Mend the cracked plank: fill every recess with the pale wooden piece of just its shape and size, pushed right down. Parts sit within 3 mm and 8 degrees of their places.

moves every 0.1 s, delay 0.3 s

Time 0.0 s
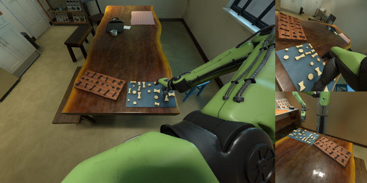C558 R540639341500600500463500593096t515488623i521606624m504606625r487607622e596534312 E478558

hold
Rm500498500
Ri498500500m500481499r500489501
Ri496500500m500456485r500458494
Ri495500500m502446462r502437467
Rm502461457r503451448
Ri498500500m502484470r502480459
Rr501497481
Rm500499494r500499493
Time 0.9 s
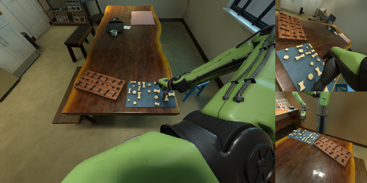C558 R540639341500600500463500593073t515488623i516604624m505547590r489542589e596534312 E478558

Rm500500496r500500495
Rr500501496 B500500502
B501500508
B502500517
B503500527
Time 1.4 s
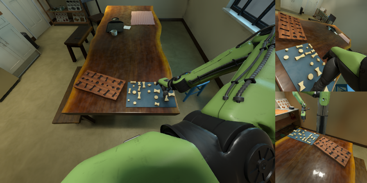C558 R540639341500600500463500593072t515488623i515606624m506544575r490540567e596534312 E478558

R498500501 B504500535
B505500542
B506500549
B507500556
B507500562
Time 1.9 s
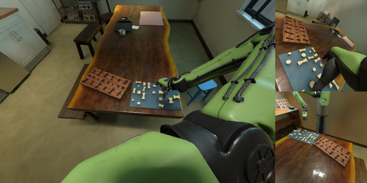C558 R540639341500600500463500593072t515488623i515606624m506544575r490540566e596534312 E478558

B508500566
B509501571
R499499500 B509501576
B509501579
B510501581
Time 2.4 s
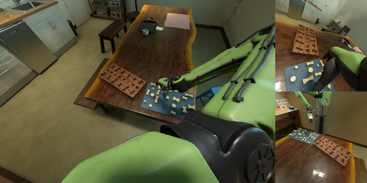C558 R540639341500600500463500593072t515488623i515606624m506544575r490540566e595534313 E478558

B510501582
R499500500 B510501582
B510501581
B510501580
B509501578
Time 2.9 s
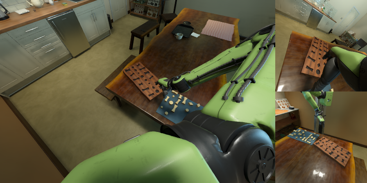C558 R540639341500600500463500593072t515488623i515606624m506544575r490540566e598533309 E478558

B509501575
B508501570
B508501565
B507501560
B506501554
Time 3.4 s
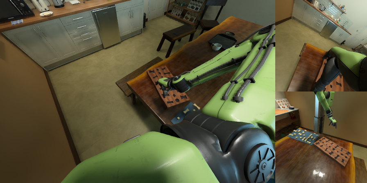C558 R540639341500600500463500593072t515488623i515606624m506544575r490540566e598533310 E478558

B505501547
R501500499 B505500539
B504500531
B503500524
B502500516
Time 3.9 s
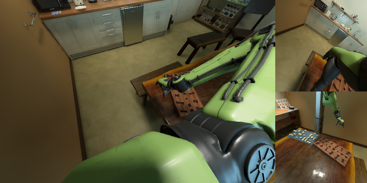C558 R540639341500600500463500593072t515488623i515606624m506544575r490540566e596533313 E478558

B501500507
hold
R501500499
hold
hold
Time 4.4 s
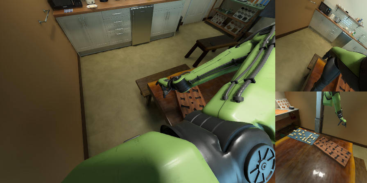C558 R540639341500600500463500593072t515488623i515606624m506544575r490540566e596534312 E478558

hold
E495500
E474501
E442503
E410505
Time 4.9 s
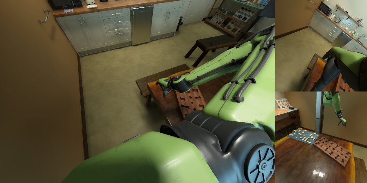C558 R539639342500600500462500593072t515488623i515606624m506544575r490540566e595534313 E477558

E388506
E383506
E396506
E426504
hold
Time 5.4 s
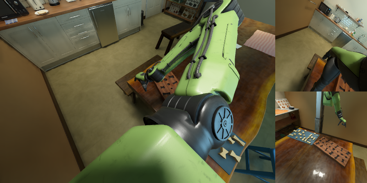C559 R481638349500600500422500563072t515488623i515606624m506544575r490540566e544533351 E448560

hold
hold
hold
hold
hold
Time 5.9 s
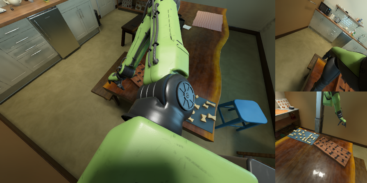C560 R459638344500600500411500546072t515488623i515606624m506544575r490540566e521533358 E437560

hold
R505506503499500500500t500508502i500492502
R511514508498500499500t500512501i500489501
R519523514496501499500t500511501i500488501
R526530517495501499500t500511500i500488500
R532534519494500499500t500511500i500488500
R536535520494500499500t500511500i500488500
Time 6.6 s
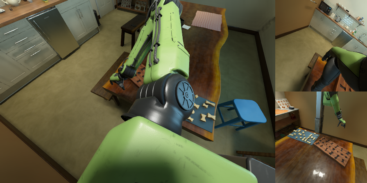C560 R465646348501600496412503547053t515500625i515592625m506544575r490540566e528539358 E437560

R538533519494501500500t500511500i500488500
R540531519495501500500t500510500i500488500
R543528518496500500500t500509500i500493500
R546526517496500501500t500509500i500495500
R547524516496501502500t500502499i500495499
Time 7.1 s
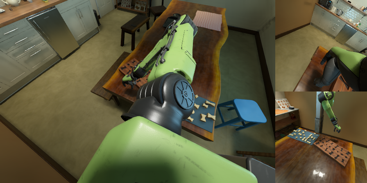C560 R484662357502599486412508547029t515515625i515574626m506544575r490540566e548554352 E437560

R548520514496501502500t501512497i502482496m500500497r500500498
R550517513497501501500t500502500i500498500m500499500r500499500
R552514512498501501500t501512498i501492498m500500499r500500499
R553511510498501502500t499497501i498508502m500500501r500500501
R553508508498501503500
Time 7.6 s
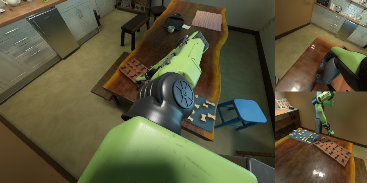C560 R510674365499598478412509547009t516528623i517560624m506543573r490540565e562563343 E437560

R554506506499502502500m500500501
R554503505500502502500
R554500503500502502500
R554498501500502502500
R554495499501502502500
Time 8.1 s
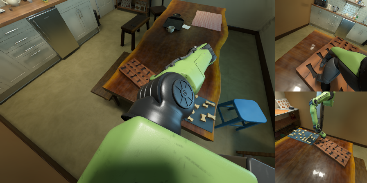C560 R542679369493597476413506549016t515525624i515568626m506544574r490540566e570570333 E437560

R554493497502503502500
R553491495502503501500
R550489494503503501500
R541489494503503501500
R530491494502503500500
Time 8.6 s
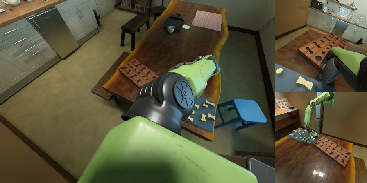C560 R572675368488597479415501553016t515525624i515568626m506544574r490540566e575577325 E437560

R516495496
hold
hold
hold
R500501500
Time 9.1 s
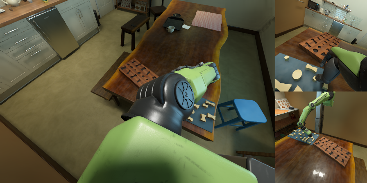C560 R583672366487597482417499556016t515525624i515568626m506544574r490540566e576581321 E437560

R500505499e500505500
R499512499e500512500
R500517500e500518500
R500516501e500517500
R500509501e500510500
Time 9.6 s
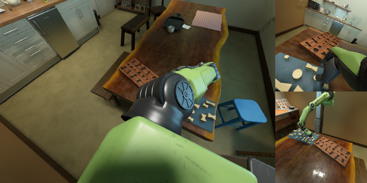C560 R582672366487597482417499556016t515525624i515568626m506544574r490540566e576581321 E437560

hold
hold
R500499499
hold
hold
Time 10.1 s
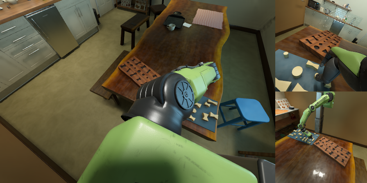C560 R583672366487597482417499556016t515525624i515568626m506544574r490540566e576581321 E437560

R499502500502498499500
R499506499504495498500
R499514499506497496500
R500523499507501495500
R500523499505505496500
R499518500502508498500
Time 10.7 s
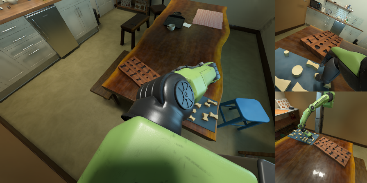C560 R582674366490598485415499552016t515525624i515568626m506544574r490540566e576581320 E437560

R500513500500508499500
R498510500500506500500i499509502
R501504501500503500500i500503500
Ri500501500
hold
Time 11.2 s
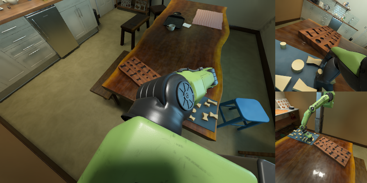C560 R582683366494599492421500561016t515525624i515567626m506544574r490540566e576586317 E437560

hold
hold
R501500500t500504500i500495500
R502499499i500494500
Rt500504500i500494500
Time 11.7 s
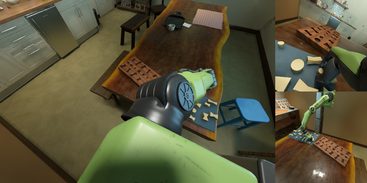C560 R583684366493599492422500562017t515525624i515569626m506544574r490540566e576587317 E437560

Rt500504500i500494500
Rt500504500i501494500
Rt500504500i501494500
Rt500502499i500495498
R500499500t501509497i502490496m500500498r500500498
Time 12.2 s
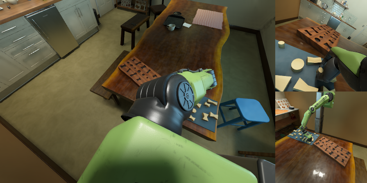C560 R583684365493599492422500562007t515530624i516561626m506543574r490540566e576587317 E437560

R500494500499499501500t502516495i503485494m500500497r500500497
R500487500497498502500t502518494i503485494m500500497r500500497
R500479502495497504500i502484494m500500497r500500497
R497474506495496505500t502516495m500500497r500500497
R486476519496498504500m500500497r500500497
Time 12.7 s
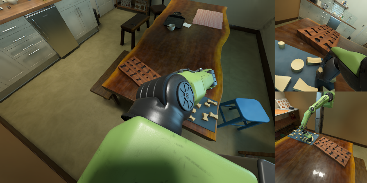C560 R583681366492599490421500561005t515531624i517558625m506544571r490540563e576585318 E437560

R474483532498500501500m500500497r500501497
R466491538500502499500
R464497539503503497500m500500497r500501498
R464500537504504496500
R465499533504504497500m500500497r500501498
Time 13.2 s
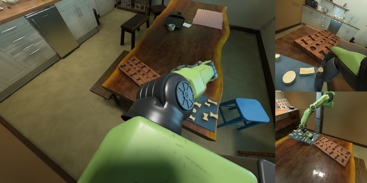C560 R574671378488598484420500560005t515531624i516558625m506544567r490541559e573579326 E437560

R471499526504504498500
R479499519503503498500
R489499510m500501499r500501499
hold
R500500500501500500500
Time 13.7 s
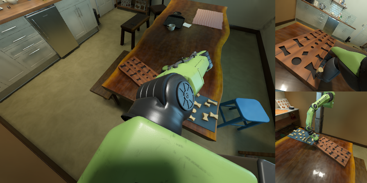C560 R558671393492599491424500565005t515531624i516558625m506544564r490542556e568574334 E437560

hold
B501500500
B506500500
B517500500
B529500500
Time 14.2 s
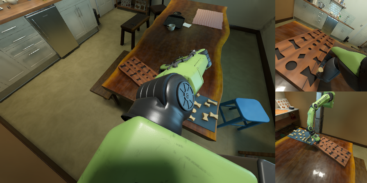C560 R556670395493599492424500565005t515531624i516558625m506545563r490543555e568574334 E437560

B540500500
B549500500
B557500500
R500499500 B562500500
B564500500
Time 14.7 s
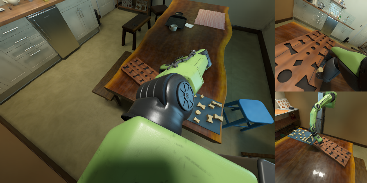C560 R556671395493599492424500565005t515531624i516558625m506545563r490543555e565574335 E437560

B564500500
B562500500
B557500500
B550500500
B541500500
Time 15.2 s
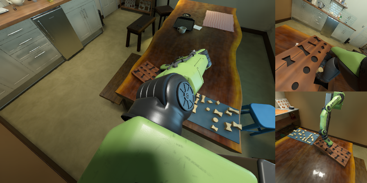C560 R557670395493599492424500565005t515531624i516558625m506545563r490543555e565574335 E437560

B531500500
B519500500
hold
hold
R502500499 B500500500
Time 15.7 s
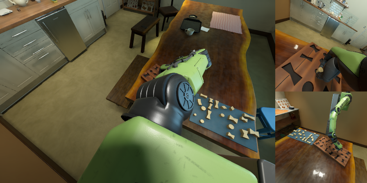C560 R557670395493599492424500565005t515531624i516558625m506545563r490543555e568574334 E437560

R500503500500503501500
R498506501499507501500
R499507501499508502500
R501507500500508502500
R501507500501506501500
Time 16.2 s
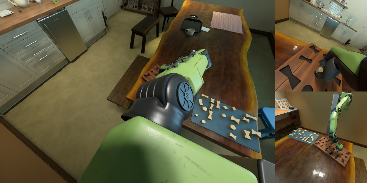C560 R556671395492599492426499567005t515531624i516558625m506545563r490543555e568575333 E437560

R499507500501504500500
Rt503516495
hold
hold
hold
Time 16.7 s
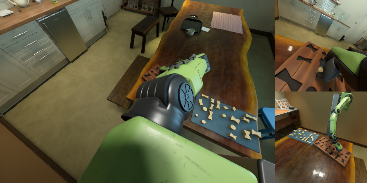C560 R556675395489599493434498575005t515531624i516558625m506545563r490543555e568578331 E437560

R501501500500501500500
R501502501500502500500
R500502500500502500500
R500502500500502500500
R500503500500503500500
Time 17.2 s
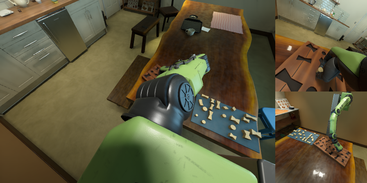C560 R557675395489599494435498576005t516531624i516558625m506545563r490543555e568579331 E437560

R500504500500503500500
R499503500500502500500
hold
hold
R500500499
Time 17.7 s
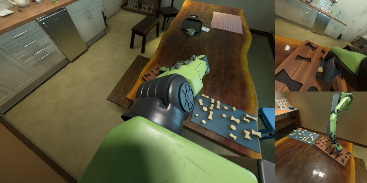C560 R557677395489599494439498579005t516531624i516558625m506545563r490543555e569580331 E437560

hold
hold
R500501500500502501500
R500503500500504501500
R500503500500504501500
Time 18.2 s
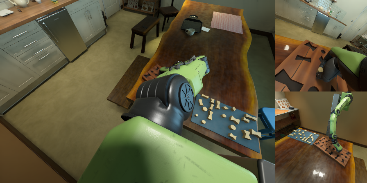C560 R556677395489599494439498579005t516531624i516558625m506545563r490543555e569580331 E437560

R500503499500503500500
R500504500499503500500
hold
R499504499
hold
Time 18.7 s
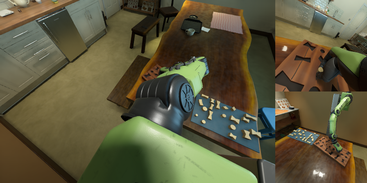C560 R557678396488599494444498582005t516532624i516559625m506545563r490543555e569581331 E437560

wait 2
R500503500t501514496i502485495
R500501501t501506498i501493498
Rt500499500i500501500
Rt500498500i500502500
R500501499500500500500t500498500i500503500
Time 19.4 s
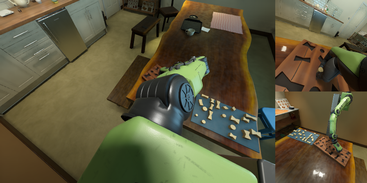C560 R557678396488599494444498583006t516531624i516559626m506545563r490543555e569580331 E437560

R500499499t500497500i500503500
R500495500498499500500
R498490501496498500500t499499500i499504500m500500502r500499502
R489487501496495499500t499501501m500498504r500499505
R478487500497492497500m500499507r500499506
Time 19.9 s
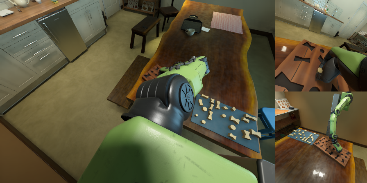C560 R556676396488599492444500583011t516527624i516563626m506545563r490543555e569579331 E437560

R463492497498489493500m500500504r500499505
R451496493500487490500m500500502r500499505
R447498488501486489500m500500502r500499504
R451498484501486490500t500499500r500499503
R463499483501489492500m500500502
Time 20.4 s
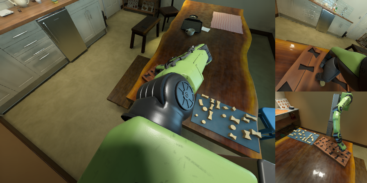C560 R542672395499599487432509572011t515528625i515566626m507544569r490541563e564567339 E437560

R475501485501492495500m500500502
R487501491m500500502
R497500497500499499500m500500502
Rm500500502
hold
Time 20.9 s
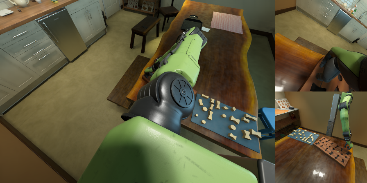C560 R525672387514599489422517560012t515528625i515566626m507543572r490540566e556559347 E437560

hold
hold
B498500500
B493500500
B486500500
R501499499 B479500500
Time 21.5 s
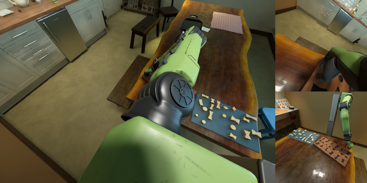C560 R525672388514598489422518559012t515528625i515566626m507543574r490540566e556558347 E437560

B471500500
B464500500
B458500500
B452500500
B446500500
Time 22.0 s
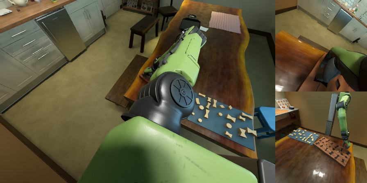C560 R525672387514598489422518559012t515528625i515566626m507543574r490540566e558558346 E437560

B441500500
B438500500
B434500500
B432500500
B430500500
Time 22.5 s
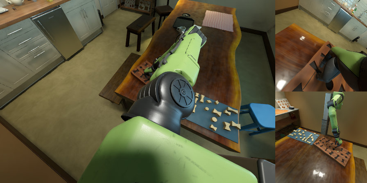C560 R525672387514598489422518559012t515528625i515566626m507543574r490540566e556558347 E437560

B429500499
B428500499
B429500500
B431500500
B433500500
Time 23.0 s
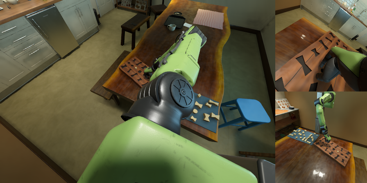C560 R525672388514598489422518559012t515528625i515566626m507543574r490540566e560558345 E437560

B435500500
B440500500
B444500500
B449500500
B455500500
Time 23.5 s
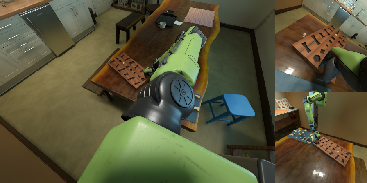C560 R525672388514598489422518559012t515528625i515566626m507543574r490540566e555558348 E437560

B462500500
B468500500
B474500500
B481500500
B489500500
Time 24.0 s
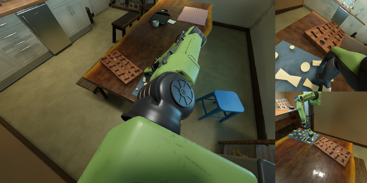C560 R525672388514598489422517559012t515528625i515566626m507543574r490540566e557559347 E437560

hold
hold
R499502500502497500500 B500500500
R500503498504493501500
R502505497506491502500
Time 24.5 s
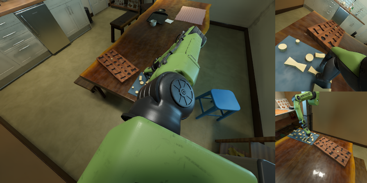C560 R525672388514598489422517559012t515528625i515566626m507543574r490540566e556559347 E437560

R502508497508491502500
R501513497510496502500
R500517497510502502500
R500516498508505502500
R500514499506506502500
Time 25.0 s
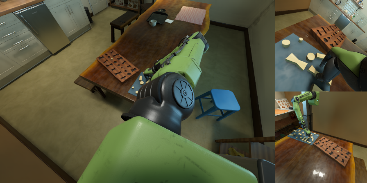C560 R525675387512599502414510551012t515528625i515566626m507543574r490540566e563566341 E437560

R500511499503505502500
R500507500501503502500
hold
R500501500500500501500
hold
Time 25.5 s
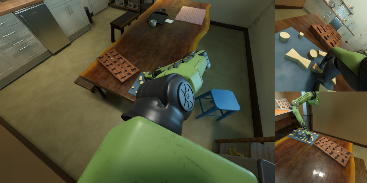C560 R525683386509599512419501558012t515528625i515566626m507543574r490540566e568577333 E437560

hold
R499500500501500499500t500505500i501495500
Rt500506500
R500499499500500499500t500506500i501494500
Rt500505500i500494500
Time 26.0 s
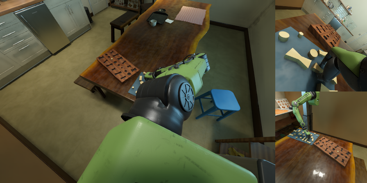C560 R525683387508599512419500558012t515528625i515566626m507543574r490540566e568578332 E437560

Rt500505500i500494500
R500500500t500502499i500498499
Rt500508497i501492497m500500499r500500499
R500500500t501514495i502486495m500500497r500500497
R500496500499499499500t502518493i503483493
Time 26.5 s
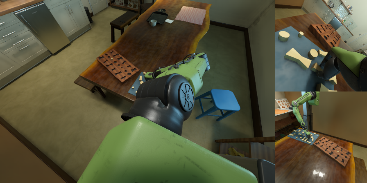C560 R525683387510599512419501558002t515534625i516559626m507543574r490540566e568577332 E437560

R500492500498499498500t502517494m500500497r500500497
R499487501496500497500t502517494i503483493m500500497r500500497
R499484502494500496500m500500497
R500484503491498498500m500500497r500500497
R502485505489496501500
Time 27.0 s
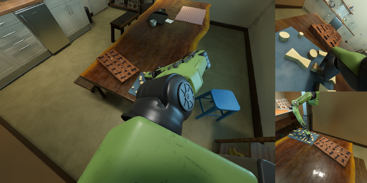C560 R525680387512599509419504558000t515536624i516557625m507543570r490540562e566572336 E437560

R507484510489495503500m500500497r500501497
R514484514491496503500
R526487520497498503500m500500497r500501498
R536492524504500503500
R541497523508501502500
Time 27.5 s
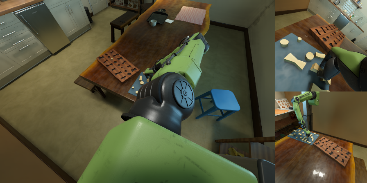C560 R529671390510599493415513551000t515536624i516557625m507544566r490541558e559561345 E437560

R541500521510502501500m500501499r500501499
R533502517510503500500
R524502512507502500500
R512501506504501500500
hold
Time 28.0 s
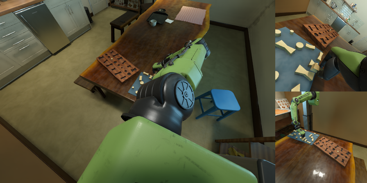C560 R547669402507600504415504553000t515536624i516557625m507544563r490542556e564569339 E437560

R500500500
R500500500500500499500
hold
hold
hold
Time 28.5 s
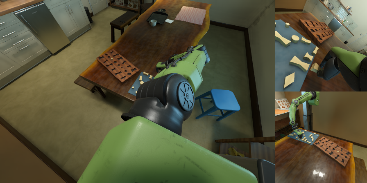C560 R552670404507599509416501555000t515536624i516557625m507545563r490542556e565571337 E437560

B505500500
B514500500
B524500500
B533500500
B542500500
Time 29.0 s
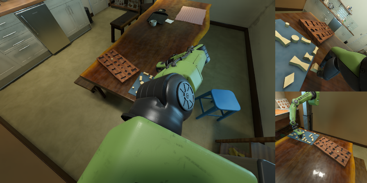C560 R551670404508599509416501555000t515536624i516557625m507545563r490542556e564571338 E437560

B550500500
B556500500
B560500501
B565500501
B568500500
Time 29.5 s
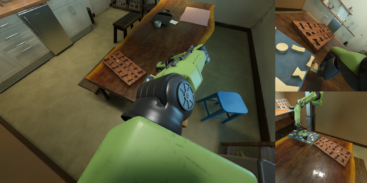C560 R551670404508599509416502555000t515536624i516557625m507545563r490542556e565571338 E437560

B568500500
B568500500
B566500501
B562500500
B557500500
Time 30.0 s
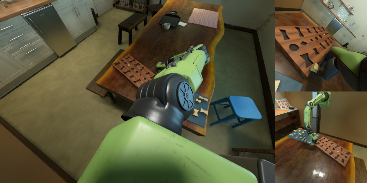C560 R552670404508599509416502555000t515536624i516557625m507545563r490542556e569571336 E437560

B552500500
B544500501
B536500500
B526500500
B517500500
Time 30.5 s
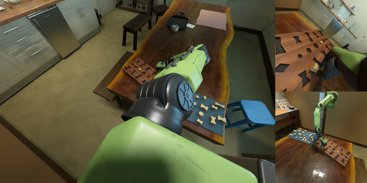C560 R552670404508599509416502555000t515536624i516557625m507545563r490542556e566571337 E437560

hold
hold
hold
hold
hold
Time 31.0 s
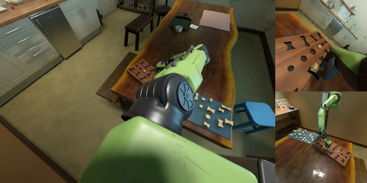C560 R552670404508599509416502555000t515536624i516557625m507545563r490542556e566571337 E437560

Rt503517494i503484494r500501500
hold
hold
R500503500501502501500
R500506501502505501500
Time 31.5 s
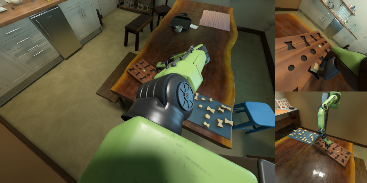C560 R552670404508599509416502555000t515536624i517558625m507545563r490543556e565571337 E437560

R500507501502506501500
R500507500502505501500
R500507499502503500500
R500506499502502499500
hold
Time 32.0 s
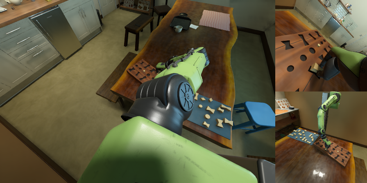C560 R552673404507599511421499561000t515536624i517558625m507545563r490543556e566574336 E437560

hold
hold
R500501500
R500502500501500501500
R500502500
R500503499501500500500
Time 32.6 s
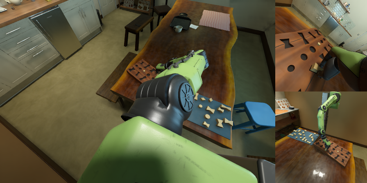C560 R552675404508599513422498562000t515536624i517558625m507545563r490543556e566576335 E437560

R500504499501500499500
R499504499502500499500
hold
hold
Rt504517494
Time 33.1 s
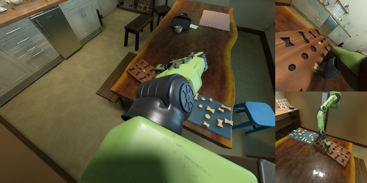C560 R552676404508598515422497562000t515536624i517558625m507545563r490543556e566578334 E437560

hold
hold
R499498500499501498500
R499497501499501496500
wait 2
R500501500501500499500
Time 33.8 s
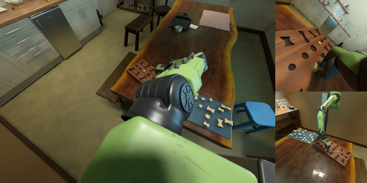C560 R551676404510598515422499563000t516536624i517558625m507545563r490543556e566576334 E437560

R500503499
R500504499501501500500
R499504499501501500500
R500502500501500500500
R500500500
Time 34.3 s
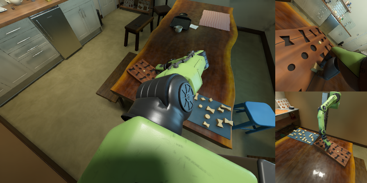C560 R552677404513598516422500563000t516536624i517558625m507545563r490543556e567577334 E437560

hold
hold
R501500500500499502500t502513496i501487496
R501500499500498504500t501504499i500496499
Rt500499500i500501500
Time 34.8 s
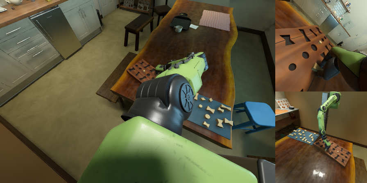C560 R552677404513598517422499563000t516536624i517557625m507545563r490543556e567578334 E437560

Rt501498500i501502500
Rt500497500i500503500
R500499500t501496500i500504500
R501495500498499500500t500486500i499511499m500501503r500498504
R500490500497499500500t500484500i499514500m500499504r500497506
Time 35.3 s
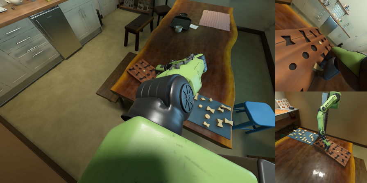C560 R552677404509598517421496562003t515534624i516560626m507545563r490543556e566579333 E437560

R496488502495502501500t499489500i499511500m499500506r500497507
R491489503494505501500m499500506r500499506
R485494504495510501500m500500506
R480498504496515502500m500499504
R479499502497518502500m500499503r500500501
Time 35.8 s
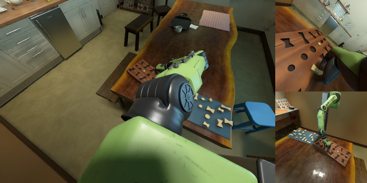C560 R551674405508599511422499563026t515518624i515575626m506544569r490540563e566574336 E437560

R480499499497518502500
R481499497498518502500
R481500496499518503500
R482500493499517503500
R484500490499517503500
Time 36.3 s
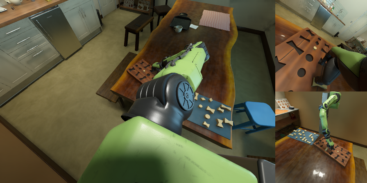C560 R539672405506600502447502585027t515518624i515576626m506543574r490540566e563568340 E437560

R485500488500518504500
R486499486501518504500
R487499483501517504500
R489499480501517505500
R492499478501517505500
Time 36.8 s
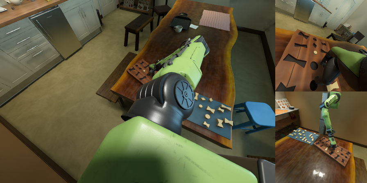C560 R531673400500600500475500597027t515518624i515576626m506543574r490540566e561564343 E437560

R494499477501517505500
R496500475501516506500
R498500472500516506500
R500499471500516506500
R501499473501516506500
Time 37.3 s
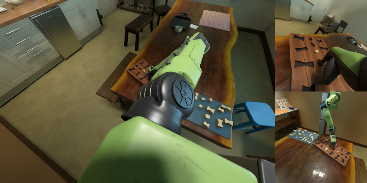C560 R526672388490599504511497599027t515518624i515576626m506543574r490540566e562563343 E437560

R502500477500513505500
R502500483500509504500
R501501491500505502500
R500501497
R500500499
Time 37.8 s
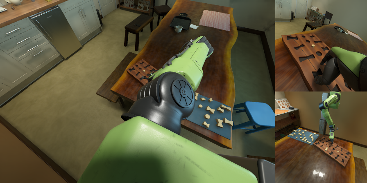C560 R525672376482598508535498594027t515518624i515576626m506543574r490540566e565565340 E437560

hold
hold
hold
B494500500
B485500500
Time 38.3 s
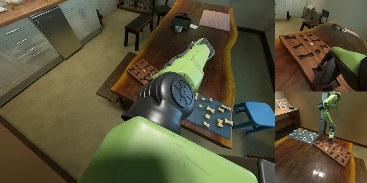C560 R526672374482598509538499593027t515518624i515576626m506543574r490540566e566566339 E437560

B474500500
B463500500
B454500500
B446500500
B441500501
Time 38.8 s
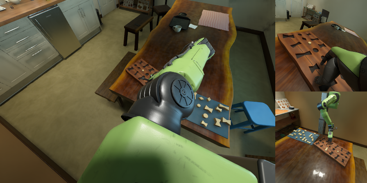C560 R526672374482598509538499593027t515518624i515576626m506543574r490540566e569565337 E437560

B436500501
B434500500
B434500500
B435500500
B438500500
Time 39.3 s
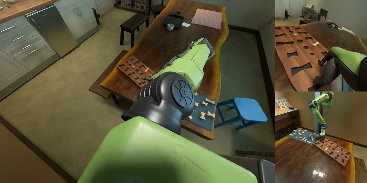C560 R526672374482598509538499593027t515518624i515576626m506543574r490540566e566565339 E437560

B444500501
B451500501
B458500500
B468500500
B479500500
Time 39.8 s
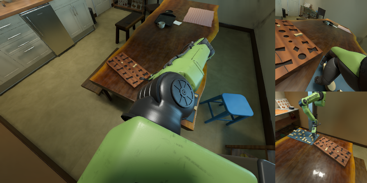C560 R525672375481598509538499593027t515518624i515576626m506543574r490540566e567566338 E437560

B490500500
hold
hold
hold
hold
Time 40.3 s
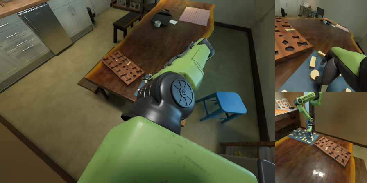C560 R525672375481598509538499593027t515518624i515576626m506543574r490540566e565566339 E437560

R500502500
R498507501500499499500
R497513501499497499500
R497517502498496499500
R498517501
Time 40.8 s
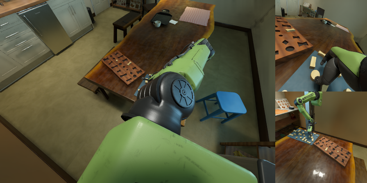C560 R525673375482598509537499593027t515518624i515576626m506543574r490540566e568569336 E437560

R499515501499501500500
R499512501500502501500
R499508500500502501500
R499503500500501501500
hold
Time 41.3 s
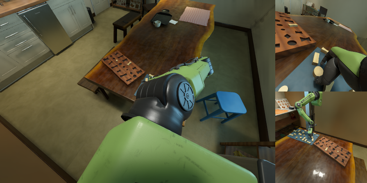C560 R525682375482598506535500594027t515518624i515576626m506543574r490540566e571583326 E437560

R500500500
hold
Rt500504500i500495500
Rt500505500i500494500
R500499500500501499500t500505500i500494500
Rt500504500i500494500
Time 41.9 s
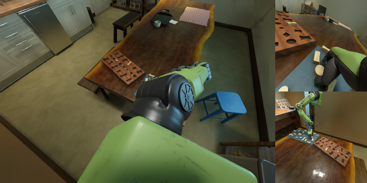C560 R524683375481598506536501593025t515519624i515575626m506543574r490540566e571584325 E437560

Rt500501500i500496500
R500500500500500500500t500505499i500493498m500500499
Rt501512497i502487496m500500497r500500497
Rt501518496i502483495
R499499500i502485496m500500497r500500497
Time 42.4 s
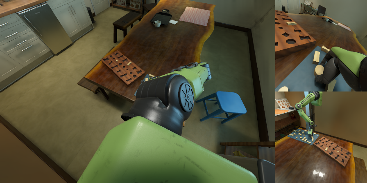C560 R525683375482598507536500593019t515522624i515568625m506543574r490540566e571584325 E437560

R500495500t501518496i502484496m500500497r500500497
R500489500501500500500m500500497
R500484500m500500497r500500497
R500481502502500500500
R499478513505503500500i502483495m500500497r500501497
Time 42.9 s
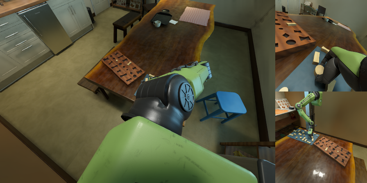C560 R524680375482598508537499593017t515523624i515568625m506543569r490540561e571581327 E437560

R497477527509506500500
R494484540511509501500m500500497r500501498
R491492548511511502500
R488497548509511502500
R484498546507511501500m500501499r500501499
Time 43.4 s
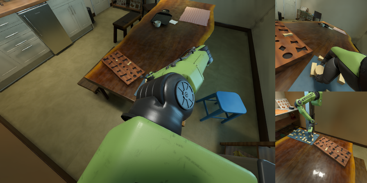C560 R523670389483596523546487588017t515523624i515568625m507544564r490541557e567573335 E437560

R480499543505511501500
R477498540502511501500
R475498535500510501500
R473498531498509501500
R470499525495509501500
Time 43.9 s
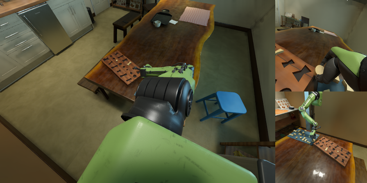C560 R515670411486593534562481576018t515523624i515568625m506544563r490542556e554596331 E437560

R468499520493508501500
R466499515491507501500
R466499510489506502500
R471499505490505502500
R479498502492503501500
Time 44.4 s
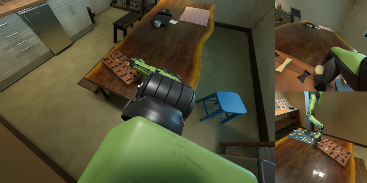C560 R496670425489597524574492566018t515523624i515568625m506544563r490542556e526605336 E437560

R489498500
R497499500499500500500
hold
hold
B501500500
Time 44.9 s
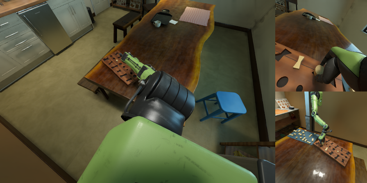C560 R489670425488598515577500564018t515523624i515568625m506544563r490542556e511603339 E437560

B508500500
B522500500
B537500500
B548500500
B555500501
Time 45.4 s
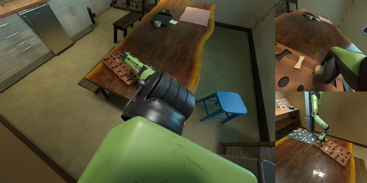C560 R488669426488598515577500564018t515523624i515568625m506544563r490542556e509603340 E437560

B556500501
B552500500
B545500500
B533500500
B517500500
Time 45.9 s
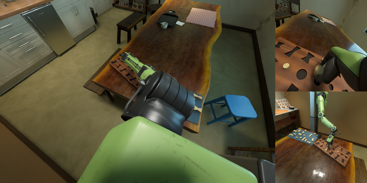C560 R489670425488598515577500564018t515523624i515568625m506544563r490542556e514603338 E437560

hold
hold
hold
hold
hold
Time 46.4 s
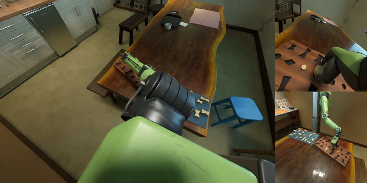C560 R489670425488598515577500564018t515523624i515568625m506544563r490542556e511603340 E437560

R499500500
hold
hold
hold
hold
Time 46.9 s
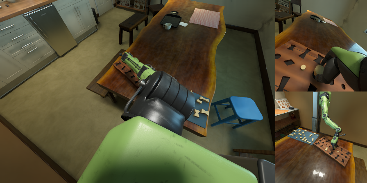C560 R489670425488598515577500564018t515523624i515568625m506544563r490542556e511603339 E437560

R500504500501499500500
R501507500501497501500
R501507500502497501500
R500506500502498501500
R500507500501499501500
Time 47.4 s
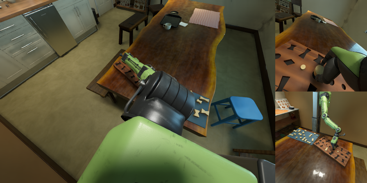C560 R489672425487598515575500566018t515523624i515568625m506544563r490542556e512604339 E437560

R500507500500499501500
R500505500
R500504500500499500500
R500504500500498500500
R500505500500498500500
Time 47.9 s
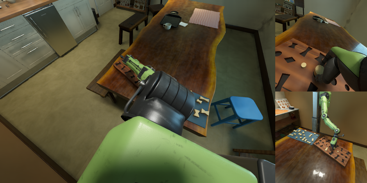C560 R489675426485598516574500568018t515523624i515568625m506544563r490542556e512604338 E437560

hold
hold
Rt500518495r500501500
hold
hold
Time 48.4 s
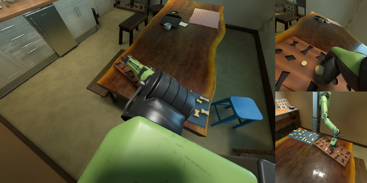C560 R489677426484598516572501569018t515523624i515568625m506544563r490542556e511604338 E437560

R500502500500499500500t501516496i503486496
R500504500t500507499i501493499
R500503500500499500500t500499500i499500500
Rt500498500i499502500
Rt500497500i500503500
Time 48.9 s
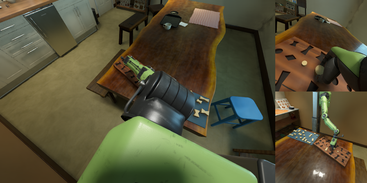C560 R489678426484598515572501570019t514522624i515568625m506544563r490543556e511604338 E437560

R500498500t500497500i500504500
R500495500t501492500i501510500m500499504r500498503
R500491499501500499500t501485500i500517500m500499507r500497506
R499489499503499499500m500499507r500497507
R498489499506497501500i500508500m500500506r500499506
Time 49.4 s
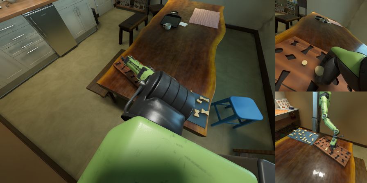C560 R489676426485598516571500570030t514515624i515577626m507544566r490542558e511604338 E437560

R498493498509493504500m500500504r500500504
R499497496511490506500
R500499493511488508500
R501500490510487510500m500500501r500500501
R504501488508486510500
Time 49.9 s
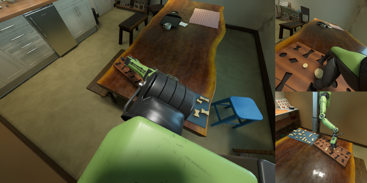C560 R488672425478594526564494576046t515504624i515588626m506543573r490540565e524607335 E437560

R506502486506486511500
R507503485503485511500
R508503484501485511500
R508503483499485511500
R508502482498485510500
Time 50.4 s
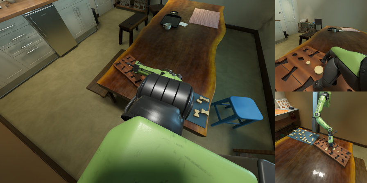C560 R490672418451583528541494591046t515504624i515589626m506543574r490540566e544604331 E437560

R509501482497485509500
R509501482497485509500
R508500484497488508500
R506499488497492505500
R503499493498495503500
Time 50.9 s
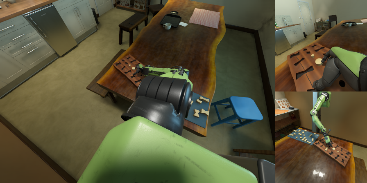C560 R494673408432573508515503599046t515504624i515589626m506543574r490540566e556596330 E437560

hold
R500500499500500500500
R500500500
hold
B494500500
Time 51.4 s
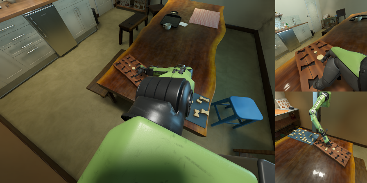C560 R495673405429570503509506599046t515504624i515589626m506543574r490540566e558595330 E437560

B483500500
B471500500
B461500500
B451500500
B444500500
B439500501
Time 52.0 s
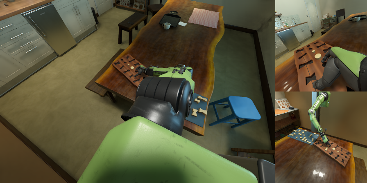C560 R495673405429571503509506599046t515504624i515589626m506543574r490540566e558594330 E437560

B436500501
B435500501
B437500500
B441500500
B447500500
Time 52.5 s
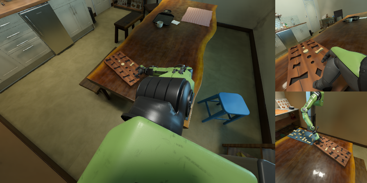C560 R495673405429570503509506599046t515504624i515589626m506543574r490540566e558595330 E437560

B455500500
B465500500
B476500500
B488500500
hold
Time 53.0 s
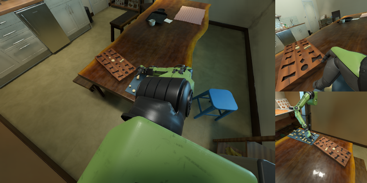C560 R494672405429570503509506599046t515504624i515589626m506543574r490540566e557595330 E437560

hold
R499507500501500500500 B500500500
R501513499502501500500
R503519499502501500500
R501522500503501501500
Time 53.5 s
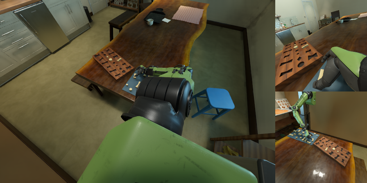C560 R495674405429570503509505599046t515504624i515589626m506543574r490540566e558596329 E437560

R499521500502501501500
R499516500501501501500
R500510500501501500500
R500506499
R500503500
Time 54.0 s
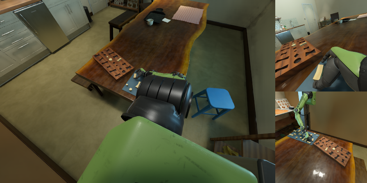C560 R495683405428569507511502599046t515504624i515589626m506543574r490540566e550606325 E437560

hold
hold
hold
R501499499
R500498499
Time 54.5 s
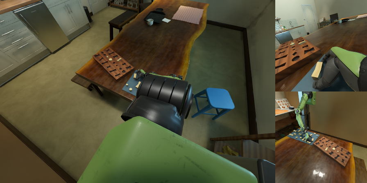C560 R495686405428569508512501599046t515504624i515589626m506543574r490540566e548607324 E437560

R500498499
hold
R500499500
hold
hold
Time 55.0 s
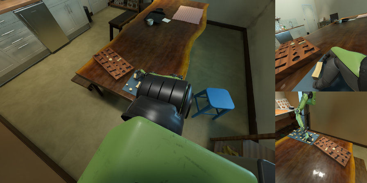C560 R495685405428569508512501599046t515504624i515589626m506543574r490540566e549607325 E437560

hold
Rt500505500i500496500
hold
Rt500505500
R500499500t500504500i500496500
R500493500499500500500t500504500i500496500
R500486500499499500500t500504500i500496500
R501478500498498499500t500504500i500496500
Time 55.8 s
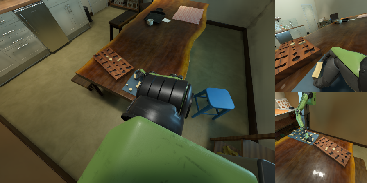C560 R495685405428569507512501599037t515511624i515583626m506543574r490540566e549607325 E437560

R501472501497498498500t500499500i500499500
R499470500498497496500t501506500i501493499m500500499r500500499
R498473499500495494500t501514499i501486498m500500497r500500497
R497484499504492491500t501519497i501482497
R497494499508490490500t500502500i500497501m500500501r500500501
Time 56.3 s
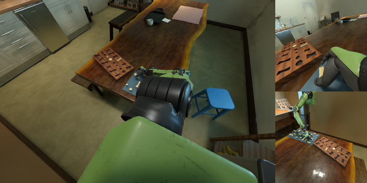C560 R495673405431572503509504600032t515514624i515579625m506543574r490540566e558594330 E437560

R498499499509489489500t499500501i499501502
R498499499509489488500t499499502i499500502
R497499499510490488500i500495500
R497499499509490488500t500505500i500493500
R498499499509490488500t500506500i500493500
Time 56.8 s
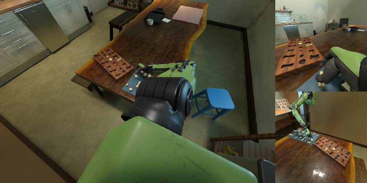C560 R495669405448585503488490599014t515525625i515567626m507543574r490540566e560588333 E437560

R498498499509489488500t500506500i500494500
R497498499509489489500t500505500i501493500
R497498499509489489500t500505500i501493500
R497497499509489488500t500505499i501493499
R497497499509490488500t500505500
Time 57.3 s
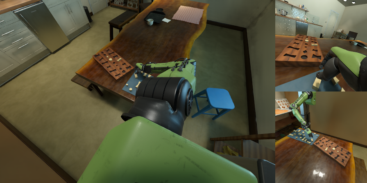C560 R494669404467594510465478591001t515533625i516557626m507543574r490540566e559587334 E437560

R498498499509490488500t500505500
R498499498509489488500t500504500
R498500498509489488500
R498500498509490489500t501508497i502492497m500500499r500500499
R498500498509490488500t502514494i503485494m500500497r500500497
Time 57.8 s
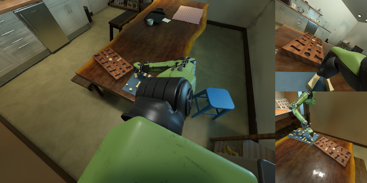C560 R494668404486597521442474578000t515539625i517552625m507543574r490540566e559586335 E437560

R498500497509489488500
R499501497508489488500t500504499i499495499m500500497r500500497
R499502497508490488500t500502499i498497499m500500497r500500497
R499502497508490488500m500500497
R499502497508489488500t500504499r500501498
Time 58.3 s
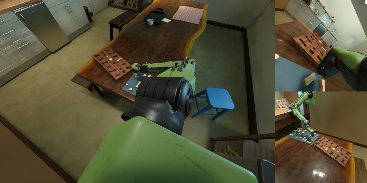C560 R493668404500594534425478562000t515541624i519551626m507543571r490540563e559587335 E437560

R500503497508489488500i500499500r500501500
R500503497508490488500m500500501r500501501
R499503497508490488500m500500502r500500502
R499503497508490488500t501505498i501497499m500500501r500500501
R499502498506492490500
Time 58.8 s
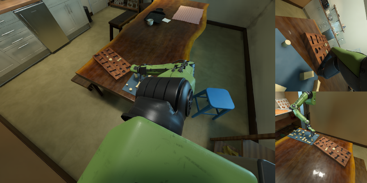C560 R494669403514585551409490541000t514539624i517551626m507543568r490541561e559590333 E437560

R500501498505494492500r500500499
Rm500501499
R500500499501499499500
Rm500500499
hold
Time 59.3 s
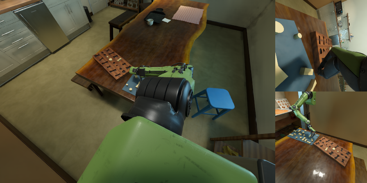C560 R494670403519578560405500530000t514540624i518551626m507544569r490541561e558593331 E437560

Rt500503499i500497499
R502500500498501502500t500494501i499507502m500500502r500500501
R505500500496503505500t500477502i498524503m500500504r500499504
R508501500494505507500t500467500i498532501m500500506r500499505
R509502501492506509500t500472499i498529498
R510501501491507511500t500485499i499518497r500500502
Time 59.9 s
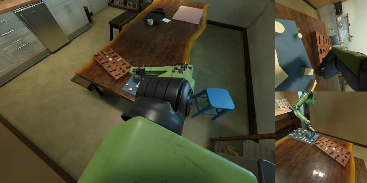C560 R495670402517581557406497533013t514526626i516565628m507544571r490540563e559591332 E437560

R511500501489508512500i500508498
R511499501489508512500
R511499501489508511500
R511499500488509511500t501501500i500499500
R511499500488509511500
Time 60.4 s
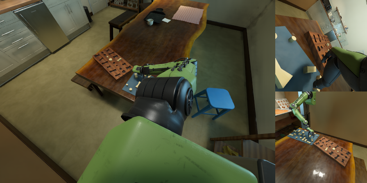C560 R500671402505592539413485547046t514505625i515589626m507544574r490540566e561585334 E437560

R511499500488508511500t500501500
R511500500488508510500
R511500500488509510500
R511500499488509510500
R512500498488509510500
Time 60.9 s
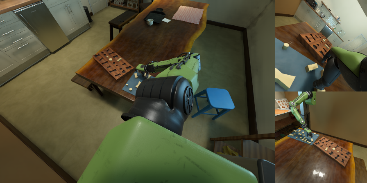C560 R505671401490598517426481564045t515506625i515588626m507544574r490540566e562580337 E437560

R512500498488509510500
R512501497488509510500
R512501496488509510500
R513501495488509510500
R513502495488509510500
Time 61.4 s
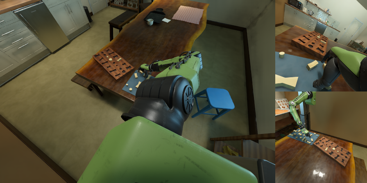C560 R511671400475597500440484578045t515506625i515588626m507544574r490540566e563579336 E437560

R513502494488509510500
R513502493488509510500
R513502493488509510500
R513502493488509510500
R513502493488509509500
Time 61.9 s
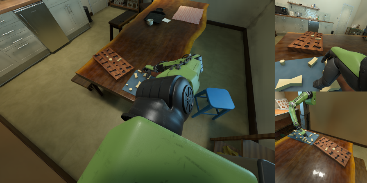C560 R518672396453587483458495591045t515506625i515588626m507544574r490540566e564582334 E437560

R512501494489509509500
R510501494491507508500
R508501495493506506500
R504500497496503503500
hold
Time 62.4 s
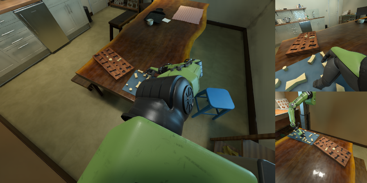C560 R523672392437574476472507596045t515506625i515588626m507544574r490540566e565586330 E437560

R500500500
hold
B501500500
B509500500
B523500499
B539500498
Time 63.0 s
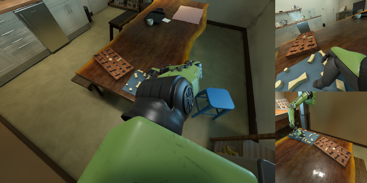C560 R524672392435571475474509596045t515506625i515588626m507544574r490540566e565587330 E437560

B549500498
B553500499
B549500498
B539500498
B525500499
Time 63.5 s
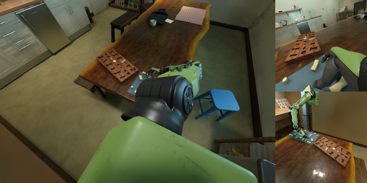C560 R524672392435572475474510596045t515506625i515588626m507544574r490540566e566587329 E437560

hold
hold
hold
hold
hold
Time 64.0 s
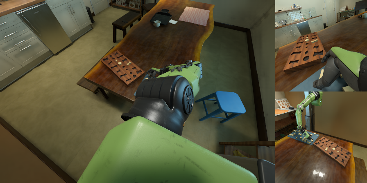C560 R524672392435572475474510596045t515506625i515588626m507544574r490540566e566586329 E437560

R499504500501501501500
R501509499502503502500
R502517498504505500500
R500522497505505498500
R499522498505505497500
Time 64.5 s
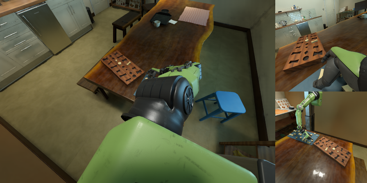C560 R524674392433571478476508597045t515506625i515588626m507544574r490540566e565589328 E437560

R499517499504504497500
R499512499503503498500
R500509499
R500505500501501500500
hold
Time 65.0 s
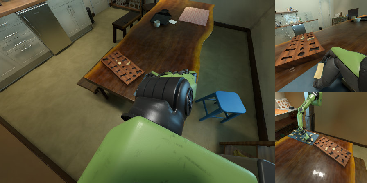C560 R524684391435575488484501599045t515506625i515588626m507544574r490540566e562597324 E437560

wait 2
Rt500504500i500497500
hold
Rt500504500i500497500
Rt500503500i499497500
Rt500503500i499496500
Rt500503500i500496500
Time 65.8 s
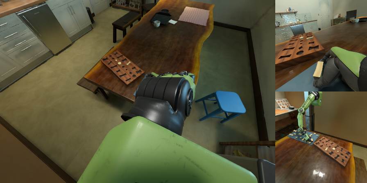C560 R524686391435575490485500599038t515511625i515583626m507544574r490540566e561599323 E437560

Rt500503500i500496500
Rt500503500i500499500
Rt501505499i501494499m500500499r500500499
Rt501511499i501488499m500500497r500500497
Rt501516498i502482497
Rm500500497r500500497
Rt501519497i502482497m500500497r500500497
Rt501520497m500500497r500500497
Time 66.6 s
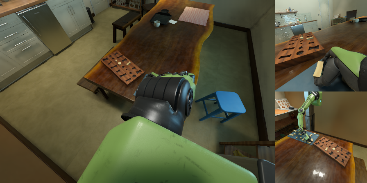C560 R524686391435575490485500599033t515513624i515579625m507544572r490540564e561599323 E437560

Rm500500497r500500497
hold
Rt501519497m500500497r500501497
hold
Rm500500497
Rr500501499
R500496500499499500500
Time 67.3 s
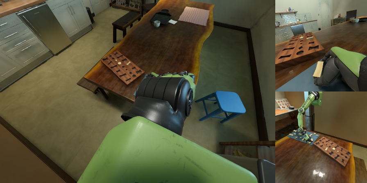C560 R524686391435575490485500599033t515513624i515579625m507544565r490541557e561599323 E437560

R500489501498498500500m500501499r500501499
R500479502496495501500
R500469502493493502500
R499468503493493500500
R496476506496494496500
R494487509500497491500
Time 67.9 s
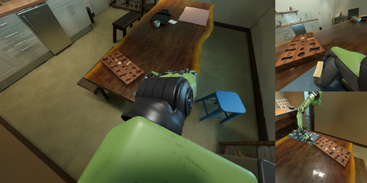C560 R524679392435574483480505598033t515513624i515579625m507545563r490542556e564591327 E437560

R493496511503500486500
R493500512506502483500
R493499512507503482500
R494497510507503483500
R495497507507503483500
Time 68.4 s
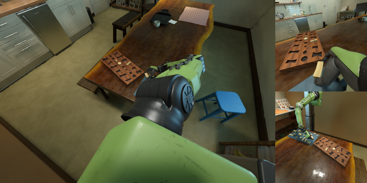C560 R522671397451585479477510597033t515513624i515579625m507545563r490542556e565577335 E437560

R497498503508503484500
R499499499508504484500
R501499496509504485500
R502498494509504486500
R504498491510504486500
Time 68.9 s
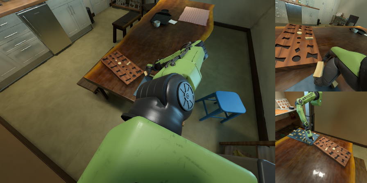C560 R521671400479598495485502599033t515513624i515579625m507545563r490542556e562566342 E437560

R507498488510504486500
R511498485509504485500
R514499483508505485500
R516500481506506484500
R517500481505507483500
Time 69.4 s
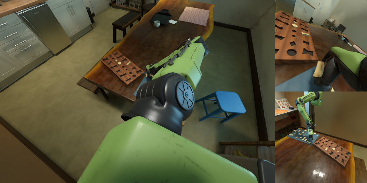C560 R525670396506599513491488599033t515513624i515579625m507545563r490542556e562567341 E437560

R518500482503508483500
R517501484501509483500
R515502485499509483500
R514503486497510484500
R514503487496510485500
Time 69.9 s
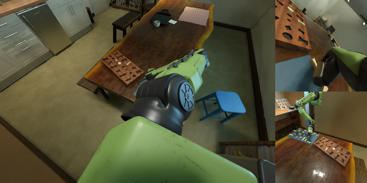C560 R535670386538591517500482598033t515513624i515579625m507545563r490542556e567579332 E437560

R515503487495511485500t502519497r500501500
R516503488494511486500
R515502489494511487500
R513501490494510488500
R511501492494508490500
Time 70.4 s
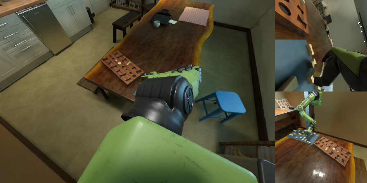C560 R544671378564577499515488598033t516513624i515579625m507545563r490543556e564594324 E437560

R507501495496506494500
R503500497
R501499499500500499500
hold
R500500500500500500500
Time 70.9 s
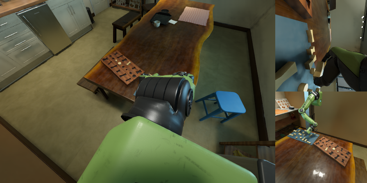C560 R549671374573566484527494596033t516513624i515579625m507545563r490543556e560600322 E437560

B504500500
B516500500
B531500500
R496500502 B544500499
B551500499
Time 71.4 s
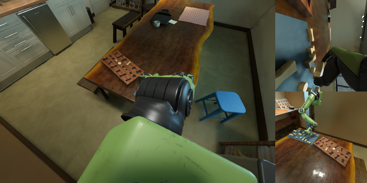C560 R549671374573566484526494596033t516513624i515579625m507545563r490543556e558600323 E437560

B551500499
B545500500
B534500500
B519500500
hold
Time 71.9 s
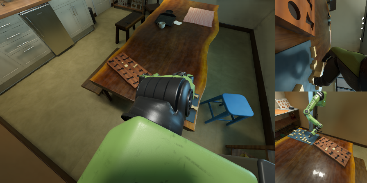C560 R550671374574566484526494596033t516513624i515579625m507545563r490543556e559600323 E437560

hold
hold
hold
hold
hold
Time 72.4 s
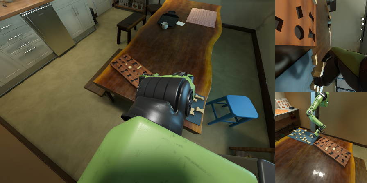C560 R549671374573566484526494596033t516513624i515579625m507545563r490543556e559600323 E437560

hold
R501500500
R501503502500503500500
R502506503501506500500
R503509504501509500500
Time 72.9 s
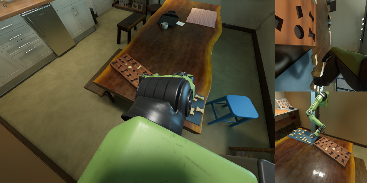C560 R549671374573566484526494596033t516513624i515579625m507545563r490543556e560600323 E437560

R504511504501511500500
R502514502501513500500
R501515500500514500500
R500513499500511500500
R499510498499508500500
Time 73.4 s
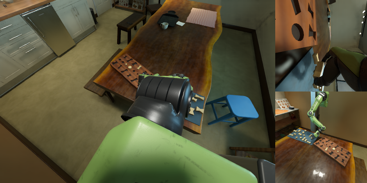C560 R551676375570566474541492591033t516513624i515579625m507545563r490543556e552606322 E437560

R498507498499506500500
R498505498500504500500
R499502498500502500500
hold
hold
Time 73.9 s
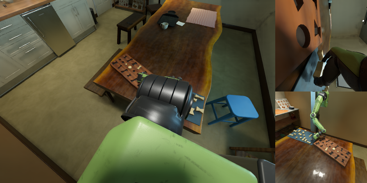C560 R550682374564566461557493582033t516513624i515579625m507545563r490543556e544611323 E437560

hold
R500501501500501500500t500519497
R501503501500503500500
R501504501500505500500
R500504501501505500500
R500504501501505500500
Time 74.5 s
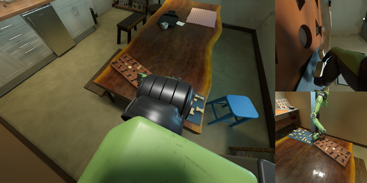C560 R550683374563566459559494581033t515513624i515579625m507545563r490543556e542611323 E437560

R500505500500505500500
R500505500500504500500
R500505499500504500500
R500500500500499500500
Rt505518498
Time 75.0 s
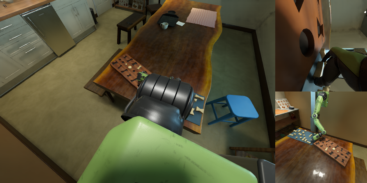C560 R550685374559566454566493575033t514514624i515579625m507545563r490543556e537612325 E437560

R501500500500499500500
hold
hold
hold
Rt503513499i501487499
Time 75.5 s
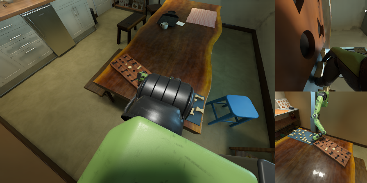C560 R550685375559566454566493575033t514514624i515579625m507545563r490543556e537612325 E437560

Rt501504500i500496500
Rt500499500i500501500
Rt500498500i500502500
Rt500497500i500503500
Rt500496500i500504500m500500501
Rt501491500i500509500m500499505r500498504
Rm500500506r500497506
Rt501495500m500500506r500497507
Rm500500506r500499506
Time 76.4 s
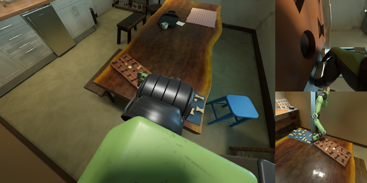C560 R550685374559566454566493575043t514507624i515586626m507544565r490543557e537612325 E437560

hold
hold
R500498500m500500501
R499494500500500499500
R499489500500500498500
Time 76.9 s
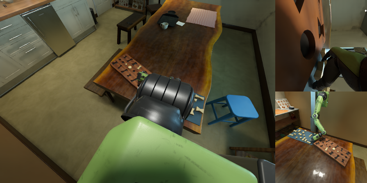C560 R550685374559566454566493575050t515502624i515591625m507544573r490540565e537612325 E437560

R499484500500499497500
R500479499500499496500
R500477499501500495500
R500479500501500496500
R500488500500500497500
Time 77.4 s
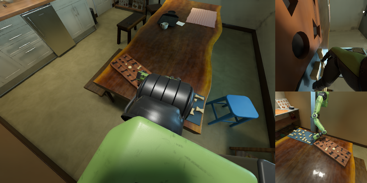C560 R550678374563563455565490576050t514502624i515591625m507544574r490540565e540611325 E437560

R500496500499500499500
hold
hold
R500499502501497501500t500505500i500495500
R500498506502493502500t500512500i500488500
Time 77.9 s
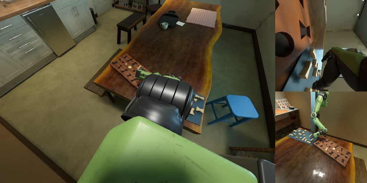C560 R550673374566561455564487576050t514502624i515591625m507544574r490540565e542609326 E437560

R499498509502489503500t500512500i500488500
R499499512502486504500t500511500i500489500
R498498513502484505500t500510500i500488500
R498498514503483505500t500509500i500488500
R498499513503482506500t500509500i500494500
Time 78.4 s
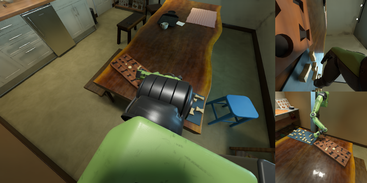C560 R550672379569565467552487584031t515515624i515577626m507544574r490540565e548606326 E437560

R498499513503482506500t501503500
R498499512502482506500t501504499i501493498
R498500512502482507500t500502500i500497500
R499500512502482507500t500504500
R500499513501483507500t500501500i500501500
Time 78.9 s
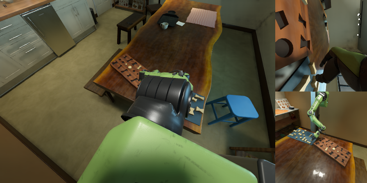C560 R549672387568573494523487596015t515525624i515566625m507544574r490540565e559598326 E437560

R500499513500483507500t501508498i501492498m500500499r500500499
R499500512498483508500t500501500i499500500m500500501r500500501
R498500512497483509500i499502501r500500501
R497500513495484509500
R496500513494485509500
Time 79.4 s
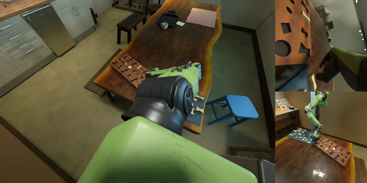C560 R549672394558580514495487599006t516531623i516560624m507544573r490540565e566583331 E437560

R496500512492486508500
R497500512491487508500
R497500511490488508500
R497499508489488507500
R498499506489488507500
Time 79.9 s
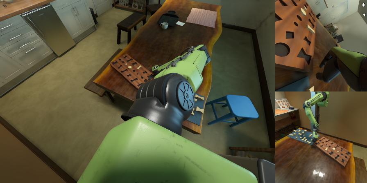C560 R546672401539590518468495594010t515529624i515564626m507544575r490540566e564568339 E437560

R499499503489489507500
R500498500489490508500
R501498496489490509500
R502498491489490510500
R504499484489489510500
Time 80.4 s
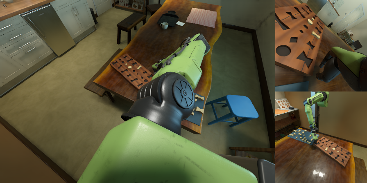C560 R545672404522598504446508584010t515529624i515564626m507544575r490540566e561563343 E437560

R506499479489489510500
R507500474490489511500
R508500469490488511500
R509501464491488512500
R510501462492489512500
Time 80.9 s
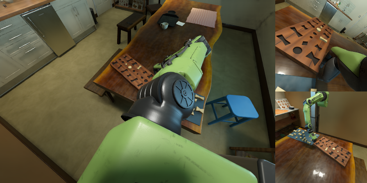C560 R546672396506599488430512571010t515529624i515564626m507544575r490540566e565566340 E437560

R509501465493491510500
R507500471495493508500
R503499483497496505500
hold
hold
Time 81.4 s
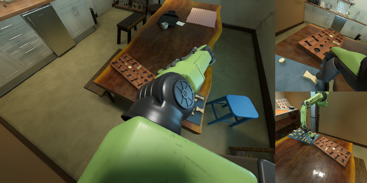C560 R551672376488596473415505553010t515529624i515564626m507544575r490540566e570571333 E437560

hold
R500503499503498499500
R500507498506496498500
R499515498508499498500
R499520498508503498500
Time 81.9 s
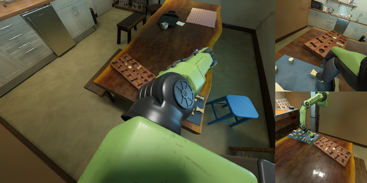C560 R551673374488596473414503551010t515529624i515564626m507544575r490540566e571572332 E437560

R500519499506506498500
R501515500503507499500
R500509499501506500500
R500505500501504500500
hold
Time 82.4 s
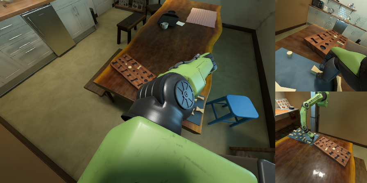C560 R551681374490598484416501555010t515529624i515564626m507544575r490540566e573577328 E437560

R500501500500501500500
hold
hold
R500499500500499500500t500504500i501495500
Rt500505500i501494500
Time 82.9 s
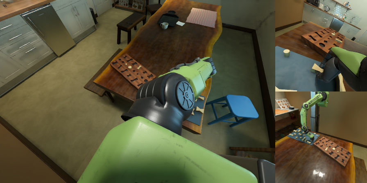C560 R551683374489598486419500559010t515529624i515564626m507544575r490540566e573579326 E437560

R500500500501499499500i501494500
Rt500504500i501494500
R500499500500500500500t500502500i500496499
Rt500508497i501491496m500500498r500500498
R500496500498499500500t501515495i502485494m500500497r500500497
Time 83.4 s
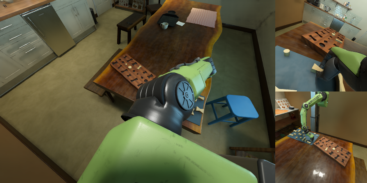C560 R551683374490599486419500558003t515533625i516558626m507544575r490540566e573578327 E437560

R500491500497498501500t502517494i503484494m500500497r500500497
R500486500495497502500i503484494m500500497r500500497
R500481502494496502500t502517494m500500497r500500497
R500477508495495502500m500500497r500500497
R500475515497494502500m500500497r500500497
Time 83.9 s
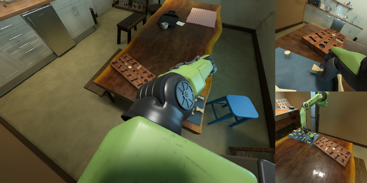C560 R551679374489598481417501556001t515535624i517556625m507544571r490540563e572576329 E437560

R500482517501495501500
R499491515504497500500t503516495m500500497r500501497
R499497509504499499500
Rm500500497
Rm500500497r500501499
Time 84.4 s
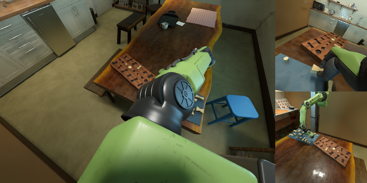C560 R551670381489597479413501548001t515535624i517556625m507544567r490541558e569571334 E437560

hold
hold
Rt503516494m500501500r500501499 B505500500
B513500500
B522500500
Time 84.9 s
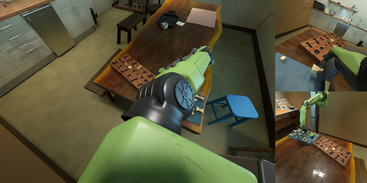C560 R551670382490597480412501548001t515535624i517556625m507544563r490542556e569571334 E437560

B531500500
B540500500
R499500500 B547500500
B553500500
B559500500
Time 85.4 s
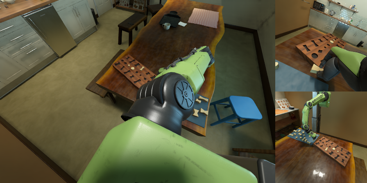C560 R551670382490597480412500548001t515535624i517557625m507545563r490543555e571571333 E437560

B564500500
B567500500
B568500500
B569500500
B568500500
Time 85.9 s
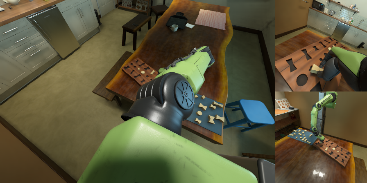C560 R551670382490597480412501548001t515535624i517557625m507545563r490543555e572571333 E437560

B567500500
B564500500
Rt504516495 B559500500
B553500500
B547500500
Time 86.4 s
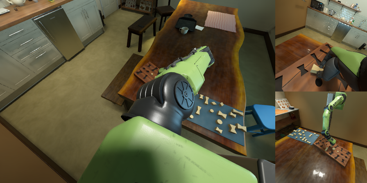C560 R551670382490597480412501548001t515535624i517557625m507545563r490543555e572571333 E437560

B540500500
B532500500
B523500500
B514500500
hold
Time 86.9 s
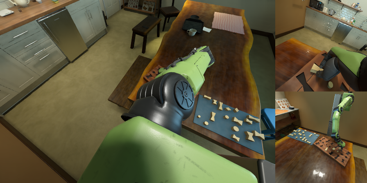C560 R551670382490597480412501548001t516535624i517556625m507545563r490543555e569571334 E437560

hold
hold
hold
hold
hold
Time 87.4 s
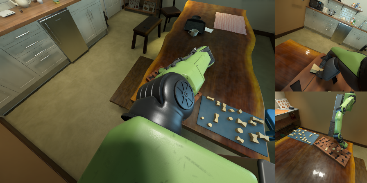C560 R551670382490597480412501548001t516535624i517556625m507545563r490543555e568571335 E437560

hold
R500500500
R499503501500502500500
R497506501501505500500
R497507501501506500500
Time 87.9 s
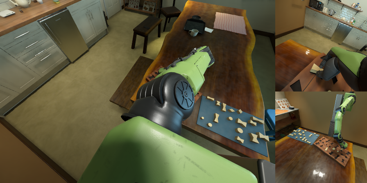C560 R551670382490598480413501548001t516535624i517556625m507545563r490543555e569571334 E437560

R497507501501505499500
R498506500502503499500
R499506500502501499500
hold
hold
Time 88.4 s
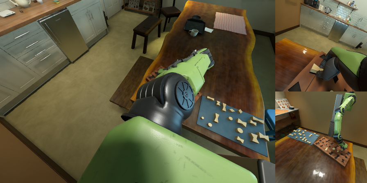C560 R550674383489598483417500555001t516535624i517556625m507545563r490543555e569573333 E437560

R500500500
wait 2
R500501499501499500500
hold
R499502499501499499500
R499503499501500499500
R499503499502500499500
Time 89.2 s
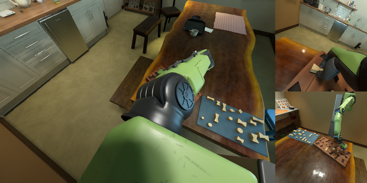C560 R550675383490598485416500555001t516535624i517556625m507545563r490543555e570574332 E437560

R500503499
R500502499
hold
hold
R499499500500499500500
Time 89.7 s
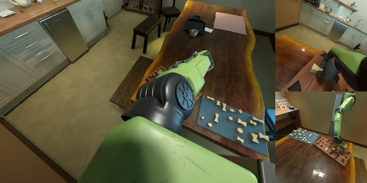C560 R550676383491599487416500555001t516535624i517557625m507545563r490543555e570575332 E437560

R499497500500498499500
hold
R500499501
R500501500501500500500
R500503500502500500500
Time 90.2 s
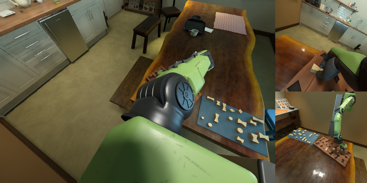C560 R549675383492599487415500553001t517535624i517556625m507545563r490543555e570574332 E437560

R500504499502500499500
R500504499
hold
R499501500500500500500
hold
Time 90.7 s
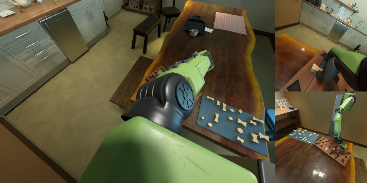C560 R550677383493599489415500553001t517535624i517556625m507545563r490543555e570575332 E437560

hold
R500500499500499501500t501513496i501488496
R501500499501499502500t500504499i500496499
Rt500499500i500501500
Rt501498500i501502500
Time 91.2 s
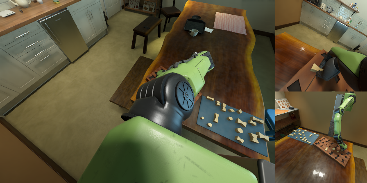C560 R549677383493599490415499553001t517535624i516557626m507545563r490543555e570575331 E437560

R499499500t500497500i500503500
R499498500499499500500t500496500i500503500
R500494500498499500500t499496500i499505500m500498503r500498505
R499490502497498500500t499498500m500499503r500499505
R492488508499496498500m500499507r500499505
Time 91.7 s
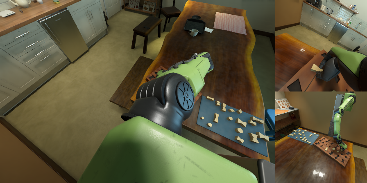C560 R550677383492599490415498552007t517531624i516561626m507545563r490543555e570576331 E437560

R483489515502494494500t499500500m500500504r500499506
R474493519506494490500
R471497520509495488500m499500502r500499504
R476499515509496490500
R484500509507497493500m500500502
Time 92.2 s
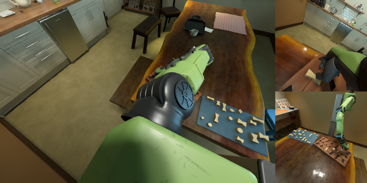C560 R543672388501600491411505545010t515529624i516565626m507544569r490540564e566568338 E437560

R492500504m500500502
Rm500500502
R500500500501500500500m500500502
Rm500500502
R500500500500500500500
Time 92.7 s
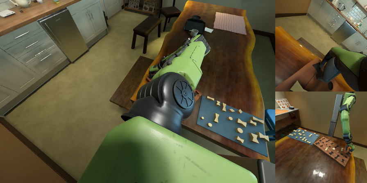C560 R536672394512599502410510542010t515529624i516565626m506543573r490540566e562564342 E437560

hold
B497500500
B490500500
B483500500
B477500500
B470500500
B463500500
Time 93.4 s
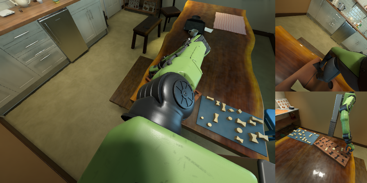C560 R537672393512599502410511542010t515529624i516565626m506543574r490540566e563564342 E437560

B458500500
B453500500
B447500500
B443500501
B439500501
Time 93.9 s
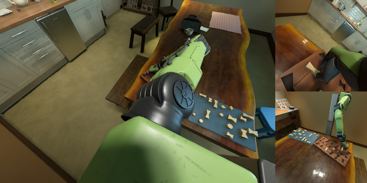C560 R536672394512599502410510542010t515529624i516565626m506543574r490540566e565564341 E437560

B435500500
B432500500
B430500500
B429500500
B428500500
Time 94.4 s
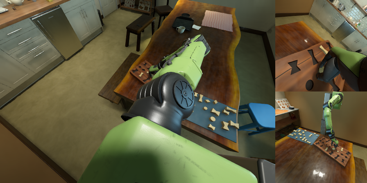C560 R536672394512599502410510542010t515529624i516565626m506543574r490540566e566564340 E437560

B427500501
B427500501
B429500500
B431500500
B434500500
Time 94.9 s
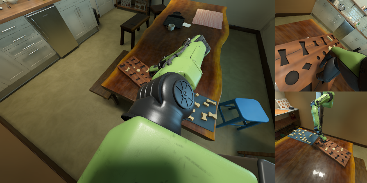C560 R536672394512599502410510542010t515529624i516565626m506543574r490540566e566564340 E437560

B436500500
R499500500 B440500500
B444500501
B449500501
B454500500
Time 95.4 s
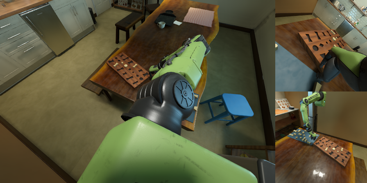C560 R536672394512599502410510542010t515529624i516565626m506543574r490540566e565564341 E437560

B460500500
R499500500 B466500500
B472500500
B478500500
B485500500
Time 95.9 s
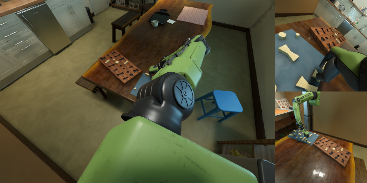C560 R536672394512599502410510542010t515529624i516565626m506543574r490540566e563564342 E437560

B493500500
hold
hold
hold
hold
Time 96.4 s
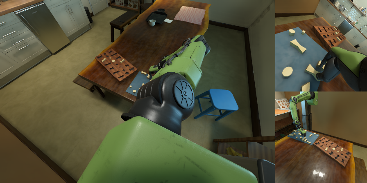C560 R536672394512599502410510542010t515529624i516565626m506543574r490540566e562564342 E437560

hold
R500502499502497501500
R499504499505495501500
R500509499508495501500
R501513498509496501500
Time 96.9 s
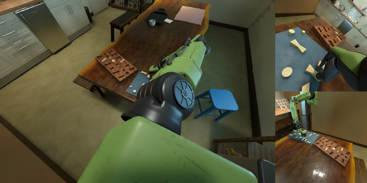C560 R536672394512599502410510542010t515529624i516565626m506543574r490540566e562565342 E437560

R500516497508502501500
R499517499506508501500
R499514500505509500500
R500510500503507500500
R500507499502504501500
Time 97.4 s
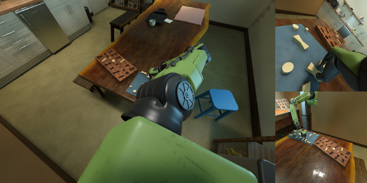C560 R536679393510598517409502542010t515529624i516565626m506543574r490540566e567574335 E437560

R500505499501503502500
hold
hold
hold
Rt500505500i500493500
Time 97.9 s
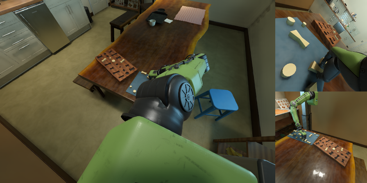C560 R536683393510598519413500549010t515529624i516565626m506543574r490540566e568579332 E437560

R500499501501499499500
Rt500505500i501493499
Rt500504500i501493499
Rt500504499i501494498
Rt501510496i502488496m500500497r500501498
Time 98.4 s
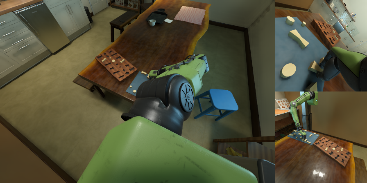C560 R536683394511597520413500548003t515533625i516559626m506543574r490540566e568579332 E437560

R500496500499500499500t502517494i503483493r500500497
R500492500497500499500t502518494m500500497r500500497
R499486501495499499500i502483493m500500497r500500497
R500483501492498498500m500500497r500500497
R503479504490498500500m500500497r500500497
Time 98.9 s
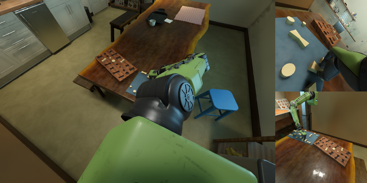C560 R536681394512598518412502548001t515534624i517557626m506543571r490540563e567576333 E437560

R509477509489499502500m500500497r500500497
R521479516492504502500
R533484520496510500500m500500497r500501497
R539492518500514499500
R539498515503515499500m500500497
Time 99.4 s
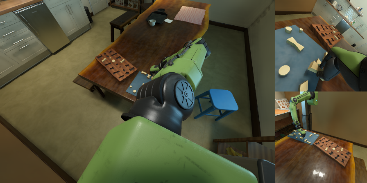C560 R541671397511599502412509547001t515534624i516557625m506544567r490540559e563565341 E437560

R539501514505516499500m500501498r500501499
R539502513505516498500
R537502510505516498500
R534502508505514499500
R527501506504511499500
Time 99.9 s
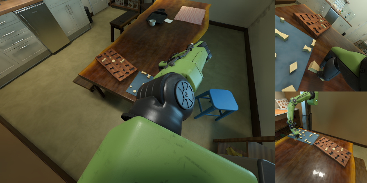C560 R562669406513599503429507570002t515534624i516557625m507545563r490542556e566570338 E437560

R519501504503508499500
R510501502502505499500
hold
hold
hold
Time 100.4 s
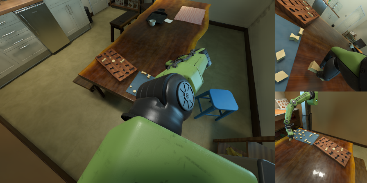C560 R575670409516599506444503583002t515534624i516557625m507545563r490542556e567574334 E437560

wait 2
B501500500
B506500500
B513500500
B520500500
B527500500
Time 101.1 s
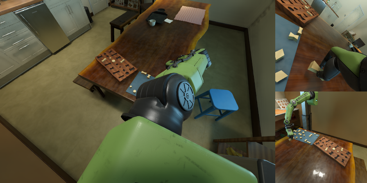C560 R575670409516599507444503583002t515534624i516557625m507545563r490542556e567574334 E437560

B533500500
B539500500
B544500500
B550500500
B555500500
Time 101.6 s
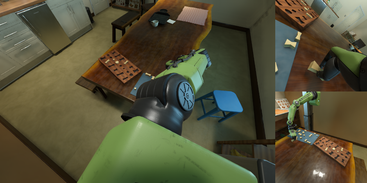C560 R575670409516599507444503583002t515534624i516557625m507545563r490542556e569574333 E437560

B559500500
B563500500
B566500500
B569500500
B570500500
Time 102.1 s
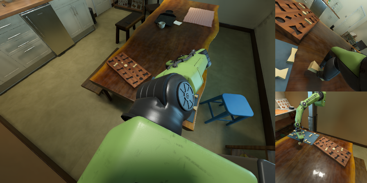C560 R575670409516599507444503583002t515534624i516557625m507545563r490542556e571574333 E437560

B572500500
B572500499
B572500499
B571500500
B570500500
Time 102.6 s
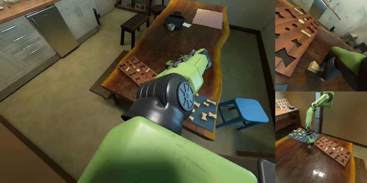C560 R575670409516599507444503583002t515534624i516557625m507545563r490542556e568574334 E437560

B568500500
B566500500
B563500500
B559500500
B554500500
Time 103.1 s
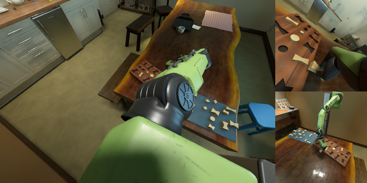C560 R575670409516599507444504583002t515534624i516557625m507545563r490542556e568574334 E437560

B549500500
B544500500
B538500500
B532500500
B526500500
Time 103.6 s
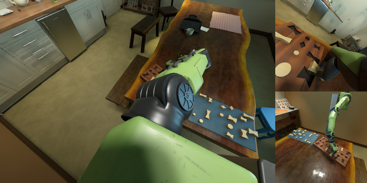C560 R575670409516598507444504583002t515534624i516557625m507545563r490542556e570574333 E437560

B519500500
B512500500
B506500500
hold
hold
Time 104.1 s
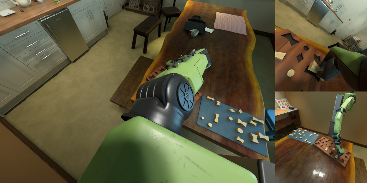C560 R575670409516598506444504583002t515534624i516557625m507545563r490542556e568574334 E437560

hold
hold
R502505498502500500500
R505510497504500500500t503518494i503484494m500500499r499501500
R505511497504500499500
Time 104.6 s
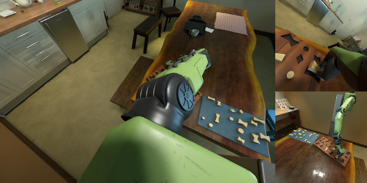C560 R575670409516599507444503583002t515534624i516557625m507545563r490542556e567574334 E437560

R502509498503500499500
hold
hold
hold
R500501499500499500500
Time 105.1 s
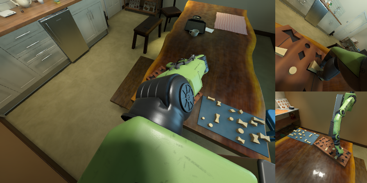C560 R577674408517598512444500583001t516534624i516557626m507545563r489543556e568580331 E437560

R500502499501499500500
hold
R500502500501500499500
R500503499
R499504499501500499500
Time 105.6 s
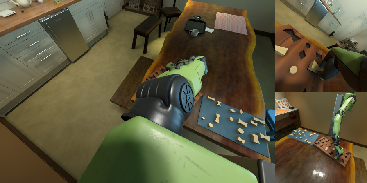C560 R577675408517598513443499582001t516535624i516557626m507545563r489543556e567581331 E437560

hold
hold
R500500500
hold
Rt502513496i502487496
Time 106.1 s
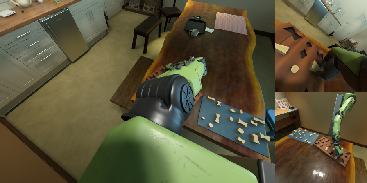C560 R577676408518597514443499582001t516535624i516557626m507545563r489543556e567582331 E437560

R500502500501500500500t500504499i500496499
R500504499t500499500i500501500
R500503499501500500500t500498500i500502500
Rt500497500i500503500
R500500500t500496500i499504500
R500499500t500493500i499508499m500499505r500498504
R500494500498499501500t500493500i499507499m500499504r500499505
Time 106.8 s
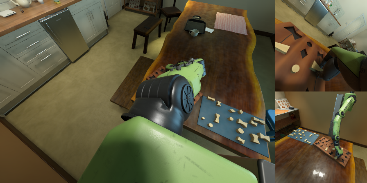C560 R577677408518597515443497582005t516532624i516560626m507545562r489543556e567583330 E437560

R499489500497498501500t499496500i499503499m500499507r501499505
R490488500496495500500t500501500m500500504r501499505
R479489500496491499500i500499500r500499505
R466493498496486498500m500500502
R457496496497483498500t500501500
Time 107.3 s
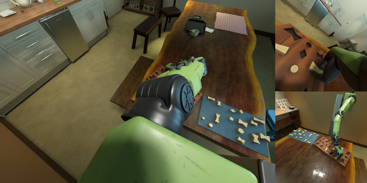C560 R576674408517598513441500581015t515525624i515567625m507543569r490541561e567579332 E437560

R453498492498482498500m500500502
R453499488498481498500m499500502
R455499485498481498500m499500502
R457499483497482498500m500500502
R466500483498486499500
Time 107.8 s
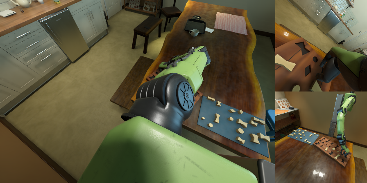C560 R555672406517598512421506561012t515527624i515566625m507543572r490541566e565570338 E437560

R477500486498490500500
R489500492499495500500
hold
hold
R500499500
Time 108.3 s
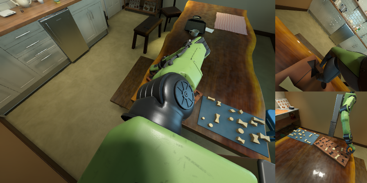C560 R537672398516598513408511537012t515527624i515566625m507543574r490541566e562565342 E437560

hold
B497500500
B490500500
B482500500
B475500500
B469500500
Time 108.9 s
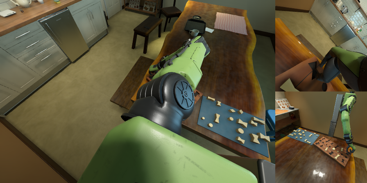C560 R537672398516598513408511538012t515527624i515566625m507543574r490541566e564565341 E437560

B462500500
B456500500
B451500500
B446500500
B441500500
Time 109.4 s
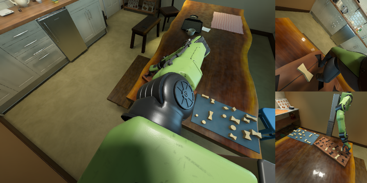C560 R537672398517598513408511538012t515527624i515566625m507543574r490541566e565565340 E437560

B437500500
B434500500
B432500500
B430500500
B429500499
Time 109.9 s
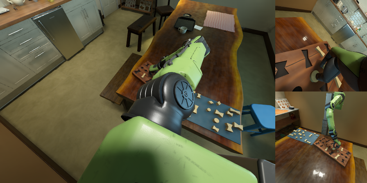C560 R537672398516598513408511538012t515527624i515566625m507543574r490541566e562565342 E437560

B428500499
B428500500
B429500500
B432500500
B435500500
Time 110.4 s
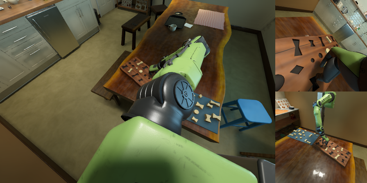C560 R537672398516598513408510538012t515527624i515566625m507543574r490541566e566565340 E437560

B437500500
B441500500
B446500500
B451500500
B457500500
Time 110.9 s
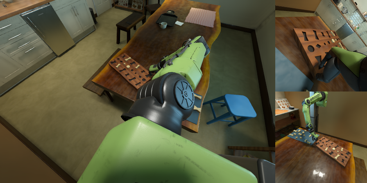C560 R537672398516598513408510538012t515527624i515566625m507543574r490541566e565565340 E437560

B463500500
B469500500
B475500500
B482500500
B490500500
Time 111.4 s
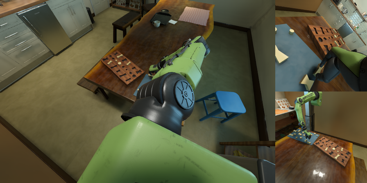C560 R537672398516598513408510538012t515527624i515566625m507543574r490541566e563565341 E437560

hold
hold
hold
hold
hold
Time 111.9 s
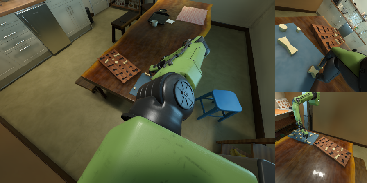C560 R537672398516598513408510538012t515527624i515566625m507543574r490541566e562565342 E437560

R500502499503497501500
R500506499506494502500
R500513498509496502500
R500519498510499502500
R499519498508504502500
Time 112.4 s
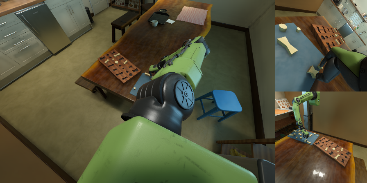C560 R537673398515598516407509535012t515527624i515566625m507543574r490541566e564568340 E437560

R499516499505507501500
R499512500503507501500
R500508500501505502500
R500504500
hold
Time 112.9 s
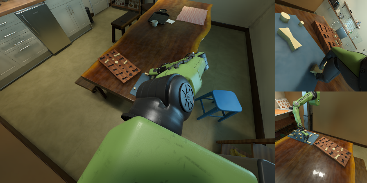C560 R537682398513595528408501540012t515527624i515566625m507543574r490541566e567580332 E437560

hold
R499499500500500499500t500504500i500497500
Ri500496500
R500499500501499499500t500504500i500496500
R500500500t499504500i500496500
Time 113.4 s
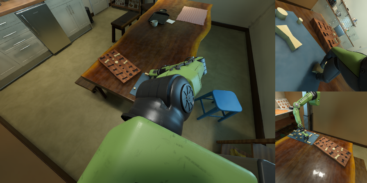C560 R537683398513595529410500543011t515528624i515566625m507543574r490541566e567581331 E437560

R500500500500500500500t499504500i500496500
Rt500504500i501496500
Rt501503499i501497499
R500499500t501509497i501491497m500500498r500500498
R500496500499500499500t502515494i502485494m500500497r500500497
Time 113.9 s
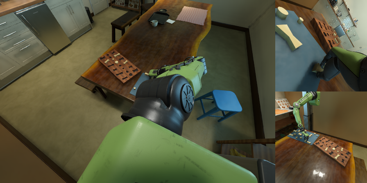C560 R537683398514595529409500542004t515533625i515561626m507543574r490541566e567581331 E437560

R500491500497499499500t502516494i503484494m500500497
R500486501495499498500t502516494m500500497r500500497
R500482502493499498500m500500497r500500497
R502478504491497500500m500500497
R507476508489497502500t501515495i501484494m500500497r500501497
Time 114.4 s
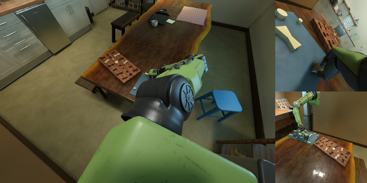C560 R537680398515596525409503541001t515535624i517560625m507543570r490541562e567576334 E437560

R517474517492500502500
R525475525496503501500t502515495m500500497r500501497
R531478528501507501500
R534481529505509500500
R534482527507510500500m500501498r500501499
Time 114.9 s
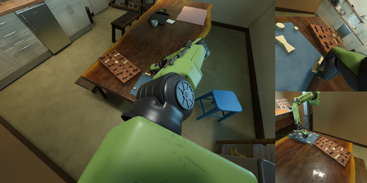C560 R542668403513598512408507539002t515535624i516560625m507543567r490542558e562565342 E437560

R532483524507510500500
R525486519506508500500
R518490514505505499500
R510495507
R503499502501501500500
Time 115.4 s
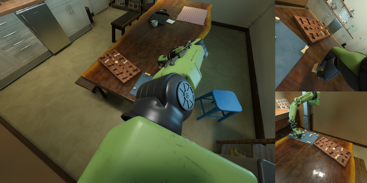C560 R561657419515597519416502555002t515535624i516560625m507544563r490543556e562568341 E437560

hold
hold
hold
B504500500
B510500500
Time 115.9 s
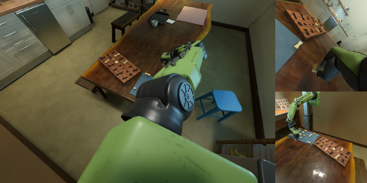C560 R563656420516596521418501557002t515535624i516560625m507544563r490543556e562569341 E437560

B517500500
B524500500
B532500500
B538500500
B544500500
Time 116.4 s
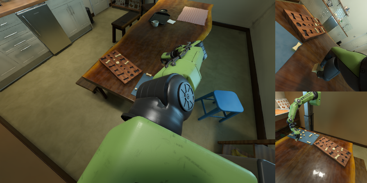C560 R563656420516596521418501557002t515535624i516560625m507544563r490543556e563569340 E437560

B550500500
B555500500
B559500500
B563500500
B566500500
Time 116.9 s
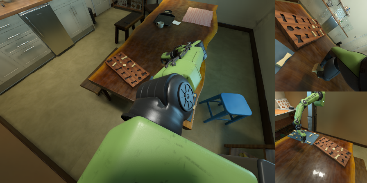C560 R563656420516596521418501557002t515535624i516560625m507544563r490543556e565569339 E437560

B568500500
B570500500
B571500500
B572500500
B571500500
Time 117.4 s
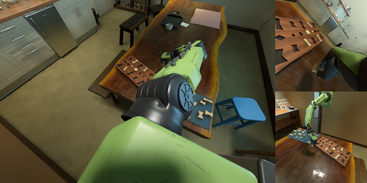C560 R563656420516596521418501557002t515535624i516560625m507544563r490543556e562569341 E437560

B570500500
B568500500
B566500500
B562500500
B558500500
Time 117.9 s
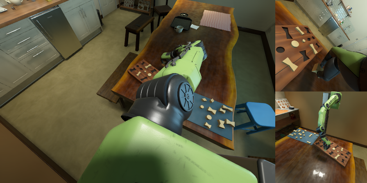C560 R563656420516596521418501557002t515535624i516560625m507544563r490543556e565569339 E437560

B553500500
R501499499 B548500500
B543500500
B537500500
B530500500
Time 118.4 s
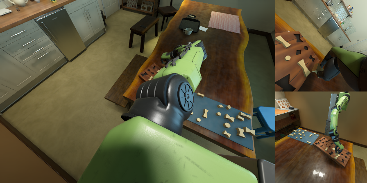C560 R563656420516596521418501557002t515535624i516560625m507544563r490543556e562569341 E437560

B523500500
B516500500
B509500500
hold
hold
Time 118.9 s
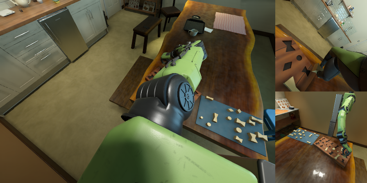C560 R563656420516596521418501557002t515535624i516560625m507544563r490543556e563569341 E437560

hold
hold
hold
hold
R500504500e500504500
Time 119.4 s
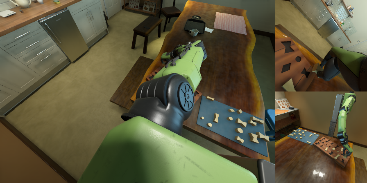C560 R563656420516596521418501557002t515535624i516560625m507544563r490543556e562569341 E437560

R500512499e500512500
R500520500e501519499
R500524501e500523499
R500524501e500523499
R500520501e500521501
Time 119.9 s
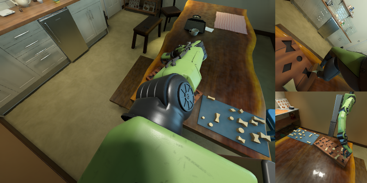C560 R563656420516596521418501557002t515535624i516560625m507544563r490543556e562569341 E437560

R500513500e499515501
hold
hold
hold
hold
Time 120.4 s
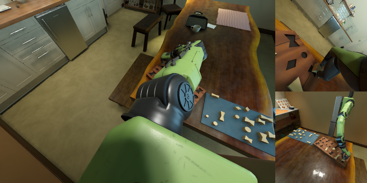C560 R563656420516596521418501557002t515535624i516560625m507544563r490543556e562569341 E437560

hold
R499506500502501500500
R498511501504502500500
R498511500504501500500
R498509500503500500500
R499505500502500500500
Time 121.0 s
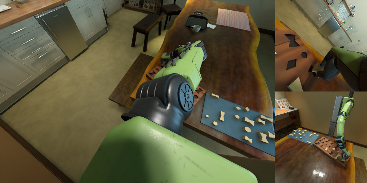C560 R563659420516596524419499558002t515535624i516560625m507544563r490543556e563571340 E437560

R499501500
hold
hold
Rt504515495
hold
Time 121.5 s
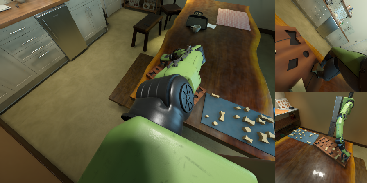C560 R562661421516595527419497558002t515535624i516560625m507544563r490543556e563573339 E437560

R500500500
R500501500
R500502500501500499500t500513496i502487495m500501499
R500502500t500508498i501492497
R500503500501500500500t500506499i501493498
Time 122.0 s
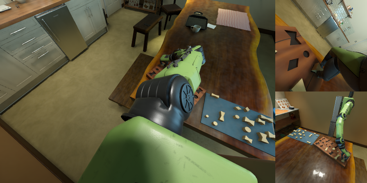C560 R562661421516595527419497558002t517535624i516559625m507544563r490543556e563573339 E437560

R500504499501500500500i501494498m500500501
R500503499501500499500
R499501500
hold
hold
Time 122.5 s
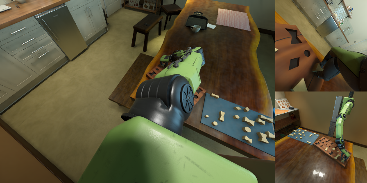C560 R562663420518594529419497558004t516534624i516560625m507545563r490543556e563575338 E437560

hold
hold
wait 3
R499501500t500504499i500497499
R499503499501499499500t499500500i500499500
Rt500498500i500501500
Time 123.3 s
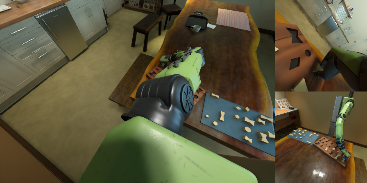C560 R562663421518594529419497558004t516534625i516560625m507545563r490543556e563575338 E437560

R500501500t501497500i500503500
Rt501496500i500504500
R500499500t501496500i500504500
R500494500498499500500t500496500i500501500
R499490501497499500500t500497500m500500502r500499502
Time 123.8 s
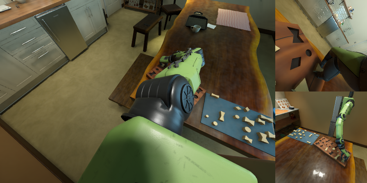C560 R562664420518594530418498558008t516531625i516563625m507545563r490543556e563575338 E437560

R490489504496501501500t499498500i499501500m500499505r500499505
R479490506496503501500m499500505r501498506
R464494507497505500500t499500500m499499506r500498506
R453498506499507500500i500501500m500500504r500499505
R450499503500509500500m500500502
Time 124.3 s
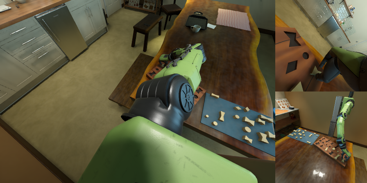C560 R558659422518595525419500559014t516526625i515566625m507545567r490541561e562569341 E437560

R451499498501509500500m500500502
R453500493502509500500m500500502
R455499489503509501500m500500502
R458499484503508501500m500500502
R461499479503508501500
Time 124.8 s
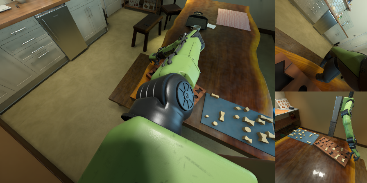C560 R532659422522595522429499571014t515526625i515567625m506544572r490540566e555560347 E437560

R465499473503508502500
R468499469503508503500
R473500462502508503500
R478499457501508503500
R483499453500508503500
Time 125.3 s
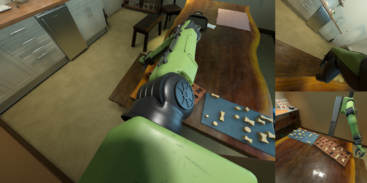C560 R510658408522594525443492582014t515526625i515567625m506544574r490540566e549555351 E437560

R489499451499508504500
R494500449498508504500e503503498
R499500449496508504500e500501500
R503501450494508504500e500500500
R506501453494508504500e504502498
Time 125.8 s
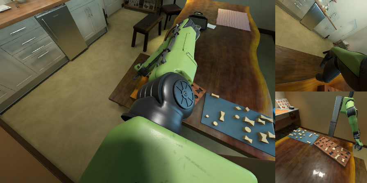C560 R502658381519596520457490590014t515526625i515567625m506544574r490540566e549554352 E437560

R506501461494507503500e504502498
R506501471495505502500
R504501485497502501500
R502501495
hold
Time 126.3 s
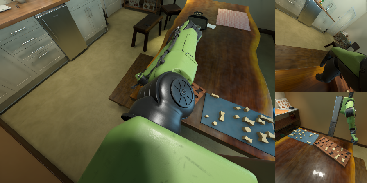C560 R505658360514599509468496595014t515526625i515567625m506544574r490540566e550555351 E437560

hold
R500500500
hold
B498500500
B493500500
B485500500
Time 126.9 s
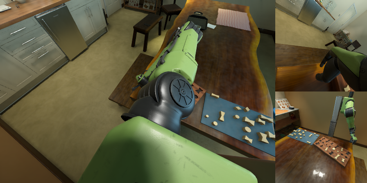C560 R505658360515599509468496595014t515526625i515567625m506544574r490540566e551556350 E437560

B477500500
B470500500
B463500500
B456500500
B450500500
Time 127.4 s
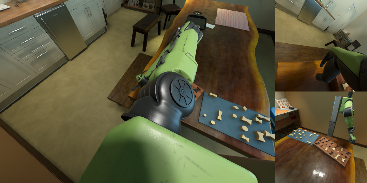C560 R505658360515599509468497595014t515526625i515567625m506544574r490540566e552556350 E437560

B445500500
B440500500
B436500500
B433500500
B431500500
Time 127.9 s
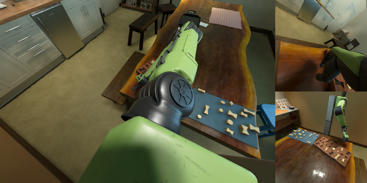C560 R505658360515599509468496595014t515526625i515567625m506544574r490540566e554556349 E437560

B429500500
B429500500
B429500500
B430500500
B433500500
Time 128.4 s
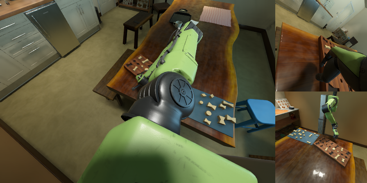C560 R505658360515599509468496595014t515526625i515567625m506544574r490540566e555556348 E437560

B436500500
B440500500
B445500500
B450500500
B456500500
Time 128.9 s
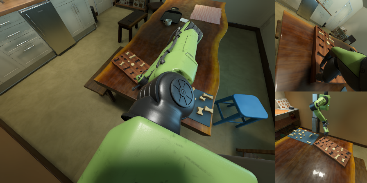C560 R505658360515599509468496595014t515526625i515567625m506544574r490540566e554556349 E437560

B462500500
B469500500
B476500500
B484500500
B492500500
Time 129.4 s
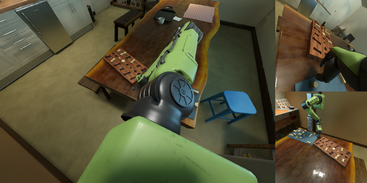C560 R505658360514599509468496595014t515526625i515567625m506544574r490540566e551556350 E437560

hold
hold
hold
hold
hold
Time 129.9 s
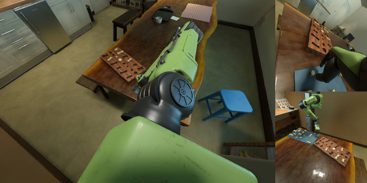C560 R505658360515599509468496595014t515526625i515567625m506544574r490540566e552556350 E437560

R500502500500499500500e512508493
R499506501499498500500e524518484
R500514501497497502500e534530474
R500520501496497503500e533536469
R499519501
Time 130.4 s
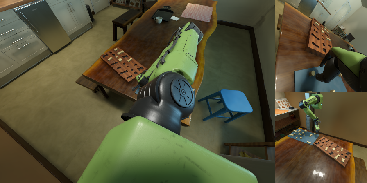C560 R505659360515599508467497594014t515526625i515567625m506544574r490540566e557559347 E437560

R498514501
R498510500499500501500
R498507500499501501500
R499504500500501501500
hold
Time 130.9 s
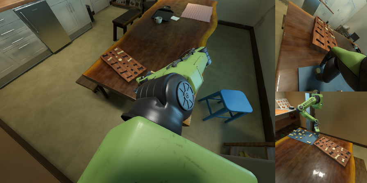C560 R505668360512599504465500593014t515526625i515567625m506544574r490540566e568575333 E437560

hold
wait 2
Rt500506500i500496500
R500499501501500499500
Rt500505500i500496500
Rt500505500i500496500
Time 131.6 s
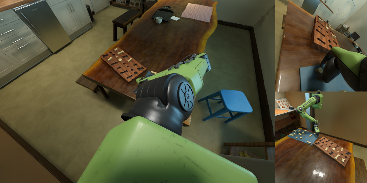C560 R505669360511599504465500594014t515527625i515567625m506544574r490540566e569578332 E437560

Rt500505500i501496500
Rt500503499i500497499
Rt501509497i501491497m500500498r500500499
Rt501515494i502485495m500500497r500500497
R500497500t502517494i503484495m500500497
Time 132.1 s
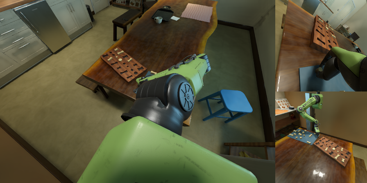C560 R505669360512599505465500594005t515533625i515563626m506544574r490540566e569578331 E437560

R500493500t502517494i503484494m500500497r500500497
R500489500m500500497r500500497
R500487500m500500497
R500485500501501499500m500500497r500501497
R500483502503503499500
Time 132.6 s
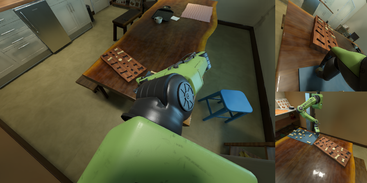C560 R505667360512599505465499594003t515534624i516561625m507544570r490541562e567573336 E437560

R498482513507507500500m500500497r500501497
R497483525510510502500
R495488538511512504500m500500497r500501498
R492494546510512505500
R489498548508512505500
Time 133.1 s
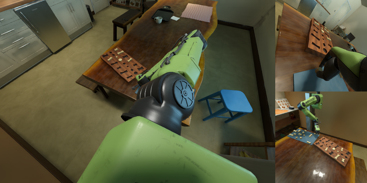C560 R504658365512599512472492596003t515534624i516561625m507544566r490542558e557560347 E437560

R485499548507511504500
R481498546505511503500
R480497544504510502500
R480497541502510502500
R480498538500510501500
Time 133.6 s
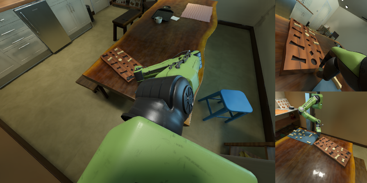C560 R498657389509597524495476597003t515534624i516561625m507544563r490543556e559586335 E437560

R478498535497510500500
R477498531495509500500
R477498528493509500500
R477499525491508500500
R478499520490507500500
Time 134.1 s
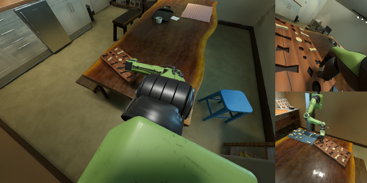C560 R487656410512597521515478596003t515534624i516561625m507544563r490543556e536604334 E437560

R481499516490506500500
R485498511491505500500
R490498506493503501500t503517494m500501499r500501499
R495498502
hold
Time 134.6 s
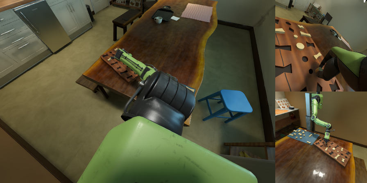C560 R476656421513599501529495596003t515534624i516561625m507544563r490543556e510602340 E437560

R500500499500500500500
hold
hold
hold
hold
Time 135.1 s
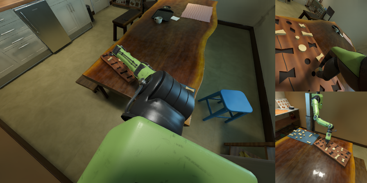C560 R474656421512599496531500595004t516534624i516561625m507545562r490544555e506601341 E437560

R500503499501497499500
R500507498501494499500
R500508497501494498500
R499507498501494499500
R500507499
R500506500
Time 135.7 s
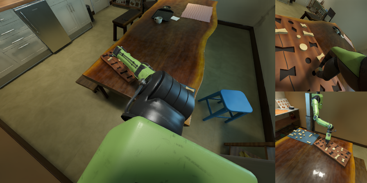C560 R474658421514599498524499597004t516534624i516561625m507545562r490544555e508603340 E437560

R500505500
R499504500500499500500
R500504500
R500504500500499500500
hold
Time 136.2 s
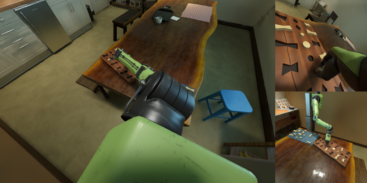C560 R474661421514599499521498598004t516534624i516561625m507545562r490544555e508604339 E437560

hold
hold
R500502499501499500500t502508498i501492498
R500504499501499501500t500501500i500499500
Rt500499500i500501500
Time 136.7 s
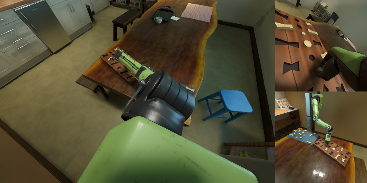C560 R474662421514599499519498598004t516534624i516561625m507545562r490544555e508604339 E437560

R500502500t500498500i500502500
R500500500t500497500i500503500
R500498500t500490500i500508500m500499503r500499503
R500493500501500499500m500499506r500497506
R501489498t499493500i499504500m500500507r500497506
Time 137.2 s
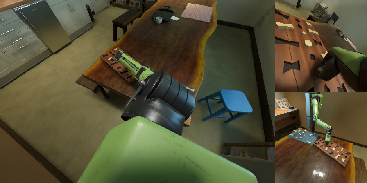C560 R474663421513599500519498598009t516531625i516565625m507545562r490543555e509604338 E437560

R502488493502501499500t499498500m500500506r500498506
R504490487503503499500m499500505r500500505
R509493478504504500500m499499504
R513496469505505501500m500500502r500500502
R516498462505505502500m500500502
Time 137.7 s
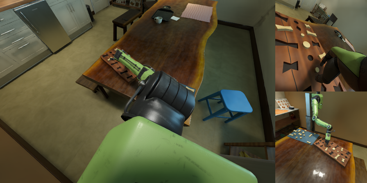C560 R476658417515599503521494598020t515522625i515571625m506544572r490540565e514605337 E437560

R519499458505505503500m500500501
R521500455505506503500
R523500453504506504500
R524500452504506504500
R525500453503505504500
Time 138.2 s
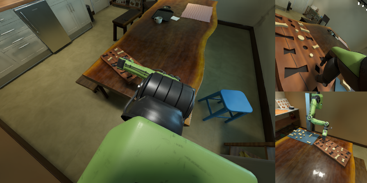C560 R486657395511599513531485594020t515522625i515571625m506543574r490540566e536607331 E437560

R526501453502505505500
R526502453501505505500
R527503454500505505500
R528503455499506506500
R528503456498506506500
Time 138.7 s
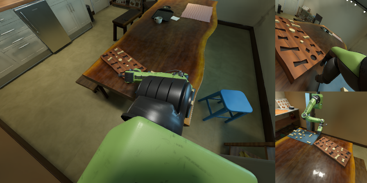C560 R498657372503598517540483590020t515522625i515571625m506543574r490540566e558599326 E437560

R528503459497505505500
R523503467496505504500
R517503476497504503500
R509503486498502502500
hold
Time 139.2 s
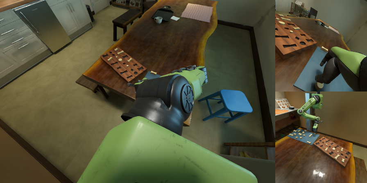C560 R512657350495599514550491586020t515522625i515571625m506543574r490540566e571586323 E437560

hold
hold
hold
hold
hold
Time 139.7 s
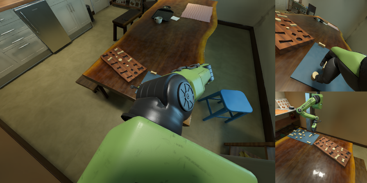C560 R515658346493599512551493586020t515522625i515571625m506543574r490540566e573584322 E437560

R500501500
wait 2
R500500500
hold
R500501500500498500500
R500502500499495500500
R500506501498492500500
R500510501496488500500
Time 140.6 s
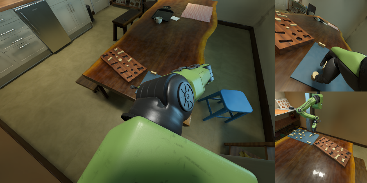C560 R515658347493599512551494586020t515522625i515571625m506543574r490540566e573584323 E437560

R500514500496492500500
R500518500497501500500
R500517500498507500500
R500512499499508500500
R500508499500507501500
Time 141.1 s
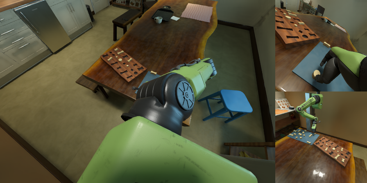C560 R515664347492600505540499592020t515522625i515571625m506543574r490540566e574583322 E437560

R500505500500505501500
R500503500500503501500
hold
hold
R500499500500499499500t500505500i500496500
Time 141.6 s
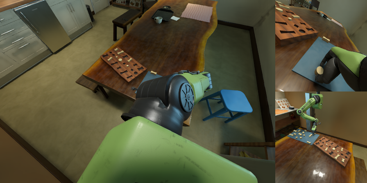C560 R515669347491600505551501586020t515522625i515571625m506543574r490540566e574591316 E437560

R500498500t500506500i500495500
Rt500506500i500495500
Rt500505500i500495500
R500500500t500501499i500498499
R500499500t501507498i501492498m500500499r500500499
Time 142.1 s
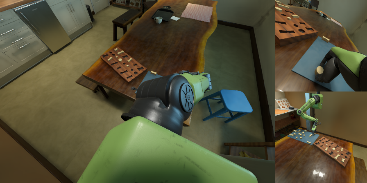C560 R515669347492600505550500587013t515527625i515568626m506543574r490540566e574591316 E437560

R500494500501500499500t501514496i502486496m500500497r500500497
R500487500502500499500t501518495i502483495
R498479501504500500500m500500497r500500497
R495473505506499499500t502518495m500500497r500500497
R485477519507498498500m500500497
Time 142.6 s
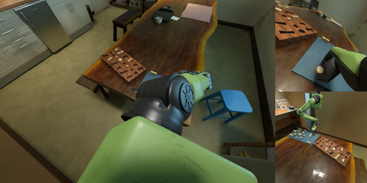C560 R515667347493600506550499587011t515529624i515565625m506543572r490540564e573589318 E437560

R475484533507498498500t502517495m500500497r500500497
R470492542506498498500
R470497544504499498500m500500497r500501497
R470498545503499498500
R471498546502499499500m500500497r500501498
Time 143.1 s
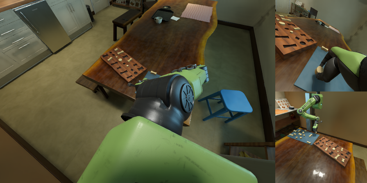C560 R507656357495598517547488587010t515529624i515565625m506544567r490540560e567591325 E437560

R471499547501498499500
R472499547
R473499547499499499500m500501499r500502499
R473499547499499500500
R474499547498498500500
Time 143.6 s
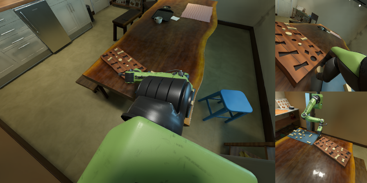C560 R491656382498598520545483588010t515529624i515565625m506544564r490541557e549604328 E437560

R475499547497498500500
R477499545497498501500
R479499542497498502500
R482500538497498502500
R485500535496498502500
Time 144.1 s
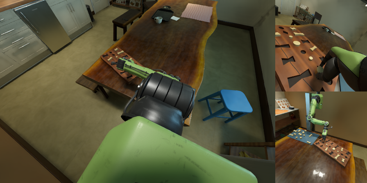C560 R475656410498599513543489590011t515529624i515565625m506545563r490543556e524608334 E437560

R487499530497497502500
R488499526497497502500
R492499520497498502500
R495498513498499502500
R498499506
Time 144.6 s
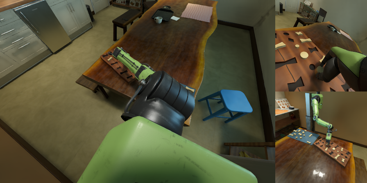C560 R467656426494600506539497592011t515529624i515565625m506545563r490543556e503600341 E437560

hold
hold
hold
hold
R500506499500499500500
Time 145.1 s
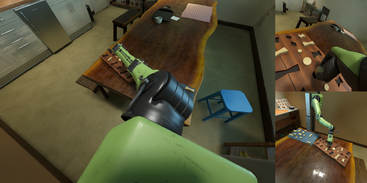C560 R465656431492600503538500592011t515529624i515565625m506545563r490543556e498596343 E437560

R500513499500498500500
R500513499
R499508500500499501500
R499505500
R500504500
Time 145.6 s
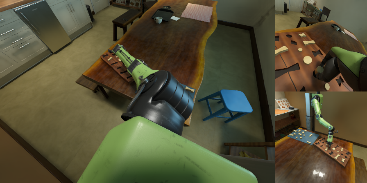C560 R465659431491600503536500593011t515529624i515565625m506545563r490543556e497596343 E437560

R500504500500499500500
R500504500
hold
hold
hold
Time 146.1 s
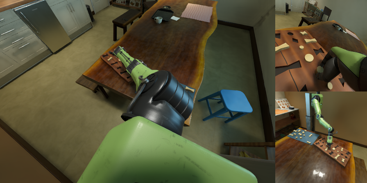C560 R465662431490600503535501594011t515529624i515565625m506545563r490543556e496596343 E437560

hold
hold
R500503500500499500500t501510497i501490497
R500504500t500502500i500498500
R500503500t500499500i500501500
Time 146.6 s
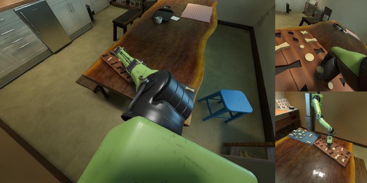C560 R465663431490599503535501594011t515529624i515565625m506545563r490543556e496596343 E437560

Rt500498500i500502500
Rt500497500i500503500
R500498499i500503500
R500495499t500497500m500500501r500499501
R501492500500500499500m500499505r500498505
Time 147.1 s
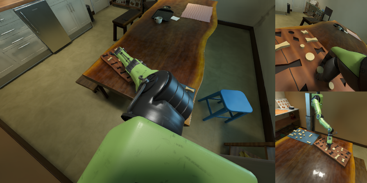C560 R465664431490599502534501594014t514527625i515567625m506545563r490543556e496596343 E437560

R505490499500501497500m500498507r500497506
R511488498499501495500m500499507r500498506
R524491496498502491500t501500500m500500503r500499505
R536496493496502488500m500500502r500500504
R542499491496502486500m500500502
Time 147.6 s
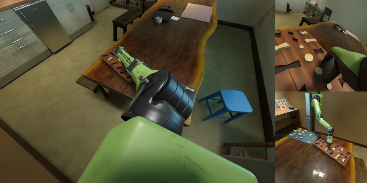C560 R468660430495600502535500594018t514523625i515570625m506543570r490540562e499597343 E437560

R543500491495502486500
R542500490495502486500m500500502
R538500490496502487500m500501502
R531500492497501490500
R522500494498501493500
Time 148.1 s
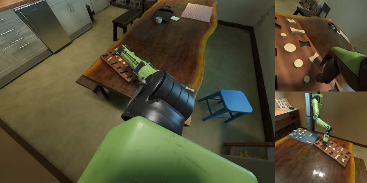C560 R488659426517598495538498592018t515523625i515570625m507543572r490540566e510599343 E437560

R512500496499501496500
hold
hold
hold
B496500500
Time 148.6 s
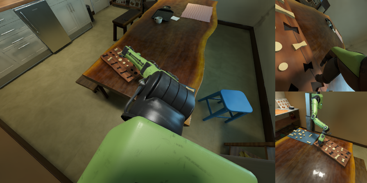C560 R501659423530595491540497592018t515523625i515570625m507543574r490540566e516599342 E437560

B485500500
B471500500
B458500500
B448500500
B443500499
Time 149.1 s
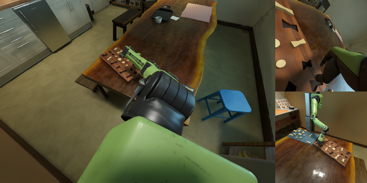C560 R501659422530595490540497592018t515523625i515570625m507543574r490540566e518599341 E437560

B444500499
B450500500
R499500501 B459500500
B472500500
B488500500
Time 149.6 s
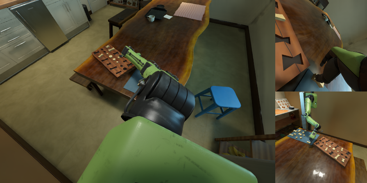C560 R500658423530595491540497592018t515523625i515570625m507543574r490540566e515600343 E437560

hold
hold
R499509500499501502500t500505500i500495500 B500500500
R501517499499502503500
R501520499499500503500t500502500i500497500
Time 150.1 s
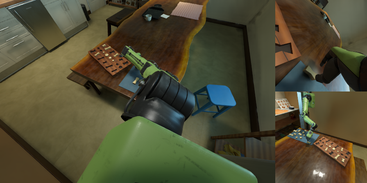C560 R501659423530595490540497592018t515524625i515570625m507543574r490540566e517599342 E437560

R499519500500498503500t500505499i501495499
R499516500501497502500t500500499i500499500
R500510500t500505499i500495499m500500499r500500499
R501504499t500509498i501491498m500500497r500500497
Rt501513497i502488496m500500497
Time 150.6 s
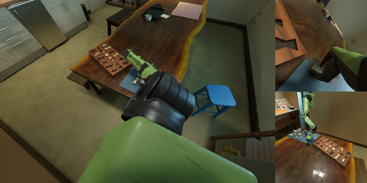C560 R500668423525596490539499592009t515530624i516564625m507543574r490540566e513601341 E437560

Rt500496501i500504501m500500502r500500502
Rt500493502i499507502m499500502r500500503
Rt500493502i499508502m499500502
Rt500503501i500498501m500500501
Rt500507500i500494500
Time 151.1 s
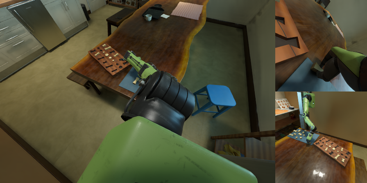C560 R500669423525596491538499592007t515531624i516563625m506543574r490540566e513601341 E437560

R500499501499500500500t500508499i501493499
Rt500507499i501493499
R500498500t500502499i500497499
R500493499500500499500t501508497i501491497m500500498r500500499
R499485500501500498500t501514495i502486495m500500497r500500497
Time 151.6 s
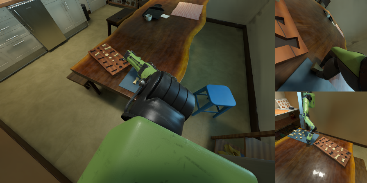C560 R500669423525596490538500592001t515535625i516560626m506543574r490540566e512601341 E437560

R496476500501499497500t502518494i503483494m500500497
R490472498500496496500m500500497r500500497
R476477495499490498500m500500497r500500497
R465486492499484499500m500500497
R460494491498482500500t502516494m500500497r500500497
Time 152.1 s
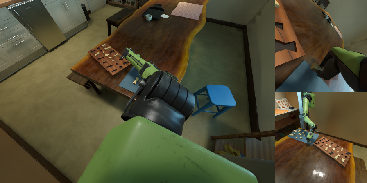C560 R498660423529595491536498593000t515536624i516558625m507544571r490540563e515600342 E437560

R460499491498482501500
R460500490499481501500m500500497r500501497
R460500489499481501500
R460500489499481501500m500500497r500501498
R459500488500481501500
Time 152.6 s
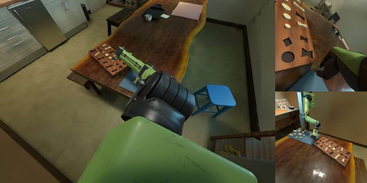C560 R476656418531595500500500600000t515536624i516558626m507544566r490541558e512604339 E437560

R459500487500482501500
R458500486500482501500m500501498r500501499
R459500485501482501500
R463500485501483501500
R470499488501486500500
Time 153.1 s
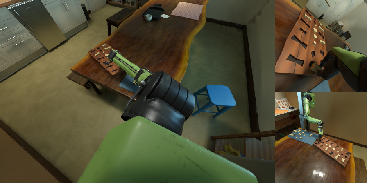C560 R454656412528596510465501594000t515536624i516558626m507545563r490542556e505608335 E437560

R478500491501491500500
R489500495500496500500
R496500499500499500500
R499500500
hold
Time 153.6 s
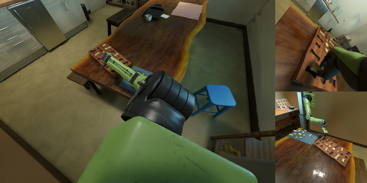C560 R442656407525595516449500586000t515536624i516558626m507545562r490543556e500610331 E437560

R501502499500500501500
R502507499501501503500
R503511499501501504500
R502511500501501503500
R501508500
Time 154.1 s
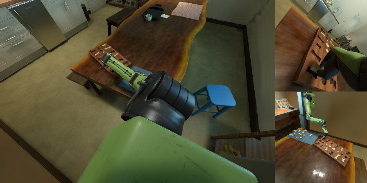C560 R442658407523596516449497586000t515536624i516558626m507545562r490543556e500610331 E437560

R500505499500500501500
hold
R500499500500500500500
R500499500
hold
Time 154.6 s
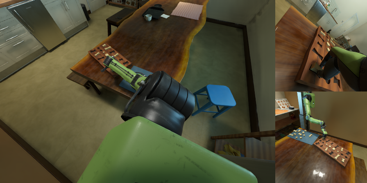C560 R443661407520596517450496586000t515536624i516558626m507545562r490543556e502611330 E437560

R500500500
R500501500
R500502500
R500503500
R500504500
R500504499500500501500
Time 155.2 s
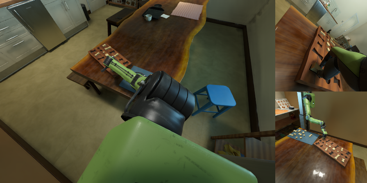C560 R443661407521596517450496586000t515536624i516558626m507545562r490543556e501611330 E437560

hold
R500500500500500500500
hold
hold
R500502500t502510497i502489496
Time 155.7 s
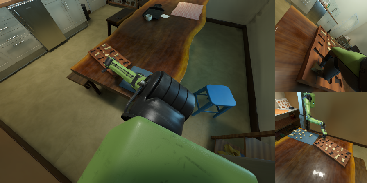C560 R443663407520597517450496586000t515536624i516558626m507545562r490543556e501612330 E437560

R500504500t500502499i500497499
R500503500t500499500i500501500
Rt500498500i500502500
Rt500497500i500503500
R500499500t500495500i499505500m500500501r500500501
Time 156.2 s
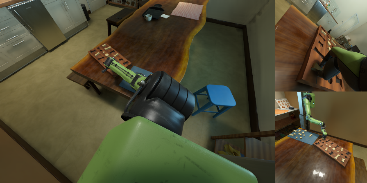C560 R443664407520597516450496586002t515535624i516559626m507545562r490543556e501612330 E437560

R500495500501500500500t500485500i499513500m500499505r500499505
R501490499t500484500i499514500m500497506r500499505
R506488496500503500500t500489500m500500505r500499505
R512488492500506501500t500496500m500500506r500499505
R522492486499510501500i500501500m499501506r500499504
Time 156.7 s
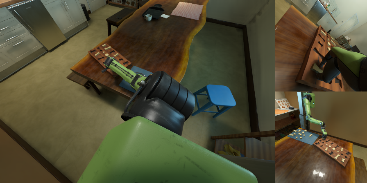C560 R443662407520596517450495586021t515522624i515572626m507543567r490542560e502612330 E437560

R530497479498514502500r500499503
R535499476498516502500m500500502
R535500475498516502500
R533500475499516501500
R530501476499515501500
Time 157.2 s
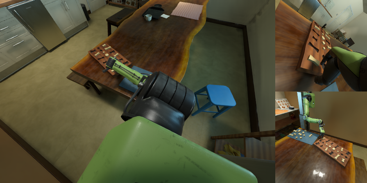C560 R456658398520597511469495595027t515517624i515576626m506544574r490540566e516614328 E437560

R524501480499512500500
R517501485499508500500
R509500493500504500500
hold
hold
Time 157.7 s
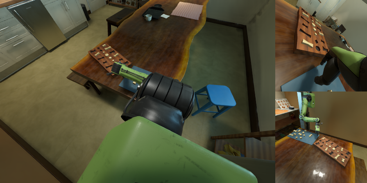C560 R470658386519598505492496600027t515517624i515576626m506543574r490540566e530614326 E437560

hold
B497500500
B488500500
B475500500
B463500500
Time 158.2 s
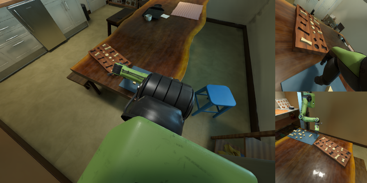C560 R471658386520598505493496600027t515517624i515576626m506543574r490540566e531613326 E437560

B453500500
B445500500
B440500500
B437500500
B437500500
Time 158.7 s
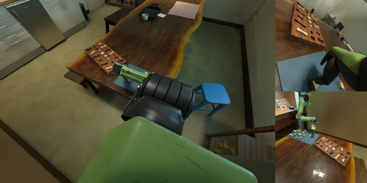C560 R471658386520598505493496600027t515517624i515576626m506543574r490540566e528613327 E437560

B440500500
B446500500
B454500500
B464500500
B476500500
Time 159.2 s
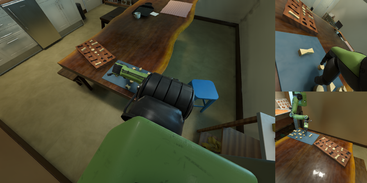C560 R471658386520598505493496600027t515517624i515576626m506543574r490540566e528613328 E437560

B489500500
hold
hold
hold
hold
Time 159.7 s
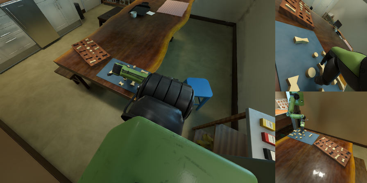C560 R471658386520598505493496600027t515517624i515576626m506543574r490540566e530613326 E437560

R501503499499503501500
R499508500498505501500
R498515501497504502500
R499520501
R500519500499498501500
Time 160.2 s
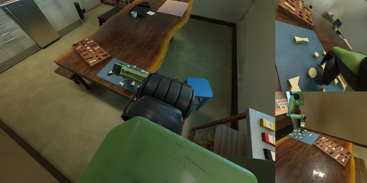C560 R471660386519598503497498600027t515517624i515576626m506543574r490540566e529614326 E437560

R500514499500496501500
R500509499500496501500
R500506500501497501500
R500503500
hold
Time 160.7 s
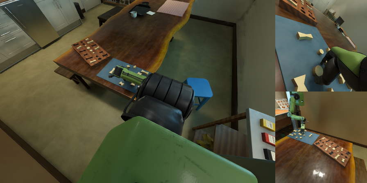C560 R470669386517599501493500600027t515517624i515576626m506543574r490540566e529616323 E437560

hold
R500500500500500499500t500505500i500494500
hold
R500500500499500499500t500505500i500493500
Rt500504500i500493500
R499499500500500500500t500499500i500498500
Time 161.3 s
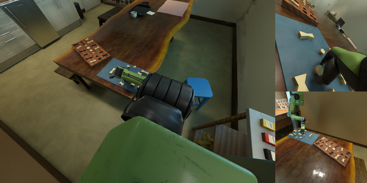C560 R471669386517599502492500600022t515521624i515572626m506543574r490540566e529616323 E437560

Rt500506499i501492498m500500499r500500499
Rt501513497i502487496m500500497r500500497
R500499500t501519496i502483495
R500494499i502485495m500500497r500500497
R500488499501500499500t501519495i502484495m500500497r500500497
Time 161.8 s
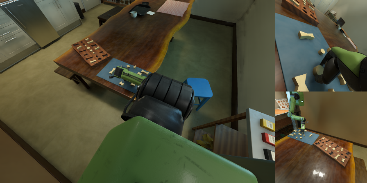C560 R470669386517599501493500600018t515522624i516567625m507544572r490540564e529616323 E437560

R499479501502501499500m500500497
R497473506503501498500m500500497r500501497
R491476521502501498500
R484483536t502517496i502483495m500500497r500501497
R482492544499501500500
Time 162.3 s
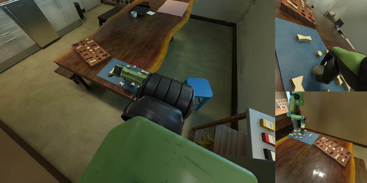C560 R469659388519598504493497600017t515523624i515568625m507544568r490541559e529614326 E437560

R484497544m500500497r500501498
R486498541499501501500
R489498535499501502500
R492499527499500502500m500501499r500501499
R495499519
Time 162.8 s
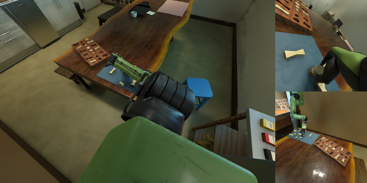C560 R462656409519598502495499600017t515523624i515568625m507544564r490542557e510609334 E437560

R498499510
hold
hold
hold
hold
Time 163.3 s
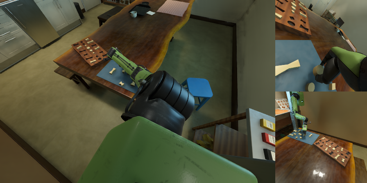C560 R459656418517598501495500600018t515523624i515568625m507545563r490543556e502604338 E437560

B506500500
B518500500
B531500500
B541500500
B550500500
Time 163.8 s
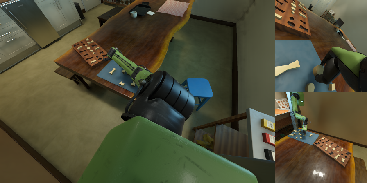C560 R458655418517599501495500600018t515523624i515568625m507545563r490543556e503604338 E437560

B557500500
B562500500
B564500500
B563500500
B559500500
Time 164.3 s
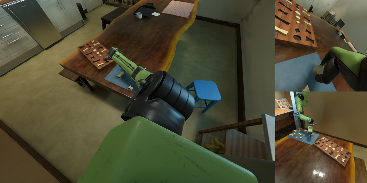C560 R459656418517599501495500600018t515523624i515568625m507545563r490543556e502604338 E437560

B553500500
B545500500
B534500500
B523500500
B511500500
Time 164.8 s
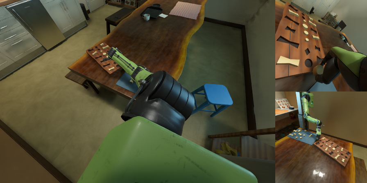C560 R459656417517598501495500600018t515523624i515568625m507545563r490543556e503604337 E437560

hold
hold
hold
R499500500500500500500
hold
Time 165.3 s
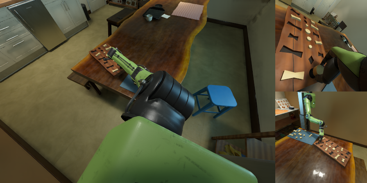C560 R459656418517598501495500600018t515523624i515568625m507545563r490543556e502604338 E437560

Rt501518496i503483496
hold
hold
hold
R499507500500499500500
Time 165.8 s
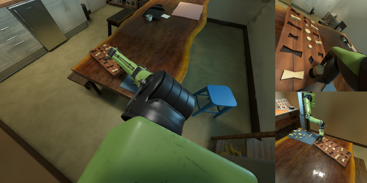C560 R459656418517598501495500600018t515523624i515568626m507545563r490543556e502604338 E437560

R499513500500497500500
R499512500
R500508500500499501500
R500506500
R500505499
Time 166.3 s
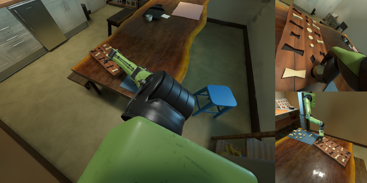C560 R459660418517599501492500600018t515523624i515568626m507545563r490543556e502605337 E437560

R500504499500499500500
R500504500
R500503500
hold
hold
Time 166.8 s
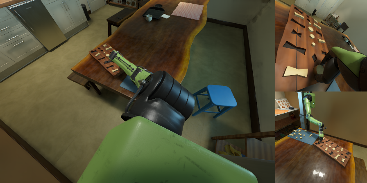C560 R459663418517599501491500600018t515523624i515568626m507545563r490543556e502605337 E437560

hold
R500502500500499500500t501509498i501491498
R500503500t500499500i500499500
R500502499t500499500i500501500
Rt500498500i500503500
Rt500497500i500504500
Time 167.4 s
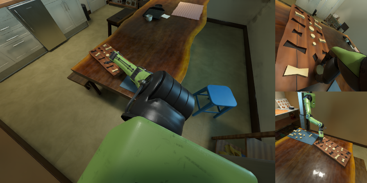C560 R459664418516599501490500600020t515522624i515569626m507545563r490543556e501605336 E437560

R500499500t500496500i500505500m500499503r500499502
R500495500t500498500i500505500m500500506r500498506
R501490500501500499500i500502500m500499507r500498508
R508489500501501498500t500501500m500500506
R516490501501502496500m500500505r500500504
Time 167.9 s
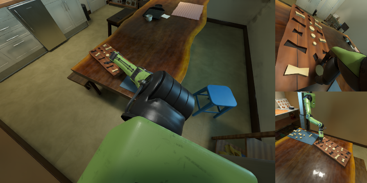C560 R459663418517599502491500600026t515518624i515575626m507544566r490542558e502605336 E437560

R529493502501503493500
R539497503501504492500i500499500r500500502
R543499502501505491500
R541500501501504492500
R533500501501503493500
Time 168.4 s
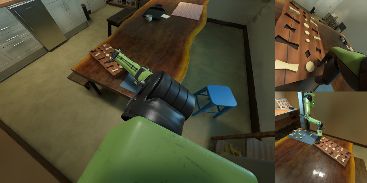C560 R473659418527596503496498600025t515519624i515575626m507544574r490541566e510605338 E437560

R523499500501503495500
R512499500
hold
hold
hold
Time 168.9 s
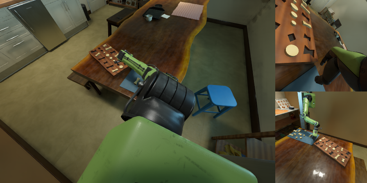C560 R487659419536593503500497600025t515519624i515574626m507544574r490541566e519604338 E437560

B497500500
B487500500
B473500500
R503498498500500500500 B460500500
B450500500
B443500499
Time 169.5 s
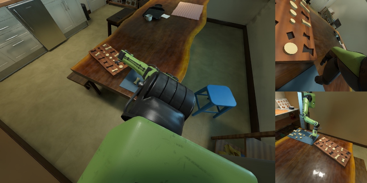C560 R488659418537593502500497600025t515519624i515574626m507544574r490541566e521604337 E437560

B439500499
B439500500
R500500500 B444500500
B451500500
B461500500
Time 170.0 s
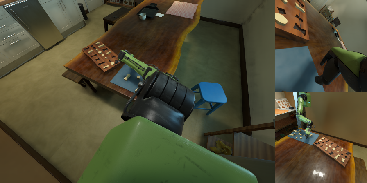C560 R487658419537593502500497600025t515519624i515574626m507544574r490541566e522604336 E437560

B474500500
B488500500
hold
hold
hold
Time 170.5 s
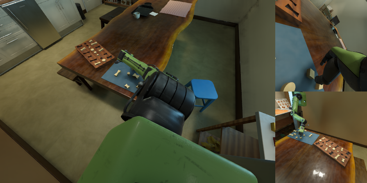C560 R486658419536593503500497600025t515519624i515574626m507544574r490541566e518604339 E437560

hold
R501509499499499501500t500502500i500496500
R501519499499497501500t500503500i500496499
R500522500499497501500t501509499i501491498m500500499r500500498
R500520500499499502500t500501500i500498500m499500501r500499500
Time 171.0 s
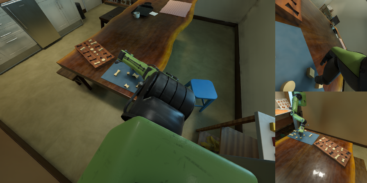C560 R487660419536593502500498600024t515519624i515573626m507544574r490541566e518605338 E437560

R500514499500500503500t500505499i500494499m499500500r500500499
R500509499t499498500i499502500m500500501r500500501
R500504500500500501500t499499500i499502500
R500501500
R500500500
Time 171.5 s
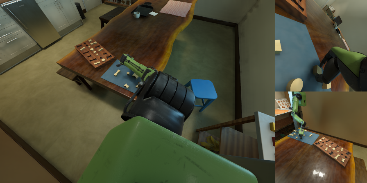C560 R487669418533594502497499600014t515525624i516566624m506544574r490540565e517606336 E437560

hold
Rt500503500i500497500
Rt500504500
R500499500499500499500t500504500i500496500
Rt500503500i500496500
Rt500503500i500496500
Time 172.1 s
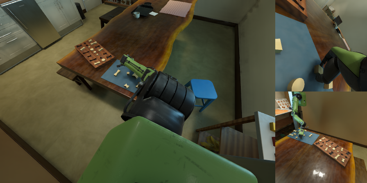C560 R487670419533594502498499600014t515526624i515567625m507544574r490540566e517606336 E437560

Rt500503500i500496500
Rt500502500i500498500
Rt501508498i501491498m500500498r500500498
R500499500t502514496i503485495m500500497r500500497
R500495500501500500500t502516495i503484494m500500497r500500497
R500490499501500499500t502517495i503483494m500500497r500500497
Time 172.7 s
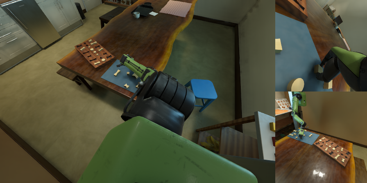C560 R487669419533594501498500600010t515529624i515564626m507544574r490540565e516606337 E437560

R500483499501501498500t501517495m500500497r500500497
R501478502501501498500i502484495m500500497r500500497
R504477514501502498500m500500497r500501497
R507479525500503498500
R510485529499503500500t502517495m500500497r500501497
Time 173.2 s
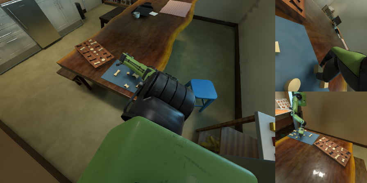C560 R487663419536593503499498600008t515530624i516563625m507544569r490540560e519605337 E437560

R510493525499503501500
R509497519m500500497r500501498
R507498512500501501500
R504499506
Rm500501499r500501500
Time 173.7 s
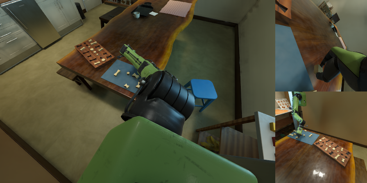C560 R492656432536593499504499600008t515530624i515563625m507544564r490542556e511597344 E437560

hold
hold
B501500500
B506500500
B513500500
B520500500
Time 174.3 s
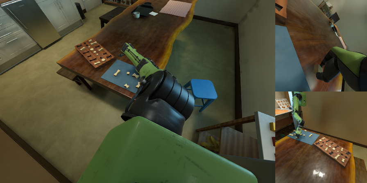C560 R493656433535594499504499600009t515530624i515563625m507545563r490543556e510596345 E437560

B527500500
B533500500
B539500500
B545500501
B550500501
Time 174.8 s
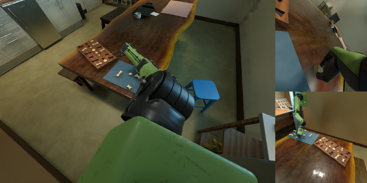C560 R493656433535594500504499600009t515530624i515563625m507545563r490543556e508596346 E437560

B555500500
B560500500
B563500500
B566500500
B568500500
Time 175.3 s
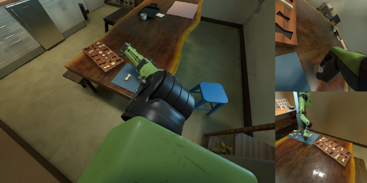C560 R493656433535594500504499600009t515530624i515563625m507545563r490543556e507596346 E437560

B570500500
B572500501
B572500501
B573500500
B572500500
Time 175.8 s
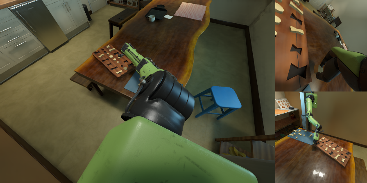C560 R493656433535594499504499600009t515530624i515563625m507545563r490543556e510596345 E437560

B570500500
B567500500
B566500500
B563500501
B558500501
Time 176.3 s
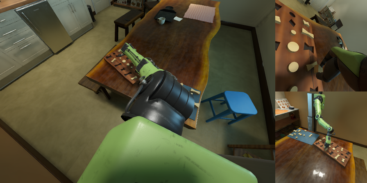C560 R493656433535593499504499600009t515530624i515563625m507545563r490543556e507596346 E437560

B554500500
B548500500
B543500500
B538500500
B532500500
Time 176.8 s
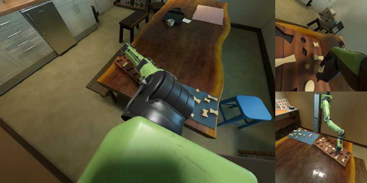C560 R493656433536593499504499600009t515530624i515563625m507545563r490543556e508596346 E437560

B525500500
B519500500
B512500500
hold
hold
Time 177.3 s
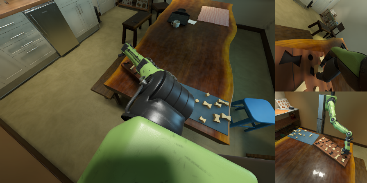C560 R493656433536593499504499600009t515530624i515563625m507545563r490543556e510596345 E437560

hold
hold
hold
R503504499
R508507497501501499500
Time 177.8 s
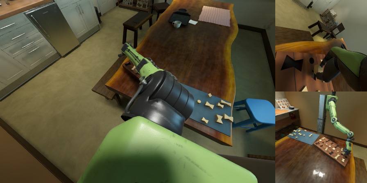C560 R493656433535594500504499600009t515530624i515563625m507545563r490543556e510596345 E437560

R509507497
R507506498
R504507499
R501506499
R500505499500500501500
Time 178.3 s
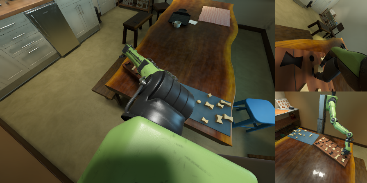C560 R496659432536593500505498600009t515530624i515563625m507545563r490543556e512597344 E437560

R500504500
R500504500500500501500
R500504500
R500503500
R500501500
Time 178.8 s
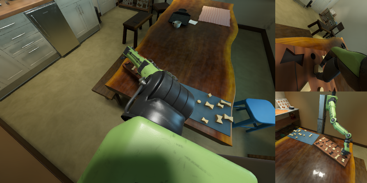C560 R497662432535594500505498600009t515530624i515563625m507545563r490543556e511598344 E437560

hold
hold
hold
hold
R500502500500500500500t501509498i501491498
R500504500t500501500i500499500
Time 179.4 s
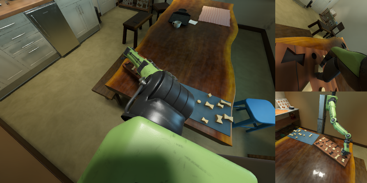C560 R497663432535594500505498600009t515530624i515563625m507545563r490543556e511598344 E437560

R500503500t500499500i500501500
R500501500500500500500t500498500i500502500
Rt500496500i500503500
R500499500t500494500i500506500m500500502r500499502
R500494499500500499500t501493500m500499505r500499505
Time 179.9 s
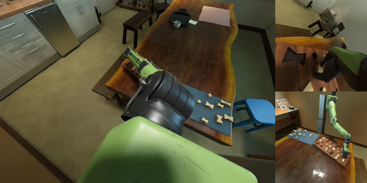C560 R497664432534594500505499600012t515528624i515565626m507545563r490543556e511598344 E437560

R499488499501501499500t501496500m500500506r500499505
R496487495502504501500t500499500m499500506r500499505
R492489491503508504500m499500506r500499505
R487493485504511507500m500500502r500499504
R484496481505513510500m500500502
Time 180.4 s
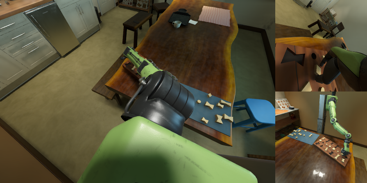C560 R496661432535594500506498600021t515521624i515571626m507544568r490542561e513598343 E437560

R484499478506514511500m500500502r500499501
R485499477506514511500
R485499477505514511500
R485500476505514512500m500500501
R487501475506513512500
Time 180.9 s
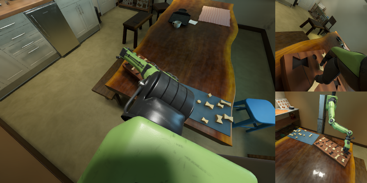C560 R488658421518598504532490594021t515522624i515571626m506544573r490540566e519603339 E437560

R488501475505513512500
R489501474505513512500
R490501475504512512500
R492502480503510510500
R494502485502507507500
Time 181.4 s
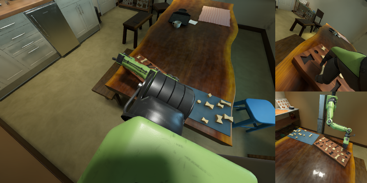C560 R480658408497599513557491582021t515522624i515571626m506544574r490540566e525608334 E437560

R497501492501504504500
R499500497500501501500
hold
hold
hold
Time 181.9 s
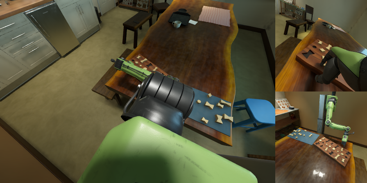C560 R477658402488598518566495575021t515522624i515571626m506544574r490540566e527610331 E437560

B497500500
B491500500
B483500500
B476500500
B470500500
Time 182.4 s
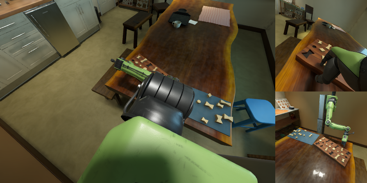C560 R477659401488598517566495575021t515522624i515571626m506544574r490540566e527610331 E437560

B464500500
R500500500 B458500500
B453500500
B448500500
B443500500
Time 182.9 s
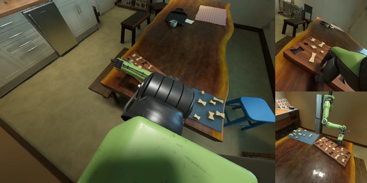C560 R477659401488598517566495575021t515522624i515571626m506544574r490540566e525610332 E437560

B439500500
B436500500
B432500500
B430500500
B429500500
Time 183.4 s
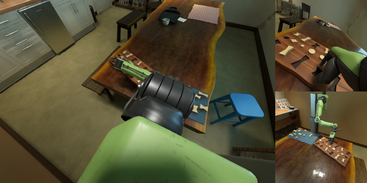C560 R477659402488598517566495575021t515522624i515571626m506544574r490540566e524610332 E437560

B428500500
B427500500
B429500500
B430500500
B431500500
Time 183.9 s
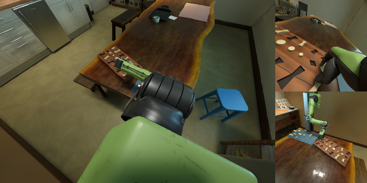C560 R477659402488598517566495575021t515522624i515571626m506544574r490540566e523610333 E437560

B433500500
B436500500
B439500500
B444500500
B448500500
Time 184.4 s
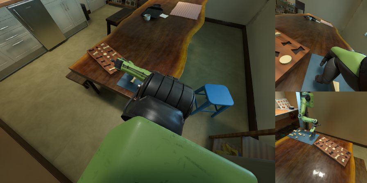C560 R477658402488598517566495575021t515522624i515571626m506544574r490540566e524610332 E437560

B453500500
B459500500
B465500500
B471500500
B478500500
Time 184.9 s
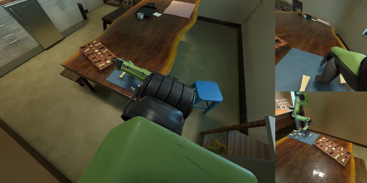C560 R477658402488598517566495575021t515522624i515571626m506544574r490540566e526610331 E437560

B485500500
B491500500
hold
hold
hold
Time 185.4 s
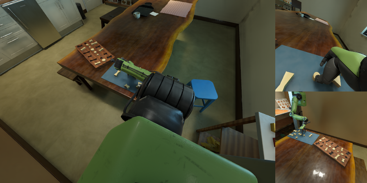C560 R477658402488598517566495575021t515522624i515571626m506544574r490540566e526610331 E437560

hold
hold
R500502500499503501500
R500507500498506502500
R500515500498506502500
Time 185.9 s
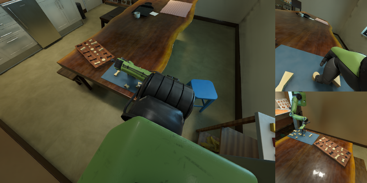C560 R477659402488598517566495575021t515522624i515571626m506544574r490540566e527610331 E437560

R500520500498504503500
R500518500499500502500
R500514500499496501500
R501509500500495500500
R501506500501496501500
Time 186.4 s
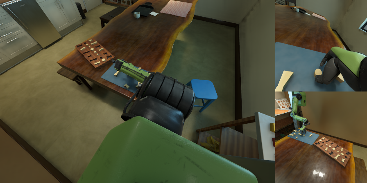C560 R477666402485598515571500570021t515522624i515571626m506544574r490540566e523612329 E437560

R500502500
hold
hold
hold
R500500500t500505500i500494500
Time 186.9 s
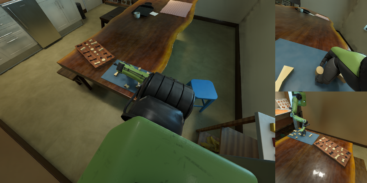C560 R477669402484598515567500574021t515522624i515571626m506544574r490540566e525613328 E437560

R500500500499500499500
Rt500505500i500494500
Rt500504500i500493500
Rt500500499i500497499
Rt500506498i501492497m500500499r500500499
Rt501514496i502487495m500500497r500500497
R500499500t502519495i503484495
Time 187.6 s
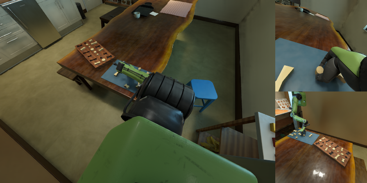C560 R477669402485598514567500574013t515526625i515565626m506544574r490540566e524613329 E437560

R500494500i502485495m500500497r500500497
R500488500501500499500m500500497r500500497
R500480501502501498500t502516496i502484495m500500497
R502474505502503497500m500500497r500500497
R508476520502507497500
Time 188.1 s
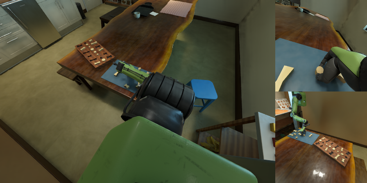C560 R477667402485598515567499574011t515527624i515563625m506544570r490540562e525612329 E437560

R516483535502512498500m500500497r500501497
R522492541501515499500
R527496540500515500500m500500497r500501498
R530498536500515501500
R532498531500516502500m500501498r500501499
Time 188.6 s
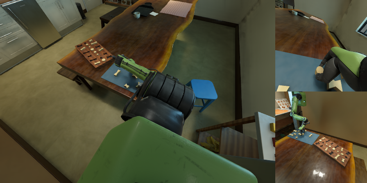C560 R482657413491598519577494564011t515527624i516563625m506544566r490541558e520606337 E437560

R532498525500516502500
R531499519499514502500
R527499513499511502500
R520498508500508502500
R510499503500505501500
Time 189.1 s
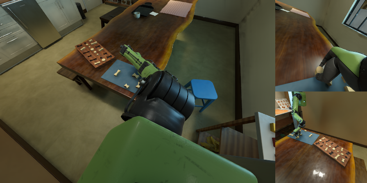C560 R498656430494598520592498539012t515527624i516563625m507545563r490542556e511596345 E437560

hold
hold
hold
B501500500
B505500500
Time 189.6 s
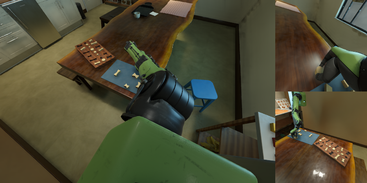C560 R505656433494598519596500529012t515527624i516563625m507545563r490542556e509592347 E437560

B512500500
B519500500
B524500500
B530500500
B536500500
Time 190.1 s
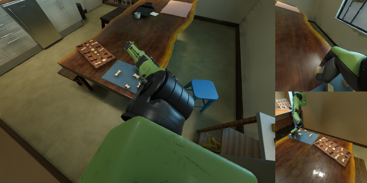C560 R505656433494598520596500529012t515527624i516563625m507545563r490542556e508592347 E437560

B541500500
B546500500
R499500500 B551500500
B556500500
B559500501
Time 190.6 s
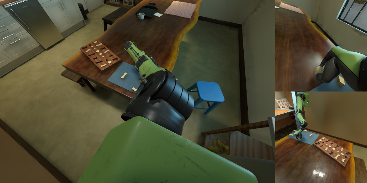C560 R505656433494598520596500529012t515527624i516563625m507545563r490542556e511592346 E437560

B563500501
B565500500
B568500500
B570500500
B572500500
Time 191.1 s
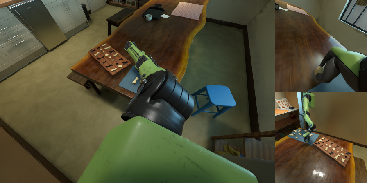C560 R505656433494598519596500529012t515527624i516563625m507545563r490542556e509592347 E437560

B573500500
B574500500
B573500500
B572500501
B571500501
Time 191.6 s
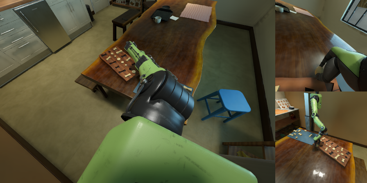C560 R505656433494598519596500529012t515527624i516563625m507545563r490542556e513592345 E437560

B570500500
B567500500
B564500500
B562500500
B558500500
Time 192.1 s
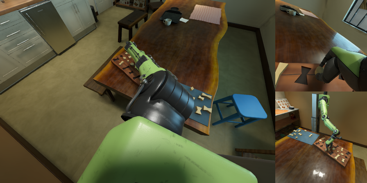C560 R506656432494598519596500529012t515527624i516563625m507545563r490542556e509592347 E437560

B554500500
B549500500
B544500500
B539500500
B533500500
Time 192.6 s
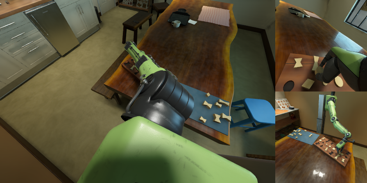C560 R506656432494598519596500529012t515527624i516563625m507545563r490542556e510592347 E437560

B527500500
B521500500
B516500500
B510500500
hold
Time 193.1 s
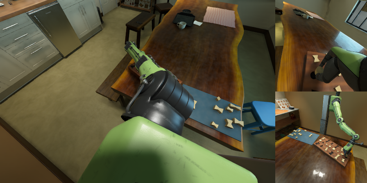C560 R506656432494598519596500529012t515527624i516563625m507545563r490542556e510592347 E437560

hold
hold
hold
hold
R500501500
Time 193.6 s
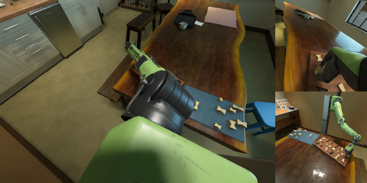C560 R505656433494598519596500529012t515527624i516563625m507545563r490542556e509592347 E437560

R504506499
R507511499500499500500
R505511500
R502508500500499500500
R499505500500499500500
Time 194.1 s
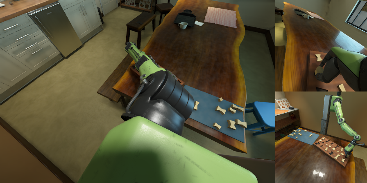C560 R507659432494598519595500530012t515527624i516563625m507545563r490542556e509593347 E437560

R499504499500499500500
R500504499500498500500
R500505500
hold
hold
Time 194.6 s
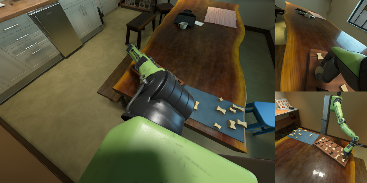C560 R507662432493598519595500532012t515527624i516563625m507545563r490542556e509593347 E437560

hold
R500502500500499500500t501509498i501492498
R500504500t500499500i500499500
R500503500501499500500t500498500i500501500
Rt500497500i500502500
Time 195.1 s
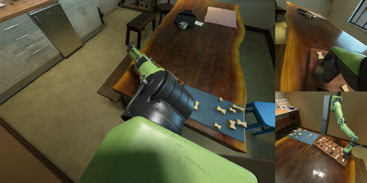C560 R507663432492598519594501534012t516527624i516563625m507545563r490542556e508593346 E437560

R500499499500500500500t500497500i500503500
R500498499i500503500
R499494500500500499500t499500500i500504500m500499504r500499503
R499490499500501498500t500501500m500498507r500499505
R498489494498503497500m500498507r500498506
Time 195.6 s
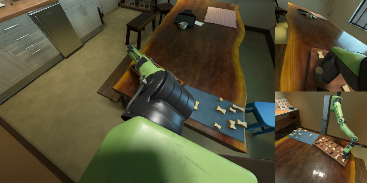C560 R507664432492598520594501534018t515523624i516567626m507545563r490542556e509594346 E437560

R496490487497506497500m500500506r500499506
R492493477497509496500m500500502
R490497469496511496500m500500502r500500503
R491499471496510496500m500500502
R494499477497507497500
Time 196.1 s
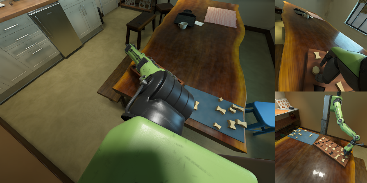C560 R505659427499599517596497526018t515524624i516570626m507543572r490540564e511596345 E437560

R497500487498504498500
hold
hold
hold
B497500500
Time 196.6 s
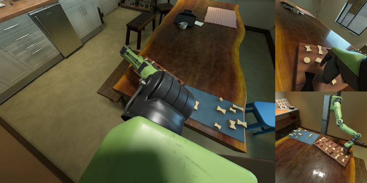C560 R503658417505599512599493515018t515524624i516570626m507543574r490540566e511599343 E437560

B491500500
B485500500
R501499499 B479500500
B473500500
B467500500
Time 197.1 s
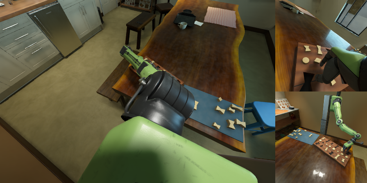C560 R503658417505599512599493515018t515524624i516570626m507543574r490540566e510599343 E437560

B462500500
B456500500
B451500500
B447500500
B443500500
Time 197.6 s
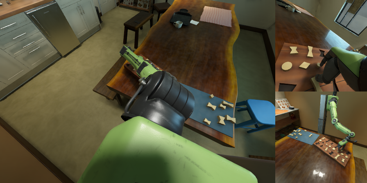C560 R503658417505599512599493515018t515524624i516570626m507543574r490540566e509599344 E437560

B439500500
B436500500
B433500500
B431500500
B429500500
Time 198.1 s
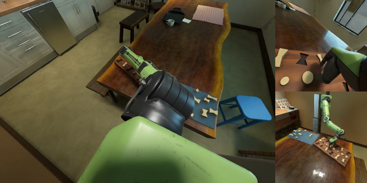C560 R503658417505599512599493515018t515524624i516570626m507543574r490540566e511599342 E437560

B428500500
B427500500
B427500499
B427500499
B428500500
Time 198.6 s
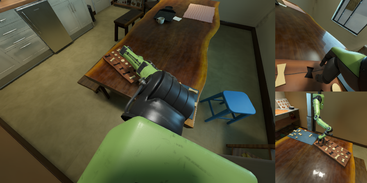C560 R503658417505599512599494515018t515524624i516570626m507543574r490540566e507599344 E437560

B430500500
B431500500
B434500500
B437500500
B440500500
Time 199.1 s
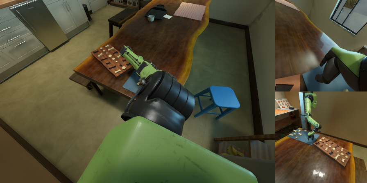C560 R503658417505599512599494515018t515524624i516570626m507543574r490540566e511599343 E437560

B444500500
B449500500
B453500500
B458500500
B464500500
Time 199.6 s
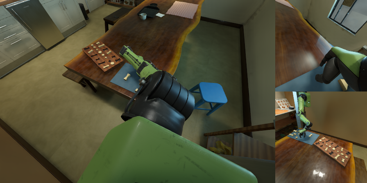C560 R503658417504599512599494516018t515524624i516570626m507543574r490540566e508599344 E437560

B469500500
B474500500
B481500500
B487500500
B493500500
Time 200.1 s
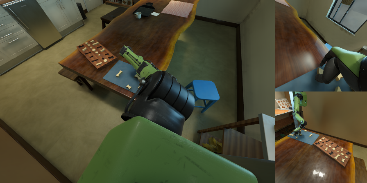C560 R503658417504599512599494516018t515524624i516570626m507543574r490540566e510599343 E437560

hold
hold
R502509499500499500500
R505518497
R504522497499499502500
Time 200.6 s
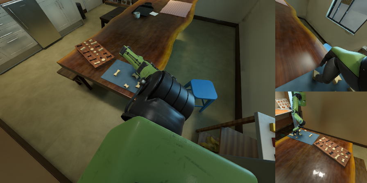C560 R503659417504599512599494516018t515524624i516570626m507543574r490540566e511599343 E437560

R502520499500500502500
R500515500501500502500
R499509500502500501500
R499504500
hold
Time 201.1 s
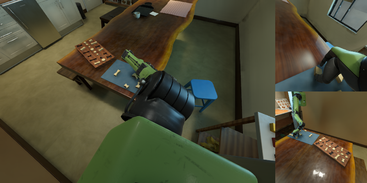C560 R504668416502599512599496517018t515524624i516570626m507543574r490540566e509601341 E437560

R500500500500500500500
hold
Rt500504500i500495500
R501499500499500500500
Rt500504500i500494500
R500499500499500500500t500504500i500494500
Ri500494500
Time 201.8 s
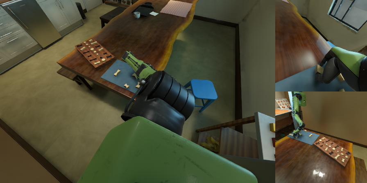C560 R504669416501599513599497517015t515526624i516568626m507543574r490540566e509601341 E437560

Ri500496499
R500499500t500509498i501490497m500500498r500500498
R500494500500500499500t501516495i502485494m500500497r500500497
R500487500500500498500t502518494i503484494m500500497r500500497
R499480500500500497500t502519494i503483494m500500497r500500497
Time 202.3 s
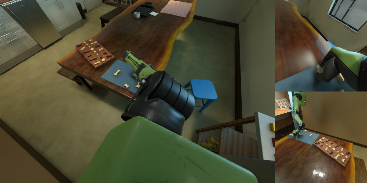C560 R504669416501599512599497517010t515528625i515563626m507543574r490540566e509601341 E437560

R497475500500499497500m500500497r500500497
R490477502499493498500t502517495m500500497r500500497
R482482504498487500500m500500497r500501497
R478489504499484501500
R478496504499483501500t502518495m500500497r500501498
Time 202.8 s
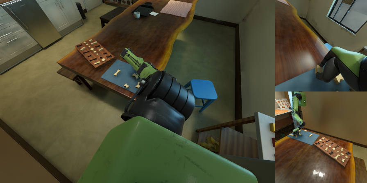C560 R503660416505599512598493519008t515529624i516562625m507544569r490540561e512600342 E437560

R477500504499482502500
R476500504499482502500m500500497r500501498
R476500503500483502500
R476500503500483502500
R475500503500482501500m500501499r500501499
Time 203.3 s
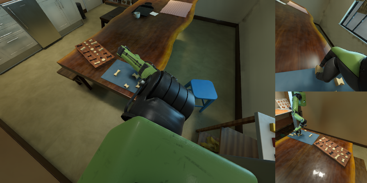C560 R490656419499600510586496551008t515529624i516562625m507544564r490542557e512601341 E437560

R475499502500482501500
R475499501500483501500
R474500501501483501500
R474500501501483501500
R476500500501484500500
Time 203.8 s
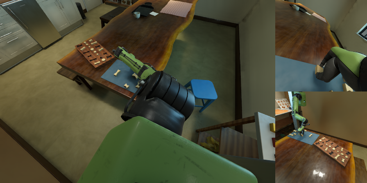C560 R477656420494599508565498576009t515529624i516562625m507545563r490543555e511603339 E437560

R480500500501487500500
R485500500501491500500
R492500500
R497500500500499501500
hold
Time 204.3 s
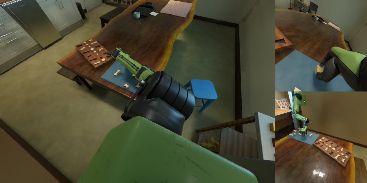C560 R465656420492599508542497590009t515529624i516562625m507545563r490543555e508604338 E437560

hold
R500500500500500500500
B506500500
B517500500
B529500500
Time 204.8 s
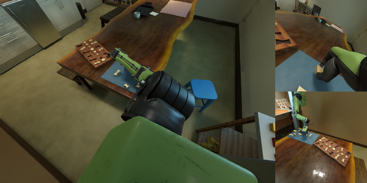C560 R464656421491599508542497591009t515529624i516562625m507545563r490543555e508604338 E437560

B540500500
B550500501
R499500500 B557500501
B562500500
B565500500
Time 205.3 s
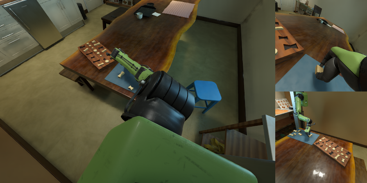C560 R464656421491599508542497591009t515529624i516562625m507545563r490543555e511604337 E437560

B564500500
B562500501
B557500501
B549500500
B540500500
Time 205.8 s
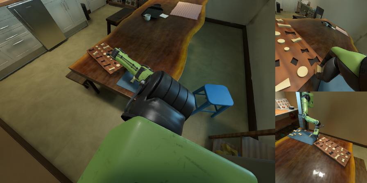C560 R465656420491599508542497591009t515529624i516562625m507545563r490543555e511604336 E437560

B530500500
B518500500
hold
hold
R505504498500501500500 B500500500
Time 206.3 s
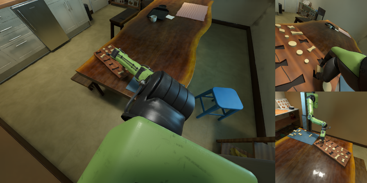C560 R465656420492599508542497591009t515529624i516562625m507545563r490543555e509604337 E437560

R505510498499502500500
R502513499499501500500
R501511500
R501505500500500501500
hold
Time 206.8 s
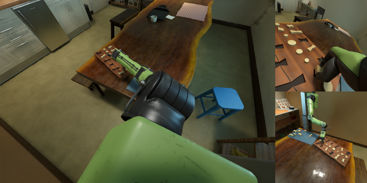C560 R466660420491599507543498590009t515529624i516562625m507545563r490543555e509605337 E437560

hold
hold
R500501500
hold
R501502500
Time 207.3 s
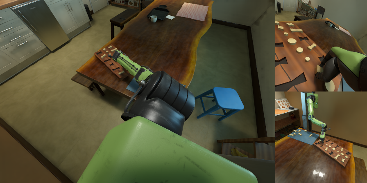C560 R466661420490599507543498590009t515529624i516562625m507545563r490543555e508605337 E437560

R500503500
R500504499
R500503499
R500502500500500500500
hold
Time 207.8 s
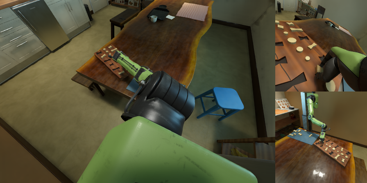C560 R466662420490599507543498590009t515529624i516562625m507545563r490543555e508605337 E437560

hold
hold
R500502500t501509498i501491498
R500504500500500500500t499500500i500499500
Rt500498500i500501500
R500500500500500500500t500497500i500502500
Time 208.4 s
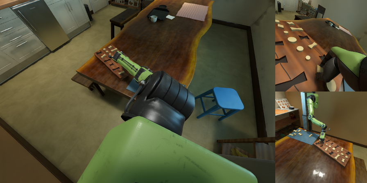C560 R466663420490599506543499590009t515529624i516562626m507545563r490543555e507605337 E437560

Rt500497500i500504500
R500498500
R500496500i500503500m500499503r500499503
R500494500m500499506r500499505
R500492499500500499500r500499506
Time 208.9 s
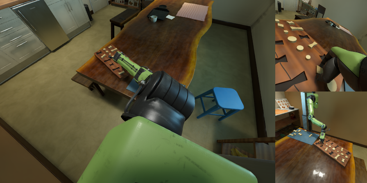C560 R466664420490599506543499590015t515525625i515567626m507545563r490543555e507605337 E437560

R500492499m499500506r500499506
R500494500m499500502r500499505
R500498500500500500500m500500502
Rm500500502r500499502
Rm500499503
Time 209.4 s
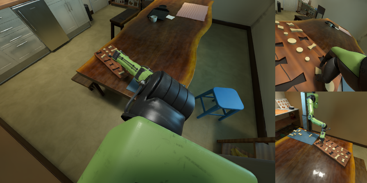C560 R466660420491599507543498590016t515525625i515569626m506544570r490541564e508605337 E437560

R500499499m500500502
R500495499t500501500m500500502e500495500
R500487500e500487500
R500479500e500481500
R500475500e501478500
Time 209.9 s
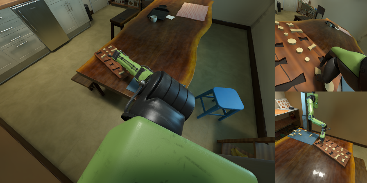C560 R466660420491599507543498590016t515525625i515569626m506543574r490540566e508606337 E437560

R501476500e501478500
R500480500e500479499
R500488500e500486499
hold
hold
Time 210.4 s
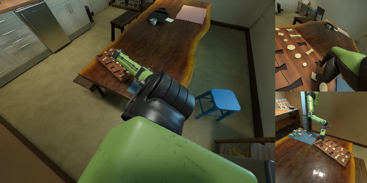C560 R466660420491599507543498590015t515526625i515569626m506543574r490540566e508605338 E437560

hold
hold
R505503493500501499500
R511507486500501498500
R519510476500501496500
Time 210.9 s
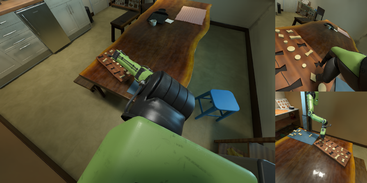C560 R466660420491599507543498590015t515526625i515569626m506543574r490540566e508605337 E437560

R525512469500502495500
R528513463500502494500
R530513460499502494500
R531511458499502494500
R531510458499502494500
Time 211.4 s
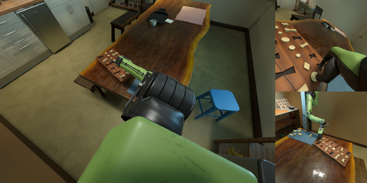C560 R479666404500600507545494589015t515526625i515569626m506543574r490540566e522610332 E437560

R531508457498502494500
R531507457498502494500
R531506458498502495500
R532505458498502495500
R533503457498502495500
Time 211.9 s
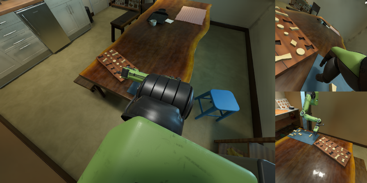C560 R495670383510599505547491588015t515526625i515569626m506543574r490540566e543611323 E437560

R533502457497503495500
R533502458497503495500
R533502459496502496500
R533502459496502496500
R534501459496503496500
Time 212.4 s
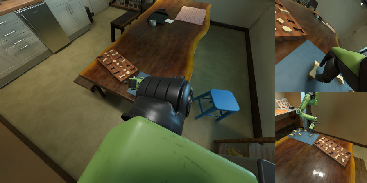C560 R513671360518598501550490586015t515526625i515569626m506543574r490540566e560606316 E437560

R535501460496503496500
R534502463495503496500
R528502469496503497500
R520502477497502498500
R510501488498501499500
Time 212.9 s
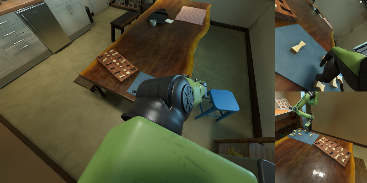C560 R534672337526596492554492584015t515526625i515569626m506543574r490540566e574597308 E437560

R503501496
hold
hold
R500509500498498500500
R500518500496497501500
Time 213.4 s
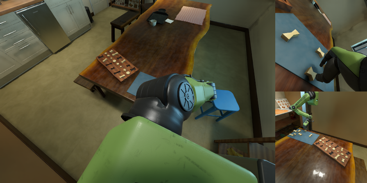C560 R538672332526596490555494583015t515526625i515569626m506543574r490540566e577595305 E437560

R500521500496500502500
R500520500498503502500
R500515500
R500509500500502501500
R500504500
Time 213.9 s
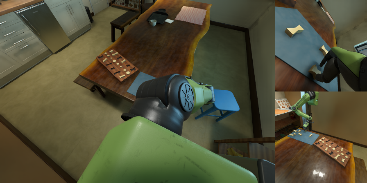C560 R538681332524596485555499583015t515526625i515569626m506543574r490540566e576599302 E437560

hold
hold
Rt500505500i500493500
R499500500499500499500
Rt500505500i500493500
Rt500505500i500492500
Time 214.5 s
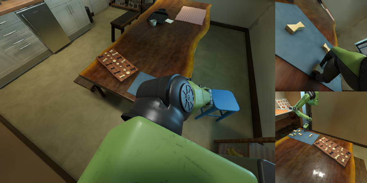C560 R538683332523596485556500583013t515527625i515567626m506543574r490540566e575600301 E437560

Rt500505500i501493500
Rt500501500i501494499
Rt501507498i502491497m500500499r500500499
R500498500500500500500t502514495i503485494m500500497r500500497
R500493499501499500500t502520493i503483493
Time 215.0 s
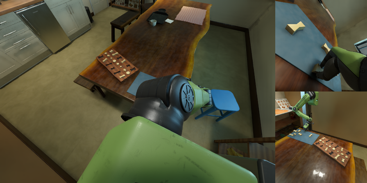C560 R538683332524596484556500583004t515531625i516559627m506543574r490540566e574601301 E437560

R500487499502499499500i502483493m500500497r500500497
R498479501503498499500t502517494m500500497r500500497
R494473506504496498500m500500497
R482477517503492498500t502511496i502487495m500500497r500500497
R470485529501488499500t503513496i503486495m500500497
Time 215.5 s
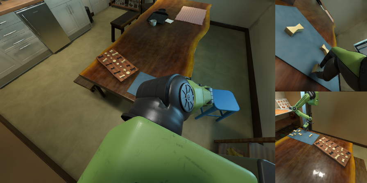C560 R537676332526596488554496584002t514533624i516557626m506543569r490540561e576597303 E437560

R463493537500487499500t502513497i502488496m500500497r500501497
R462498539499487499500t502509498i501493498m500500497
R462499539499486500500i501491497
R463499538499486501500t502511497i502489496m500501498r500501499
R463499538499486500500t502513496i502487495
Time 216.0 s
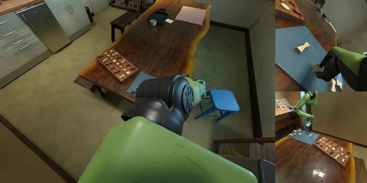C560 R520670350529595495534495594003t515532624i516558626m507543565r490541557e568601313 E437560

R463500538499486500500t502515496i502486495m500501499r500501499
R462500539499486500500t502516495i502484494r500501499
R463499538499486501500t502518494i503483493
R463499538499485501500
R462499537499485500500
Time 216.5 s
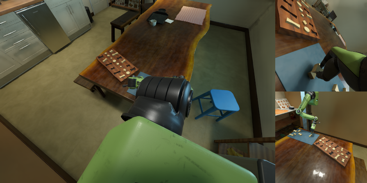C560 R500670371530595499508498600003t515533624i516557626m507545563r490543556e553608320 E437560

R462499537499485500500t502517494
R462500537500486501500
R461500536500485501500
R461500535500485500500
R460500535501485500500
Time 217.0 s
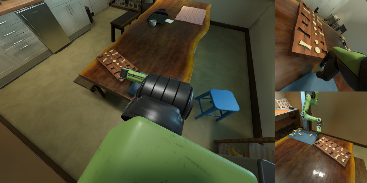C560 R479670392530595506481500598003t515533624i517558626m507545563r490543556e534613325 E437560

R460499534501485500500
R461499532502485500500
R463499528502486500500
R471498521502489500500
R479499514501492500500
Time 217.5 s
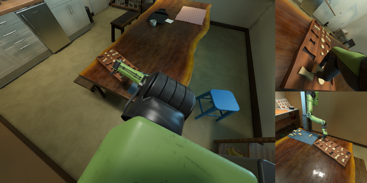C560 R459670410529595514457500590003t515533624i517557626m507545563r490543556e509612331 E437560

R489500507501495500500
Rt503512497i501488496m500500499r500501500
Rt503507498i500492497
hold
Rm500500501r500500501 B501500500
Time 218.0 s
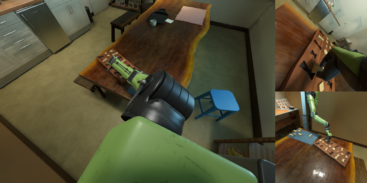C560 R450670417527594519446499584003t515533624i517558626m507545563r490543556e497607333 E437560

Rt501509498r500499501 B509500500
B524500499
B539500498
B547500498
R497502501 B549500498
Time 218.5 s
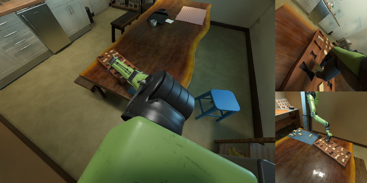C560 R449669417526594519446498584004t517532625i516558626m507545563r490543557e497608333 E437560

B542500497
B529500498
Rt500508498i501492498
hold
hold
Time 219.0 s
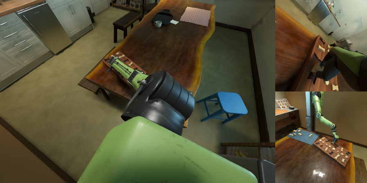C560 R450670416527594519446499584004t517532625i516558626m507545563r490543557e499607333 E437560

hold
hold
hold
hold
hold
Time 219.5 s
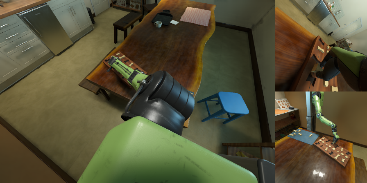C560 R450670417527594519446499584004t516532625i516558626m507545563r490543557e498607333 E437560

hold
hold
R506503497500500499500
R512506494
R514507494500500499500
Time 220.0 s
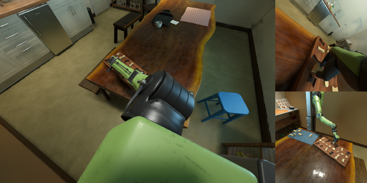C560 R450670417527594519446499584004t516532625i516558626m507545563r490543557e498607333 E437560

R512507495500500499500
R507507497
R502508499t500508497i501491497
R500505499499500500500
hold
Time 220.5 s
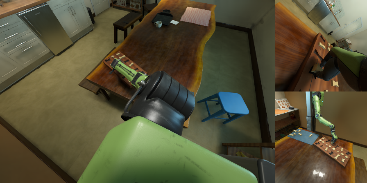C560 R455673414529594520446499584004t516532625i516558626m507545563r490543557e503610332 E437560

hold
R500500500
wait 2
R499500500
R499501500500501501500
R500502500
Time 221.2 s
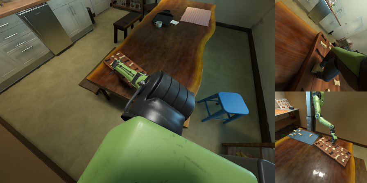C560 R456675414529594519446500584004t516532624i516558626m507545563r490543557e503610332 E437560

R500503500
R500503500
R500503500500500500500
R500502500
R500501500
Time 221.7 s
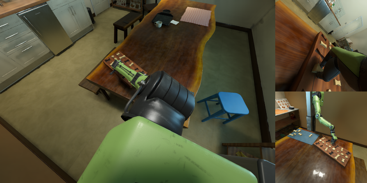C560 R455676414528594518447500585004t516532624i516558626m507545563r490543557e502610332 E437560

hold
hold
R500501500500500501500t500506498i501494498
R500503500t500502500i500498500
Rt500499500i500501500
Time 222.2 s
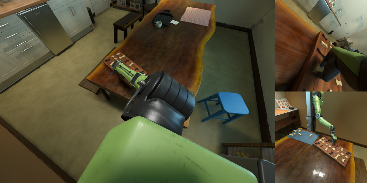C560 R456677414528594518446500584004t516532624i516558626m507545563r490543557e501610332 E437560

Rt500498500i500502500
Rt500497500i499503500
R500499500t500496500i499505500
R500494500t500493500i499511499m500501503r500499504
R502490500501500500500t500497500m500499507r500498506
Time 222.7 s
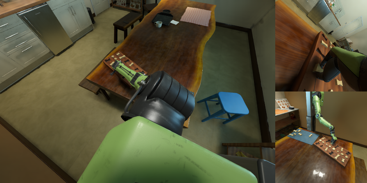C560 R455677414527594518447499585009t515529624i515560626m507545563r490543557e501610332 E437560

R510488499504500500500i500504500m500499504r500498506
R519489498506499501500t500501500m500498505r500499505
R533492496508497503500m500499504
R543496492509495504500m499500505r500500502
R547498485507493503500m499500502
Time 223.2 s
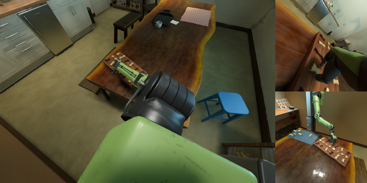C560 R460673414527593523446494584016t515525624i515569626m507544569r490540564e510612331 E437560

R545499479505492503500m500501502
R542500473501491502500
R539501468498490500500
R536502462495489498500
R534502457492488497500
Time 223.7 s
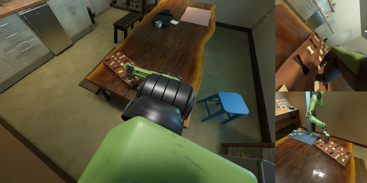C560 R485671404517591537435482574016t515525624i515569626m506544574r490540566e546605329 E437560

R531502453490488496500
R527502451488488495500
R522501452487488494500
R517500456487489493500
R512499464489492494500
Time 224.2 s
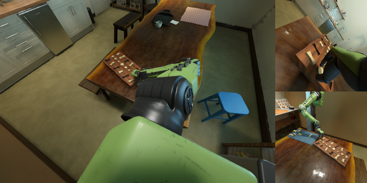C560 R499672382515595527420496560016t515525624i515569626m507544575r490540566e564580334 E437560

R509499474491494495500
R505500486
R502500496498499499500
hold
hold
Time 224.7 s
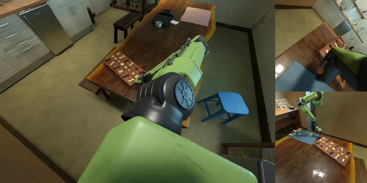C560 R505672364521597513413513548016t515525624i515569626m507544575r490540566e561564343 E437560

hold
hold
R500499501
hold
hold
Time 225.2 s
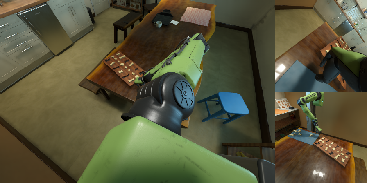C560 R505672365521597512413513548016t515525624i515569626m507544575r490540566e561563343 E437560

hold
B498500500
B491500500
R500499500 B480500500
B469500501
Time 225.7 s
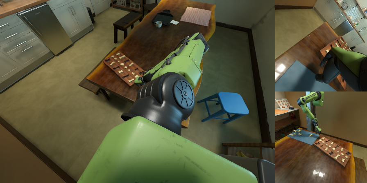C560 R506672365522597512413514548016t515525624i515569626m507544575r490540566e560563344 E437560

B460500501
B453500501
B446500501
B439500501
B435500500
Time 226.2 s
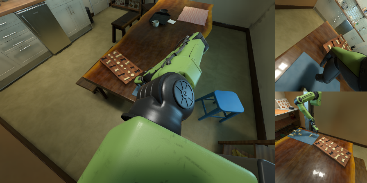C560 R505672365522597512413513548016t515525624i515569626m507544575r490540566e558563345 E437560

B433500500
B433500500
B433500500
B436500500
B440500500
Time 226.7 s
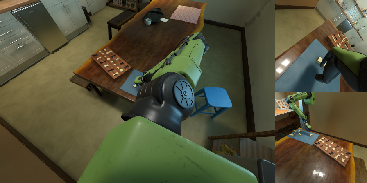C560 R505672365522597512413513548016t515525624i515569626m507544575r490540566e557563346 E437560

B446500500
R499500500 B453500500
B462500500
B471500500
B481500500
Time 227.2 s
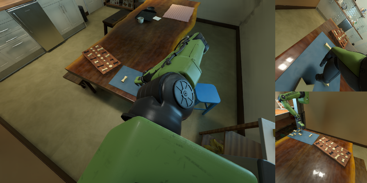C560 R505672365521597512413513548016t515525624i515569626m507544575r490540566e558563345 E437560

B491500500
hold
hold
hold
hold
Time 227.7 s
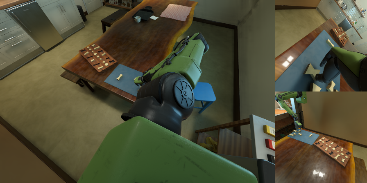C560 R505672365521597512413513548016t515525624i515569626m507544575r490540566e560563344 E437560

R502504500500501502500
R502509500500502505500
R502514499500498506500
R503517499501494507500
R502517499502495506500
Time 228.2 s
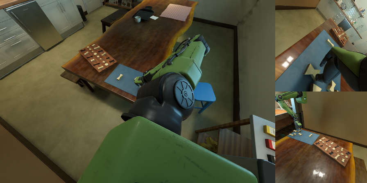C560 R506674365518598512413510549016t515525624i515569626m507544575r490540566e564567340 E437560

R500514499502498505500
R500511499501500503500
R499507499501501502500
R499504500
hold
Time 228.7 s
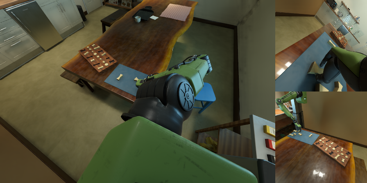C560 R506682365508599515410501544016t515525624i515569626m507544575r490540566e570580329 E437560

R500500500
hold
Rt500504500i500495500
Ri500494500
R500499499t499504500i500494500
R500499499500500499500t500504500i501493500
Rt500504500i501493500
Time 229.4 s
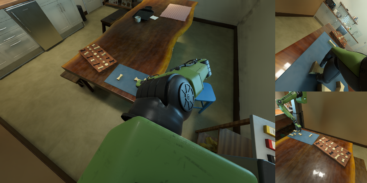C560 R506683365508598516410500544013t515527624i515566626m507544575r490540566e571582327 E437560

R500500500t500502500i500496499
Rt501508497i501490496m500500498r500500499
Rt502515495i503485494m500500497r500500497
Rt502518494i503484493m500500497
R499496500499500499500i503484494m500500497r500500497
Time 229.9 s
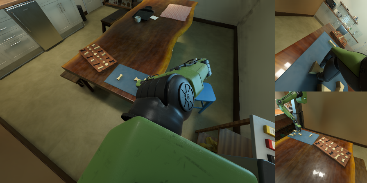C560 R506683364508598516410500544008t515529625i515561626m507544575r490540566e571581328 E437560

R499491500499500498500m500500497r500500497
R499485500498500496500m500500497
R499481502497501494500m500500497r500500497
R498478507500504491500
R498477515503508489500m500500497r500501497
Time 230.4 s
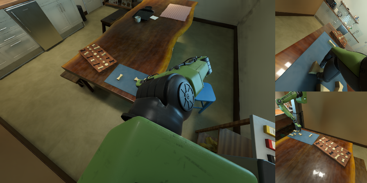C560 R506679365511598514411504544006t515531624i517560625m507544569r490540561e569576333 E437560

R502482529503510492500
R506489541502511497500m500500497
R515496547501512500500m500500497r500501499
R524499548500512502500
R532500544499511503500
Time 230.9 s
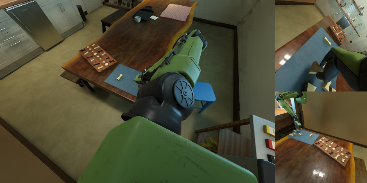C560 R507670374526596514418514555006t515531624i517560625m507544565r490541557e553557349 E437560

R537500539498511503500
R543500533498511503500
R548500527499511503500
R551500522499511503500
R552500518499511503500
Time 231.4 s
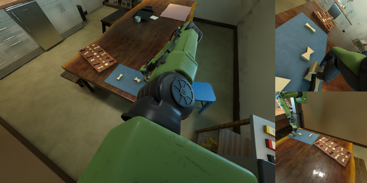C560 R523669397524597506431512571006t515531624i517560625m507544563r490542556e553557349 E437560

R552500514500510503500
R549500510501510504500
R541500506501508503500
R530500502501506502500
R515500501t503517495m500501500r500501499
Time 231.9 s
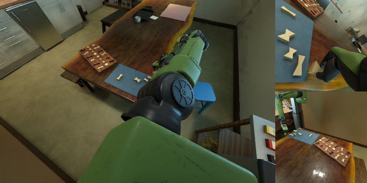C560 R551669407518598500446510584006t515531624i517560625m507544563r490542556e562564342 E437560

hold
R500500500
hold
hold
hold
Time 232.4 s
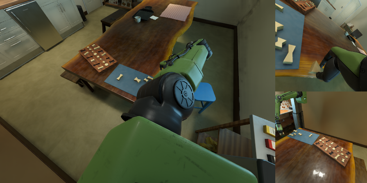C560 R561670408515599500452507587006t516531624i517560625m507545563r490543555e565567339 E437560

R501500500
hold
R499499500
hold
hold
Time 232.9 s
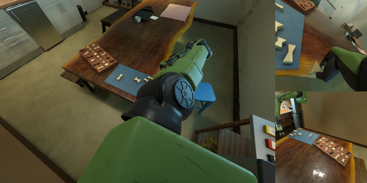C560 R562670408515599500452507587006t516531624i517560625m507545563r490543555e565567339 E437560

hold
R501500500 B501500501
B505500501
B511500500
B518500500
B523500500
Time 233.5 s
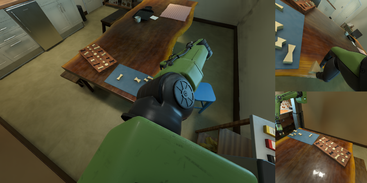C560 R561670408515599500452507587006t516531624i517560625m507545563r490543555e564567340 E437560

B529500500
B534500500
B539500500
B544500500
B550500500
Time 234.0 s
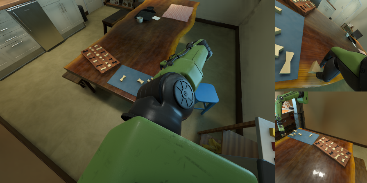C560 R561670408515599500452507587006t516531624i517560625m507545563r490543555e563567340 E437560

B554500500
B557500500
B560500500
B564500500
B567500500
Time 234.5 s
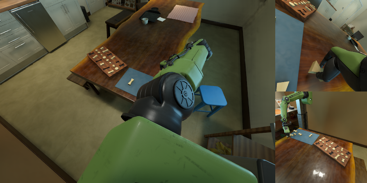C560 R561670408515599500452507587006t516531624i517560625m507545563r490543555e565567339 E437560

R499500500 B569500500
B571500500
B572500500
B573500500
B573500500
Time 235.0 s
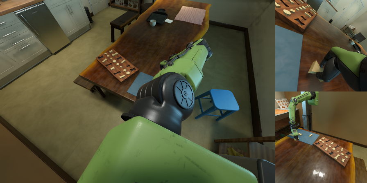C560 R562670408515599500452507587006t516531624i517560625m507545563r490543555e561567341 E437560

B573500500
B573500500
B572500500
B570500500
B568500500
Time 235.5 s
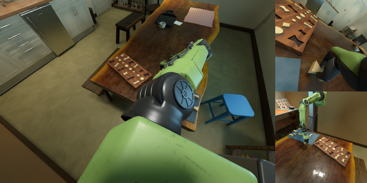C560 R561670408515599500452507587006t516531624i517560625m507545563r490543555e561567341 E437560

B566500500
B563500500
B559500501
B556500501
B551500500
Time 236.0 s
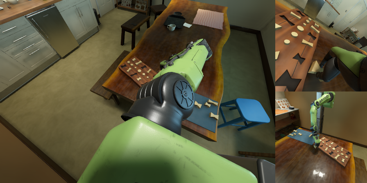C560 R562670408515599500452508587006t516531624i517560625m507545563r490543555e565567339 E437560

B547500500
B542500500
B537500500
B532500500
R501500499500500501500 B526500500
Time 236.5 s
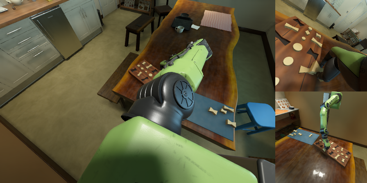C560 R562670408515599500452508587006t516531624i517560625m507545563r490543555e563567340 E437560

B521500500
B515500500
R500499500 B509500500
hold
hold
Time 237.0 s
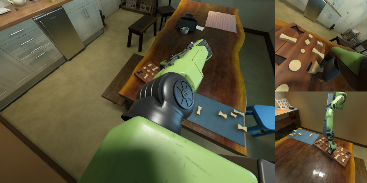C560 R562670408515599500452507587006t516531624i517560625m507545563r490543555e565567339 E437560

hold
R501503500502500499500t504517495
R501506501504499499500
R502507500504499499500
R502507499504500498500
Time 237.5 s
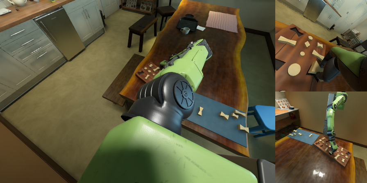C560 R561670409515599500452507587006t516531624i517560625m507545563r490543555e565568339 E437560

R501506499503500499500t501516495
R500505499502500500500
R499503500
hold
hold
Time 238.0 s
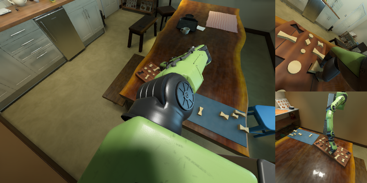C560 R562674409517598507452502588006t518531624i517560625m507545563r490543555e567573336 E437560

hold
R500501500501496499500
R501502500502492498500
R501502499501494498500t500516495
R500502499501498499500
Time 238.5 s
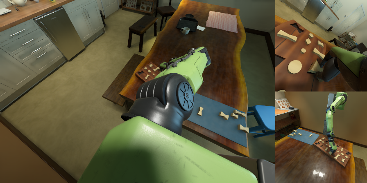C560 R562674409517598508450502586006t518531624i517560625m507545563r490543555e567573335 E437560

R499503500
R500504500501500500500
R500503499501500500500
hold
hold
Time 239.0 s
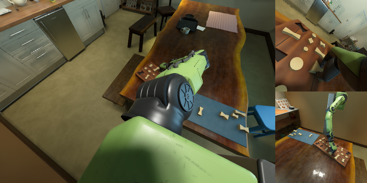C560 R563676409518598511445500584006t517531624i517560625m507545563r490543555e567576334 E437560

R500499500
hold
hold
hold
hold
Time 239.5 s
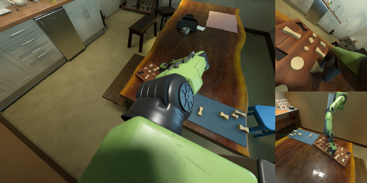C560 R563676408518598512445500584006t517531624i517560626m507545563r490543555e567576334 E437560

R500502500501500500500t500509497i501490497
R500504499t500501500i500499500
R500503499501501499500t500499500i500501500
Rt500498500i500502500
R500500500500500500500t500497500i500503500
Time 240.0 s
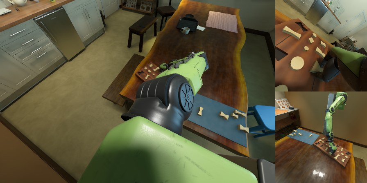C560 R563677408518598512445500584007t517531624i516561626m507545563r490543555e567578333 E437560

R500499500t500497500i500503500
R500495500499500500500i500503500r500500501
R498491500497500499500t499500500i499503500m500499503r500499503
R491488500496498498500m500499506r500499505
R481488498495496498500t498500500m500500506r500499505
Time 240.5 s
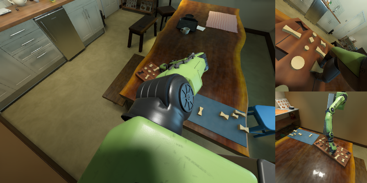C560 R563677408519597512446500584013t517527624i516565626m507545563r490543556e567577334 E437560

R466492494496493497500m500500503r500499505
R453496489497490495500m500500502r500499505
R448498484498488495500m499500502r500499504
R448499479499488496500
R451499475499489497500m500500502
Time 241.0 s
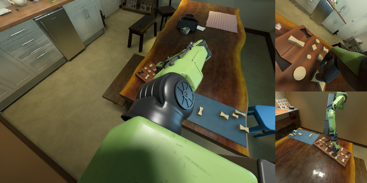C560 R546672405524597508436510576014t515527624i516567626m507544570r490541564e563565341 E437560

R454499471499489497500m500500502
R457499467500488497500m500500502
R461499462500488497500m500500502
R468499458499489498500
R475500457498490498500
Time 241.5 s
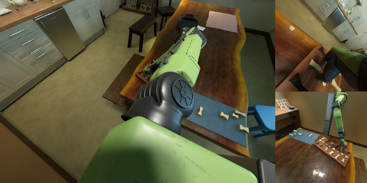C560 R523672392528595513423515562014t515527624i516567626m506544572r490541566e555558348 E437560

R484501464498492499500m500500501
R493502472498494500500
R498502484498497500500
R500501495499499500500
hold
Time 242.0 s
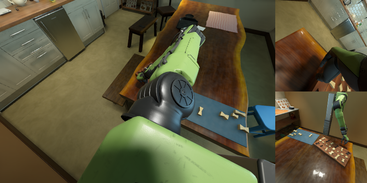C560 R511672371529595515414519548014t515527624i516567626m506544574r490541566e556559347 E437560

hold
hold
hold
B499500500
B493500500
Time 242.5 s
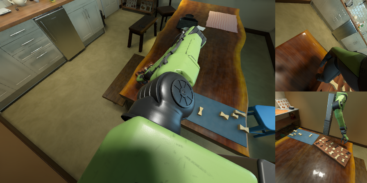C560 R511672371529595515414519547014t515527624i516567626m506544574r490541566e556559347 E437560

B485500500
B476500500
B469500500
B461500500
B455500500
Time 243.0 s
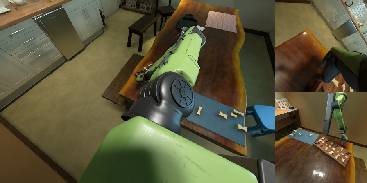C560 R511672371529595514414519547014t515527624i516567626m506544574r490541566e555558348 E437560

B449500500
B443500499
B439500499
B435500500
B432500500
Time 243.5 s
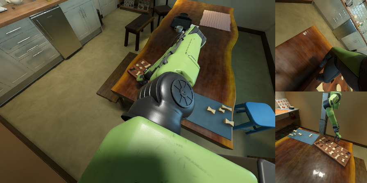C560 R511672371529595515414519547014t515527624i516567626m506544574r490541566e553559349 E437560

B430500500
B430500500
B429500500
B430500499
B432500499
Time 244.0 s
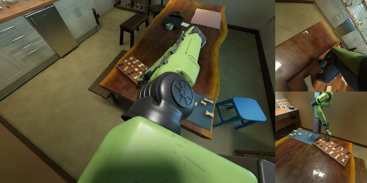C560 R511672371529595515414519547014t515527624i516567626m506544574r490541566e556559347 E437560

B436500500
B439500500
B443500500
B449500500
B455500500
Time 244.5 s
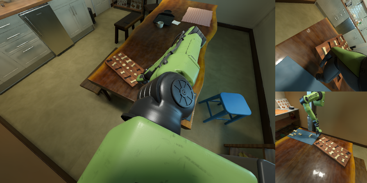C560 R511672371529595515414519547014t515527624i516567626m506544574r490541566e556559347 E437560

B462500500
B469500500
B477500500
B484500500
B492500500
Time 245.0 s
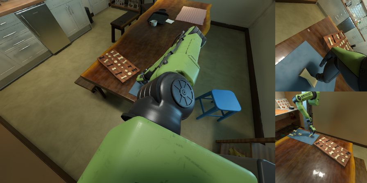C560 R511672371529595515414519547014t515527624i516567626m506544574r490541566e554559348 E437560

hold
hold
R499500500
hold
hold
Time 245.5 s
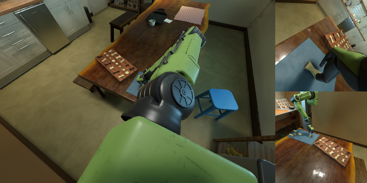C560 R511672371529595515414519547014t515527624i516567626m506544574r490541566e556559347 E437560

R501502500500502503500
R500506501499502506500
R501510501498499508500
R502512500498495509500
R502513499499492508500
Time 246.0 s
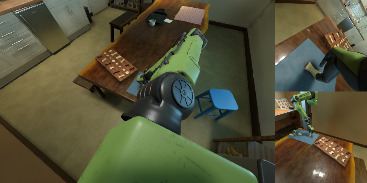C560 R511674371525596513414516549014t515527624i516567626m506544574r490541566e560562345 E437560

R501512499501492507500
R500512500503496505500
R500511500503500504500
R500509499502502503500
R500506499500502502500
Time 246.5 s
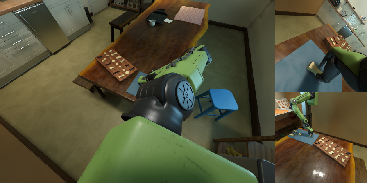C560 R511680371511598515408504539014t515527624i516567626m506544574r490541566e568574334 E437560

R500503500500501501500
hold
hold
hold
Rt500505500i500493499
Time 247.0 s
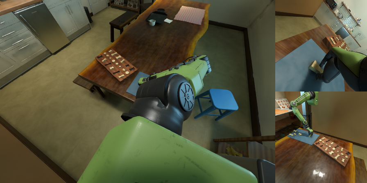C560 R511683371508598517409500541014t515527624i516567626m506544574r490541566e569579330 E437560

R499500500501500499500
Ri500494500
Rt500504500i500496500
Ri500495500
Rt500504500i501494500
Rt500503499i501496499
R500499500t501510497i502490496m500500497r500500498
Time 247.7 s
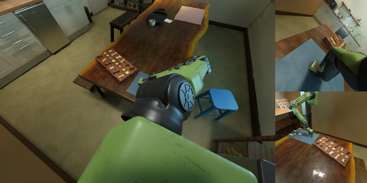C560 R511683371508598518409500541004t515532625i516559626m506544574r490541566e569579330 E437560

R501496500499500499500t501516494i502484493r500500497
R500492500498500498500t501517494i502485494m500500497r500500497
R499486500497500496500t502518494i503484494m500500497r500500497
R498483501496501493500m500500497r500500497
R496483501500503491500m500500497r500500497
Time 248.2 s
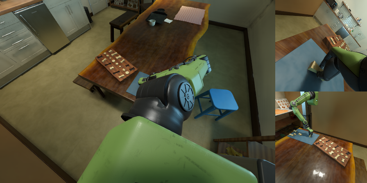C560 R511681371510598516409502541001t515534624i516557625m506544571r490541563e569576332 E437560

R495484502505506490500t503516494m500500497r500501497
R491483504509508492500
R487481508512509496500m500500497r500501498
R480484514513510501500
R474490519512510506500m500500497r500501498
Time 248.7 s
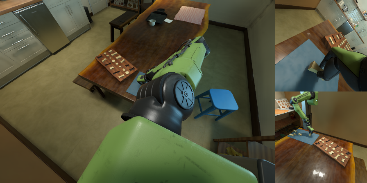C560 R509672373526595519414514549001t515534624i516557625m506544567r490541558e561563343 E437560

R468496521511510507500
R462499523509510507500
R457501525507510506500
R454501527505509504500
R452501528502509503500
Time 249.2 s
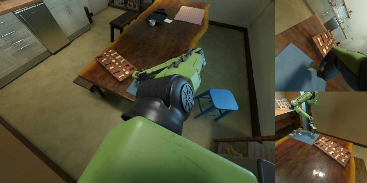C560 R497667382524591533424497565001t515535624i516557625m507544563r490543556e563586332 E437560

R451500529500508503500
R452499530499507502500
R453499530497506502500
R454500529496506502500
R457500527495505501500
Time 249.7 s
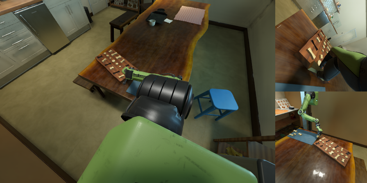C560 R472669396524592532437489577001t515535624i516557625m507544563r490543556e535612325 E437560

R462500524494504501500
R467501520494503502500
R474501514495502502500
R483501508497501501500t504516495m500501499
R492500504499501501500
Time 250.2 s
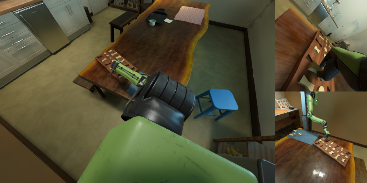C560 R448669411524595519446497584001t515535624i516557625m507544563r490543556e502611330 E437560

hold
hold
R501503500500501502500
R502507501500503503500
R502508501500504504500
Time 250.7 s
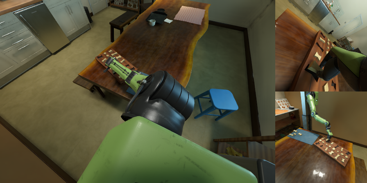C560 R443670413523596516447499585002t516534624i516557625m507545562r490543556e494608332 E437560

R502507500500504504500
R502507500
R501506500500501501500
hold
R499500500500500500500
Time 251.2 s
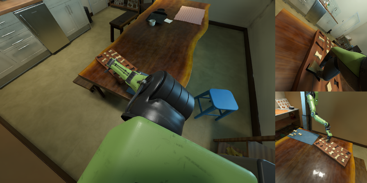C560 R444673413519597514452497588002t516534624i516557625m507545562r490543556e495608332 E437560

hold
hold
R500501499
R500502499500499500500
R500502500
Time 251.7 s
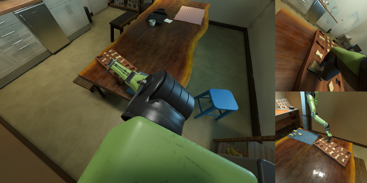C560 R444674413518597514452496588002t516534624i516557625m507545562r490543556e494608332 E437560

R500502500
R500503500
R500504500
R500502500
hold
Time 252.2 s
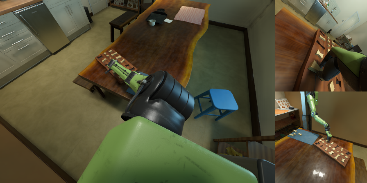C560 R444676413518597514451497587002t516534624i516557625m507545562r490543556e493608332 E437560

hold
R500502500t501508498i501491497
R500504500t499500500i500499500
R500503500t500499500i500502500
R500501500500500500500t500498500i500503500
Rt501497500i500503500
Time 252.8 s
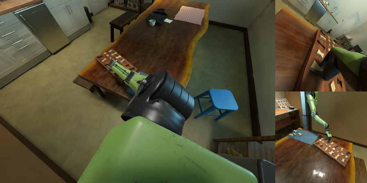C560 R444677413518597514451497587003t516533624i516558626m507545562r490543556e493607332 E437560

R500499500t500495500i499505500m500500502r500499502
R500497500t500495500m500497504r500499505
R500494500t499498500m500499505r500497506
R500492499500500499500t499501500m500499508r500498506
R500491499r500499505
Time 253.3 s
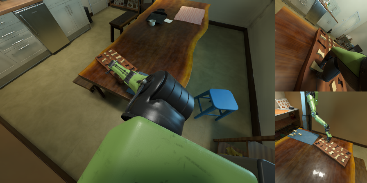C560 R444677414518597514451497587010t516529624i516563626m507545563r490542557e493607332 E437560

R500494500m500500505
R500498500500500500500
R500499500m499500502
Rr500500501
Rm500500501
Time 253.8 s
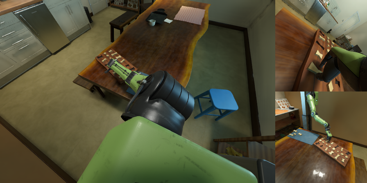C560 R444674413519597514451497587010t515529624i515565626m506543573r490540565e494608332 E437560

R500496500e501496500
R500489500e501489500
R500481500e501483500
R500475499e503481500
R501474499e503480500
R501476500e502479500
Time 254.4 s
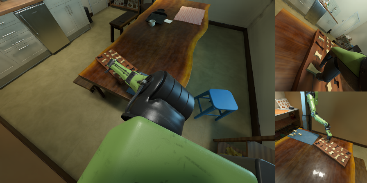C560 R444673413519597514451497587010t515529624i515565626m506543574r490540566e494608332 E437560

R500478500e500478500
R500478500e500478500
R500478500e500478500
R500478500e500478500
R500480500e499478500
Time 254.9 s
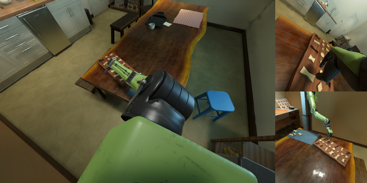C560 R444672413519597514451497587010t515529624i515565626m506543574r490540566e495607332 E437560

R500487500e498481500
hold
hold
R499499500
hold
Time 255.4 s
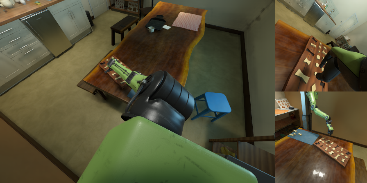C560 R444674414519597514451497587010t515529624i515565626m506543574r490540566e494608332 E437560

hold
R508503499500502500500
R517508497500504501500
R528513495500505501500
R536516494501507501500
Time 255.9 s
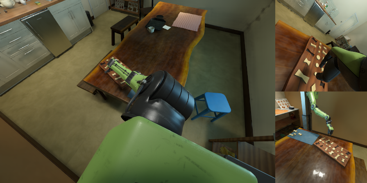C560 R446674413519597514452497588010t515529624i515565626m506543574r490540566e495608332 E437560

R543518492501508501500
R546519490500509502500
R548519489500510502500
R549517489500510501500
R549516488500509501500
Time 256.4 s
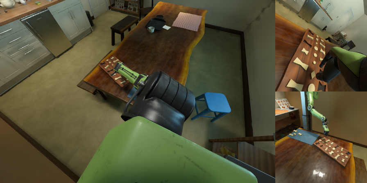C560 R463682410519597513463495593010t515529624i515565626m506543574r490540566e513614328 E437560

R548516487500509501500
R548515487500509501500
R549514487500509502500
R550513487500509502500
R549512486499509501500
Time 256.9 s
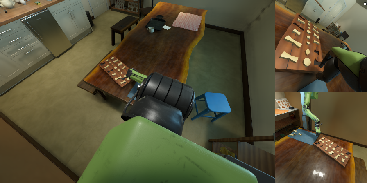C560 R492692402518598509482494598010t515529624i515565626m506543574r490540566e533614324 E437560

R549510485499509501500
R549507485500509501500
R550504485500509501500
R550501484500509501500
R550500483500510501500
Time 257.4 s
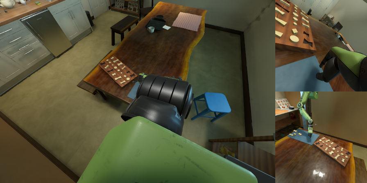C560 R517697395516599506497494600010t515529624i515565626m506543574r490540566e551608321 E437560

R550500484500510501500
R550501483499509501500
R550501483499509501500
R549501481499510501500
R549501480499510501500
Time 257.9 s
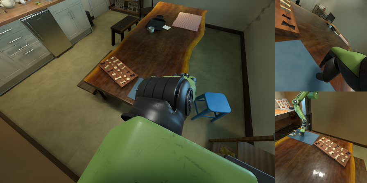C560 R544698387515599503515494599010t515529624i515565626m506543574r490540566e566597319 E437560

R549501479499510501500
R549500480499510501500
R548500480499510501500
R544500480499510501500
R538500481499509501500
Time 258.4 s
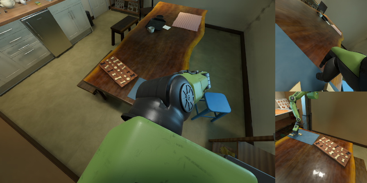C560 R573698375512599499535497594010t515529624i515565626m506543574r490540566e575589316 E437560

R529500484499506501500
R516500491499503500500
R505500497
hold
hold
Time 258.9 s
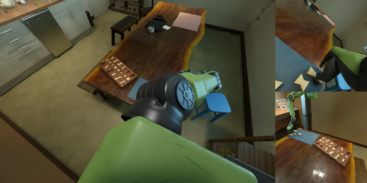C560 R591698367510599496547499588010t515529624i515565626m506543574r490540566e579586312 E437560

hold
R500509500
R500518500
R500521500
R500519500499500500500
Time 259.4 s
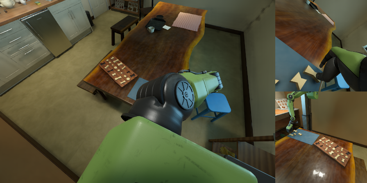C560 R591699367510599496547499588010t515529624i515565626m506543574r490540566e578588312 E437560

R499514500
R499508500500501501500
R500504500
hold
hold
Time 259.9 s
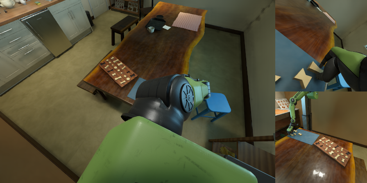C560 R591708366510599495547500588010t515529624i515565626m506543574r490540566e573598308 E437560

hold
R500499501t500505500i500494500
R500499501500499499500
Rt500505500i501493500
Rt500504500i501493500
Rt500503499i501495498
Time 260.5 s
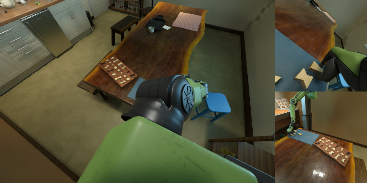C560 R591709367509599495548500588006t515531624i515562626m506543574r490540566e572599309 E437560

R500499500t501509497i502489496m500500498r500501498
R500495500t502516494i503484493m500500497r500500497
R500490500t502518494m500500497r500500497
R500484500t502518494i502483493m500500497r500500497
R498478501501499500500m500500497r500500497
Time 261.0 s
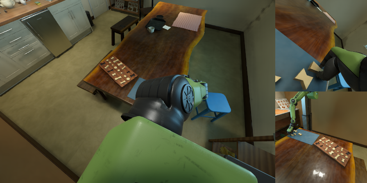C560 R591708367510599495547500588001t515534624i517557626m507543573r490540564e573598309 E437560

R487476505499493500500m500500497r500500497
R475478510497487500500m500500497r500500497
R468486512497484500500
R465495513497483501500m500500497r500501497
R465500513497482501500
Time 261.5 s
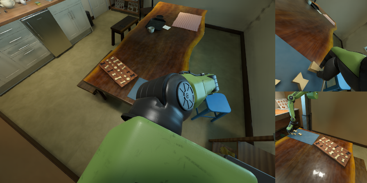C560 R586697370510599495538501592001t515534624i516557625m507544568r490540560e578585315 E437560

R465500512498481501500m500500497
R465500511498481501500m500501498r500501499
R465500510499481501500
R466500509500482501500
R466499507500482501500
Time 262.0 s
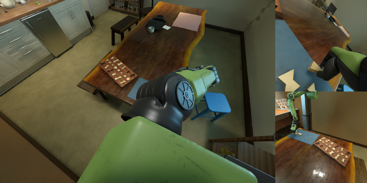C560 R567696376511599494505506600001t515534624i516557625m507544564r490542557e575584320 E437560

R467499506501482501500
R467500505501482501500
R468500503502482501500
R470499503502483502500
R476499502502486502500
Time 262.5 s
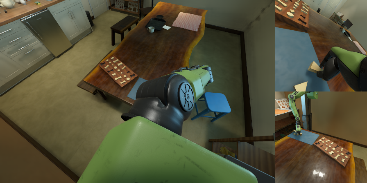C560 R550696380512599497474506596001t515534624i516557625m507545564r490542556e572587322 E437560

R483499501502490501500
R491499500501495501500
hold
R500500500500500500500
hold
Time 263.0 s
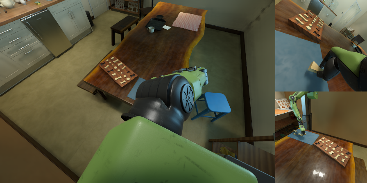C560 R537696381510599503450502587001t515534624i516557625m507545564r490542556e570589322 E437560

hold
B504500500
B511500500
Rt504518494m500500499r500501499 B519500500
B527500500
B535500500
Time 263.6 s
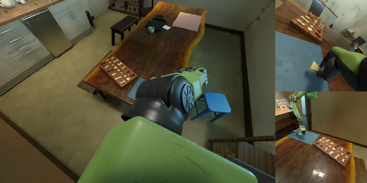C560 R537696382509599503450502586001t515534624i516557625m507545564r490542556e569590322 E437560

B542500500
B548500500
B554500501
B559500501
B563500500
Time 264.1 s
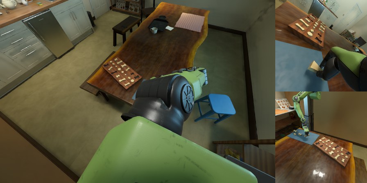C560 R537696382510599503450502586001t516534624i516557625m507545563r490543555e567590323 E437560

B566500500
B568500500
B570500500
Rt502517494 B571500500
B571500500
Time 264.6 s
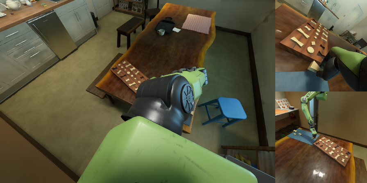C560 R537696381510599503450502586001t516534624i516557625m507545563r490543555e570589322 E437560

B569500500
B567500500
R501499499 B565500501
B561500501
B556500500
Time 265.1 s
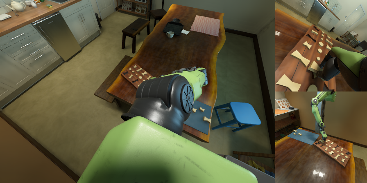C560 R537696381510599503450502586001t516534624i516557625m507545563r490543555e567589323 E437560

B550500500
B544500500
B537500500
B530500500
B522500500
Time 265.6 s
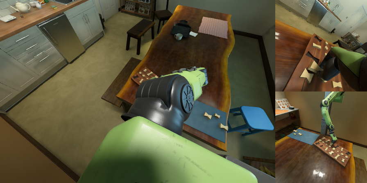C560 R538696381510599503450502586001t516534624i516557625m507545563r490543555e571589322 E437560

B514500500
B507500500
hold
hold
hold
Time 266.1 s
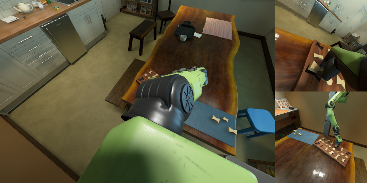C560 R538696381510599503450502586001t516534624i516557625m507545563r490543555e571589322 E437560

hold
R501506500501500500500t501518494
R502511499501501499500
R502511499501501499500
R501508499501500500500
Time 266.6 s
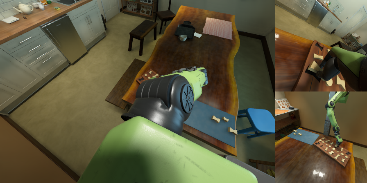C560 R538697381510599504450502586001t516534624i516557625m507545563r490543555e570590321 E437560

R500505500
hold
hold
hold
R500500500
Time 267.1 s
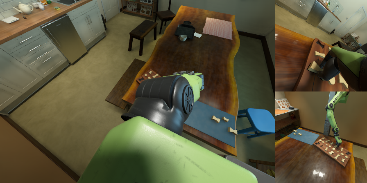C560 R538701381510599505450501587001t515534624i516557625m507545563r490543555e568595319 E437560

R500501500
R500502500
R500502500
R499503500
R499504499500500500500
hold
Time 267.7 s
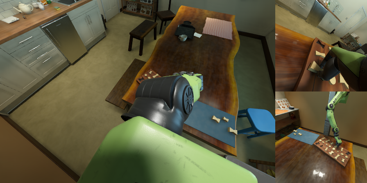C560 R538701381510599505450501587001t515534624i516557625m507545563r490543555e568596318 E437560

hold
R500500500
hold
Rt501513496i502487496
R500502500500500500500t501504499i501496499
R500504500t500499500i500501500
Rt500498500i500502500
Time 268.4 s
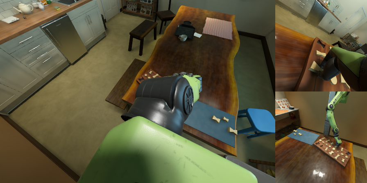C560 R538702381510599505450500587001t515535624i516557626m507545563r490543555e567597318 E437560

Rt500497500i500503500
R500500500500500500500t500496500i499504500
R500498500t500493500i499509499m500499505r500498505
R500494500i499507499m500499504r500499505
R501489500499500500500t500497500m500499508r500499505
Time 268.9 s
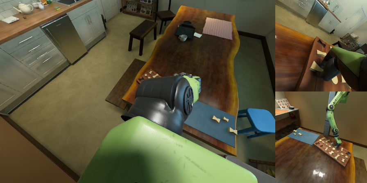C560 R538703381510599506451500587006t515531624i516561626m507545563r490543555e567598317 E437560

R508488497498504499500r500499506
R518490494497508497500m499501504
R528494490496513496500m499500502r500499504
R536496487497516495500m500500502
R539498484497518495500m500500502
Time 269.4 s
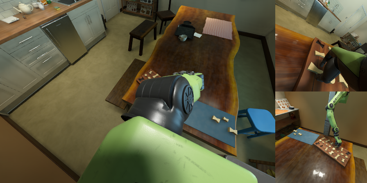C560 R541699380512599503454503589015t515525624i515569625m507543571r490541563e570592320 E437560

R540499481498518495500
R541500479499518495500
R542500478499518495500m500500501
R542500476500518496500
R542500474501519496500
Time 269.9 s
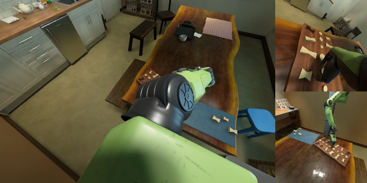C560 R561698372519598493484511598015t515525624i515569625m506543573r490540566e576585318 E437560

R542500473501519495500
R542500472502518495500
R542501470502518495500
R542501468502518496500
R541501467503518496500
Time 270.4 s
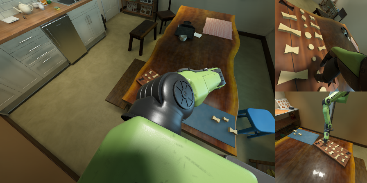C560 R586698357524596486524509597015t515525624i515569625m506543574r490540566e581582312 E437560

R540501467503518495500
R539501467504517495500
R537500468504516496500
R531499472503514496500
R523499478503510497500
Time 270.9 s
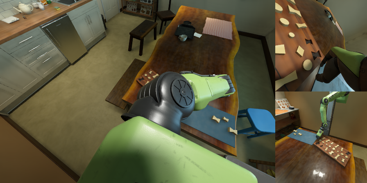C560 R606698341526595483552501585015t515525624i515569625m506543574r490540566e586583301 E437560

R511500488501505498500
hold
R500500500500500500500
R500500500
hold
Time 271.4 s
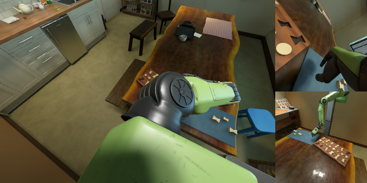C560 R618698330527595482567495574015t515525624i515569625m506543574r490540566e587584296 E437560

hold
hold
B497500500
B488500500
B476500500
B464500500
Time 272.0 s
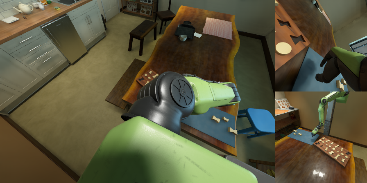C560 R619698329527595482567495574015t515525624i515569625m506543574r490540566e587584296 E437560

B453500500
B445500500
B439500500
B437500500
B437500500
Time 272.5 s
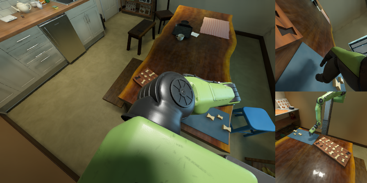C560 R619698329527595482567495574015t515525624i515569625m506543574r490540566e590584294 E437560

B440500500
B445500500
B454500501
B465500501
B477500500
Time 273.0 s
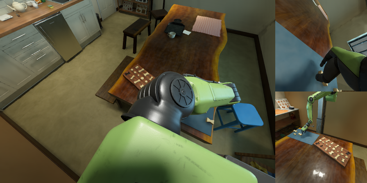C560 R618698330527595482567495574015t515525624i515569625m506543574r490540566e586584296 E437560

B489500500
hold
hold
hold
hold
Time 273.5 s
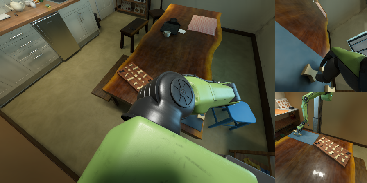C560 R618698330527595482567495574015t515525624i515569625m506543574r490540566e586584296 E437560

hold
R501505500500500502500
R501510500499499504500
R501515500499499504500
R500518500499500503500
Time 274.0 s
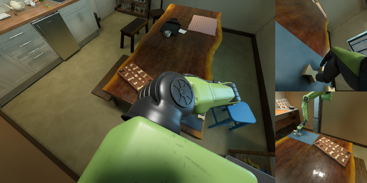C560 R618699330526595482567496574015t515525624i515569625m506543574r490540566e586585296 E437560

R500517499
R500513500
R500508500500501501500
R500505500
hold
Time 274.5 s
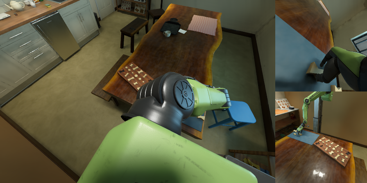C560 R619707329522596481567500574015t515525624i515569625m506543574r490540566e582594293 E437560

hold
hold
Rt500505500i500496500
hold
R500500501500500499500t500505500i500496500
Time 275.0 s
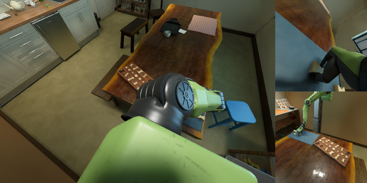C560 R619709329521596481568500574015t515526624i515569625m506543574r490540566e581595293 E437560

Rt500504500i500496500
Rt500505500i500496500
Rt500501500i500499500
Rt501506498i501494498m500500499r500500499
R500499500t501512496i502488496m500500497r500500497
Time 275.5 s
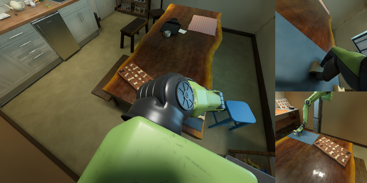C560 R619709330521596481568500574007t515532625i515564626m506543574r490540566e581596293 E437560

R500495500t502517494i503484495
R500490500m500500497r500500497
R500484500501500499500m500500497r500500497
R498480501501499498500t501515495i502484495m500500497r500500497
R491477507500497494500m500500497r500500497
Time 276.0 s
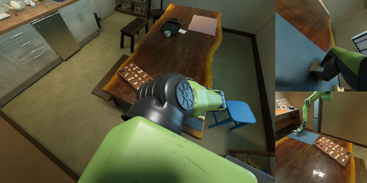C560 R619706330522596481567499574004t515534624i516563625m506543571r490540562e583593294 E437560

R483478517500494491500
R474485528498489493500m500500497r500501497
R467493535497485498500
R464498538496483501500t502515495m500500497
R463500538496482502500m500501498r500501499
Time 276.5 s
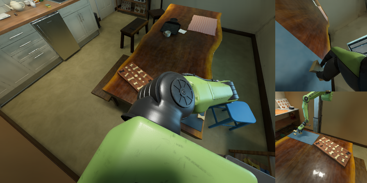C560 R611696339534593484557494582004t515534624i516562625m507543566r490541558e586584300 E437560

R463500538496482503500
R463500537497482503500
R462499536497482503500m500501499r500501499
R462499534498482503500
R462499533498482503500
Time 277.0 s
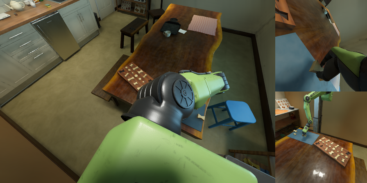C560 R591696360535593488527502596005t515534624i516562625m507544564r490542556e581584311 E437560

R462499532499482503500
R461499531499482502500
R462500529500482502500
R462500527500482503500
R463500526501482503500
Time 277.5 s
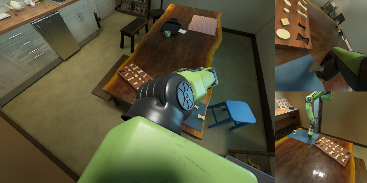C560 R572696376533594496496506600005t515534624i516562625m507545563r490543555e575586319 E437560

R464499524501482503500
R466499521502483503500
R472499517502486502500
R480499511502490502500
R489499506501495501500
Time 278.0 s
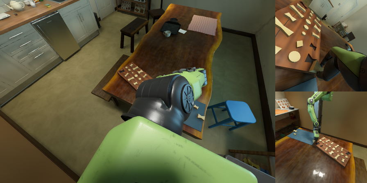C560 R551696390527596509461503592005t515534624i516562625m507545563r490543555e569591322 E437560

hold
hold
hold
R501505500500499501500
R503510499500498502500
R502511499500498502500
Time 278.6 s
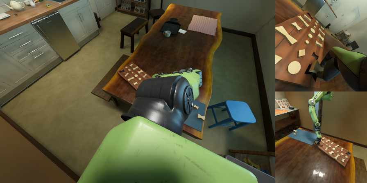C560 R547696393526596512454501589005t515534624i516562625m507545563r490543555e567593323 E437560

R501509499
hold
R500501500
hold
hold
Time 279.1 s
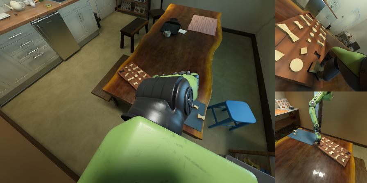C560 R548700392523596512452500588005t515534624i516562625m507545563r490543555e564598321 E437560

R500501500
R499502500
R499502500
R500502500
R500503499500500500500
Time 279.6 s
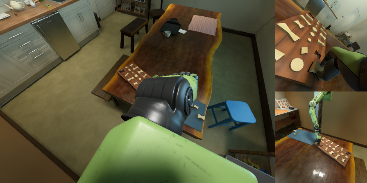C560 R548701392523596513452500588005t515534624i516562625m507545563r490543555e564598321 E437560

R500504499
hold
R500501500
hold
hold
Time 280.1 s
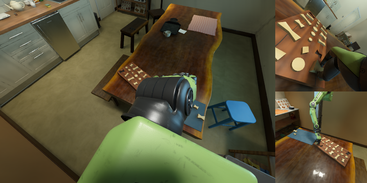C560 R548702392523596513452500588005t515534624i516562625m507545563r490543555e562600320 E437560

R500501500t502511497i501488496
R500503500t501504499i501496499
Rt500499500i500501500
Rt500498500i500502500
Rt500497500i500503500
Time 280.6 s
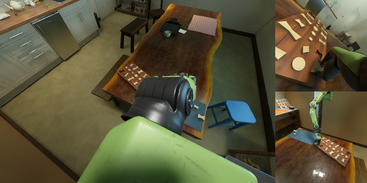C560 R548703392523596513452500588006t516533624i516563625m507545563r490543555e562601320 E437560

R500498500
R500495500
R501491499t500498500m500499505r500498505
R507489497498503500500i499500500m500499506r500497506
R515489493498508500500m500500506r500498506
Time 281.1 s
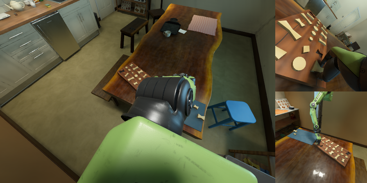C560 R548703392523596513452500588011t515530624i516566625m507545563r490543555e562600320 E437560

R525492488497513499500m500501504r500500505
R533496483497516499500t500499500m500500502r500500504
R537499481497518500500m499500502r500500503
R537500479498519500500m499500502
R537500476499519499500m500500502
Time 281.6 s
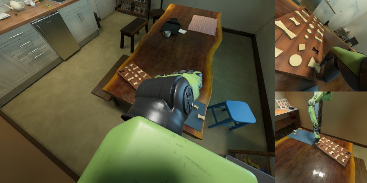C560 R556698388525597506465503594012t515528624i515567625m507545570r490540564e569592321 E437560

R538499474499519499500m500500502
R538500473500518499500
R539500471500518499500
R538500469501519499500m500499501
R538500469501519499500
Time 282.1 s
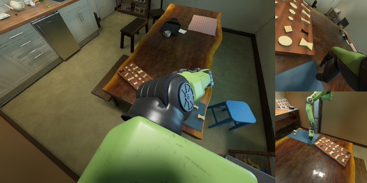C560 R576698376526596494500506600013t515527624i515567625m506544573r490540566e576587317 E437560

R537501467502518499500
R537500466502518499500
R536500466503518500500
R534500467503517500500
R528500471502514499500
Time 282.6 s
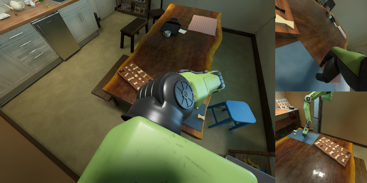C560 R599698357523596487538503592012t515527624i515567625m506543574r490540566e582584309 E437560

R520500478502510499500
R511500488501506499500
hold
hold
R499500499
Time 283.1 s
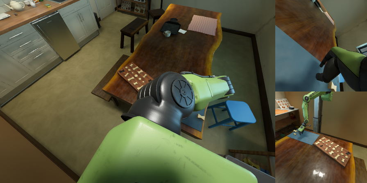C560 R611698344521597486558499582012t515527624i515567625m506543574r490540566e585584303 E437560

B499500500
B491500500
B476500500
B461500500
B451500500
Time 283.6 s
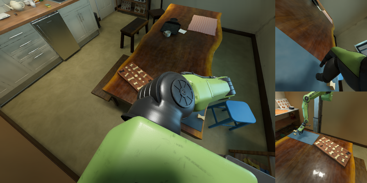C560 R612698343521597486558499581012t515527624i515567625m506543574r490540566e586583302 E437560

B448500500
B451500500
B460500500
R497499502 B475500500
hold
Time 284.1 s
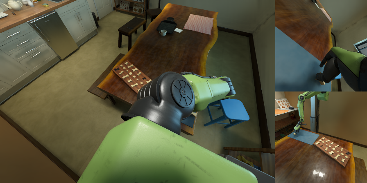C560 R611698344521597487558499581012t515527624i515567625m506543574r490540566e583584303 E437560

hold
hold
hold
hold
R502510499
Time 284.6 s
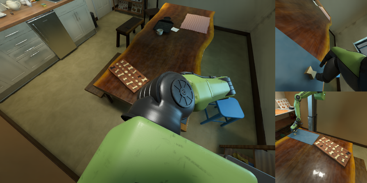C560 R612698344521597486558499581012t515527624i515567625m506543574r490540566e585583303 E437560

R500519500499500500500
R499522500
R499519500499500500500
R500514500500501500500
R501509500500501501500
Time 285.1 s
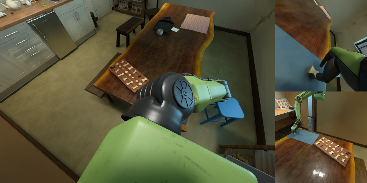C560 R612704344521597486558500581012t515527624i515567625m506543574r490540566e581591300 E437560

R500504500
hold
hold
hold
R500499500500500499500t500504500i500495500
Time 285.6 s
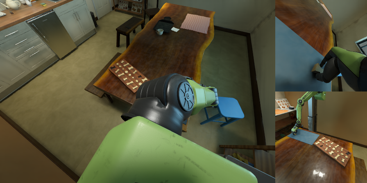C560 R612709343520597485559501581012t515527624i515567625m506543574r490540566e578597299 E437560

hold
R500499501500500499500t500504500i501494500
Rt500504500i501494500
Ri501494500
Rt500501500i500497499
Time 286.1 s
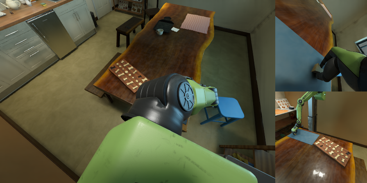C560 R612709344521597485559500581006t515531624i516561626m506543574r490540566e578597299 E437560

Rt500508497i501491496m500500498r500500499
Rt501515495i502486494m500500497r500500497
R500496499t502517494i503485494m500500497
R500491499m500500497r500500497
R500484500501500500500m500500497r500500497
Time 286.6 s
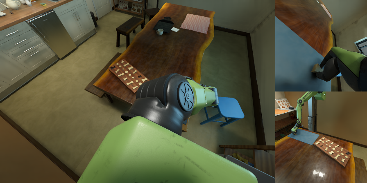C560 R612709344521597485559500581003t515533624i516558625m506543572r490540564e578597299 E437560

R498479502501499499500i502485494m500500497
R490477512500494498500m500500497r500500497
R480478523499489497500
R473486530497485499500m500500497r500501497
R471495532496483501500
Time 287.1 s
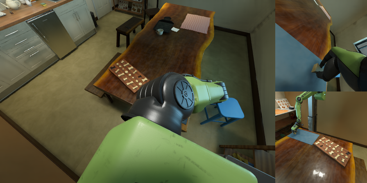C560 R609699348524596487554498584002t515533624i517558625m506544567r490540559e583586303 E437560

R470498533497482501500m500500497
R470499532497482501500m500501498r500501499
R471499531497482501500
R470499531498482502500
R469499529499483502500r500501499
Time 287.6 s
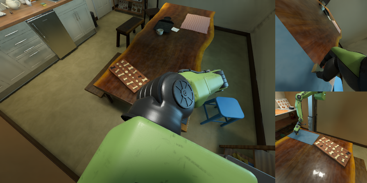C560 R595696363527596489527503596002t515533624i517558625m506544564r490541557e580583313 E437560

R469500528499483501500
R469500526499482501500
R469500525500482502500
R469500523501482502500
R470500522501482502500t503516495
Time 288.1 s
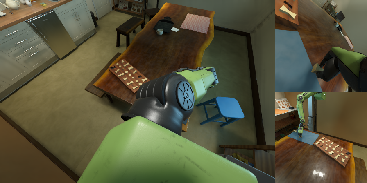C560 R579696379528596495494507600003t515533624i517558625m506545563r490543556e575585319 E437560

R471499520502483502500
R473499517502484501500
R478499513502487501500
R484500509502490501500
R491500505
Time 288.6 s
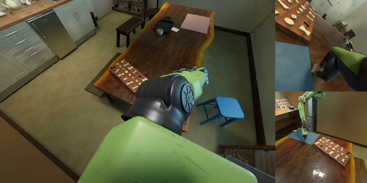C560 R561696391524597507459504591003t516533624i517558625m506545563r490543556e570590322 E437560

hold
R500500501500500501500
hold
hold
B501500500
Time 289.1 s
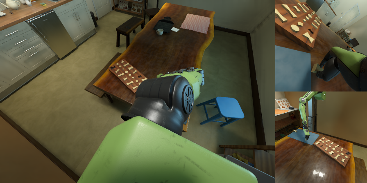C560 R558696393523597510454502589003t516533624i517558625m506545563r490543556e568591323 E437560

B507500500
B519500500
B532500500
R496500501 B544500500
B553500500
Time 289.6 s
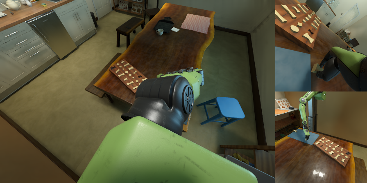C560 R557696394522597510454501589003t516533624i517558625m506545563r490543556e566592324 E437560

R498499500500500499500 B560500500
B562500500
B560500500
R501500500t503516495 B556500500
B549500500
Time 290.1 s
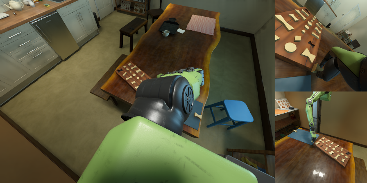C560 R558696393523597510454502589003t516533624i517558625m506545563r490543556e571591321 E437560

B539500500
B527500500
B513500500
hold
hold
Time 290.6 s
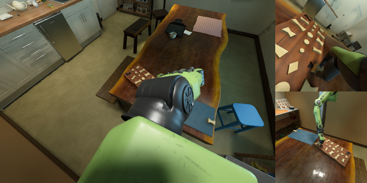C560 R559696393523597510454502589003t517533624i517558625m506545563r490543556e569591322 E437560

hold
hold
hold
hold
hold
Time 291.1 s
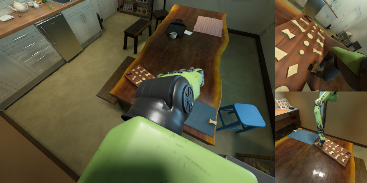C560 R558696393523597510454502589003t517533624i517558625m506545563r490543556e568591323 E437560

hold
hold
R496505502501502499500
R493509504502503499500
R494510503502502500500
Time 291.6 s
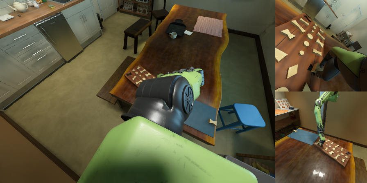C560 R558696393523597510454502589003t517533624i517558625m506545563r490543556e568591323 E437560

R498509501
R500506500
hold
hold
hold
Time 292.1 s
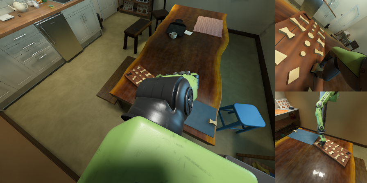C560 R557700394524596512456500590003t517533624i517558625m506545563r490543556e564598321 E437560

R499500500500499499500
R499501500
R499502500
R500503500
R500504500500500500500
R500504500
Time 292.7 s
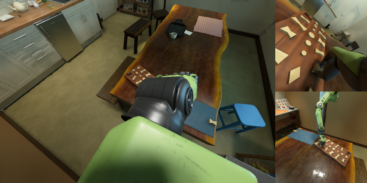C560 R556701394524596512456500590003t517533624i517558625m506545563r490543556e563598321 E437560

R500502500500500500500
hold
hold
R500502499t501508498i500493498
R500504499500500499500t499500500i500499500
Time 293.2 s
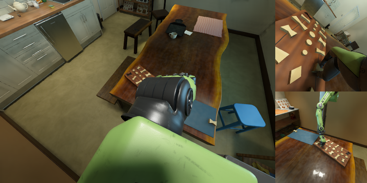C560 R556702394524596513456500590003t517533624i517558625m506545563r490543556e562600321 E437560

R500503500t500499500i500501500
Rt500498500i500502500
Rt500497500i500504500
R500499500t500493500i500508500m500500502r500499503
R500495500i499510500m500499505r500499505
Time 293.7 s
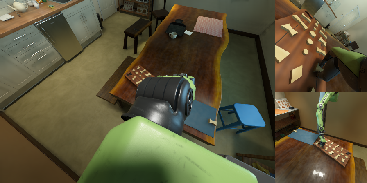C560 R557703394525596513456500590006t516531624i517560625m506545563r490543556e561601320 E437560

R500492500t499496500i498506500m500500506r500499505
R502489497499503500500m500500506r500499506
R504489492498506500500m500500506r500499505
R507492486497511500500m500500502r500499504
R509496480498516499500m500500502
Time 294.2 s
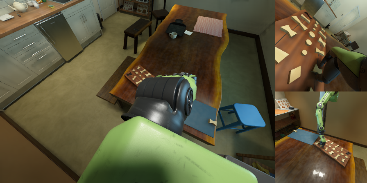C560 R557700394525596511457501590017t515525624i515570625m506544569r490541562e564598321 E437560

R511498476498518499500m500500502
R511499473499519499500
R512500471500519499500
R512500470500518500500
R512500468500518500500
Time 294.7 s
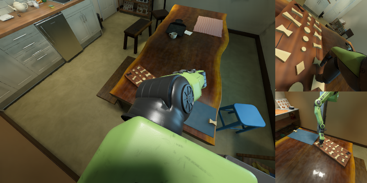C560 R562698383528596500485504599017t515524624i515570625m507544574r490540566e571591319 E437560

R512501466501518500500
R512501466501518499500
R512501465502518499500
R512501464502518500500
R511501462502518500500
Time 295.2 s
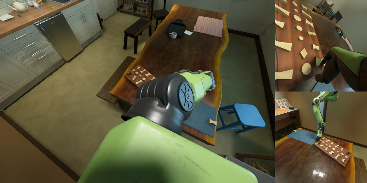C560 R569698364527596492522502597017t515524624i515570625m507544574r490540566e576589314 E437560

R511501463502518499500
R510501465502517499500
R508500471502514500500
R506500478502510500500
R503501487
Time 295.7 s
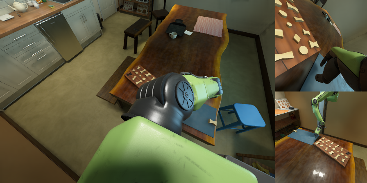C560 R574698346524596488551498586017t515524624i515570625m507544574r490540566e580589305 E437560

R501501495500501500500
R500501499
hold
hold
hold
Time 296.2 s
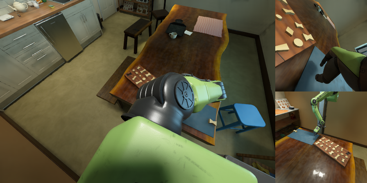C560 R575698340523596488558497581017t515524624i515570625m507544574r490540566e582590302 E437560

B498500500
B491500500
B482500500
B472500500
B463500500
B454500500
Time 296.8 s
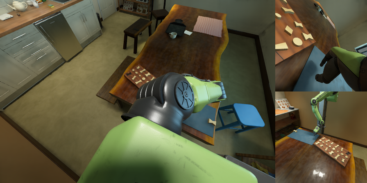C560 R576698340523596487558496581017t515524624i515570625m507544574r490540566e583590302 E437560

R501500499500500500500 B447500500
B442500500
B437500500
B434500501
B432500501
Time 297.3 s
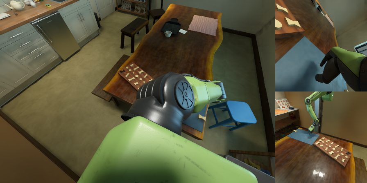C560 R576698340523596487558497581017t515524624i515570625m507544574r490540566e582590302 E437560

B432500500
B433500500
B435500500
B439500500
B444500500
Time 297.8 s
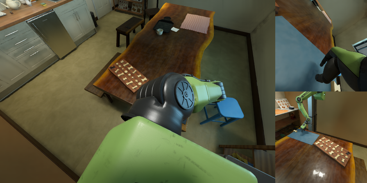C560 R575698340523596487558497581017t515524624i515570625m507544574r490540566e578590304 E437560

B450500500
B458500500
B467500500
B476500500
B485500500
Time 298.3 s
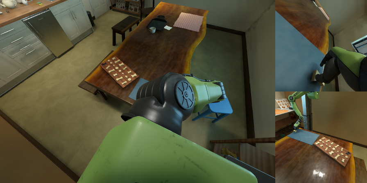C560 R575698340523597488558497581017t515524624i515570625m507544574r490540566e579590303 E437560

hold
hold
R498501501 B500500500
R499510500498500500500
R500519499497499501500
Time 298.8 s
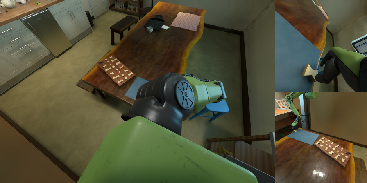C560 R575698340523596487558497581017t515524624i515570625m507544574r490540566e581590302 E437560

R500521500498500501500
R499519500499502500500
R499513501500503500500
R500508500500502501500
R501504500
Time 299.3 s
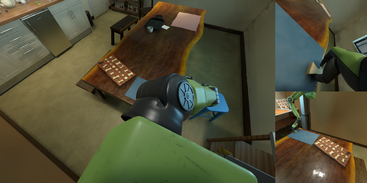C560 R575708340522596483560500580017t515524624i515570625m507544574r490540566e577598299 E437560

hold
hold
hold
Rt500504500i500496500
R500499500500500499500t500505500i500495500
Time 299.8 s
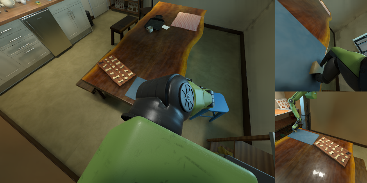C560 R575709340521596483560500580017t515524624i515570625m507544574r490540566e576600298 E437560

Rt500505500i500495500
Rt500504500i501495500
Rt500504500i501495500
Rt500504500i501494500
Rt500502499i500497499
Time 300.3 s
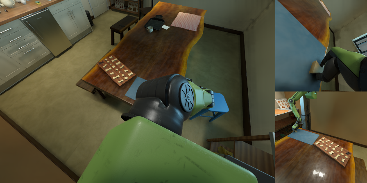C560 R575709340522596483560500580010t515529624i515565626m507544574r490540566e576600298 E437560

R500499500t501508497i501491497m500500498r500500499
R500494500t501515495i502485494m500500497r500500497
R500488500501499500500t501517494i502484494m500500497
R499479501502498500500m500500497r500500497
R498473505502496499500m500500497r500500497
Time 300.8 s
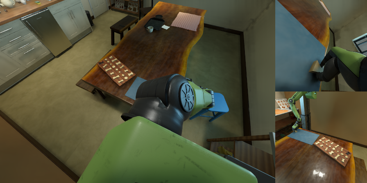C560 R575708340522596484560500580006t515531624i516561625m507544573r490540564e577599299 E437560

R492476516501490500500m500500497
R485484528499485500500m500500497r500500497
R481493534498483500500
R480498536497482501500t502516495m500500497r500501497
R481499536498481501500
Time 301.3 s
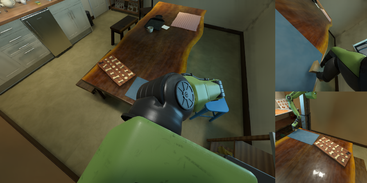C560 R571696349525596489545498589005t515532624i515561625m507544567r490540559e580588307 E437560

R481499535498481500500m500500497
R481499534498482500500t501516495r500501499
R481498533499482500500
R481498533499482500500m500501499r499501499
R481499532500481501500
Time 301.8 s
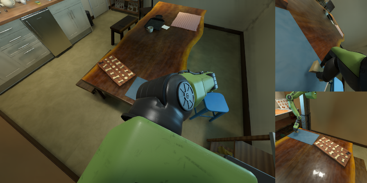C560 R561697368527596494512503599005t515532624i516561625m507544564r490542557e576589315 E437560

R481499530500481501500
R482498528501482500500
R482498527501482500500
R483498524502483501500
R486499519502487501500
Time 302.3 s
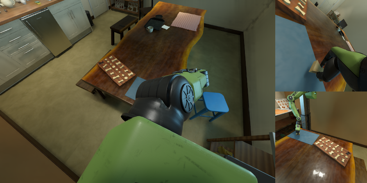C560 R552696383528596502480503598006t515532624i516561625m507545563r489543556e570591321 E437560

R490499514502490501500
R495499508
R498499503501498500500
hold
hold
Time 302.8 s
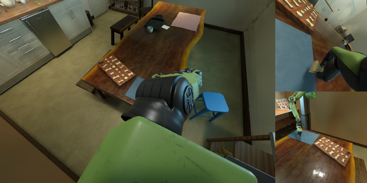C560 R546696392525596511459501591006t515532624i516561625m507545563r489543556e566593323 E437560

hold
B503500500
B509500500
B515500500
B522500500
B528500500
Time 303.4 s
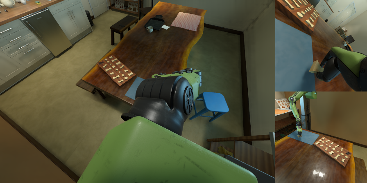C560 R545696393525596511458500591006t515532624i516561625m507545563r489543556e565593323 E437560

B534500500
B539500500
B544500500
B549500500
B554500500
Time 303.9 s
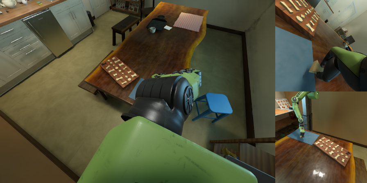C560 R545696393525596511458500591006t515532624i516561625m507545563r489543556e566593323 E437560

B558500500
B561500500
R500500500500500500500 B565500500
B568500500
B570500500
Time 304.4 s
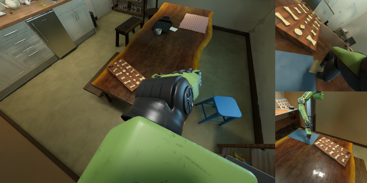C560 R545696393525596511458500591006t515532624i516561625m507545563r489543556e563593324 E437560

B572500500
B572500500
B573500500
B573500500
B572500500
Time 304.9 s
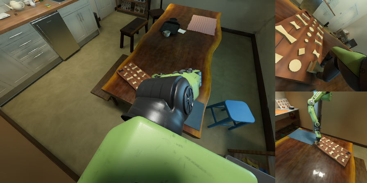C560 R546696392525596511458500591006t515532624i516561625m507545563r489543556e566593323 E437560

B571500500
B570500500
B567500500
B564500500
B561500500
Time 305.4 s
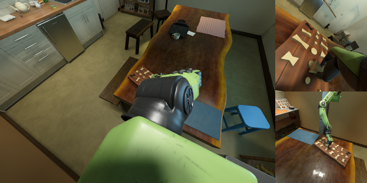C560 R546696392525596511458501591006t515532624i516561625m507545563r489543556e563593324 E437560

B557500500
B553500500
B548500500
B543500500
B538500500
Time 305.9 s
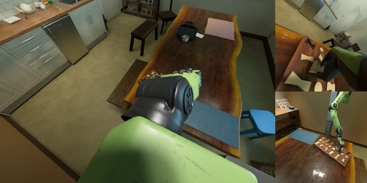C560 R546696392525596511458501591006t515532624i516561625m507545563r489543556e567593323 E437560

B532500500
B526500500
B520500500
B514500500
B508500500
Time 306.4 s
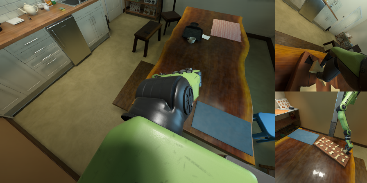C560 R546696392525596511458501591006t515532624i516561625m507545563r489543556e567593322 E437560

hold
hold
hold
hold
hold
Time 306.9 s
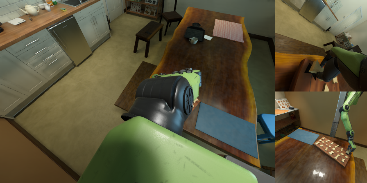C560 R546696392525596511458501591006t515532624i516561625m507545563r489543556e567593323 E437560

R498505501500498500500
R498510501500497501500
R498511500500497501500
R498509500
R499505500
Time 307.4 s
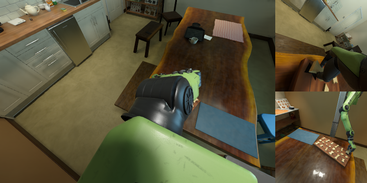C560 R545697393525596512457500590006t515532624i516561625m507545563r489543556e565596322 E437560

R499501501500500500500
hold
hold
R501501500
hold
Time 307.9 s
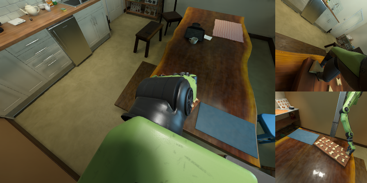C560 R545700393524596513455499589006t515532624i516561625m507545563r489543556e563599321 E437560

R500502499
R499503499
R499504500
R499503500
R500502500
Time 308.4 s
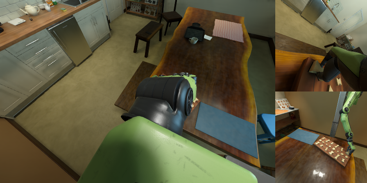C560 R545702393524596513455499589006t515532624i516561625m507545563r489543556e562600320 E437560

hold
hold
R500499500500500500500
R500500500t501512497i502488496
R500502500t500504499i500496499
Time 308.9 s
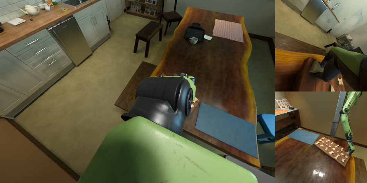C560 R545703393524596513455499589006t515532624i515561625m507545563r489543556e561601320 E437560

R500503499t500499500i500501500
Rt500498500i500502500
Rt500497500i500503500
Rt500496500i500504500
R500498500t500488500i500512500m500498503r500499504
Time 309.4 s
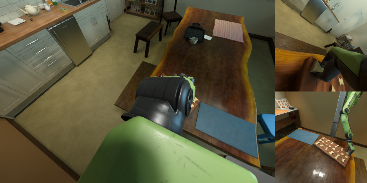C560 R545703393524596513455499589009t515530624i515563625m507545563r489543556e561602320 E437560

R500494500t500481500i500519500m500499504r500499505
R499489501t500484500i500517500m499500506r501499505
R498479502t500490500m499500506r501499505
R495470504499501502500m500500506r500499505
R483466507499503506500m500500504
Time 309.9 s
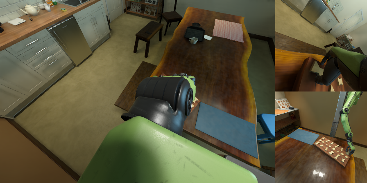C560 R545701393524596513455499589036t515512624i515582625m507544567r490541561e563599321 E437560

R471466509499505510500m500500503r500500502
R464467511500507512500
R463471512500507512500
R470477511500505510500
R480484508500503507500
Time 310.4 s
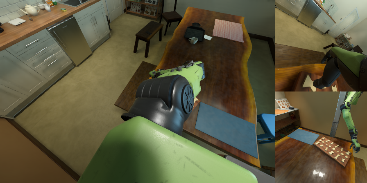C560 R533684397512599511462494592041t515508624i515585625m506544574r490540566e567583331 E437560

R489491504500502504500
hold
hold
hold
hold
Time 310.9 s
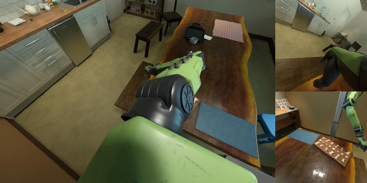C560 R523676401501599511468490594041t515508624i515585625m506544574r490540566e565577335 E437560

hold
hold
hold
hold
hold
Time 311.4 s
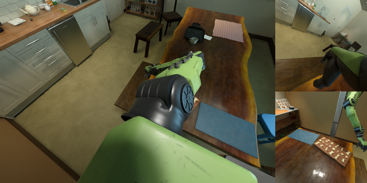C560 R523676401501599511468490594041t515508624i515585625m506544574r490540566e565578335 E437560

hold
hold
hold
hold
hold
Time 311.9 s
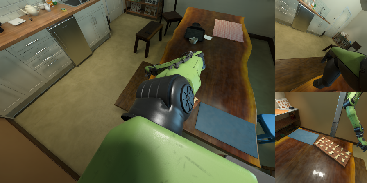C560 R523676401501599511468490594041t515508624i515585625m506544574r490540566e565578335 E437560

done
